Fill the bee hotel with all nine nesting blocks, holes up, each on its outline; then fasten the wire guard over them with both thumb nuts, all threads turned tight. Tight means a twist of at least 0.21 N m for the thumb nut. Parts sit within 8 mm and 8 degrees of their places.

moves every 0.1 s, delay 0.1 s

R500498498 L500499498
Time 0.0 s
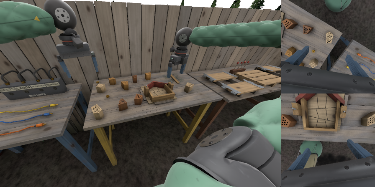C537 R555571394500600500585500552110e659507321 L429551358500600500415500448110e337516273

B501497499
B504491496
B508482493
B512474489
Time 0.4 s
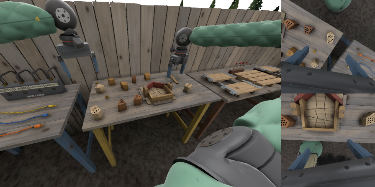C537 R556570395500600500585500552110e659507322 L429551358500600500415500448110e337516273

L502499502 B515466486
B517460483
B519456482
B520453481
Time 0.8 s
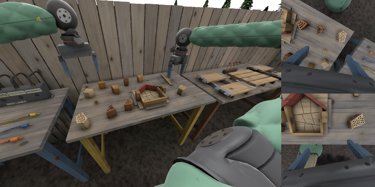C537 R556571395500600500585500552110e657507320 L429551358500600499415500448110e336516271

B521452480
B519455481
B519456481
B516462484
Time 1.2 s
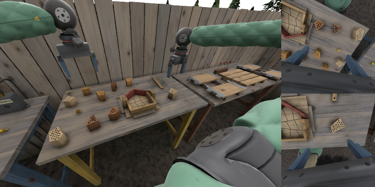C537 R555571394500600500585500552110e658507320 L429551357500600500415500448110e336516273

B514468486
B511476490
B507485494
hold
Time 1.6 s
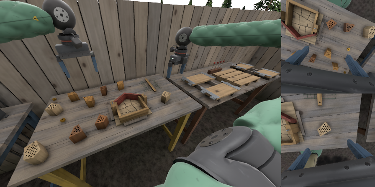C537 R554571393500600500585500552110e657506319 L428551357500600500415499448110e335516270

hold
hold
hold
hold
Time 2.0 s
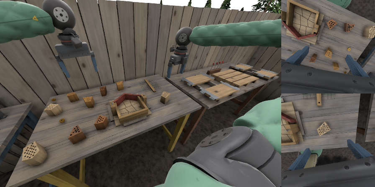C537 R555570394500600500585500552110e659507322 L429550358500600500415500448110e337516274

hold
hold
hold
hold
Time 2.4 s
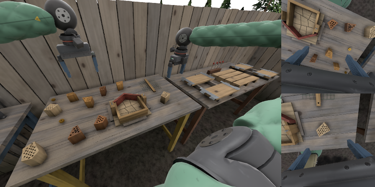C537 R555571394500600500585500552110e658507321 L429551358500600500415500448110e337516273

hold
L496503494500499500494
L491508488500499500488
L482515478500498500500
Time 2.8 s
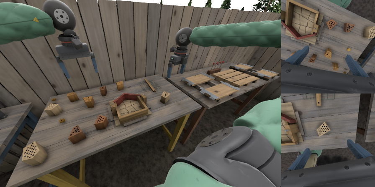C537 R555571394500600500585500552110e659507321 L427552356500600500415500447102e336516272

L474523469500496500494
L466530460500495500500e472521461
L462535454500495500494e469524452
L461536452500495500500e471525448
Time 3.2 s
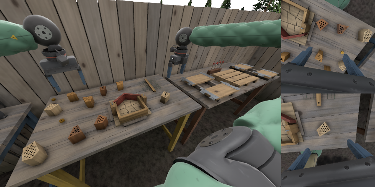C537 R555571394500600500585500552110e659507321 L413566340500600500419500442086e322525253

L462536453500495500494e474526446
L463536454500495500500e478527445
L461537453500494500494e480527439
L460537453500494500500e484526436
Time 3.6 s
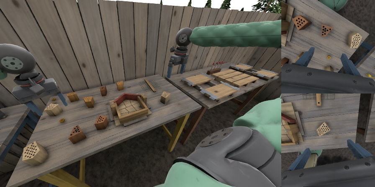C537 R555571395500600500585500552110e659507321 L396583320500600501424500435074e312537226

L461535454500495500500e489525437
L465532457499495500500e493524442
L469529462499496500500e497519448
L477524472500497500500e500514461
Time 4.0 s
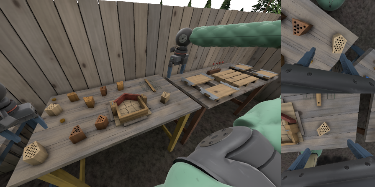C537 R556571395500600500585500552110e659507322 L382596304500600500429500430074e309545204

L484518481
L492512490500499500500
L497506497
L500502499
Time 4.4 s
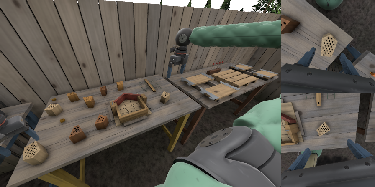C537 R556571395500600500585500552110e659507322 L376603297500600501430501428074e309549190

hold
hold
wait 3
L500498498
hold
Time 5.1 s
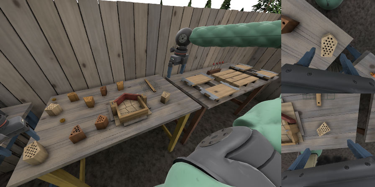C537 R556571395500600500585500552110e659507322 L376604297500600500430500428074e309550190

hold
hold
L500501499500499500500
L500505499
L499511500500498500500
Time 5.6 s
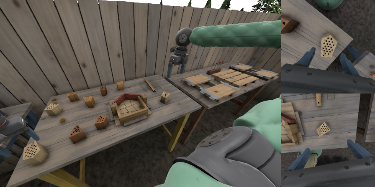C537 R556571395500600500585500552110e659507322 L376604297500600500431500428074e309550190

L499515500
L499515499500498501500
L499514499
L500512499
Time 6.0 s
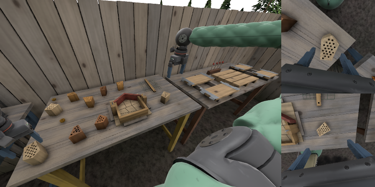C537 R556571395500600500585500552110e659507322 L376610297500600500433500426074e308552191

L500510499
L500506498
L499503498
L499501499
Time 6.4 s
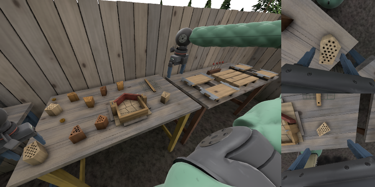C537 R556571395500600500585500552110e659507322 L376615297499600500433499426074e308554191

L500500499
L500499499500500499460
L500499499500500499460
L500499498500500500460
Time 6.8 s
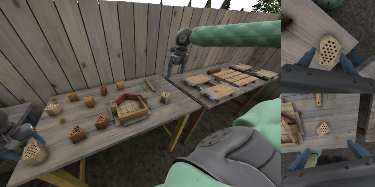C537 R556571395500600500585500552110e659507322 L376615297500600500433500426074e308554191

L500499498500500500460
L500499499500500500490
L500499499501500500490
L499499499501500500490
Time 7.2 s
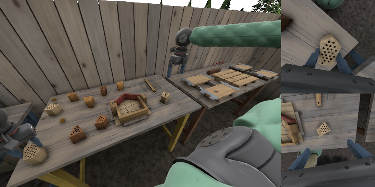C537 R556571395500600500585500552110e659507322 L376615297500600500433500426049e308554191

hold
hold
hold
hold
L500494499e500494503
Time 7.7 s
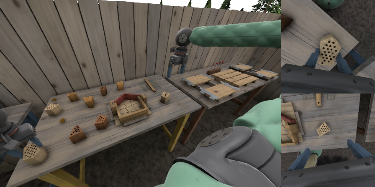C537 R556571395500600500585500552110e659507322 L376615297500600500433500426049e308555191

L500487499e500493503
L501476499500499500500e500493504
L502467500500498500500e501489508
L508459506500493500500e500485517
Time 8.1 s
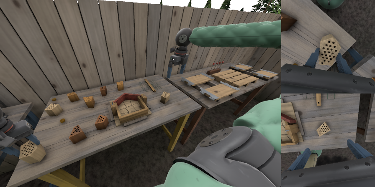C537 R556571395500600500585500552110e659507322 L376609297500600500434500425049e309552191

L516454514500487500500e500481530
L527453524500479500500e501477547
L535457532500472500500e504475560
L541467536500467500500e508473566
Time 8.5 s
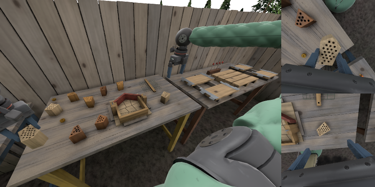C537 R556571395500600500585500552110e659507322 L385589305500600500454500411049e309543203

L544476539500464500500e512474569
L544486539500464500500
L544494538501464500500
L544498539501463500500e522486564
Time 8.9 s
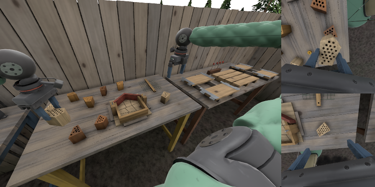C537 R555571395500600500585500552110e659507322 L407581325499600499513499401049e316530238

L544499539501464499500e526484561
L545499540501464499500
L544499539501464500500
L544499539501463500500
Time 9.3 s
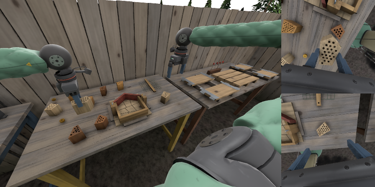C537 R555571394500600500585500552110e659507321 L424581340500600499558499418049e325525258

L544498540501463500500e538488554
L544498539501464500500e540487550
L544499539501463500500e543488548
L544499540501463500500e544491546
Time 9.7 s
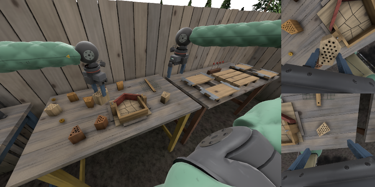C537 R555571394500600500585500552110e659507321 L444581358500600499592500461049e341518280

L543500540501464499500e546493544
L542507538501464499500
L539513535501467500500
L531520529501473500500
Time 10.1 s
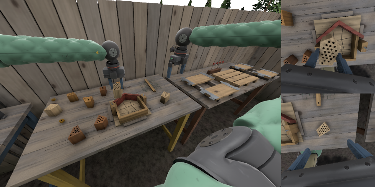C537 R555571394500600500585500552110e658507321 L465584377500600499598500520049e365514302

L523525522501479500500
L512523512501488500500
L504518504501495500500
L500511500
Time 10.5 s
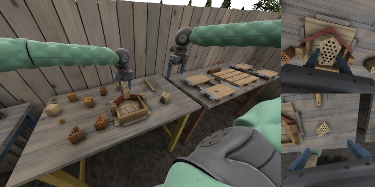C537 R555571394500600500585500552110e658507320 L472594384500600500592501540049e372517308

L499506499
hold
hold
hold
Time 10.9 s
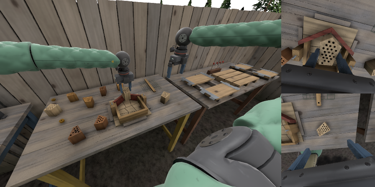C537 R555571394500600500585500552110e658507321 L472597384500600500592500540049e372519309

hold
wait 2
L499498498
hold
hold
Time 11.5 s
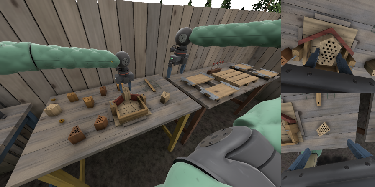C537 R555571394500600500585500552110e658507321 L472597384500600500592500540049e372519309

L500498498
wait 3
L500500498
L500501498
L500502498
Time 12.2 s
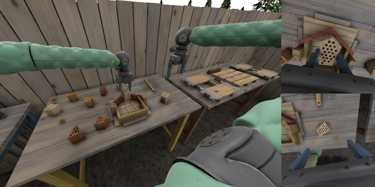C537 R555571394500600500585500552110e658507321 L472597384500600500592500540049e372519309

L499504499
L499507499
L500510499
L500513498
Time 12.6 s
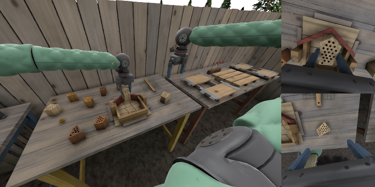C537 R555571394500600500585500552110e658507321 L472601384500600500592500540049e372521309

L500514499
L499514499
L499513499
L499511500
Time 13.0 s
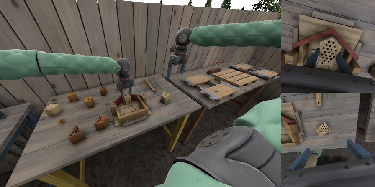C537 R555571394500600500585500552110e658507321 L472608384500600500592500540049e372525310

L499508500
L499506500
L499504499
L500502499
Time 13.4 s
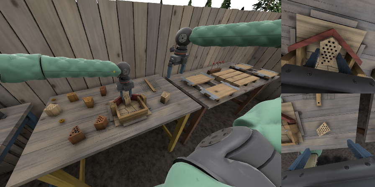C537 R555571394500600500585500552110e658507321 L472612384500600500592500540049e372527311

hold
hold
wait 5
L500499499500500500510
L500499499500500500506
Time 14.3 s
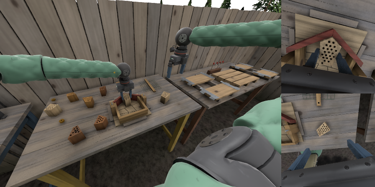C537 R555571394500600500585500552110e658507321 L472612384500600500592500540049e372528311

hold
hold
L500495498
L500490498
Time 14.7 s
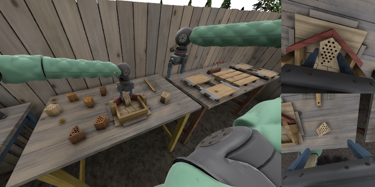C537 R555571394500600500585500552110e658507321 L472613385500600500592500540055e372527311

L497484498500501500500e502495500
L493479497500503500500e499492497
L483480496500507500500e490496492
L469488493500514500500e480503487
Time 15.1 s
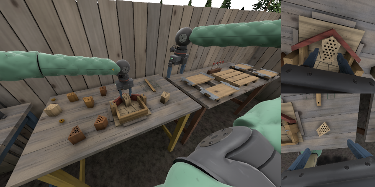C537 R555571394500600500585500552110e658507321 L470605384500600500593500537055e369523308

L455495490500521500503e470509481
L444498489500526500500e464510475
L439499488500529500506e462511471
L437498487500530500500e462512468
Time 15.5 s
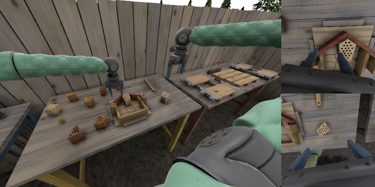C537 R555571394500600500585500552110e658507321 L449604381500600500600500505062e353526296

L437498486500530500504e464512467
L438498487500529500500e468512468
L438499488500530500503e470512467
L438500488500530500500e473511467
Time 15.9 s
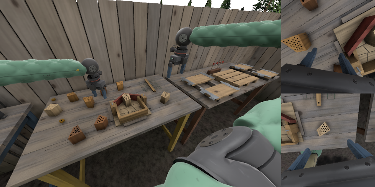C537 R555571394500600500585500552110e659507321 L425604376500600500594500465065e340529283

L438499487500530501504
L436498487500530501500
L436498487500530500504
L438498487500530500500
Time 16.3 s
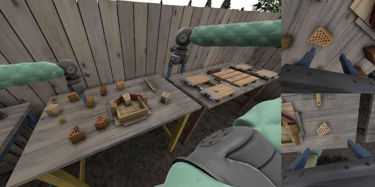C537 R555571394500600500585500552110e659507321 L394604371500600500564500423077e325534262

L438499487500530501503e485508472
L437499487500530501500e487506473
L442499488500528500500e489507476
L447499489500525500500
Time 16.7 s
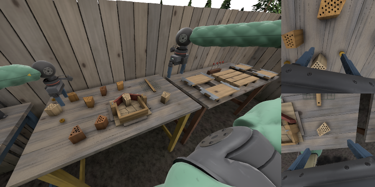C537 R555571394500600500585500552110e659507321 L370604366500600500530500404079e320536251

L458499491500520501500
L473499494500513501500
L485498496500507500500
L495498498500503500500
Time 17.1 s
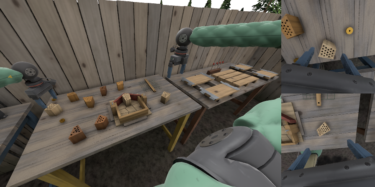C537 R556571394500600500585500552110e660507321 L351604363500600500499500400079e316539241

hold
hold
hold
L500503498
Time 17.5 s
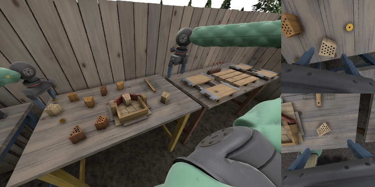C537 R556571394500600500585500552110e659507321 L350604363500600500497500400079e316539241

L500508498
L499514498500501500500
L499518498
L500519498
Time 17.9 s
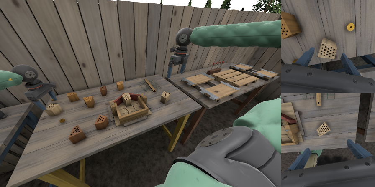C537 R556571394500600500585500552110e659507321 L350609363500600500496500400079e316540241

L500515499
L500509499
L500505499
hold
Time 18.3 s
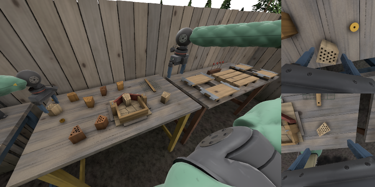C537 R556571394500600500585500552110e659507321 L351615363500600500496500400079e315544242

hold
L499499498500500500460
L499499498500500500460
L500499498500500500460
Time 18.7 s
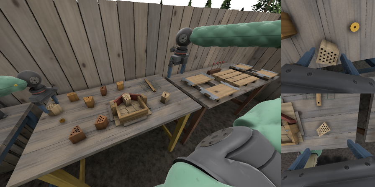C537 R556571394500600500585500552110e659507321 L350615363500600500496500400057e315544242

L500498499500500500460
L500498499500500500490e502497505
L500498499501500500490e502497505
L500498498501501500490e502500506
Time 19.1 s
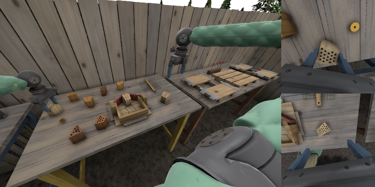C537 R556571394500600500585500552110e659507321 L350615363500600500496500400056e316543242

Le501504505
L500498499500500500500
hold
hold
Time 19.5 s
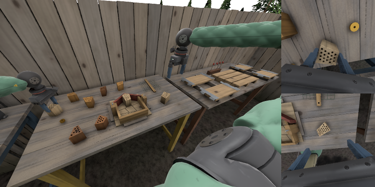C537 R556571394500600500585500552110e659507321 L351616363500600500495500400056e316544242

hold
hold
L499493498
L499487498
L501476499
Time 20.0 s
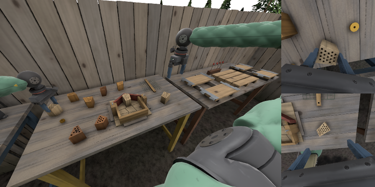C537 R556571394500600500585500552110e659507321 L350614363500600500495500400056e315543241

L504465499
L513456498500499500500
L524452496500497500500e506479508
L538453496500496500500e509475513
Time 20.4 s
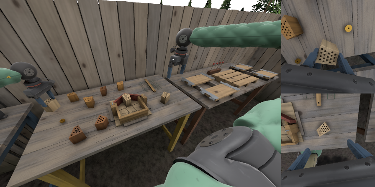C537 R556571394500600500585500552110e660507321 L355599362500600500497500400056e317535242

L551457496500495500500
L558468495500495500500
L560479495500495500500
L563489495500494499500e514489528
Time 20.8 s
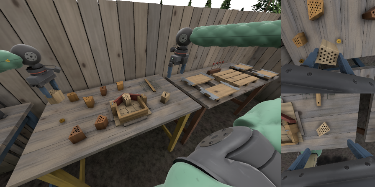C537 R556571394500600500585500552110e659507321 L373583361499600500503500400056e319527246

L563495494500494499500e516490531
L562498494500494499500e517492532
L561498494500494500500e519493534
L562499494500494500500e522492536
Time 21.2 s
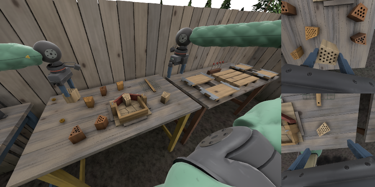C537 R555571394500600500585500552110e659507321 L405581359500600500513500401056e328521261

L561499494500494499500e524493537
L561498494500494499500e526492537
L562498494500495500500
L563498495500495500500
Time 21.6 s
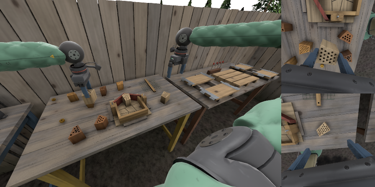C537 R555571394500600500585500552110e659507321 L428581357500600500521500402056e335517272

L563499495500494499500
L560499494500494499500e536493537
L557501494500495500500e537492535
L546507495501496500500e532499531
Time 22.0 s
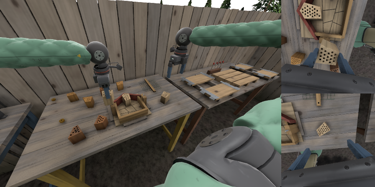C537 R555571394500600500585500552110e658507321 L456581355500600499530499405056e350512288

L534515496501497499500e524506525
L519523497500498499500
L508527498
L502523498
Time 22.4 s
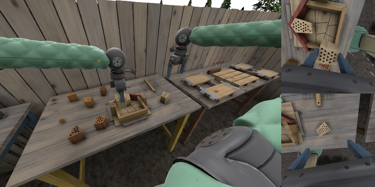C537 R555571394500600500585500552110e658507321 L472590354500600499535499406056e360515299

L500518498
L500512498
L500506499
L500502499
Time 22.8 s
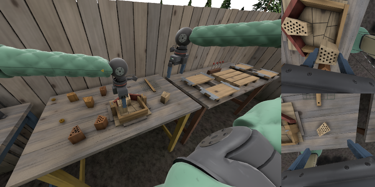C537 R555571394500600500585500552110e658507321 L472597353500600499535499406056e360518300

hold
hold
hold
L499499499
L499500499
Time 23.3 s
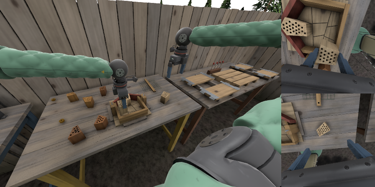C537 R555571394500600500585500552110e658507321 L472598354500600499535499406056e360519300

L500501499
L500502498
L500504498
L499507499
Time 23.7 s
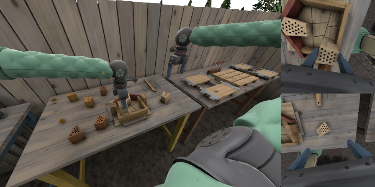C537 R555571394500600500585500552110e658507321 L472599354500600499535499406056e360519300

L499509499
L500511498
L500512498501500500500
L500513498
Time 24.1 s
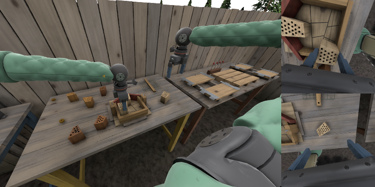C537 R555571394500600500585500552110e658507321 L472605354500600499535500406056e360523301

L499512497
L499510496
L499508497e503505504
L499506497
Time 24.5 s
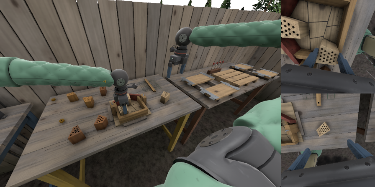C537 R555571394500600500585500552110e658507321 L472610353500600500535500406056e360525302

L500503498
L500501498
hold
L499499498
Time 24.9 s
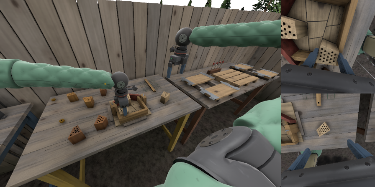C537 R555571394500600500585500552110e658507321 L472613353500600500535500406056e360526302

hold
hold
L500499499500500500510
L500499499500500500506
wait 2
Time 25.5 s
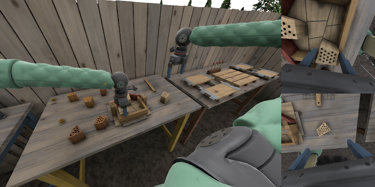C537 R555571394500600500585500552110e658507321 L472613353500600500535500406066e360526302

L500498498
L500494498
L499487499500499500500
L497477500500498500500
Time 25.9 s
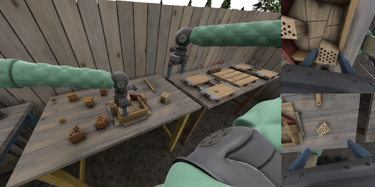C537 R555571394500600500585500552110e658507321 L472611353500600500535500406062e360525302

L493468501500495500500
L485465504500487500500
L476466508500480500500
L467474511500473500500e488485483
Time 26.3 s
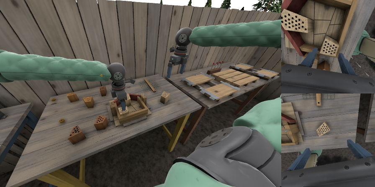C537 R555571394500600500585500552110e658507321 L468600354500600500544500410062e358519298

L460484514500466500500e486488481
L458492516500463500500e486494483
L456497516500463500500e487497485
L456498516500463501500
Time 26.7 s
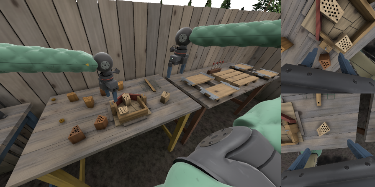C537 R555571394500600500585500552110e658507321 L452592361500600500581499441062e351513289

L456499516500462501500
L457499515501463500500
L456498515501463500500
L456498515500463501500e494497491
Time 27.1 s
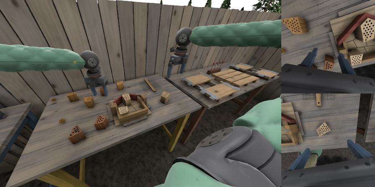C537 R555571394500600500585500552110e658507321 L430592369500600500600500502062e343511279

L457499515500463501500e497497494
L457499516500463500500e496500495
L457501516500463500500e497501497
L456503516501463501500
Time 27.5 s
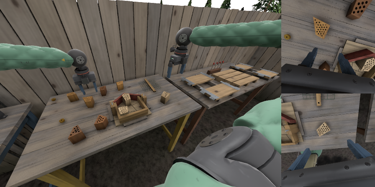C537 R555571394500600500585500552110e659507321 L414592376500600499586500550062e341510276

L457506515501463501500
L455508515500462500500
L456510516500462500500
L456511516500463500500e502507507
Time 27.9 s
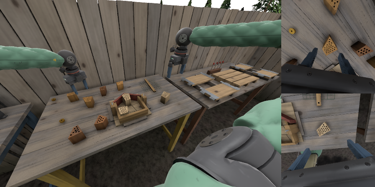C537 R555571394500600500585500552110e659507321 L392596384501600499539500592062e339511273

L456511516500463501500
L456509515501463501500
L457509515501463501500
L462507513500467500500
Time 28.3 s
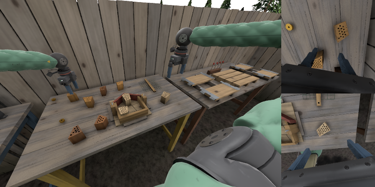C537 R555571394500600500585500552110e659507321 L373601392500600500483500599062e339513274

L468505511500472500500
L477502508501480500500
L486501504501489501500
L494499500500495501500
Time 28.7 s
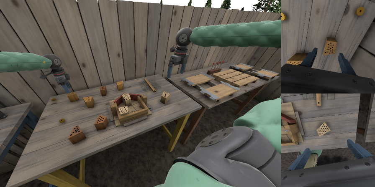C537 R555571394500600500585500552110e659507320 L362604397501600500450501587062e339515275

L499498499
hold
hold
L499502498
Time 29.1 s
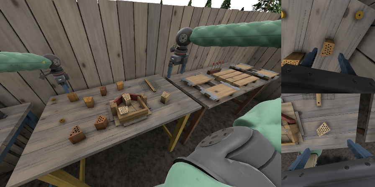C537 R555571394500600500585500552110e659507320 L360604397500600500446500584062e339515276

L499505498
L500510499
L500513499
L500515499e504511510
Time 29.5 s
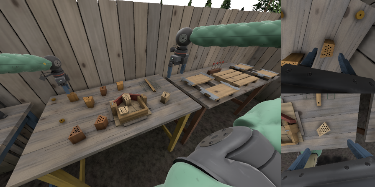C537 R555571394500600500585500552110e659507321 L360606397500600500446500584062e339516276

L500514498e504510510
L500512498
L499509498
L499505499
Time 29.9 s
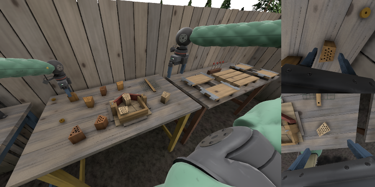C537 R555571394500600500585500552110e659507320 L360614397500600500446500584062e339519278

L500503499
hold
hold
L500498498500500500460
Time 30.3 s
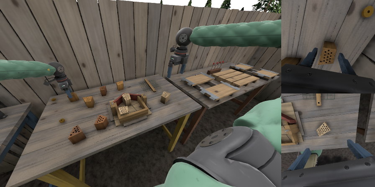C537 R555571394500600500585500552110e659507320 L360615397500600500446500584062e339520278

L499498498500500500460
L499498499501500500460
L500499499501500500460
L500499498500500500490
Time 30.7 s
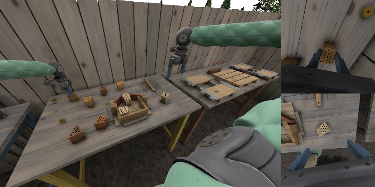C537 R555571394500600500585500552110e659507320 L360615397500600500446500584040e339520278

L500499498500500500490
L500499499500500499490
hold
hold
hold
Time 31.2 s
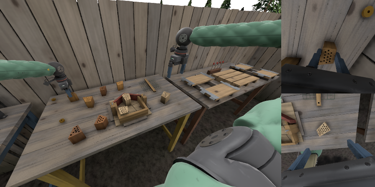C537 R555571394500600500585500552110e659507321 L360615397500600500446501584040e339520278

hold
L500494498
L500487498
L500475498
L502465498500502500500
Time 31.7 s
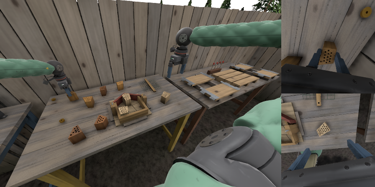C537 R555571394500600500585500552110e659507320 L360610397501600500446500584040e339517276

L511456496500508500500
L521453493500514500500
L533455491500523500500
L544459488500531500500e509484503
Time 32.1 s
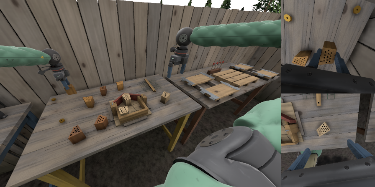C537 R555571394500600500585500552110e659507320 L367594395500600500460500592040e340511274

L550471486500535500500e509488505
L552481486500537500500
L553491486500537500500
L553496485500537499500
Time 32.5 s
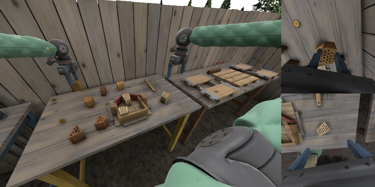C537 R555571394500600500585500552110e659507321 L392582389499600500521500598040e343504274

L553499485500538499500
L555499485500539500500
L554498485500537500500e514504520
L554498485500537500500e515504520
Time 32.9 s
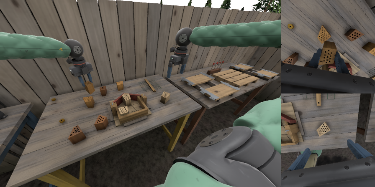C537 R555571394500600500585500552110e659507321 L413583384499600500566500575040e345505278

L555498485500538499500e517506523
L553499485500538499500
L553498485500538500500
L554499485500539500500
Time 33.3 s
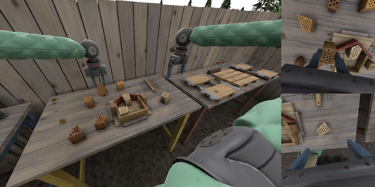C537 R555571394500600500585500552110e659507321 L440582377500600500598500518040e353506287

L553498486500537500500
L554499485500538500500
L555499485500538500500e528508528
L554500485500538499500e529510528
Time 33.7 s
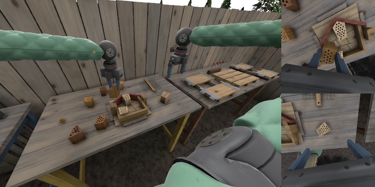C537 R555571394500600500585500552110e658507321 L463583371499600500592501462040e362509297

L554505485500538500500e531514530
L553512485500538500500e533519531
L550520486500536500500e533522530
L544524487500531499500e530523527
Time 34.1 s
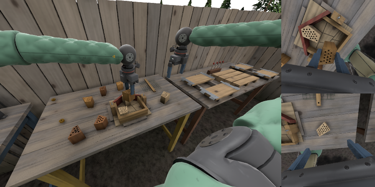C537 R555571394500600500585500552110e658506321 L484587366499600500562501422040e372512306

L533523490500524499500
L521519493500515500500
L510513495500507500500
L503506497
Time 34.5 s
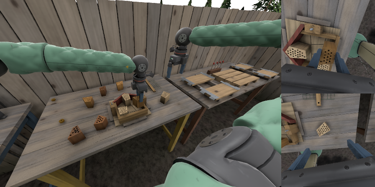C537 R554571394500600500585500552110e658507321 L497597362499600500535500406040e382520315

L500501498
L500499499500500500500
hold
hold
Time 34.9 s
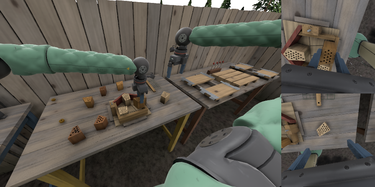C537 R555571394500600500585500552110e658507321 L497598363500600500534500406040e382521315

L500499498
L499500498501500500500
L499501499
L500502499
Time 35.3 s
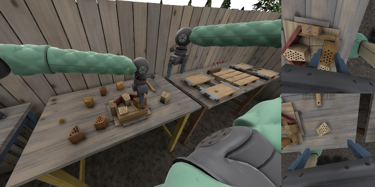C537 R555571394500600500585500552110e658507321 L497599363500600501534501406040e382521315

L500504499
L500507498
L499510498
L499512498
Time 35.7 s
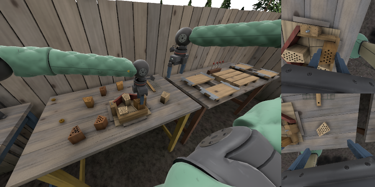C537 R555571394500600500585500552110e658507321 L497602363499600501534501406040e382522316

L500512499
L501512499
L501511498
L501510497
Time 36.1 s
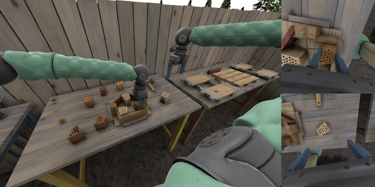C537 R555571394500600500585500552110e658507321 L497608363500600501534501406040e382526317

L501508498
L501506498
L501504499
L500501499
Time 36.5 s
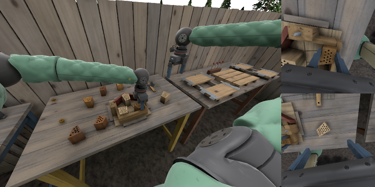C537 R555571394500600500585500552110e658507321 L498612362499600501534501406040e383528318

hold
hold
L500499498500500500510
L500499498500500500507
hold
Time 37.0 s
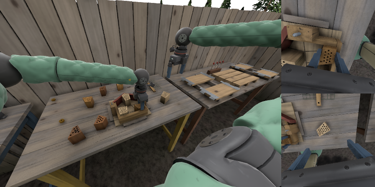C537 R555571394500600500585500552110e658507321 L498613362500600501534501406050e383529318

hold
L500495499
L500490499
L497483498500499500500
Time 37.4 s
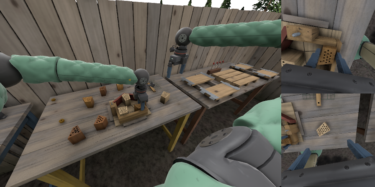C537 R555571394500600500585500552110e658507321 L498612362500600501534501406047e383528318

L493475496500497500500
L484474491500492500500
L472480485500484500500
L460488479500477500500e467489477
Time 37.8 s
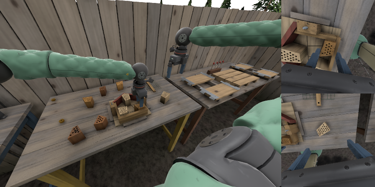C537 R554571394500600500585500552110e658507321 L493602360499600501543501410047e376522312

L450495474500472499500e460490470
L445498472500469500505e456491465
L441499470500467500500e456493461
L443499471499467500505e457495459
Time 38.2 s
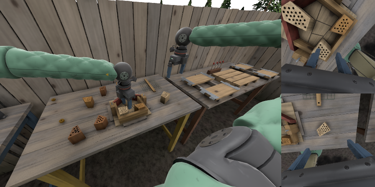C537 R555571394500600500585500552110e658507321 L474601351500600501573501432050e361517300

L443499471499467500500e459496456
L444500471499468500504e461497454
L444501471500468500500
L443502471500467500503
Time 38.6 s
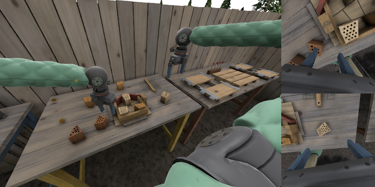C537 R555571394500600500585500552110e658507321 L449601339500600500597500476059e342514279

L441505470499467501500e466504446
L445504473499469501504e472503449
L452503476500473500500e477506453
L462503480500479500503e483505462
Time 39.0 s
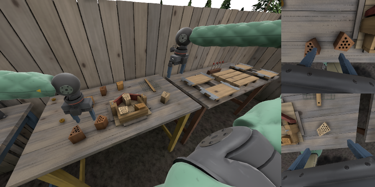C537 R555571394500600500585500552110e659507321 L422603326500600500595500530066e324516249

L475501487499486501500e490504478
L487499493499492501500e496503491
hold
hold
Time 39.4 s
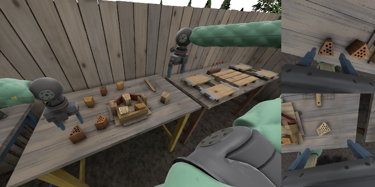C537 R555571395500600500585500552110e659507322 L413604321500600500588500547069e321516241

L500499499
hold
L500501498
L500505498
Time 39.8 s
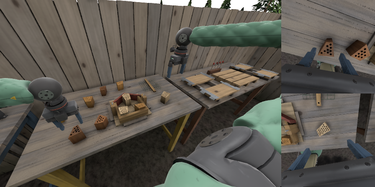C537 R555571394500600500585500552110e659507321 L412604321500600499588501547069e320516241

L500510499
L500515499
L500517498
L500515498
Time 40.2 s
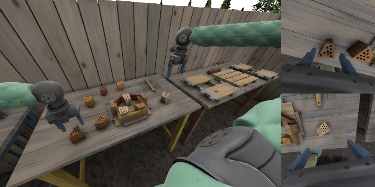C537 R555571395500600500585500552110e659507322 L413609321500600499588501547069e320520243

L499510498501500500500
L499506499
L500503498
hold
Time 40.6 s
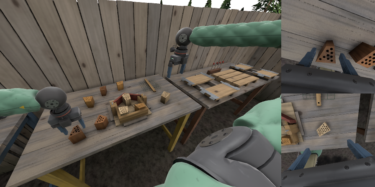C537 R555571394500600500585500552110e659507321 L413614321500600500588500547069e320522244

L500499499
L500499499500500500460
L500499499500500500460
L499499499500500500460
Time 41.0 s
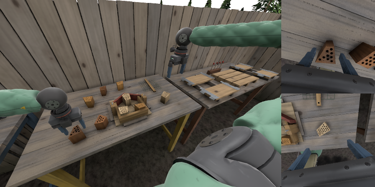C537 R555571395500600500585500552110e659507321 L413614321500600500588500547066e320522244

L499499499500500500460e501498503
L500500498500500500490
L500499498500500500490
L500499498500500499490
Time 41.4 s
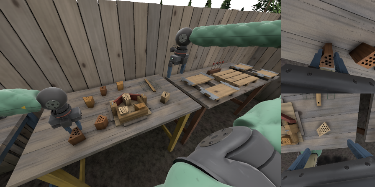C537 R555571395500600500585500552110e659507322 L413614321500600500588501547035e320521244

L500499499501500499490
hold
L500499498500500500500
hold
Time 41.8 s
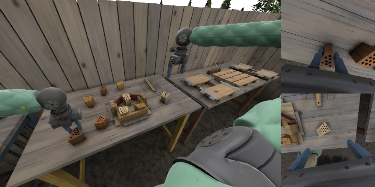C537 R555571394500600500585500552110e659507322 L413614321500600500588500547034e320522244

hold
L499499499500500500535
hold
hold
hold
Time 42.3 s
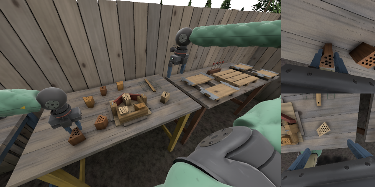C537 R555571394500600500585500552110e659507321 L412614321500600500588500547036e320522244

hold
hold
L500498499
L500493499
L500488499
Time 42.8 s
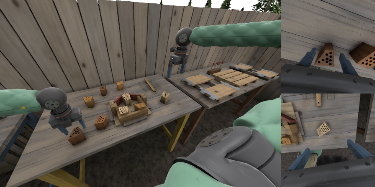C537 R555571395500600500585500552110e659507321 L413614321500600500588500547069e320521244

L500485498
L500483498
L500483499
L500486499
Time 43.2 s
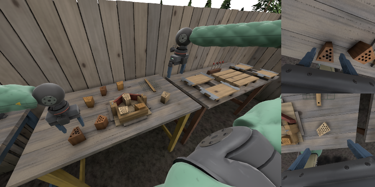C537 R555571394500600500585500552110e659507321 L413607321500600500588500547069e320518242

L500490499
L499493499
hold
L500498498
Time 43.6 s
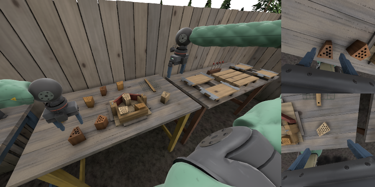C537 R555571395500600500585500552110e659507322 L412604321500600500588500547069e320517241

hold
L500498499
hold
hold
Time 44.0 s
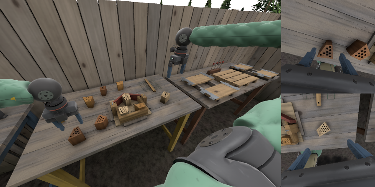C537 R555571395500600500585500552110e659507322 L413604321500600500588500547069e320517241

L501503497e501500504
L501508495500502500500
L502513494500503500500
L502517493501503500500
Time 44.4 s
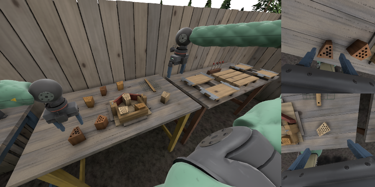C537 R555571395500600500585500552110e659507322 L413606320500600500589500545069e320518242

L501516495501502500500
L501513497
L501508498
L500504499
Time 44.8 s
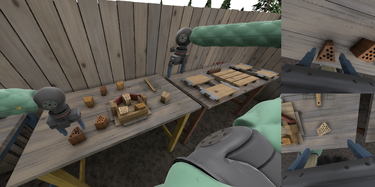C537 R555571395500600500585500552110e659507322 L414613319500600500590500543069e320521243

hold
hold
L500499498500500500460
L500500498500500500460
L500499499500500500460
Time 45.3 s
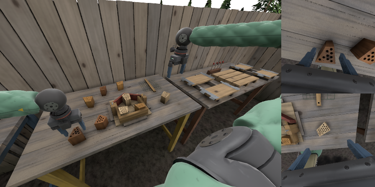C537 R555571395500600500585500552110e659507321 L414614319500600500590500543069e319522243

L499499499500500500460
L499499499500500500460
L500499498500500500490
L500499498500500500490
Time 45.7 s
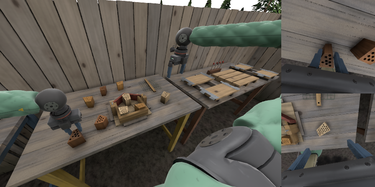C537 R555571395500600500585500552110e659507321 L414614319500600500590500543032e319522243

L500499499500500500493
L500499499
hold
hold
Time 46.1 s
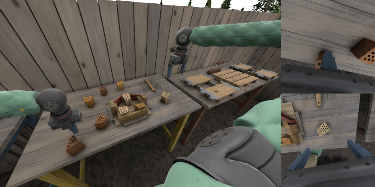C537 R555571395500600500585500552110e659507321 L414614319500600500590500543000e320522243

L500499499500500500540
L500499499500500500540
L500499499500500500540
L499499498500500500540
L499499498500500500530
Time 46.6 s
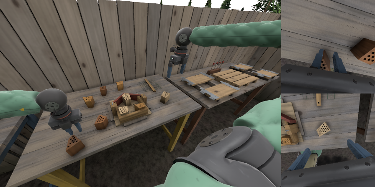C537 R555571395500600500585500552110e659507321 L414614319500600500590500543050e320522244

hold
hold
hold
L500497499
L500492499
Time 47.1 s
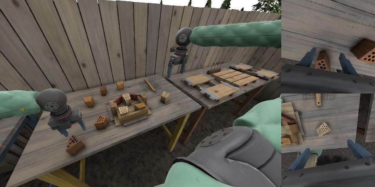C537 R555571395500600500585500552110e659507321 L414614319500600499590500543070e320522243

L500487499
L500484498
L500483498
L500484499
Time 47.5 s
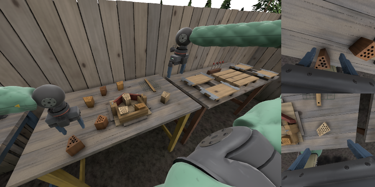C537 R555571394500600500585500552110e659507321 L414609319500600500590500543070e320520242

L500486499
L499490499
L499494499
hold
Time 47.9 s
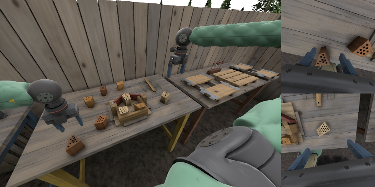C537 R555571395500600500585500552110e659507322 L414604319500600500590500543070e320518241

hold
L501500493501497500500
L502500487501493500500e500498497
L504501479500488500500e499497494
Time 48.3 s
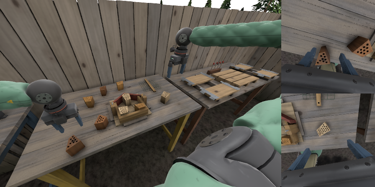C537 R555571394500600500585500552110e659507321 L414604317500600500589500546070e320518240

L505502474500485500500e498499492
L504502476500487500500
L503501484500491500500
L501503492500495500500
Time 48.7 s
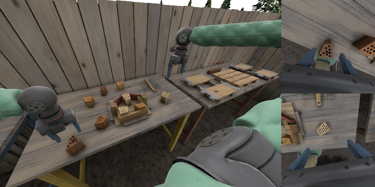C537 R555570395500600500585500552110e659507322 L416605308500600500578500562070e319517236

L500506497
L500511498
L500514498
L500513498
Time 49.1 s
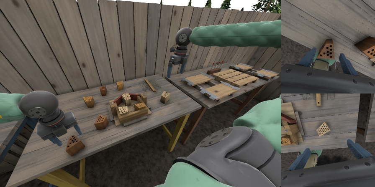C537 R555571395500600500585500552110e659507322 L416609307500600500577500564070e318518236

L500511499
L500508499
L500504499
hold
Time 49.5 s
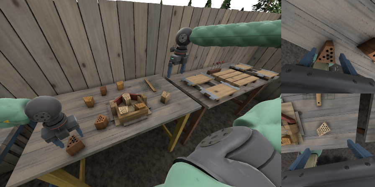C537 R555570395500600500585500552110e659507322 L416614307500600500577500564070e318522238

hold
L499499498500500500460
L499499498500500500460e501498502
L500499499500500500460
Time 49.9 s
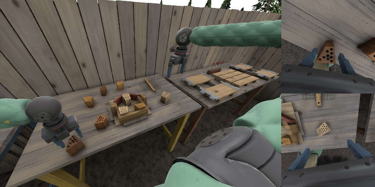C537 R555570395500600500585500552110e659507322 L416614307500600500577500564053e318522238

L500499499500500500460
L500500498500500500490
L500500498501500500490
L500499499501500499490
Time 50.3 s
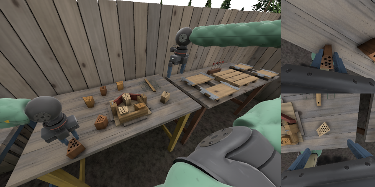C537 R555570395500600500585500552110e659507322 L416614307499600500577500564031e318521238

L500499499500500499490
L500499499500500500500
hold
hold
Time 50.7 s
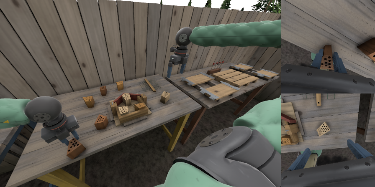C537 R555570395500600500585500552110e659507322 L416614307500600500577500564030e318521238

L500499498500500500540
L500499498500500500540
L499499499500500500540
L499499499500500500532
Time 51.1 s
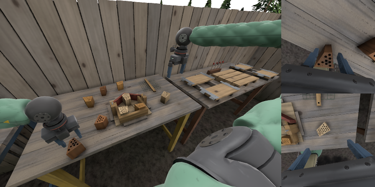C537 R555570395500600500585500552110e659507322 L416614307500600500577500564072e318521238

hold
hold
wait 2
L502498497501503500500
L505498494501507500500
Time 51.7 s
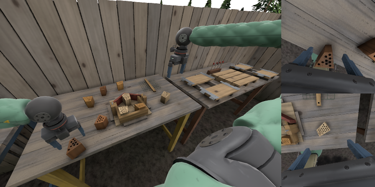C537 R555570395500600500585500552110e659507322 L416614307500600500577500564088e318521238

L507499492500512500500
L509499491500515500500
L509499490500515500500e502499507
L508499490500513500500e502498506
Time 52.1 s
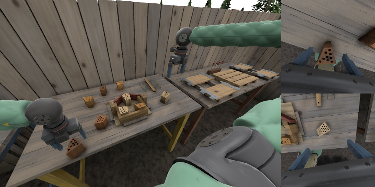C537 R555570395500600500585500552110e659507322 L420614304500600500588500548088e318521240

L507499492500510499500
L504499495500507499500
L501499497
L500499498500501500500
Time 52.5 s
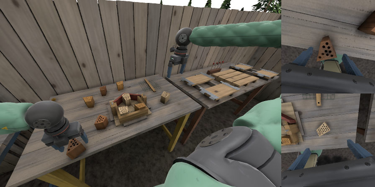C537 R555571395500600500585500552110e659507322 L422614302500600500593500536088e319521240

L500499498500500500460
L500499498500500500460
L500499499500500500460
L500499499500500500460
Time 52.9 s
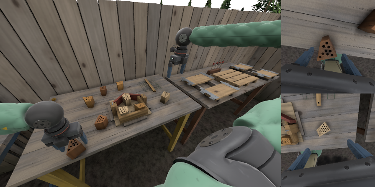C537 R555571395500600500585500552110e659507322 L422614301500600500594500535071e319521240

L500499499500500500460
L500499498500500500490
L500499498500500500490
L499499499500500500490
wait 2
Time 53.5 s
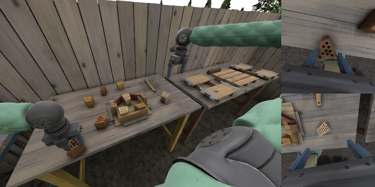C537 R555571395500600500585500552110e659507322 L422614301500600500594500535055e319521240

hold
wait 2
L500494498
L500488498
L500479499
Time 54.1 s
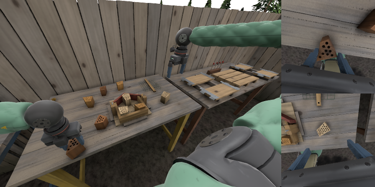C537 R555571395500600500585500552110e659507322 L422613301500600500594500535055e319521240

L502469501501501500500e504483496
L506460507501506500500e508477501
L512455515500512500500e512476511
L519455526499519500500e517478526
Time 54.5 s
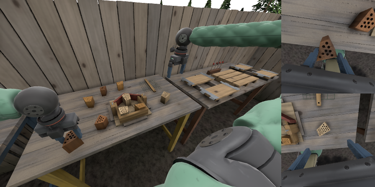C537 R555571395500600500585500552110e659507322 L424599304500600501596500529055e320514238

L526458535500526500500e521482538
L530466541500530500500e524489547
L533475545500533500500e527496553
L535485547501535500500e528503556
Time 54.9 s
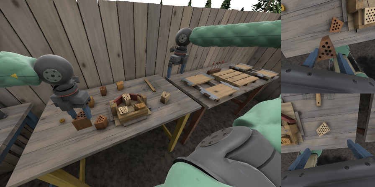C537 R555571395500600500585500552110e659507322 L436582320500600499599500489055e329505252

L534493545501534500500e529509555
L535497546500535499500e531512555
L534499546500535499500
L534500547501535500500
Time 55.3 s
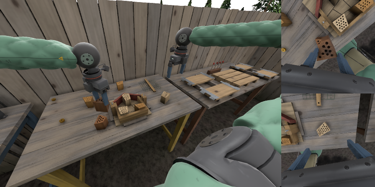C537 R555571394500600500585500552110e658507321 L452579341500600499580499440055e342506275

L534501546501534500500
L534504547501535500500e538519546
L533509546501534499500e539521543
L533516545501534500500e539526542
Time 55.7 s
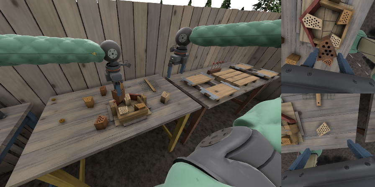C537 R555571394500600500585500552110e658507321 L467581362500600499539499408055e357513295

L532522544501533500500e541529541
L527522538501528500500
L521517529501522500500
L513512518501515500500
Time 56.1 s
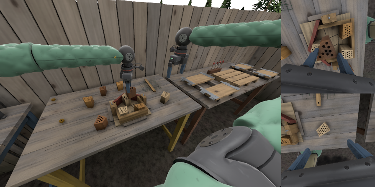C537 R555571394500600500585500552110e658507320 L481591381499600499490498401055e375525312

L506506508501507500500
L501502502
hold
hold
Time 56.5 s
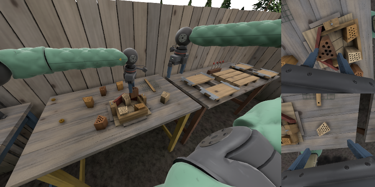C537 R555571394500600500585500552110e658506321 L483593384499600499484499401055e378527314

hold
L500500499500501499500
L499500499
L499501499
L499501498
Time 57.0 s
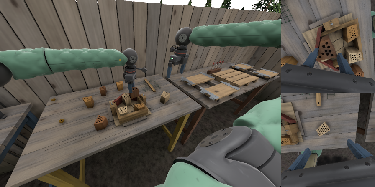C537 R555571394500600500585500552110e658507321 L483594384500600499483499401055e377528314

L500503498
L500506499
L500510499
L499513498
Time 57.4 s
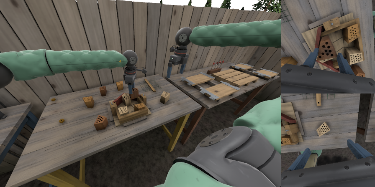C537 R555571394500600500585500552110e658507321 L483596384500600499483499401055e377530315

L499514498
L500515499
L500515499
L500514498
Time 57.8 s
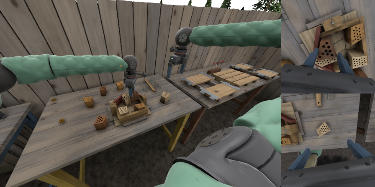C537 R555571394500600500585500552110e658507321 L483603384500600499483499401055e377533315

L500512498
L500510498
L499508499
L499505499
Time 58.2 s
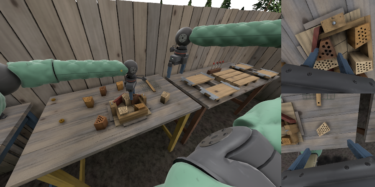C537 R555571394500600500585500552110e658507321 L483610384500600499483499401055e377537316

L500503499
L500501498
hold
hold
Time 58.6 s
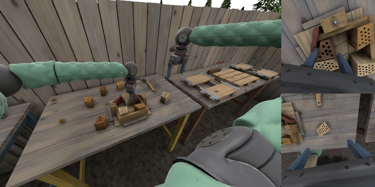C537 R555571394500600500585500552110e658507321 L483611384500600499483500401055e377537316

hold
L500500499500500500523
hold
hold
hold
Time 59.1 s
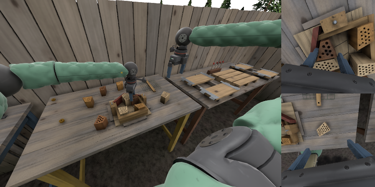C537 R555571394500600500585500552110e658507321 L483612384500600499483499401078e377538316

hold
hold
L502497500
L506497502
L511497505
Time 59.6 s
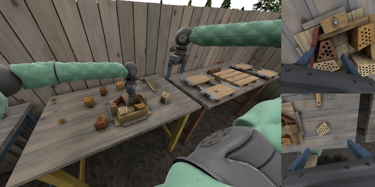C537 R555571394500600500585500552110e658507321 L484611384500600499483499401078e379538317

L515498507
L515499507
L511499505
L507500503
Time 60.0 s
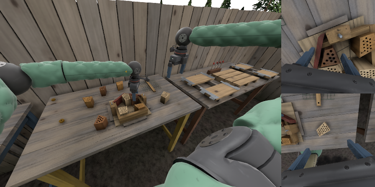C537 R555571394500600500585500552110e658507321 L489611388500600499483499401078e384538320

L502505501
L500510499e507506504
L499513498e506509504
L500512498
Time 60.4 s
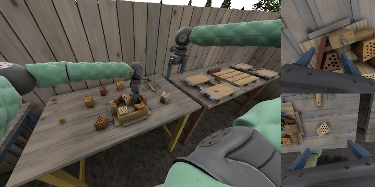C537 R554571394500600500585500552110e658506321 L491614389500600499483499401078e385539321

L500510499
L499506500
L498502501
L498499503
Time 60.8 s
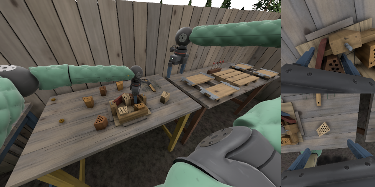C537 R555571394500600500585500552110e658506321 L490619389500600499483499401078e386542321

L497498504
L497498503
L498499503
L498499502
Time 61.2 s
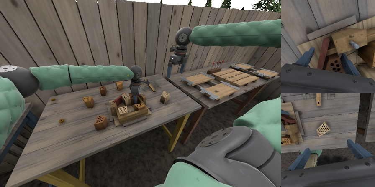C537 R555571394500600500585500552110e658506321 L490619391500600499483499401078e386542321

L499498501
L499498500
hold
hold
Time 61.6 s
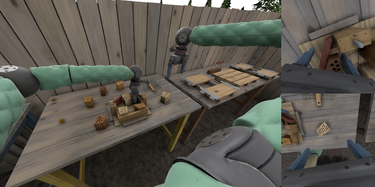C537 R555571394500600500585500552110e658507321 L489619392500600499483499401078e386542321

hold
L500497497
R500499498500501500494 L501496496
R499502498500503500500
R498506498500507500494 L500497498
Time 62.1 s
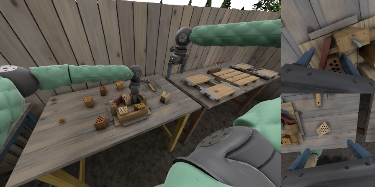C537 R555571394500600500586500552105e658506321 L489619391500600499483499401078e386542321

R496513499500514500500 L499493499
R494519499500521500495 L499488499
R491527498500528500500 L500479499
R490532498501533500494 L499470498
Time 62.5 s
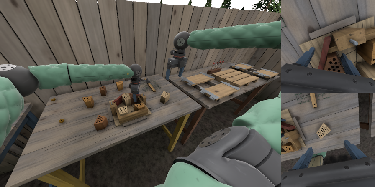C537 R552578394500600500596500528094e655505324 L489615391500600499483499401078e386539321

R491533499501535500500 L496464494500503500500
R491532499500535500495 L491462488500508500500
R490528498500534500500 L483468479500515500500
R490524498500533500494 L475477471500522500500
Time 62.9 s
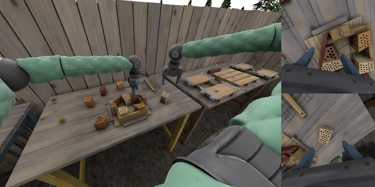C537 R549592394500600500598500482083e652504328 L487602389500600499477499403078e383533318

R491520498500529500500e487500518 L467486463500528500500
R493515499501523500496 L462494457500532500497e460503475
R496509499501515500500 L461498455500533500500e459504472
R499505499500508500500 L461499455499534500500
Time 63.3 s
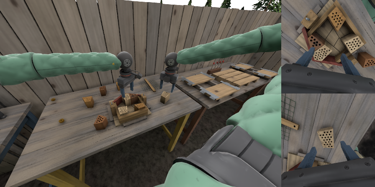C537 R545602394500600500580500440073e647502334 L472596372500600500436500423076e362531304

R500502499 L461500454499535500500
L461501455499534500500
L461505456499533500500
L461510456500533500497e464513462
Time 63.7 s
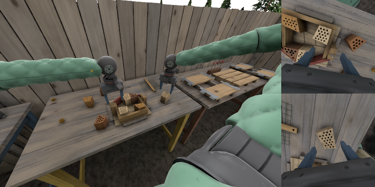C537 R545604394500600500577500437073e647502335 L457596355500600500409500459075e348533293

L466514461500529500500
L472515467499525501500
L481512477499518501500
L489507486500510500500
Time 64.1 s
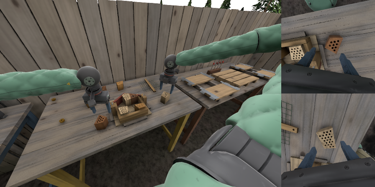C537 R545604394500600500577500437073e648502336 L443602339500600500400500503072e333539277

L495503493500504500500
L498500497
hold
L500499499500500500500
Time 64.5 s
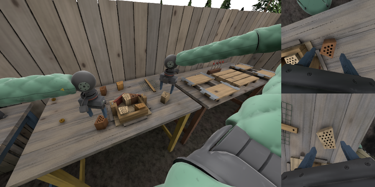C537 R545604394500600500577500437073e648502335 L440604336500600500401500512072e330541273

hold
hold
R500497498
R501496497
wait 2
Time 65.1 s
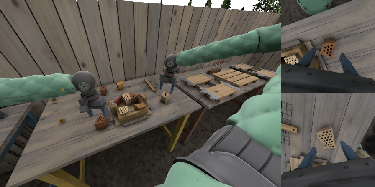C537 R545603394500600500577500437073e648502335 L440604336500600500401500512072e331541273

hold
L499503498
L499508498
L499514498
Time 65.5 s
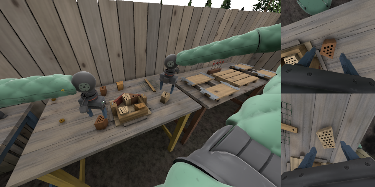C537 R545603394500600500577500437073e648502335 L440605336500600500401500512072e330541273

L500518499
L500518499e503510505
R500498498 L500514499
L500509498
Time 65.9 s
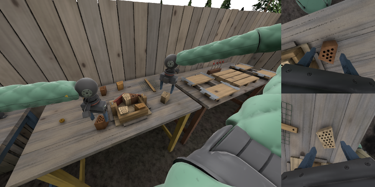C537 R545603394500600500577500437073e648502335 L440613336500600500401500512072e331546274

L500505498
hold
hold
L499499499500501500460
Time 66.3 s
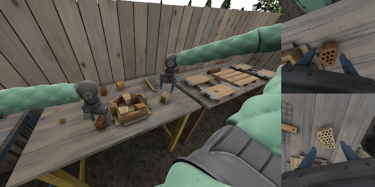C537 R545603394500600500577500437073e648502335 L440615336500600500401500512072e331547274

L499499499500501500460
L500499498500500500460
hold
L500498499500500500460
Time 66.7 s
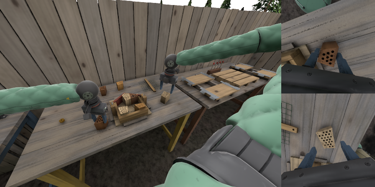C537 R545603394500600500577500437073e648502335 L440615335500600500401500512048e330547274

L500498499500500500490
L500499499500500500490
L500499499501500500490
hold
hold
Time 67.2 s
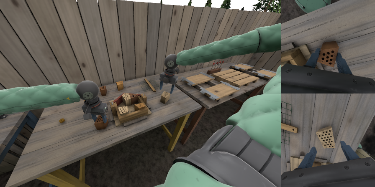C537 R545603394500600500577500437073e648502335 L440615336500600500401500512048e331547274

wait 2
L499494498500500500500
L499487498
L500476499
L501467499500499500500
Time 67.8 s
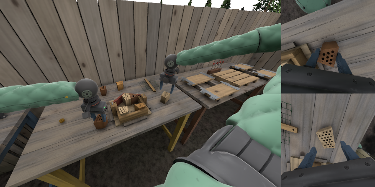C537 R545603394500600500577500437073e648502335 L440611335500600500401500512048e330545274

L504458500500495500500e506478504
L508453503500489500500e509472507
L515453506500481500500e514472513
L521456509500473500500e519471518
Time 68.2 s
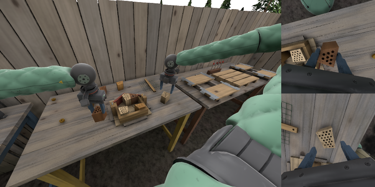C537 R545603394500600500577500437073e648502335 L443591337500600500400500495048e334532276

L525465512500468500500e521474521
L528475513500464500500e523478523
L529486513500462500500e526482525
L528494513501463500500e526486524
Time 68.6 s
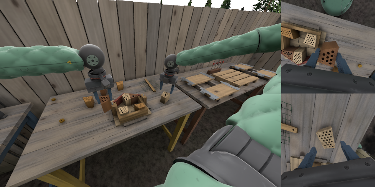C537 R545603394500600500577500437073e647502335 L455580343499600499416499446048e344521285

L529498513501462500500e527487524
L529501513501462499500e528490524
L529506513501462499500e528493524
L529512512500462500500e529496525
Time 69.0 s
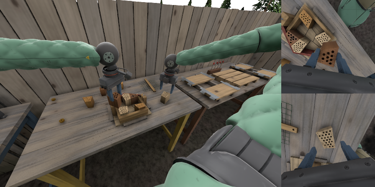C537 R545603394500600500577500437073e647502335 L467581349500600500453500412048e353516292

L528518512500463500500e530498525
L528522513501463500500e530500524
L525518512501467500500e527501521
L521514509500471500500e523502518
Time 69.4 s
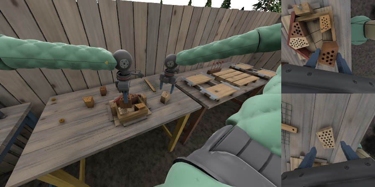C537 R545603394500600500577500437073e647501335 L479590355500600499508499400048e365513301

L514508505501480500500
L509505502501488499500
L503501501
L500499499500499500500
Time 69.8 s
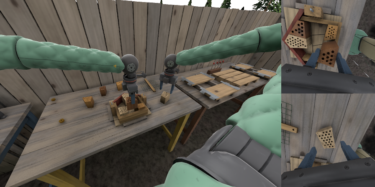C537 R545603394500600500577500437073e647502335 L485594358500600500533500406048e372513306

hold
hold
R500503499 L500499499
R500507499 L500500499
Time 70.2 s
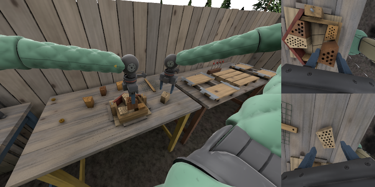C537 R545604394500600500577500437073e647502335 L485594358500600500534500406048e372513306

R500513500 L500501499
R499517500 L500502499
R499517500 L500504499
R500514499 L500506498
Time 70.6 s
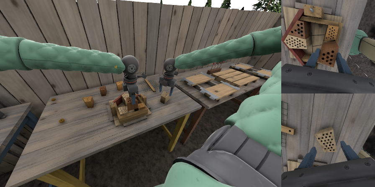C537 R545610394500600500577500437073e647504337 L485595358500600500534500406048e372513307

R500508498 L500510498
R500503498501499500500 L499512498
L499513498
R500499498500500500460 L500514498
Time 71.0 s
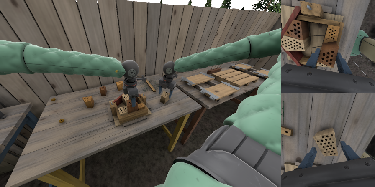C537 R545614394500600500578500437073e646507339 L485602358500600500533500406048e372517308

R500499499500500500460 L500515498
R500499499500500500460 L500515499
R500498498500500500460 L500513499
R500498498500500500490 L500510498
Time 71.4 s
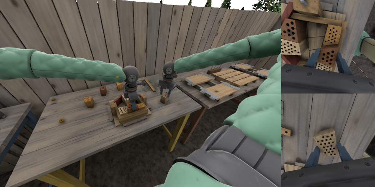C537 R545614394500600500578500437050e646507339 L485608358500600500533500406048e373520309

R500498498500500500490 L500507497
R500498498500500500490 L500505497e504504504
L499503498
L500501498
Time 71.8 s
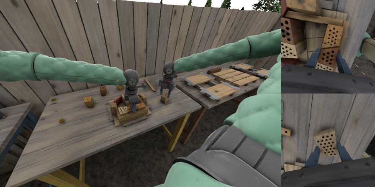C537 R545615394500600500578500437050e647507339 L485612357500600500534500406048e373522310

L500500499
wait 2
L500499498500500500510
L500499498500500500507
hold
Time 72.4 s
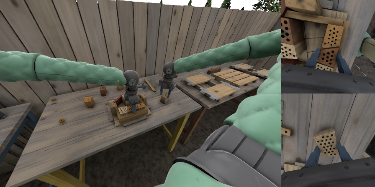C537 R545615394500600500578500437050e646507339 L485612357500600500534500406048e373522310

hold
hold
hold
R500495499 L499497499
R500490499 L499493499
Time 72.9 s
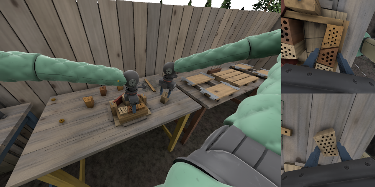C537 R545615394500600500578500437050e646507339 L485613357500600500534500406055e373522310

R500482498 L498486499500499500500
R499471498 L495478499500497500500
R494461496500496500500 L487473502500492500500
R485454492500491500500 L477470505501486500500
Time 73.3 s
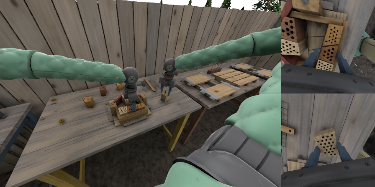C537 R544608394500600500578500437050e647504336 L484607357500600499536499407055e372519308

R473453488500484500500e487485506 L464472509500479500500
R460455483500476500500e477480514 L452478512500472500500
R450462479500470500500e468477520 L444486514500468500503
R446472478500467500500e461475524 L443493515500467500500e476494477
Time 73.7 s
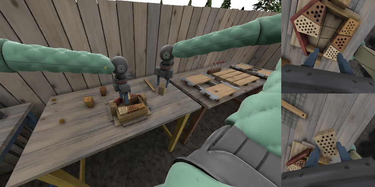C537 R533588390500600500591500458050e642496337 L469596362500600500563500422055e362513299

R444482477500465500500 L443497515500466500507
R445491476500465501500 L444498515500466500500
R449499477499468501500 L444501514500467501504
R455505480499472501500 L445504514500467501500
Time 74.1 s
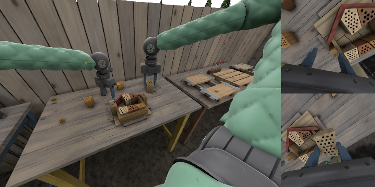C537 R507580379501600500599499515050e620482349 L441595370501600499595499470066e350510285

R465512485500478501500 L444509515500466501503e486505487
R477518490500486501500 L444513515501467501500e487507489
R488521494500492500500 L446514514501468501504e489508491
R496519497 L455512511500473500500
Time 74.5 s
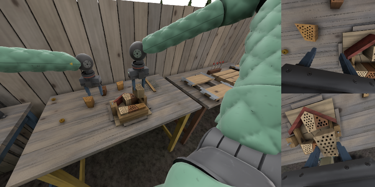C537 R494587374500600500591500542050e607480357 L417600377500600500598500521073e343512278

R500514498 L465508508500480500504
R501509498 L477505505501486500500
R500504498 L488502502501492501500
hold
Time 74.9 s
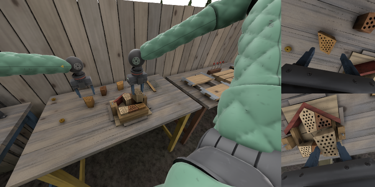C537 R493592373501600500590500543050e606480359 L404603381501600500589500546077e341513276

L499498499500500500500
hold
hold
R500499500 L499502498
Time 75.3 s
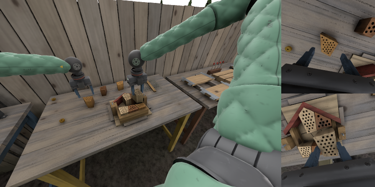C537 R493593373501600500590500543050e605480359 L403604381500600500588500548077e341513276

R500500500 L499507498
R500501499 L499513498
R500502499 L499516498
R500504499 L499516498
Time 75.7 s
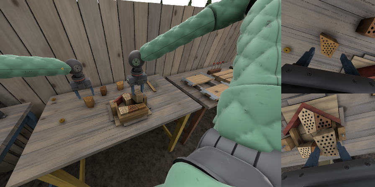C537 R493594374501600500590500543050e605481360 L403608381500600500588500548077e340516277

R499506498 L500513498
R499509498 L500508499
R500512498501499501500 L500504499
R500513499
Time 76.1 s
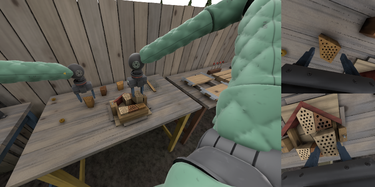C537 R493598374501600500590500544050e603482361 L403614381500600500588500548077e340518278

R500514499500500500500 L500499498500500500460
R500515499 L499499498500500500460
R500514499 L499499499500500500460
R501512498 L500499499500500500460
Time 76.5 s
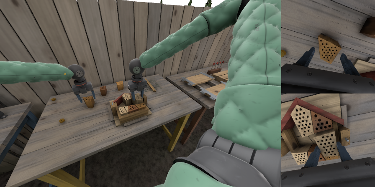C537 R493604374500600500590500544050e601483364 L402614381500600500588500548069e340519278

R501510498 L500498499501500500490
R500507499 L500498498501500500490
R500505499 L500498498500500500490
R500503499
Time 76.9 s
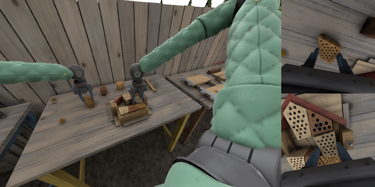C537 R493610374500600500590500544050e599485365 L402614381500600500588500548054e340518277

R500502498
hold
hold
hold
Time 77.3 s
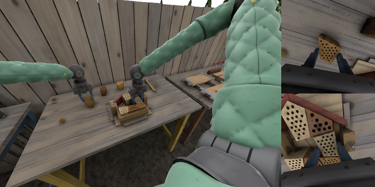C537 R493611374500600500590500544050e598485366 L403614381500600500588500548053e340518278

hold
hold
R500499499500500500510
R500499499500500500507
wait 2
L500495499
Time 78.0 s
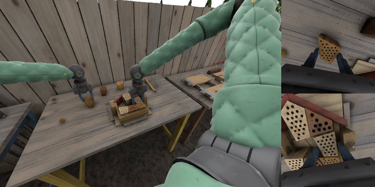C537 R493612374500600500590500544057e598485366 L403614381500600500588500548053e340518278

L500490499
R500495498 L500480498
R500491498 L501469498500501500500e504488499
R500483499 L508458497500506500500
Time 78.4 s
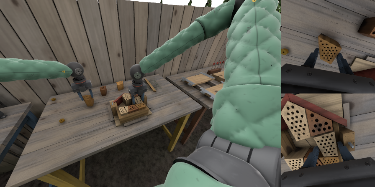C537 R494610374500600500590500544057e599485365 L403607381500600500588500547053e341514276

R500473499 L520452496500513500500
R502467504 L535453496500522500500
R506469513500501500500e513502495 L548462494500530500500
R510476526500502500500e514508498 L557474493500535500500
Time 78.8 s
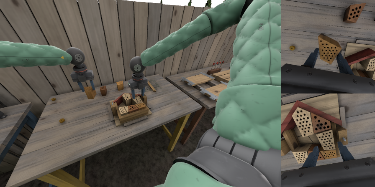C537 R495598377500600500590500543057e606483361 L417588380500600500599500517053e346507279

R514486538500502500500 L561486493500538500500
R518493547500502500500 L562495493500539500500e525505530
R519497551500502500500 L561498493500539500500
R520498554501503500496 L558500492500537500500
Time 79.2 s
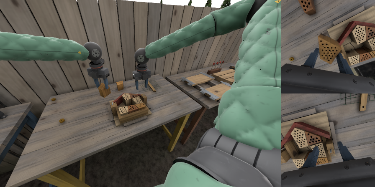C537 R502594397499600499591501541057e613489360 L444585377499600500591501459053e355506289

R521498554501503500500 L548506492500531500500
R521500555501503499495 L535511494500523499500
R520504554501502499500 L520515496500514499500
R520511554501502500500 L509514497500507500500
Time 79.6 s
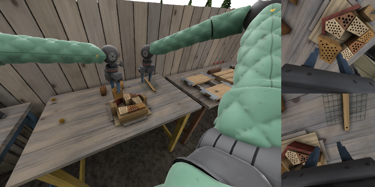C537 R511596421500600499593500537052e614494362 L460590375499600500571501429053e362511298

R520517554501503500500 L503510498
R520519551501503500496 L501504499
R517516544501502500500
R513512534
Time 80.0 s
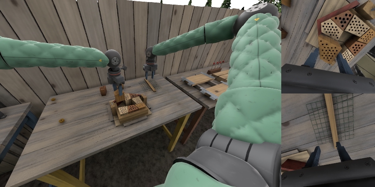C537 R519603441500600499594501533048e612499366 L461593374499600500569501428053e363513299

R508507521501501500500
R504502510
R501499502
R500498499
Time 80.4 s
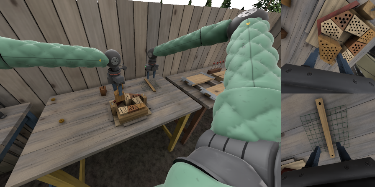C537 R522606450500600500595501532048e610502369 L461593374499600500569501428053e363513298

hold
hold
R500498499 L500500498
L500500498501500500500
L499500498
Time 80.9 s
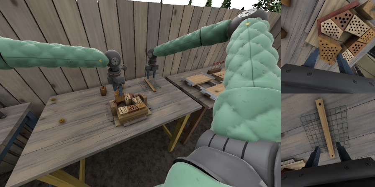C537 R522606450500600500595500532048e609502369 L461593374499600500569501428053e363513299

L499501499
L500504499
L500507498
L500510498e503509506
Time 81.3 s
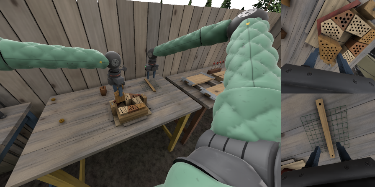C537 R522606450500600500595500532048e609502369 L461595374499600501569501428053e363513299

L500512498e503511507
L500514498e503512507
L499515499e503512507
L499515499
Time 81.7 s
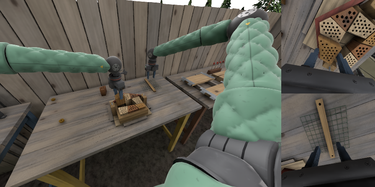C537 R522606450500600500595500532048e609502369 L461602374499600501569501428053e363516300

L499514498
L500513498
L500510499
L499507499
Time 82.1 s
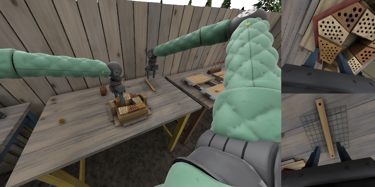C537 R522606450500600500595500532048e610502369 L461608374499600501569501428053e363519301

L499505499
L499503498
L500501498
hold
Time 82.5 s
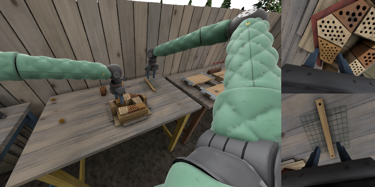C537 R522606450500600500595500532048e610502369 L461611374499600501569501428053e363521302

L500499499
hold
hold
L499499499500500500510
L499499499500500500506
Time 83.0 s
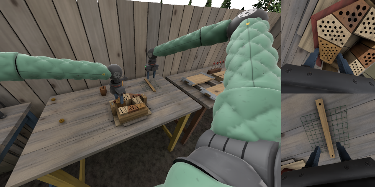C537 R522606450500600500595500532048e609502369 L461611374499600500569501428053e363521302

hold
L500499498
L500496498
L500491498
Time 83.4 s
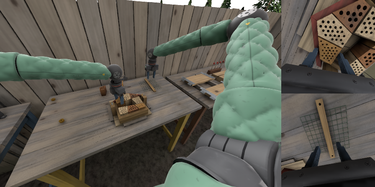C537 R522606450500600500595500532048e609502369 L461611374499600500569501428059e363522302

L498484500
L494477504501501500500
L487476511500504500500
L478481518500506500500
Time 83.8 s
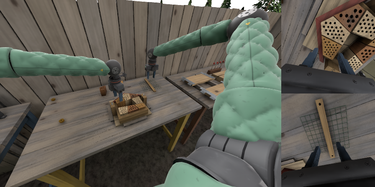C537 R522606450500600500595500532048e609502369 L459604376499600501568501427059e362519300

L469489527500508499500e496509500
L461495534500510499500e496512501
L457498537500511500506
L457499538500512500500
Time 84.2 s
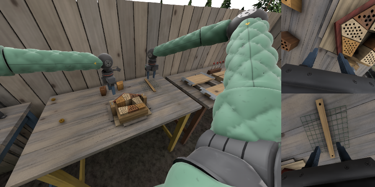C537 R522606450500600500595500532048e610502369 L442600391500600500556500417059e358521298

L457500538500512500510
L456502538501512500500
L459504536501511500504
L464505531501509500500
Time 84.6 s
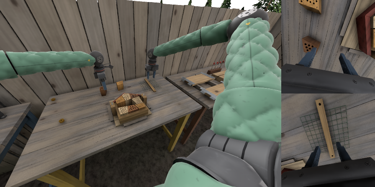C537 R523606450500600500595500532048e610502369 L426601406501600500542500409074e358527299

L473505523501507501505
L482502514501505501500
L491500507
L497499502500501500500
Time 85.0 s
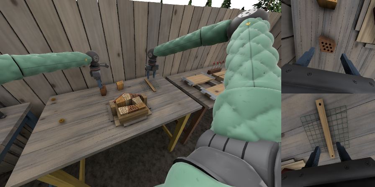C537 R523606450500600500595500532048e610502369 L415604416500600500533500406078e359532302

hold
hold
hold
L500502498
L500507498e507507507
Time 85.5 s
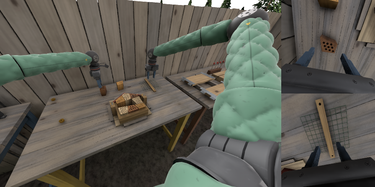C537 R523606450500600500595500532048e610502369 L415604416500600500533500406078e360532302

L500513498
L500515499
L500516499
L499512499
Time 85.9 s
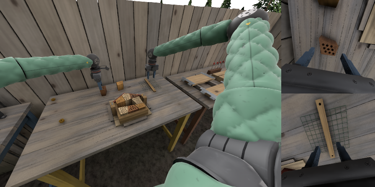C537 R523606450500600500595500532048e610502369 L415610416500600500533500406078e360535303

L500509498
L500504498
L500501498
hold
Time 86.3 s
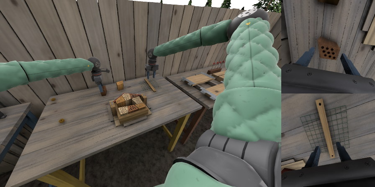C537 R523606450500600500595500532048e610502369 L415614416500600500533500406078e360537303

L499498499501499500460
L499498499501499500460
L500498498500500500460
hold
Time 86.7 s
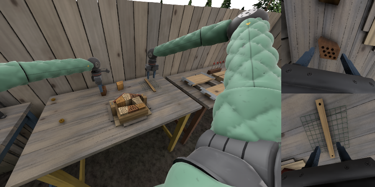C537 R523606450500600500595500532048e610502369 L415614416500600500534500406078e359537303

hold
hold
L499499499500500500460
L499499499500500500490
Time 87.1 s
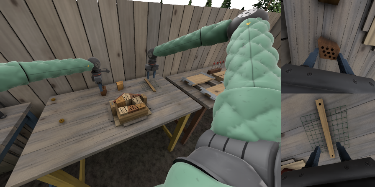C537 R523606450500600500595500532048e610502369 L415614416500600500533500406055e359537303

L500499498500500500490
L500499498500500500490
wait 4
L500494499
L500487499
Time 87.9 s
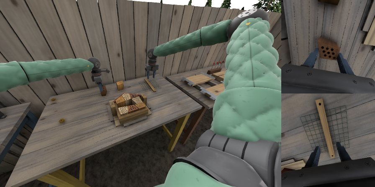C537 R523606450500600500595500532048e610502369 L415614416500600500533500406055e360537303

L500476498
L501467496501502500500
L507458491501506500500
L515453484500512500500
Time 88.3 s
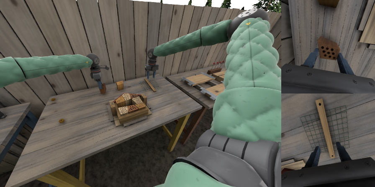C537 R523606450500600500595500532048e610502369 L416603415500600500531500405055e359530301

L524454475500520500500e504480498
L533457467500526500500
L540465460499531500500
L542476458499533500500
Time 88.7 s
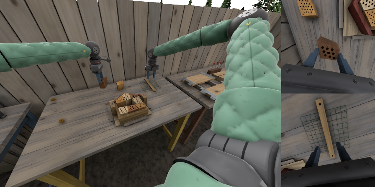C537 R523606450500600500595500532048e610502369 L428585404500600501499501400055e357520297

L542486457500535499500
L543493456499536499500e502503503
L543498457499535499500e505504506
L543499458500534500500
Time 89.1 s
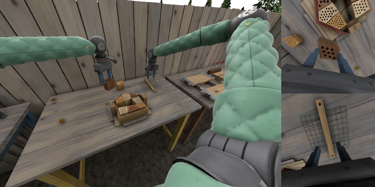C537 R523606450500600500595500532048e610502369 L446580386500600500448500415055e357518296

L540504459500532500500
L536509463499529499500
L528516472499522499500
L520521480500515499500e507515511
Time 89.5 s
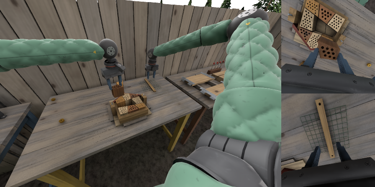C537 R522606450500600500595500532048e609502370 L461582371500600500418500443055e358520298

L510520489500508500500
L503517495
L500511497500501500500
L500506498
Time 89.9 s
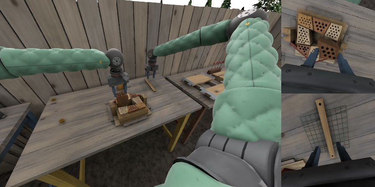C537 R522607450500600500595500532048e609502369 L467592366501600500410500456055e359525300

hold
hold
hold
L499499499
L499501499
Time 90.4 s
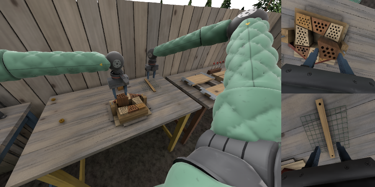C537 R522607450500600500595500532048e609502369 L467593366501600500410500456055e359526300

L500501499
L500502498
L500504498
L500506498
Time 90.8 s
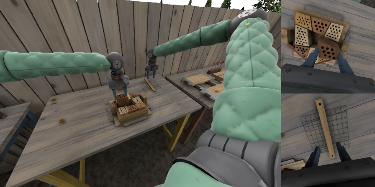C537 R522607450500600500595500532048e609502369 L467595366501600500410500456055e359527300

L500509499
L500512499
L499514499
L499515498
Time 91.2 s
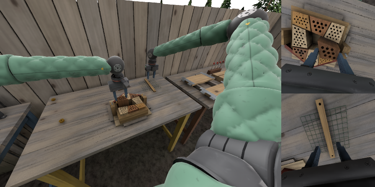C537 R522607450500600500595500532048e609502369 L467599366501600500410501456055e359529301

L499515498
L499514498
L498512498
L497511498
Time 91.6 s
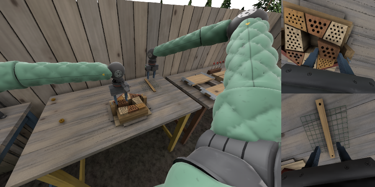C537 R522607450500600500595500532048e609502369 L467606366501600500410500456055e358533302

L497508498
L498506498
L499503498
L500501498
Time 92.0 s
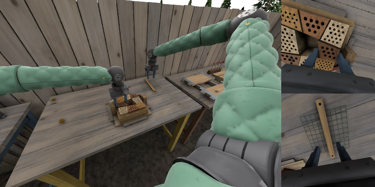C537 R522607450500600500595500532048e610502369 L466611365501600500410501456055e358536302

hold
hold
L500498499
hold
hold
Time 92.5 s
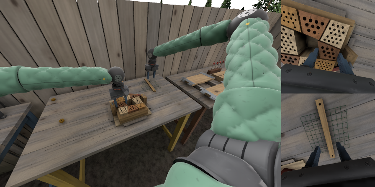C537 R522607450500600500595500532048e609502369 L466611365501600500410500456055e358536302

L499498498
L499499498500500500510
L500499499500500500507
hold
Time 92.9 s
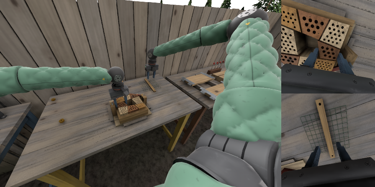C537 R522606450500600500595500532048e609502369 L465611365501600500410500456055e358537302

hold
L499497498
L499493498
L500486498
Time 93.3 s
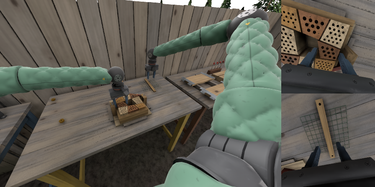C537 R522607450500600500595500532048e609502369 L465611365501600500410501456062e358536301

L500475499500499500500
L499468502500497500500
L498463510500493500500
L496464521500486500500
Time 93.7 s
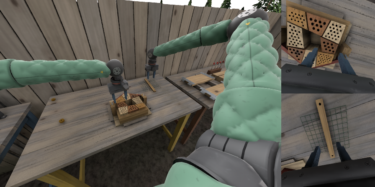C537 R522606450500600500595500532048e610502370 L465600367501600500412501453062e358532301

L493472532500478500500e515488509
L491480543500472501500e519490512
L490488551500467501500e524496517
L489496553500465500503e525502519
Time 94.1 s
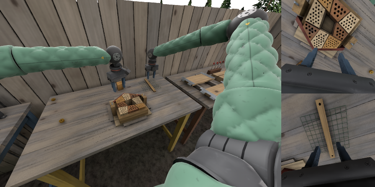C537 R522606450500600500595500532048e609502370 L462589383500600499434500425062e363525303

L488499554501464500500
L488502554501464501506
L489508555501464501500
L489516555501464500500
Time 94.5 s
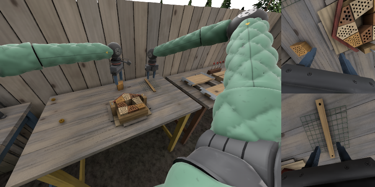C537 R522607450500600500595500532048e609502369 L457591410500600499489499401068e377526312

L489522555502464500500
L489524551502466501504
L490521546501470501500
L493515534501477500500
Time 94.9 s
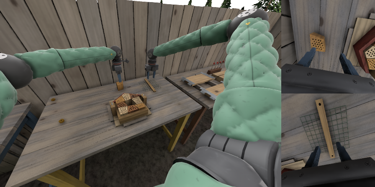C537 R522607450500600500595500532048e609502369 L452600433500600499539499408072e391534321

L495510522501484500500
L497506512501491501500
L499502503501496501500
L500499499501499500503
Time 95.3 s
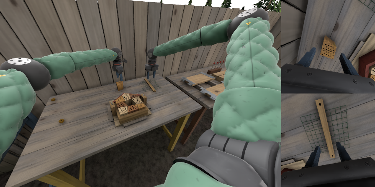C537 R522607450500600500595500532048e609502369 L451604440500600499554500416072e398537324

hold
hold
hold
hold
L500502498
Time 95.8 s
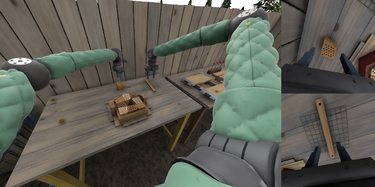C537 R522607450500600500595500532048e609502369 L451604440500600500554500416075e397537324

L499506497
L499511496500499500500
L500514496
L500515496
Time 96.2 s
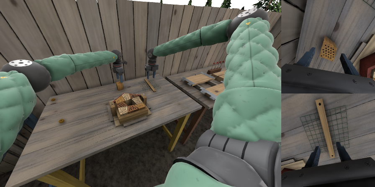C537 R522607450500600500595500532048e609502369 L451608440500600500555500416075e397538324

L500511497
L500507498
L500504498
hold
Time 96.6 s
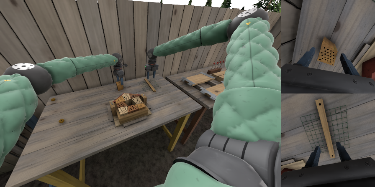C537 R522607450500600500595500532048e609502369 L451613439500600500555500416075e396542324

hold
L500498498501500500460
L500498499501500500460
L499498499500500500460
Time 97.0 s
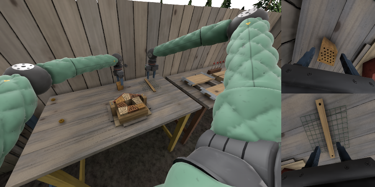C537 R522607450500600500595500532048e609502369 L451613439500600501555500416069e396541324

L500498498500500500460
L500499498500500500460
L500499498500500500490
L500499498500500500490
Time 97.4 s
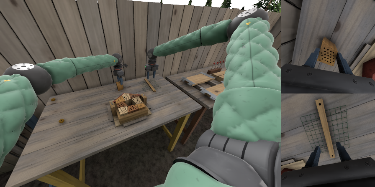C537 R522607450500600500595500532048e609502369 L451613439500600500555500416052e396541324

L500499498500500500490
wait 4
L499494498
L499488498
L500477498
L501467496500501500500e512488502
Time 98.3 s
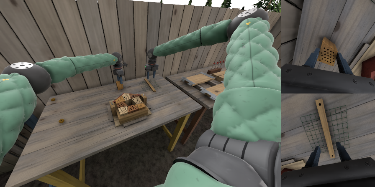C537 R522607450500600500595500532048e609502369 L451609439500600500555500416052e396539324

L504458489500505500500e507483500
L507454480500511500500e499482496
L512459468500518500500
L516468457500524500500
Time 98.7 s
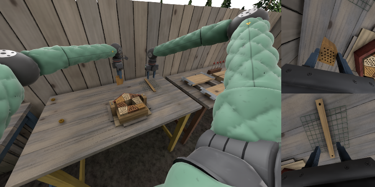C537 R522606450500600500595500532048e609502369 L453593433500600501544501410052e393530321

L520478450500528500500
L522487446499531500500
L523494443499532500500
L523498444499532499500
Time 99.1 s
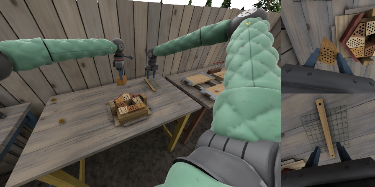C537 R522606450500600500595500532048e609502369 L462585412499600501502501400052e382522314

L523499444499532499500e486504493
L523499444499532500500e490503495
L523502444499532500500e492506497
L523506445500531500500e493509498
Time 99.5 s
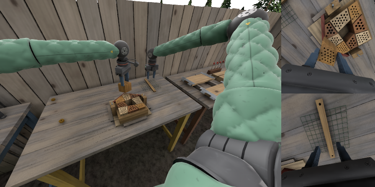C537 R522607450500600500595500532048e609502369 L472585388500600501455501411052e374521309

L519510454500526500500e496512501
L515513464499521500500e498514503
L509511476499513500500
L505507487500507500500
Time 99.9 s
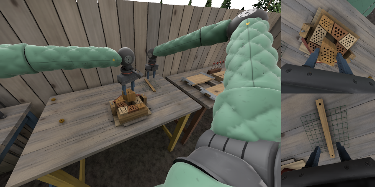C537 R522606450500600500595500532048e609502370 L480590370500600501426500433052e370523308

L502502494
hold
hold
R499499502 L500499498500500499500
R497501505 L500500498
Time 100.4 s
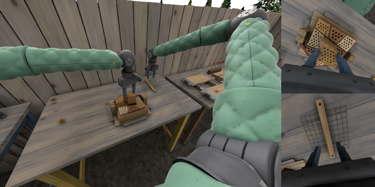C537 R522606450500600500595500532048e609503370 L481592368500600501424500436052e370524308

R496502507 L499502499
R497502506 L499503499
R499503503 L500505498
R500505500 L500508498
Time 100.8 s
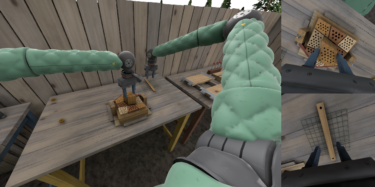C537 R521608454500600500595500532048e606503371 L481594368501600501424501436052e370526308

R500511498 L500511498
R499517498 L500514498
R499521499 L500516499
R500522499 L500516499
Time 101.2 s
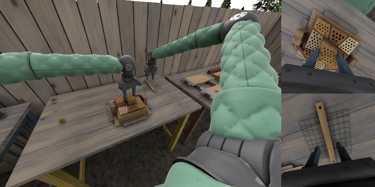C537 R521615454500600500595500532048e604506374 L481600368501600500424501436052e369530309

R500520498 L500514498
R500517498 L500513498
R500513498 L500509498
R500509498 L500506498
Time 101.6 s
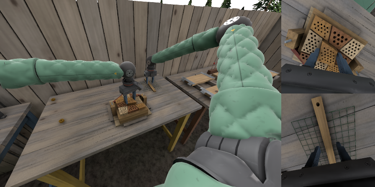C537 R521623454500600500595500532048e603508375 L481606368501600500424501436052e369533310

R500505498 L500504498
R500502499 L499502498
R500500499 L499500499
R500499498
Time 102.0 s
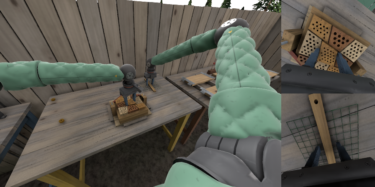C537 R521627454500600500595500532048e602510376 L481609368501600500424501436052e369534310

hold
hold
R500498499500501500460
R500498499500501500460
R500497498500500500460
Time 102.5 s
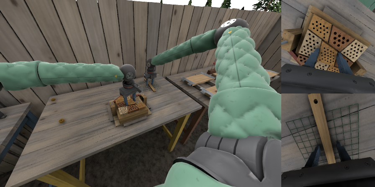C537 R521627454500600500595500532048e602510376 L481609368501600500424501436052e369534310

R500497498500500500460
hold
hold
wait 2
L500499498500500500510
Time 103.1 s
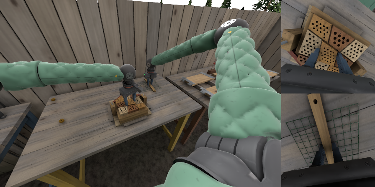C537 R521627454499600500595501532023e603510376 L481609368501600500424501436052e369534310

L500499498500500500507
hold
hold
R500495499
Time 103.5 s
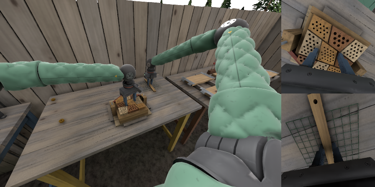C537 R521627454499600500595501532023e602510376 L481609368501600500424501436059e369534310

R500490499
R500480498 L500496499
R500468498 L500491499
R497457493500497500500 L496482499e501492499
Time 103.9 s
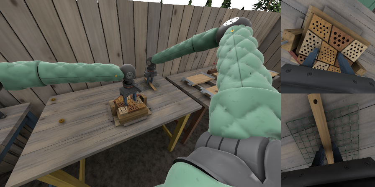C537 R521622454499600500595501532023e604508375 L481608368501600500424501436059e370534310

R493451484500492500500 L490473499500498500500e498488496
R486449472501485499500 L479470502500495500500
R480454460500478499500 L465477504500492500500
R475463451499473500500 L453486507500489500500
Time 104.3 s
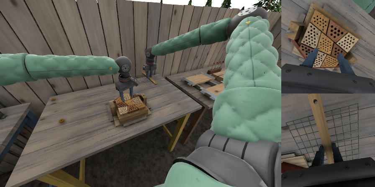C537 R517602445500600501588500547023e608501369 L474598369501600500427501432059e366528307

R472474445499469500500 L443493509500487500500
R471486442500467500500 L438498510500486500497
R471494441499467500500 L438499510500485500500e472504475
R470498440499467500500 L438499510500485500500
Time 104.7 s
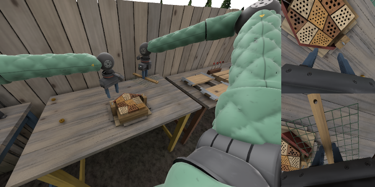C537 R505593422500600501557500582023e612497365 L449596374501600500442501419059e353528296

R471498442499467500500 L440498509500486501497
R471499441499467500500 L438499509500486501497
R471499441500468500500 L439498509500486500500
R471499442500468500500 L438498510500485500500e484505481
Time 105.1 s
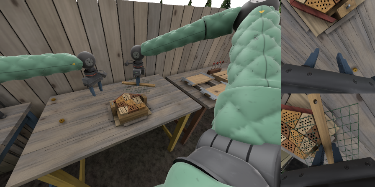C537 R491592394500600500505500600023e606493366 L419596379501600500464500407053e339530281

R472500444499468500500 L438498510500485501500e486503482
R476504452499473500500 L439498509501486501496e488505485
R482509463499480500500 L439499509500486500500e489509487
R488511475499487500500 L437499510500485500500e491508489
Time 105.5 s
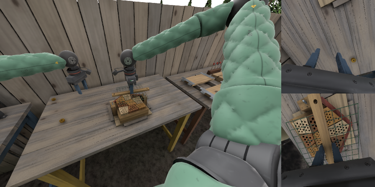C537 R481595374501600500465500594023e597489370 L392596384501600500485500401049e333530272

R494508489499494500500 L439499510500486501500
R499505495 L439498510501486501500
L439498509501485501500
L439500508500486500500
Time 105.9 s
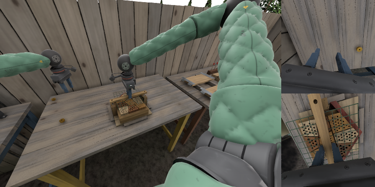C537 R479598371501600499460501592023e595490371 L366596389500600500508500400049e329532267

L437503509500486500500
L438511509500486501500e503511508
L438520509500485501500
L445526509501487501500
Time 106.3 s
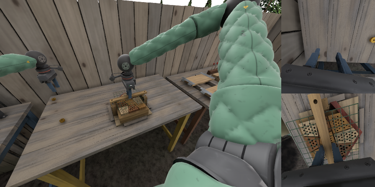C537 R479597371501600499460501592023e595490371 L342599393501600500526499404049e329534267

L453530507501489501500
L467528504500492501500
L482523502500496501500
L492516501
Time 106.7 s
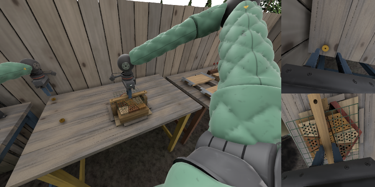C537 R480597371501600499460501592023e595490371 L323613396500600499541499409049e330543270

L498510500501499500500
L501503499
hold
hold
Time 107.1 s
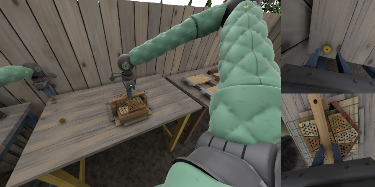C537 R480597371501600499460501592023e595490371 L322616397500600500542500409049e329545270

L500499499
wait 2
R499500499501499500500
R499501499
R500503499
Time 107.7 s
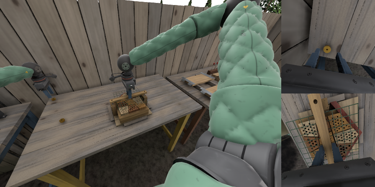C537 R479598371501600500459501591023e594490371 L322616397500600500542500409049e329545270

R500504499
R500504499
R500503499
R500504498
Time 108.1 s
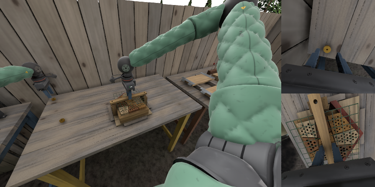C537 R479600371501600500459501591023e593490372 L322616397500600500542500409049e329545270

R500504498
R500504499
R500504499
R500504499
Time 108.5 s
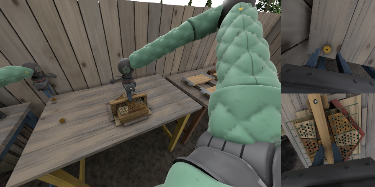C537 R479603371501600500459501591023e592491373 L322616397500600500542500409049e329545270

R500502499
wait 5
R501499499
hold
hold
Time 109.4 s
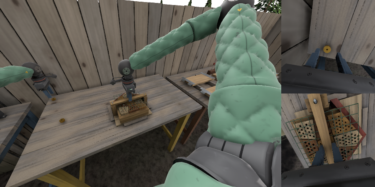C537 R479604371501600500459500591023e593492373 L322616397500600500542500409049e329545270

R500499499 L500503499
L499507499
L497514499
L496517499
L498517499
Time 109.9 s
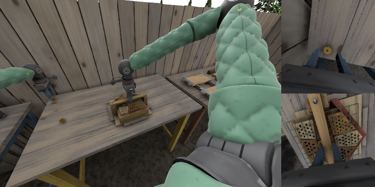C537 R479604371501600500459500591023e592492373 L321621397500600500542500409049e330548271

L499513499
L500509498
L500504498
hold
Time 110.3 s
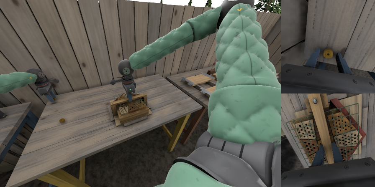C537 R479604371501600500459500591023e592492373 L321627397500600500542500409049e330550271

L500499499
R500500499500500500510 L501499499500501500460
R500500499500500500506 L501498499500501500460
L500498499500500500460
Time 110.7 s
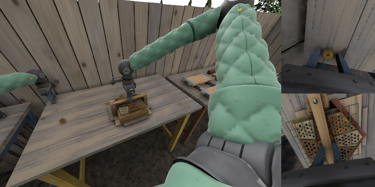C537 R479604371501600500459500591033e592492373 L321628397500600500541500409045e330551271

L500498499500500500466
hold
hold
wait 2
R500494499 L500493498
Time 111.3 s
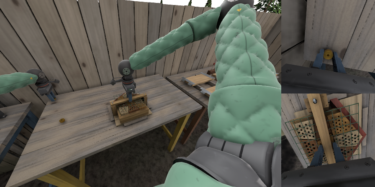C537 R479604371501600500459500591029e592492373 L321627397500600500541500409026e330551271

R500488500 L500486498
R501480504 L501475499500499500500e506492507
R501473511e504500499 L504466498500498500500e506486508
R502470524 L513456498500495500500
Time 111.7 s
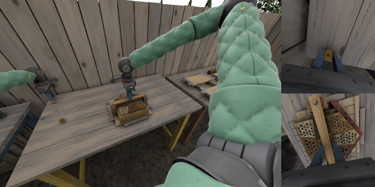C537 R480599373501600500459500591029e596491371 L321621397500600500542500409026e330545270

R503471538500500500503 L525452497500490500500
R504478549 L540453496500484500500
R505486557500500500508 L551458495500479500500
R505494560 L558469495499476500500
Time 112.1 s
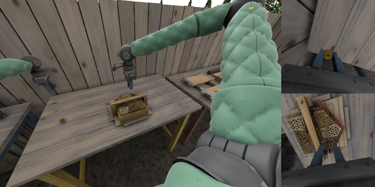C537 R481589388500600500459501591032e599491370 L332603396500600501555501416026e329537268

R505498562501501500506 L563478495500474500500
R504499559e486514514 L562489494500474499500e511489513
R504500558501500500506e483515515 L561495493500474499500
R504501558 L561498494500474499500
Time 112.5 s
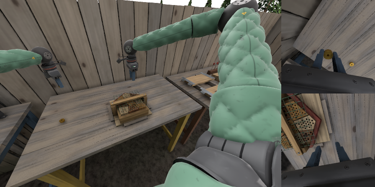C537 R483587419500600499460501592049e596497374 L361593394499600500585501447026e333527270

R504500557501500501505 L562499494500474499500
R503501553 L563499493500474500500
R502501544501500500506 L562499493500474500500
R501500530 L562498494500474499500e521492525
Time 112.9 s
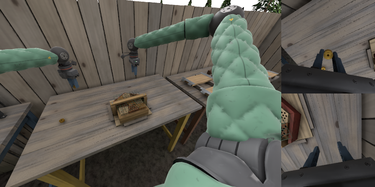C537 R485589443500600499460501591060e589501378 L389593391499600500599501484026e338523276

R501499517 L562498493500474499500
R500498506 L562498493500474500500
L562498493500474500500
L562498494500474499500
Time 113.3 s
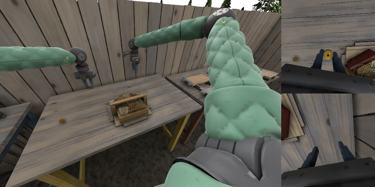C537 R485589450500600499460500591060e587501379 L416593389499600500597501523026e348517286

L561499495500474499500e532492529
R499498499 L563499494500473500500
R500498499 L562498494500474500500
L563498493500474500500
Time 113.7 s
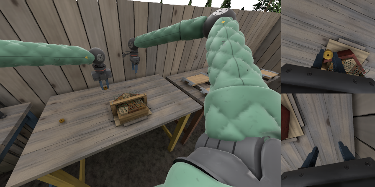C537 R485589450500600500460500591060e587501379 L440593387499600500583501555026e358512294

L563498493501473500500
L561498494501474499500
L562498493500474499500
L560498494500474500500
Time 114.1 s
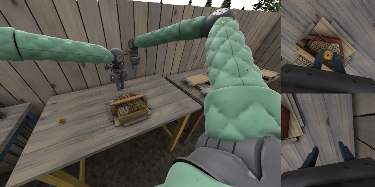C537 R485589450500600500460500591060e586501379 L471593384500600500551500586026e380505306

L560499494500474500500e550493523
L556504494500476499500e547497521
L546508495500481499500
L533508496501486500500
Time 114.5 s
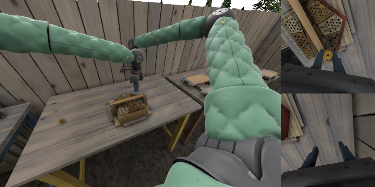C537 R484589450500600500460500591060e586501379 L496595382500600499517501599026e398500314

L519505497501491500500
L508502498
hold
L500498498
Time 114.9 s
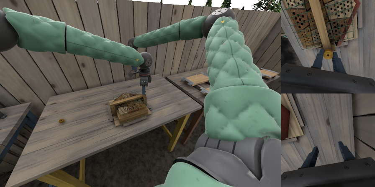C537 R484589450500600500460500591060e585501379 L503598382500600500506500600026e403500315

hold
hold
hold
R500497498
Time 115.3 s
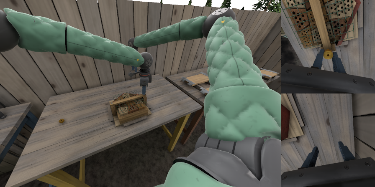C537 R484589450500600500460500591060e586501379 L504598382500600500506500600026e404500315

hold
hold
hold
L499499499
L499500499
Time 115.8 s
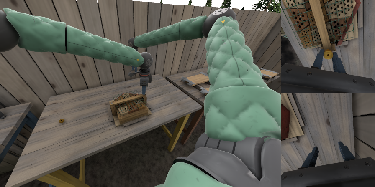C537 R484589450500600500460500591060e586501379 L503598382500600500506500600026e403500315

L499502498
L500504498
L500503498
L500502499
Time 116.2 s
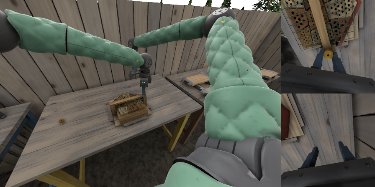C537 R484589450500600500460500591060e586501379 L503599381500600500506500600026e404501316

hold
hold
hold
L499500499500499500510
L499500499500499500506
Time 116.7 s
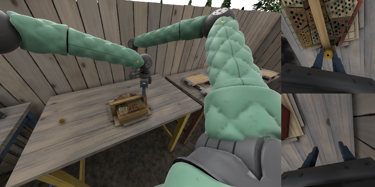C537 R484589450500600500460500591060e586501379 L503600382500600500506500600025e404501316

L499500499500500500500
hold
L500497498
L500493498
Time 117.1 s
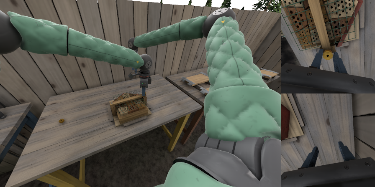C537 R484589450500600500460500591060e586501379 L503600382500600500505500600031e404501316

L499488498
L497483497
L492481496
L481485493
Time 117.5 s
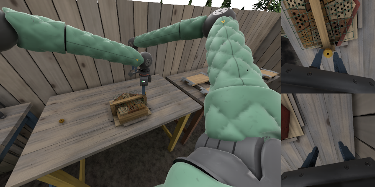C537 R484589450500600500460500591060e586501379 L503596381500600500505500600031e403499315

L469492490500499500500
R499498498 L456497487
L448498484500499500503
L444498482500499500500
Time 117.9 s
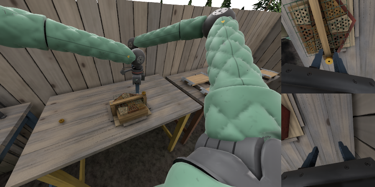C537 R484589450500600500460500591060e586501379 L487593377500600500504500600031e386496306

L444499482500499500506
L442499482500498500500
L443498482
L443498483
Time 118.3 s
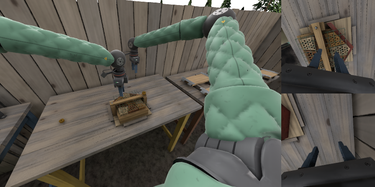C537 R485589450500600500460500591060e586501379 L465593371500600500502500600037e371495296

L441499482499499501505
L442499482500498501500
L441498482500498500503
L441498482e466509465
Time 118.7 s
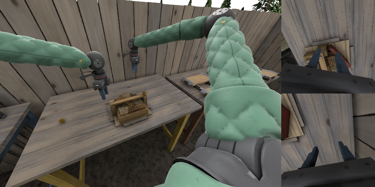C537 R485589450500600500460500591060e587501379 L437593363500600500500500600045e349497275

L443500482500499500500
L444504482500499501500
L443508483500499501503
L443515483e474519470
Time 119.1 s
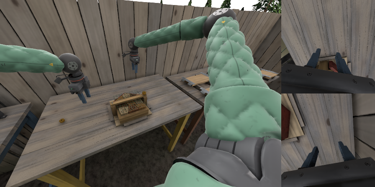C537 R485589450500600500460500591060e587501380 L412594356500600500499500600048e335501258

L443521482500498500500e476520471
L443526482e478523473
L445527483e480524475
L454526485500499501500
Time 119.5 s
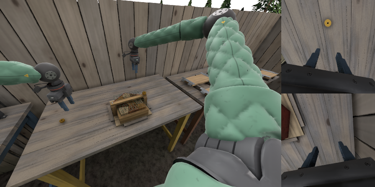C537 R485589450500600500460500591060e587501380 L390603350501600500497500600048e327507246

L464523488
L478518493
L488514496
L496509498
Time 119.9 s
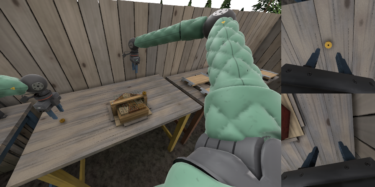C537 R486589451500600500460500591060e588502380 L374614345500600500496500600048e322514238

L499504499
L500501499
hold
hold
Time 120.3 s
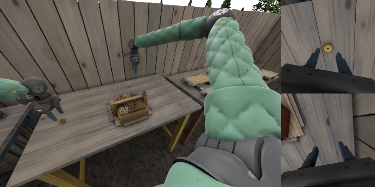C537 R486589450500600500460500591060e588502380 L373617345500600500496500600048e321516238

L500502498
L500507498
L500514499
L500518499
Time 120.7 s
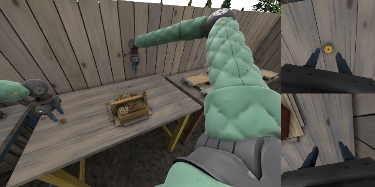C537 R485589451500600500460500591060e588502380 L373620345500600500496500600048e321518239

L500517499e501510512
L500514498500499499500e502507511
L500509498e501507509
L500504499e500508507
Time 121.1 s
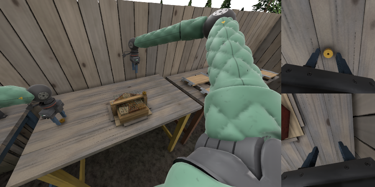C537 R486589450500600500460500591060e588501380 L373627345500600500495500600048e321520241

L500501499
hold
L500499499500500500460
L500499499500500500460
L500499498500500500460
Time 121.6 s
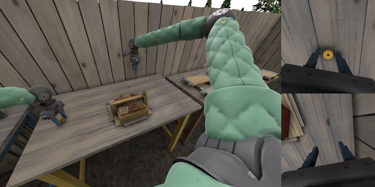C537 R486589450500600500460500591060e588502380 L373628345500600500495500600048e321520241

L499499498500500500460
L499498499500500500475
L500498499
hold
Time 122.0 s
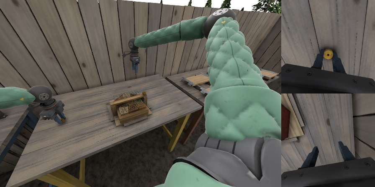C537 R485589450500600500460500591060e588502380 L373628345500600499495501600025e321520241

hold
R501498495500496500497 L500494499
R503498489500492500494 L500487499
R505498481500485500500 L501475498
R507497474500478500500 L504464499
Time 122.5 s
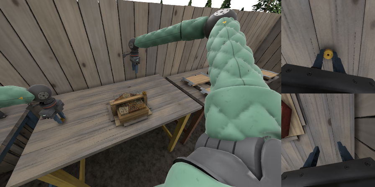C537 R486589448500600500452500588054e591502379 L373624345500600499495501600025e321518239

R510497466500471500500 L513456501e507482504
R511498462500466500495 L524453503e511478511
R511499460500464500500 L539454507500499500500e516477521
R511499461500465500497 L550462509500498500500
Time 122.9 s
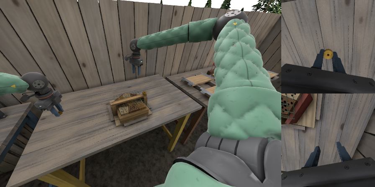C537 R490589435500600500421500562049e600504376 L379608346500600500495500600025e323511240

R511499460500464500500 L558472510
R511499460499464500500 L560483510500499500500
R511498458499463500500e518513496 L562491510500498500500e528488546
R511498458499463500496e518514496 L562496510e531490547
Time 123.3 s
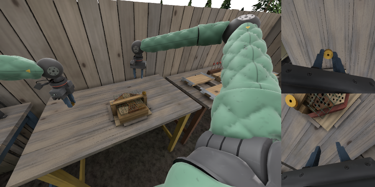C537 R495589416500600500400500505046e613509371 L406595351500600500492500600025e335499257

R511499458500464500500e516512495 L562498510500498499500e532493547
R511499459500464500500e514511495 L561499510500498499500
R510499459499464500500e514510495 L560499510501498499500
R510502461499466500500e512511496 L556499509
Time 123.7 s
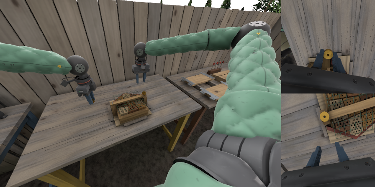C537 R499589400500600500410500457042e620513368 L430595355500600499490501599025e346496271

R509507465500469500500e510512497 L548501507500499500500
R507511470500474500500e507512499 L537504505500499500500
R505509479499482500500 L521505503
R502506486499489500500 L508504501
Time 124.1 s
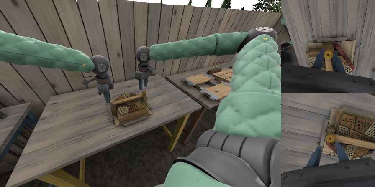C537 R503593384500600500442500419042e626518365 L452596359500600499488501599025e360494286

R500507492 L502502499
R500510496500499500500
R500510499
R500508500
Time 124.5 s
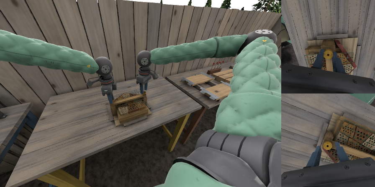C537 R504597382500600500447500415042e627520366 L453597360500600500488500599025e361494287

R500505499
R500502498
hold
hold
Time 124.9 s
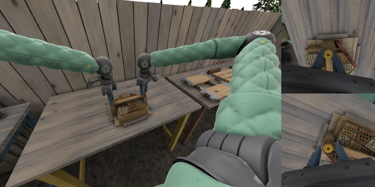C537 R504600382500600499447499415042e626520366 L453597360500600500488500599025e361494287

hold
hold
L500500499
L500501498
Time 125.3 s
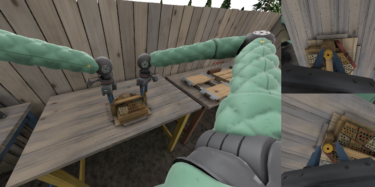C537 R504600382500600500447499415042e626520366 L453597360500600500488500599025e361494287

L499502498
L499503499
L500503499
L500503499
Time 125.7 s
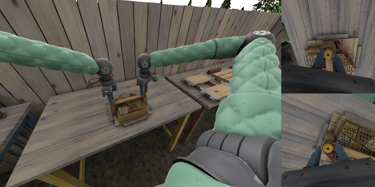C537 R504599382500600500447499415042e626520366 L453599360500600499488501599025e361495288

hold
hold
R500499499500500500494 L500499498501500500504
hold
R500498499500500500494
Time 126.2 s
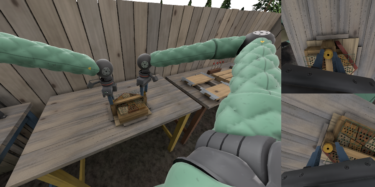C537 R504600382500600499447499415042e626520366 L453600360500600500488500599025e361495288

hold
R499498498501500500494
hold
hold
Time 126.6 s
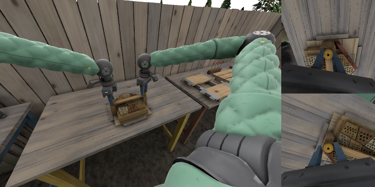C537 R504600382500600500447500415035e626520366 L453600360500600500488500599025e361495288

R500498499500500500494
hold
R500498498500500500494
hold
R500498498500500499494
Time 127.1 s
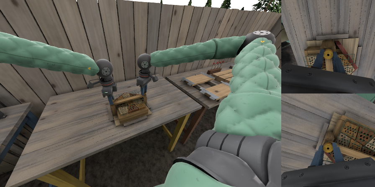C537 R504600382500600500447500415027e627520366 L453600360500600500488500599025e361495288

R500498498500504499500 L500499499500503500500
R500498498500523500500 L500499498500523500500
R500498498500543500500e498498502 L500499498500544500500
R500498498500554500500 L500499498500554500500
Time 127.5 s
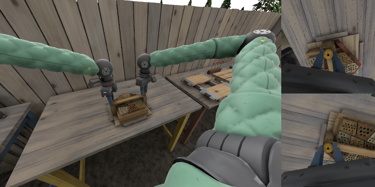C537 R504600382500600500429500430027e626519366 L453600360500600500511500599025e360497288

R500498498500556500500e496497502 L500499498500556500500
R500498498500555500500 L500499498500556499500
R500498498500555500500e495496503 L500499499500556499500e492524504
R500498498500556499500 L500499499500555500500
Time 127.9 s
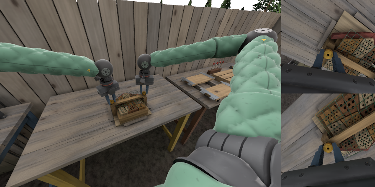C537 R504600382499600500400499505027e626518365 L453600359500600500581500559025e355507289

R500498499500556500500e494495502 L500499499500555500500
R500498499500555500500 L500499499500555500500
R500498499500554499500e494495503 L500499499500554500500
R500498499500555499500 L500499499500555500500
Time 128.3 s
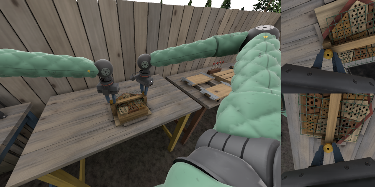C537 R504600382499600500438500578026e626516365 L453600359500600500598500479025e352514290

R500498499500554500494 L500499499500554500500e496518504
R500498499500555500500e494494502 L500499499500555500500
R501498499500555499500 L500499499500555500500
R501498499500555499500e493494502 L500499499500555500500e498518505
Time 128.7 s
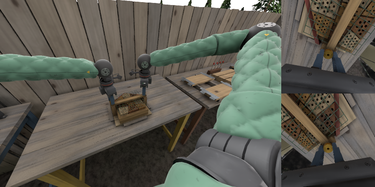C537 R504600382500600500526500597025e625512364 L453600360500600500541500409025e350522291

R500498498500555500500 L500499499500555500500
R501498498500554500500 L500499499500554500500e499516504
R500498498500555499500 L500499499500555500500
R500498498500554499500e491492503 L500499499500554500500e500515504
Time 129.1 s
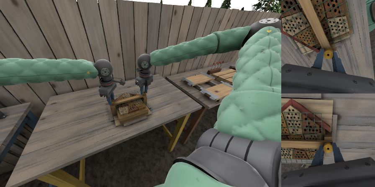C537 R504600382499600500583500555025e624510364 L453600360500600500470500405025e349526291

R500498498500555499500 L500499499500555500500
R500498498500554500500 L501499499500554500500
R500498498500555500500e492491502 L501499499500554500500e501513504
R500498498500555499500 L501499498500555500500
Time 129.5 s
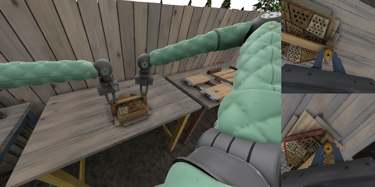C537 R504600382500600500597500476025e623506363 L453600360500600500410500457025e347532291

R500498498500555500500e491490501 L501499498500556500500
R499498498500554500500 L500499498500554500500
R500498498500552499500e490490502 L500499498500552500500e502510504
R499498498500533500500 L500499498500533500500
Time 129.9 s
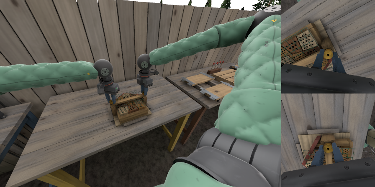C537 R504600382500600500539500408025e620500362 L453600360500600500411500546025e347536292

R499498498500511500500
hold
L500499498500500500500
R499498498500500500510 L500499498500500500510
R499498498500500500509 L500499498500500500509
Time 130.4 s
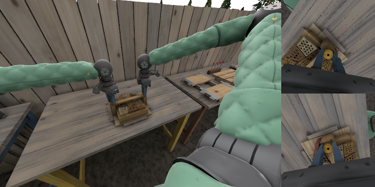C537 R504600382500600500530500405025e620500361 L453600360500600500416500555025e347536292

hold
hold
R500499499500495500500 L500498499500496500500
R500499499500476500500 L500499499500477500500
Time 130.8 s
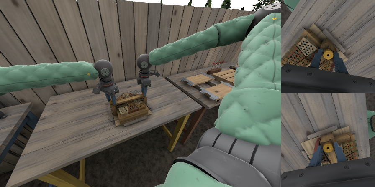C537 R504600382501600500532500405034e620500362 L453600360500600500415500553034e347536292

R500499499500456500500 L500499499500457500500
R500498499500448500500e501514506 L500498499500448500500e502494503
R500498498500446500500 L500498499500446500500
R500498498500445500500 L500498498500444500500
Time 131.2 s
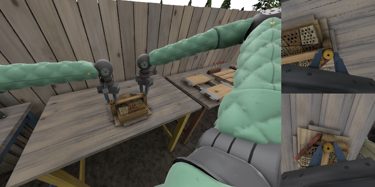C537 R504600382500600500581500442034e621503362 L453600360500600500400500494034e347534292

R500498499500444500500e500511506 L499498498500444500500e503493501
R500499499499444500500 L499499498500444500500
R500499498499446500500 L500499499500446500500
R499499498500446500500e499510505 L500498499500446500500e503492503
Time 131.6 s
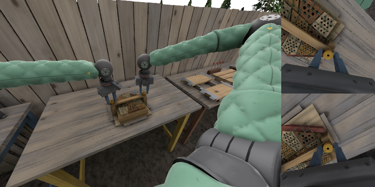C537 R504600382500600500595500532034e623508364 L453600360500600500447500415034e348529292

R499498499500445500500 L499498498501445500500
R500498499500445500500 L500499498501445500500e504491501
R500498498500446500500 L500499498500446500500
R500498498500445501500e499509504 L499498499500445500500
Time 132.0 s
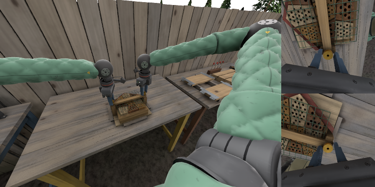C537 R504600382500600500540500591034e624511364 L453600360500600500526500404034e349523291

R499498499500444501500 L499498499500444500500
R500499499500444500500e498508505 L500498499500444500500e506489502
R500499498500445500500 L500499498500445500500
R500499498500445500500 L500499498501445500500
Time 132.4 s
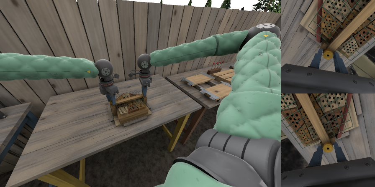C537 R504600382500600500468500595034e625514365 L453600360500600499585500447034e351519291

R499498499501446500500e497506505 L499498498501446500500e506488501
R499498499500445500500 L499498499500445500500
R500498498500446500500 L500498499500446500500e508487502
R500498498500445501500 L500499499500445500500
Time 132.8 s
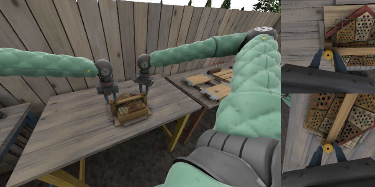C537 R504600382500600500405500531034e626517366 L453600360500600500593500536034e353511290

R500498498500445500500e498507504 L500498498500445500500
R500499499500444500500 L500498498500444500500e511484502
R500499499500446500500 L500498499500446500500
R500498498500445500500 L500498499500445500500
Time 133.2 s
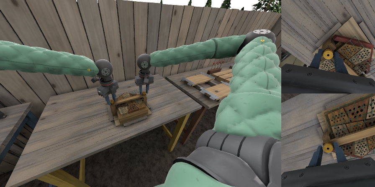C537 R504600382500600500409500459034e626519366 L453600360500600500545500589034e356504289

R500498498500449500500e497505504 L499499498500449500500
R499498499500468500500 L499499498500468500500
R500499499
hold
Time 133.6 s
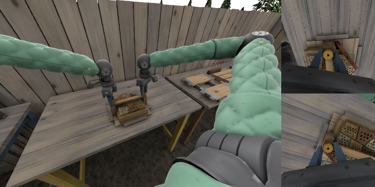C537 R504600382500600500447500415034e626521366 L453600360500600500487500599034e360497288

R499498498500500500494 L500498499500500500494
hold
R500498499500500500494 L500499498500500500494
R500498499500500500494 L499499498500501500494
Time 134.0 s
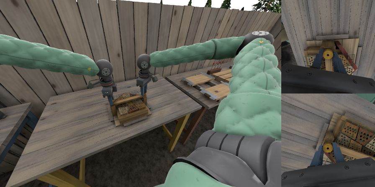C537 R504600382500600500447500415026e626521366 L453600360500600500487500599028e360497288

R500498499500501500494
L500498499501500500494
R500498499500500500494 L500498499501500500494
L500498499500500500500
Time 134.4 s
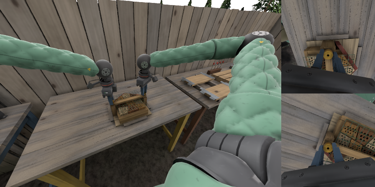C537 R504600382500600499447500415025e626521366 L453600360500600500487500599026e360497288

R500498499500504500500 L500498499500504500494
R500499499500523500500 L500498499500523500500
R500499499501543500500e497498502 L500499499500543500500
R500499499501553500500 L500499499500553500500
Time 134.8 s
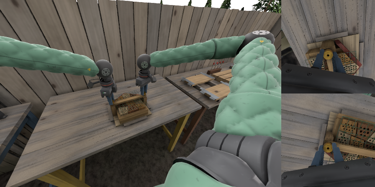C537 R504600382500600500422500437025e626520366 L453601360500600500521500598025e358501289

R500499499500555500500 L500498499500555500500e492523505
R500499499500555500500 L500498499500554500500
R500499499501555500500e495496502 L500499499500555500500
R500499499500555499500 L500499499500556499500
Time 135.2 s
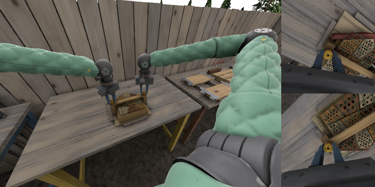C537 R504600382499600500400500506025e626518366 L453600360500600500581500558025e355507289

R500499499500554499500e494495502 L500499499500554499500e495520505
R500499499501556499500 L500499499500555500500
R500499499501554499500e494495503 L500498499500554500500
R500499499500554499500 L500499499500554499500
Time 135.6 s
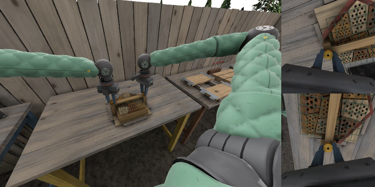C537 R504600382499600500437500578025e626516365 L453600360499600500598500479025e352514290

R500499499500555500500 L500499499500555499500
R500499499500555499500e493493502 L500499498500555500500e497518504
R500499499500555499500 L500499499500555500500
R500498499500554500500e494494502 L500499499500554500500e498516504
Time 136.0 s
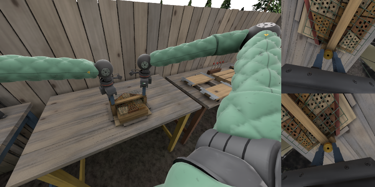C537 R504600382500600500525500597025e625512365 L453600360499600500541500409025e350523291

R500498499501555500500 L500498499500555499500
R500498499501555499500e493492502 L500498499500555500500
R500498499500556499500 L500499499500556500500e500514504
R500499499500554500500 L500499499500554500500
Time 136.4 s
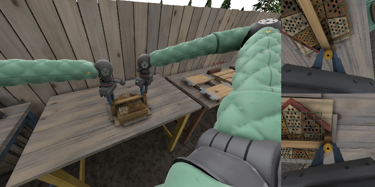C537 R504600382500600500589500545025e624510364 L453600360500600500460500408025e348528292

R500499499501554500500e493490501 L500499499500554500500
R500498499501555499500 L500499499500555500500
R500498499500554499500e491491502 L500498499500554500500e500512503
R500498499500554499500 L500498499500554500500
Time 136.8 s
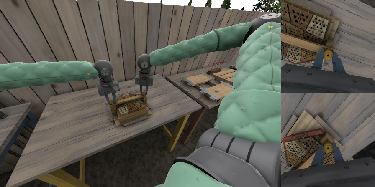C537 R504600382500600500597500476025e623506363 L453600360500600500409500458025e347532292

R500498499500556499500e491490502 L500499499500556500500
R500498499501555499500 L500499499500555500500
R500498499500551499500 L500499499500551500500e501509503
R500498499500531499500 L500499499500531500500
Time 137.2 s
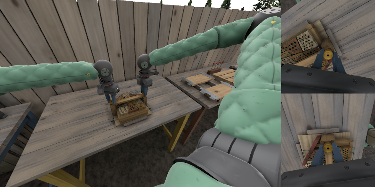C537 R504600382500600500539500408025e621501362 L453601360500600500412500547025e347537292

R500498499500511499500 L500498499500511500500
hold
hold
R500498499500499500510 L500498499500499500510
R500498499500499500509 L500498499500499500509
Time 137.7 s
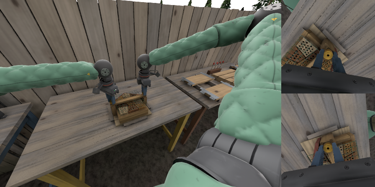C537 R504600382500600500530500405025e620500362 L453600360500600500416500555025e347537292

hold
L500498499500500500500
R500499498501496500500 L500499498500496500500
R500499498501477500500 L500499498500477500500
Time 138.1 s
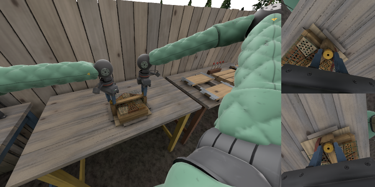C537 R504600382500600500532500405034e620500362 L453600360500600500415500553034e347537292

R500498498500456500500e498512507 L500499498500456500500
R500498498500447500500 L500498498500447500500
R500498499500446500500 L500498498500445500500e502494501
R500498499500445500500 L500499498500445500500
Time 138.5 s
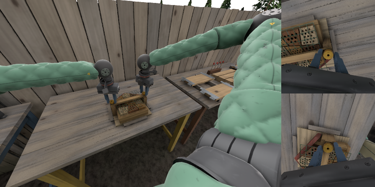C537 R504600382500600500582500442034e622503362 L453600360500600500400500493034e347535292

R499498498500445500500e499512506 L499499499500445500500
R500499498500445500500 L499499499500445500500e504492502
R500499499500444500500 L500498499501444500500
R500498499500444500500e499508505 L500498498501444500500
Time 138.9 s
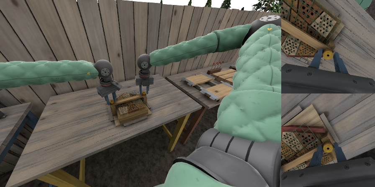C537 R504600382500600500595500532034e624509364 L453601360500600500447500415034e348529291

R499498498500445500500 L500499498500445500500
R499498498500446500500e497508505 L500498499500446500500e505492502
R500499499500444500500 L500498499500444500500
R500499499500445500500 L499498499500445500500
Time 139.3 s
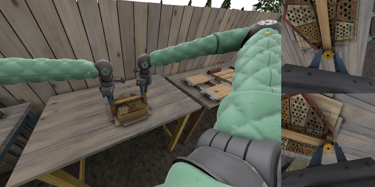C537 R504600382500600500540500591034e625512364 L453600360500600500527500404034e349524291

R500498498500444500500e497507505 L500499498500445500500e505490502
R500498498500445500500 L500499498500446500500
R500498499500446500500e498508505 L500498499501445500500
R499498499500446500500 L499498499501445500500
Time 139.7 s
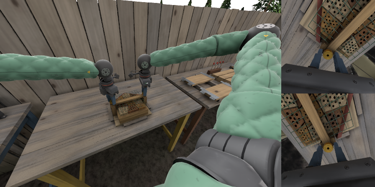C537 R504600382500600500459500591034e625515365 L453601360500600500590500456034e351518291

R499499498500445500500 L499498498500446500500e506488501
R500499498500446500500 L500499498500446500500
R500498498500445500500e499507504 L500498499500445500500
R500498499500445501500 L500498499500445500500
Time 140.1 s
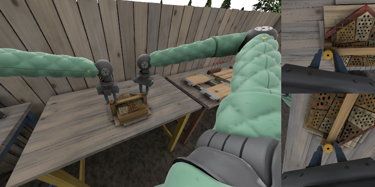C537 R504600382500600500408500540034e625516365 L453601360500600500596500527034e353513290

R500499499500446501500 L500498498500446500500e509486502
R500498499500445500500 L500499498500445500500
R500498498500446500500e497504504 L500499498500446500500
R499498498500445500500 L499498499500445500500
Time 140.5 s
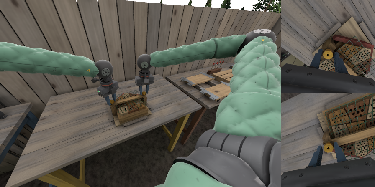C537 R504600382500600500408500460034e626519366 L453601360500600500546500589034e355505289

R499499498500448500500e497507505 L499498499500448500500
R500498499500468500500 L500498499500468500500
R500498499500489500500 L500499499500489500500
hold
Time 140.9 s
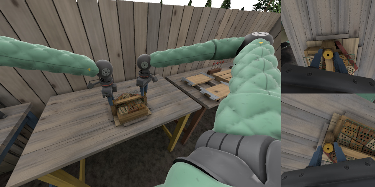C537 R504600382500600500447500415034e626521366 L453601360500600500488500599034e359499288

R499499498500500500494 L499499498500500500494
hold
R500498499500501500494 L500498498500500500494
R500498499500501500494 L500498499501500500494
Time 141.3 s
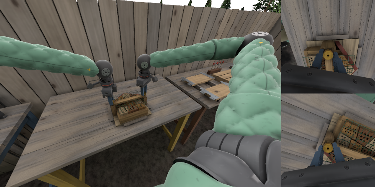C537 R504600382500600499447500415026e626521366 L453601360500600500487501599028e359499288

R500498499500500500494
L500498499500501500494
R500498499500500500494
L500498499500500500494
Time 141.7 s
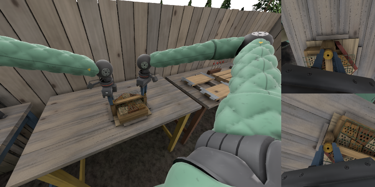C537 R504600382500600499447500415025e626521367 L453601360500600500488500599025e359499288

R500498499501504500500 L500498499500504500500
R500498499501523500500 L500499499500523500500
R500498499500544500500 L500499499500543500500e494519506
R500498499500554500500 L500499499500553500500
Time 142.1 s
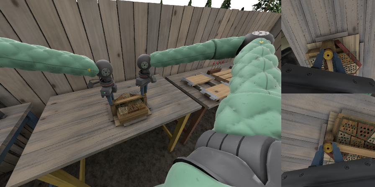C537 R504600382500600499428500430025e626521366 L453601360500600500511500599025e358500289

R500498498501554500500e495498502 L500499499500555500500
R500498498501555499500 L500499499500556500500
R500498498500555500500 L500499499500556500500
R500498498500554500500e495495502 L500499499500555500500e495521505
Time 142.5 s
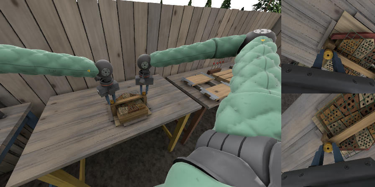C537 R504600382499600500401500516025e626518365 L453601360500600500586500550025e353511290

R500498498500555499500 L500499499500555500500
R500498499500556499500e494495503 L500499499500556500500
R500498499500554499500 L500499499500555500500
R500498499500554499500 L500499499500554500500
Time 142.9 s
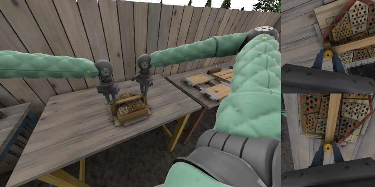C537 R504600382499600500446500584025e626516365 L453601360500600500595500469025e351518291

R500498499500555499500e494494502 L500499499500554500500e497517505
R500498499500556500500 L500499499500555500500
R500498499500555500500 L500499499500555500500
R500498499500555499500e493493502 L500499499499556500500e498516505
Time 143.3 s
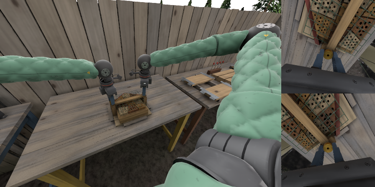C537 R504600382499600500526500597025e625513364 L453601360500600500542500409025e349524291

R500498499500555499500 L500499499499555500500
R500498499500555500500e493493502 L500499499500554500500
R500498499500556500500 L500499499500556500500
R500498499500555499500e492492502 L500499499500555500500e499514503
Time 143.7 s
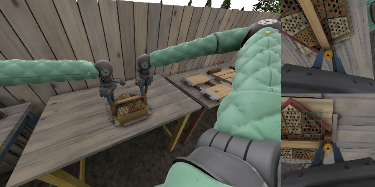C537 R504601382500600500589500546025e624510364 L453601360500600500461500408025e348529292

R500498499500555499500 L500499499500555500500
R500498499501555500500e492491501 L500499499500556500500
R500498499501554499500 L500499499500555500500
R500498499500555499500e491490502 L500499499500555500500e501511503
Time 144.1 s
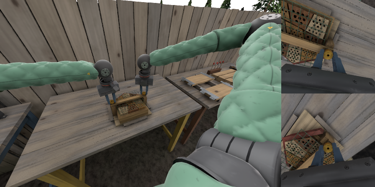C537 R504600382500600500597500476025e623507363 L453601360500600500409500458025e347532292

R500498499500556499500 L500499499500555500500
R500498499500556499500e491490502 L500499499500556500500
R500498499500551499500 L500499499500551500500
R500498499500532499500 L500499499500531500500
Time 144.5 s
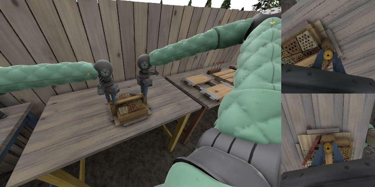C537 R504600382500600500539500408025e621502362 L453601360500600500411500547025e347537292

L500499499500511500500
hold
hold
R500498499500500500510 L500499499500500500510
R500498499500500500509 L500499499500500500509
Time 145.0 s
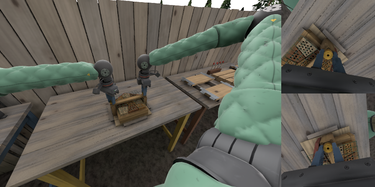C537 R504600382500600500530500405025e620501362 L453601360500600500417500555025e347538292

hold
hold
R500499498500496499500 L500498498500495500500
R500498498501477500500 L500498498500476500500e504497503
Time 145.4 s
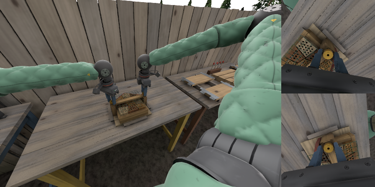C537 R504600382500600499530500405034e620501362 L453601360500600500417500555034e347538292

R500498498500456500500 L500498498500456500500
R501498498500446500500e500513507 L500498498500447500500
R500498499500445500500 L500499498500445500500
R499499499500446500500 L500499499500446500500e503494502
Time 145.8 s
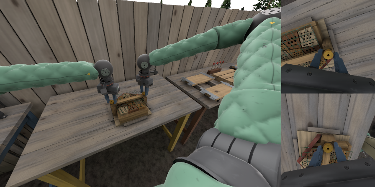C537 R504600382500600500576500435034e622504363 L453601360500600500400500503034e347535292

R499499499500445500500 L499499499500445500500
R500498498500444500500e500512505 L499498498500444500500
R500498498500446500500 L500498498500445500500
R500499498500446500500 L500498499501446500500e504492502
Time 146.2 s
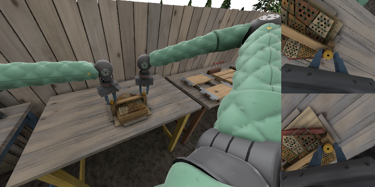C537 R504600382500600500599500513034e623508364 L453601360500600500431499428034e348531292

R499498499500445500500e499510506 L500498499501445500500
R500498499500445500500 L500498498500445500500
R500499499500446500500 L500499498500446500500e504493502
R500498498500444500500 L499499499500444500500
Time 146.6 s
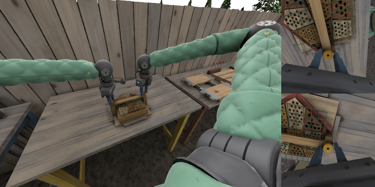C537 R504600382500600500559500581034e624512365 L453601360500600500506500400034e349526291

R500498498500444500500e498507504 L499499499500445500500e505490501
R499498498500445500500 L500498498501445500500
R500499499500446500500e497507505 L500498498501445500500
R500498499500446500500 L500498499500445500500
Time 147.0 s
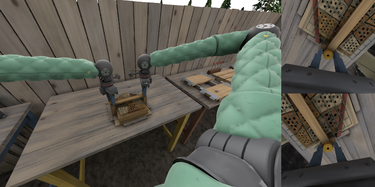C537 R504600382500600500469500595034e625515365 L453601360500600500584500446034e351519291

R499499498500445500500e497507505 L500499499500445500500
R499499498500444500500 L499499499500445500500e507487501
R500498498500445500500 L499498498500446500500
R500498498500445500500 L500497498500445500500
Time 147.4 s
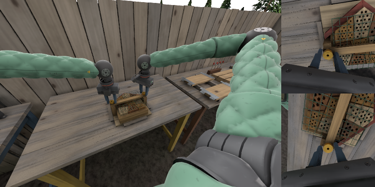C537 R504600382500600500413500550034e626518366 L453601360500600500599500516034e352514290

R500498498500446500500e497505504 L501498498500445500500
R500498499500446500500 L500499499500445500500
R500499499500445500500 L500499499500445500500e510485502
R500499499500444500500 L499499499500445500500
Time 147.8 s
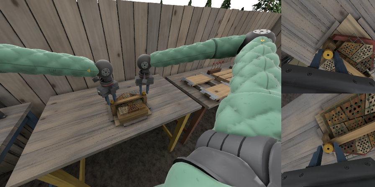C537 R504600382500600500405500470034e626519366 L453601360500600500554500584034e355507289

R500498499500448500500e498506504 L499498499500449500500
R500498499500468500500 L500498498500468500500
hold
R499498498
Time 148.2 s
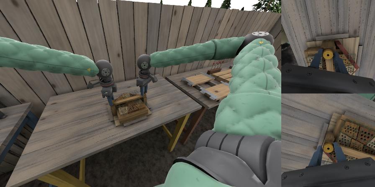C537 R504601382500600500446500416034e626521366 L453601360500600500489500599034e358500289

R499498498500500500494 L499499499500500500494
hold
R500499499500500500494 L500498499501500500494
R500499499500501500494 L500498498501501500494
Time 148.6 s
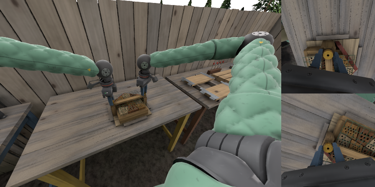C537 R504600382500600500448500415028e626521366 L453601360500600500487500599028e359499288

hold
R500498498500500500494 L500499499500500500494
L500499499500500500494
R500498498500500500494
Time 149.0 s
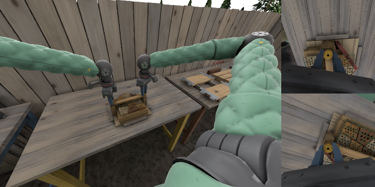C537 R504601382500600500447500415025e626521366 L453601360500600500488500599025e359499288

L500499499500500500494
hold
R499498498500504500500 L500499499500503500500
R499498498500523500500 L500499499500523500500
R499498498500543500500e496497502 L500499499500544500500
R500498498500553500500 L500499499500553500500
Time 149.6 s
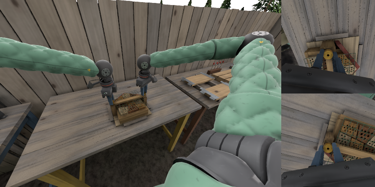C537 R504601382500600500435500424025e626520366 L453601360500600500502500600025e358501289

R500498498500555500500e496497502 L500499499500555500500e493523506
R500498498500556500500 L500499499500556500500
R500498498500555500500e495496502 L500499499500555500500
R500498498500554499500 L500499499500555500500
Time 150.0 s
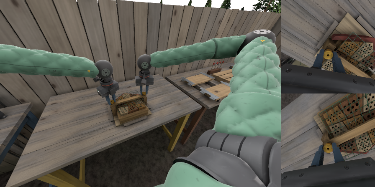C537 R504601382500600499400500496025e626519366 L453601360500600500575500567025e354509290

R500498499500555499500e495494502 L500499499500555500500
R500498499500556499500 L500499499500555500500e497519505
R500498499500556499500 L500499499500556500500
R500498498500555499500e493494503 L500499499500555500500
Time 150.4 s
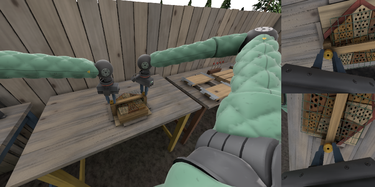C537 R504601382499600500438500578025e626516365 L453601360500600500598500479025e351518291

R500498498500554499500 L500499499500555500500
R500498498500555499500e493494503 L500499499500555500500e498517504
R500498498500554499500 L500499499500554500500
R500498498500556500500 L500499499500556500500
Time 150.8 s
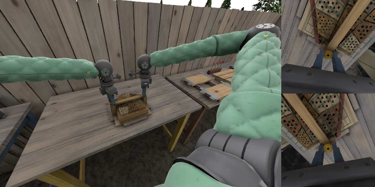C537 R504601382500600500515500599025e625513365 L453601360500600500551500414025e349524291

R500498498500555500500e494493502 L500499499500555500500e499516504
R500498498500555500500 L500499499500555500500
R500498498500554500500e493493502 L500499499500554500500
R500498498500554499500 L500499499500554500500
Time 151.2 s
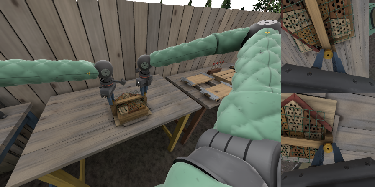C537 R504601382500600500578500563025e624511364 L453601360500600500479500402025e348528291

R500498498500555499500e492493502 L500499499500555500500e499513505
R500498498500556500500 L500499499499556500500
R500498498500556500500 L500499499499556500500
R500498498500554499500e492491502 L500499499500554500500e501512503
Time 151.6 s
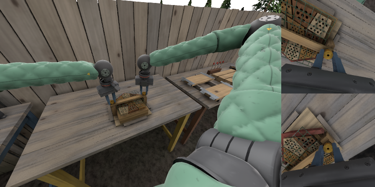C537 R504601382500600500597500474025e622506363 L453601360500600500409500459025e347534292

R500498498500554499500 L500499499500554500500
R500498498500555500500 L500499499500555500500
R500498498500551500500e491490502 L500499499500551500500e502510502
R500498498500531500500 L500499499500531500500
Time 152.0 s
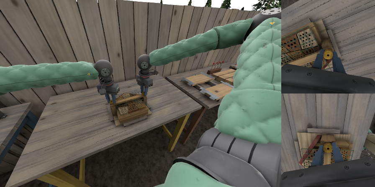C537 R504601382500600500547500412025e621501362 L453601360500600500408500539025e347537292

R500498498500510500500 L500499499500510500500
hold
hold
R500498498500500500510 L500499499500500500510
R500498498500500500509 L500499499500500500509
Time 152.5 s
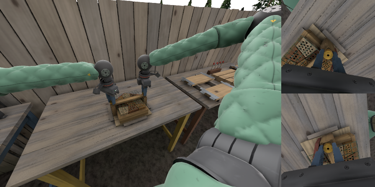C537 R504601382500600500530500405025e621501362 L453601360500600500416500555025e347538292

hold
hold
R499498499500487500500 L499498498500487500500
R499498499500465500500e497508506 L499498498500465500500
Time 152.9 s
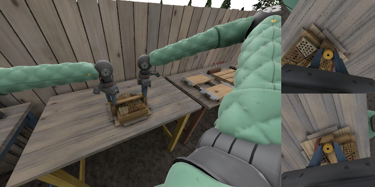C537 R504601382500600500532500405034e621501362 L453601360500600500415500553034e347537292

R500498499500450500500 L500499498501450500500
R500498499500445500500e499512506 L500499499501445500500e502494502
R500499498500446500500 L500498499500445500500
R500499498500446500500e499511506 L500498498500445499500
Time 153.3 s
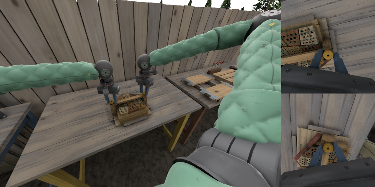C537 R504600382500600500587500452034e622506363 L453601360499600500402499482034e347534292

R500498499500445500500 L500499498500445499500
R499498499500444500500 L499499498500445500500e504492502
R499498498500446500500 L500498499500446500500
R500498498500445500500e500509505 L500498499500444500500
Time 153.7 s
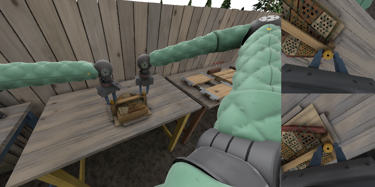C537 R504601382500600500595500532034e623509364 L453601360500600500447500415034e348530292

R500499499500445500500 L500499498500445500500
R500499499500445500500e499509505 L500498498501446500500e504491502
R499498499500445500500 L500498499500446500500
R500499498500446500500 L499498499500445500500
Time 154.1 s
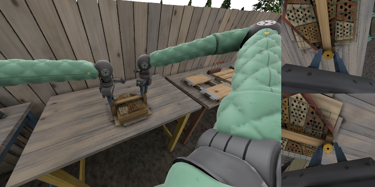C537 R504601382500600500539500592034e624513365 L453601360500600500528500404034e349525291

R500498498500446500500e499508504 L499499499500446500500e505491502
R500498498500445500500 L500499498500445500500
R500499499500446500500 L500498498500445500500
R499498499500445500500e498506504 L500498499501446500500e506489502
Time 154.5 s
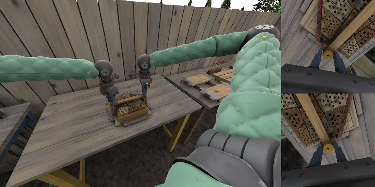C537 R504601382500600500459500591034e625515365 L453601360500600499590500456034e350519291

R499498498500445500500 L499498499500446500500
R500499498500445500500 L500498498500445500500
R500498498500445500500e498506504 L500499498500444500500e508487502
R500498498500445500500 L499499499500445500500
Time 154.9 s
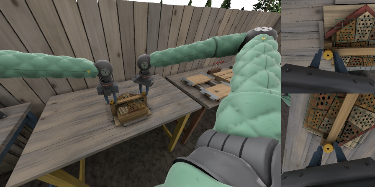C537 R504601382500600500409500540034e625517366 L453601360500600500597500526034e352514290

R500499499499444500500 L500498499500445500500
R499498499500446501500e497507504 L500498498500446500500
R499498499500446501500 L500498498500445500500
R501499498500445500500 L500499499500444500500e513483503
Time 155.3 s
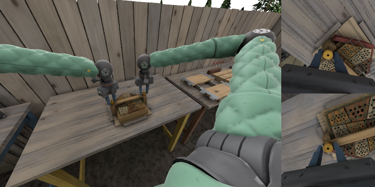C537 R504600382500600500413500451034e626520366 L453601360500600500536500593034e356505289

R500498498500457500500 L500499499500457500500
R500498499500479500500 L499498499500479500500
hold
hold
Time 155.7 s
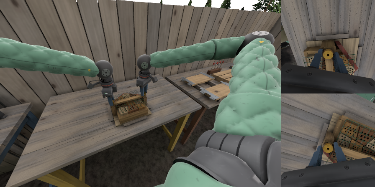C537 R504601382500600500447500415034e626520366 L453601360500600500487500599034e358500289

R499498498500500500494 L500499498500501500494
hold
R500498498500500500494 L500498498500500500494
hold
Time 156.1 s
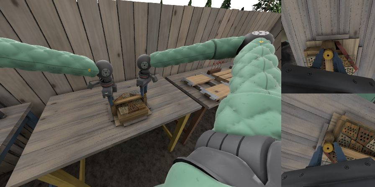C537 R504601382500600499447500415028e626520366 L453601360500600500488500599026e358500289

R500499499500500500494 L500498499500500500494
hold
R500498498501500500494 L500498499500500500494
hold
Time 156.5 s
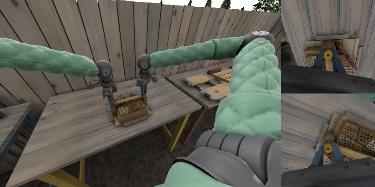C537 R504601382500600499447500415026e626521366 L453601360500600500487500599025e358500289

R500498498500511500494 L500498499500511500500
R500498498500531500500e495501503 L500498499500530500500
R500498498500544500500 L500498499501544500500
R500498498500549500500 L500498499501549500500
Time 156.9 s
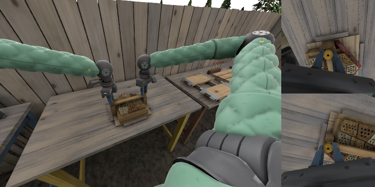C537 R504601382500600500424500435025e626520366 L453601360500600500517500599025e356504289

R500498498500548500500e496497502 L500498499500549500500
R500498498500548500500 L500498499500549500500
R500498498500548500500e494496503 L500498499500548500500e495519504
R500498498500549499500 L500498499500549499500
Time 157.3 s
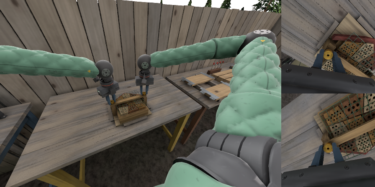C537 R504601382500600500400500502025e626518365 L453601360500600500579500562025e353512290

R500498498500548499500e494496503 L500498499500549499500
R500498498500549499500 L500498499500549500500
R500498498500549499500 L500498499500549500500e497516504
R500498498500548499500 L500498499500548499500
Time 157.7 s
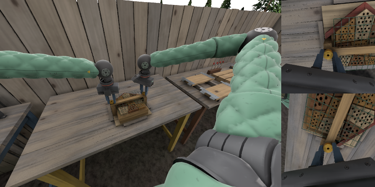C537 R504601382499600500428500569025e626516365 L453601360500600500600500493025e351518290

R500498498500548500500e494496503 L500498499500549499500
R500498498500548500500 L500498499500548499500
R500498498500544500500 L500498499500543499500
R500498498500535500500e494497503 L500498499500535499500e500511503
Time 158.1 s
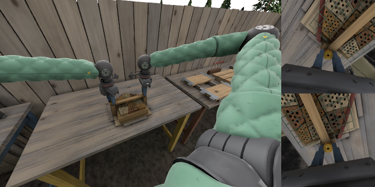C537 R504601382499600500491500600025e625514365 L453601360500600500570500428025e349524291

R500498498500529500500 L500498499500529499500
R500498498500527500500 L500498499500527500500
R500498498500526500500e494498503 L500498499500526500500
R500498498500526500500 L500498499500526500500
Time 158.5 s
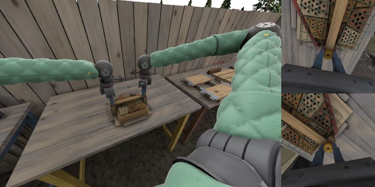C537 R504601382499600500535500594025e625513364 L453601360500600500532500405025e349526291

R500498498500527500500 L500498499500527500500
R500498498500527500500 L500498499500527500500
R500498498500526500500e494498503 L500498498500527499500
R500498498500526500500 L500498498500527499500
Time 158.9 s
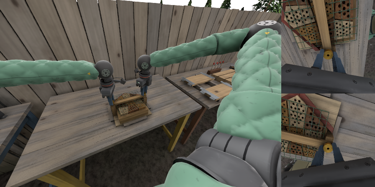C537 R504601382500600501566500575025e624511364 L453601360499600500497500400025e349528292

R500498498500498500500 L500499498500498500500
hold
hold
hold
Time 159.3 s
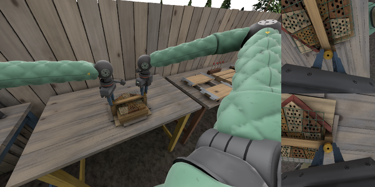C537 R504601382499600501572500569025e624511364 L453601360500600500489500401025e348529291

hold
R500498499500509500500 L499499499500504500500
R500498499500519500500 L499499499500510500500
R500498499500520500500 L500499499500512500500
R500498499500517500500 L500499498500511500500
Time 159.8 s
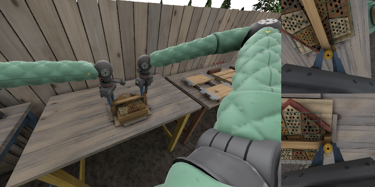C537 R504601382499600501581500559025e624510364 L453601360500600500483500401026e348530292

R500498499500510500500e495501504
L500499498500503500500
hold
hold
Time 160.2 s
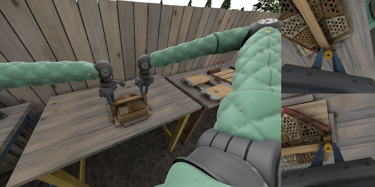C537 R504601382499600500588500547025e624510364 L453602360500600500474500403026e348531292

R500498499501502500515 L500499498500501500514
hold
hold
hold
R500496498 L500495499
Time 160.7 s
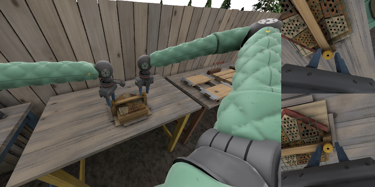C537 R504601382499600501589500546040e624510364 L453602360500600500473500404040e348531292

R499492498 L499491499
R502483499500500500511 L498483496500500500512
R507473500 L495473492e498488494
R517463502500500500513 L489463485501500500512e492482485
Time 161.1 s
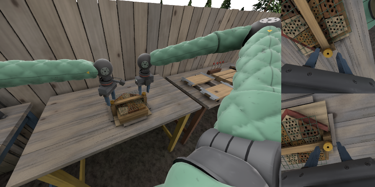C537 R504598382500600501589500546051e625509363 L453598359500600500473499404052e348529291

R530457505 L481457476e484482475
R537457507499500499513 L475457469500500500513e479483468
R540463508 L473462466
R533473507500500499513 L476473472499500500513
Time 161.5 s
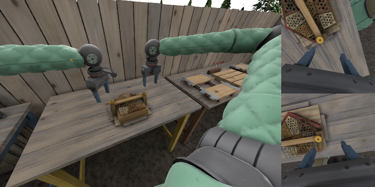C537 R518579386500600500589500546077e642519352 L444579349500600501473501404077e338518275

R523483505 L484483482
R512491503 L491491490
L496496496500500500500
hold
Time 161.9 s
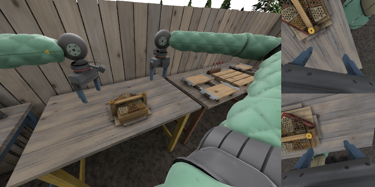C537 R527573388500600500589500545090e646524349 L437573342500600500473500404090e334516270

R500498497 L500499498
R501498497
hold
hold
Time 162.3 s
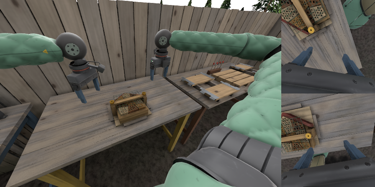C537 R527573388500600500589500545090e647524349 L438573342500600500473500404090e334516269

hold
hold
hold
hold
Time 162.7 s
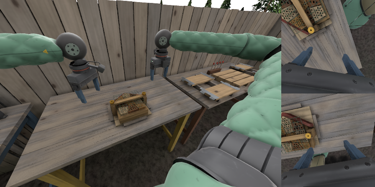C537 R527573388500600500589500545090e647524349 L438573342500600500473500404090e334516269

hold
hold
hold
hold
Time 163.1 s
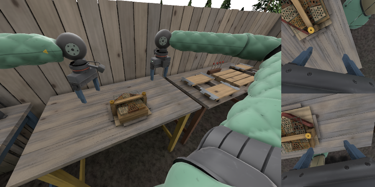C537 R527573388500600500589500545090e647524349 L438573342500600500473500404090e334516269

done
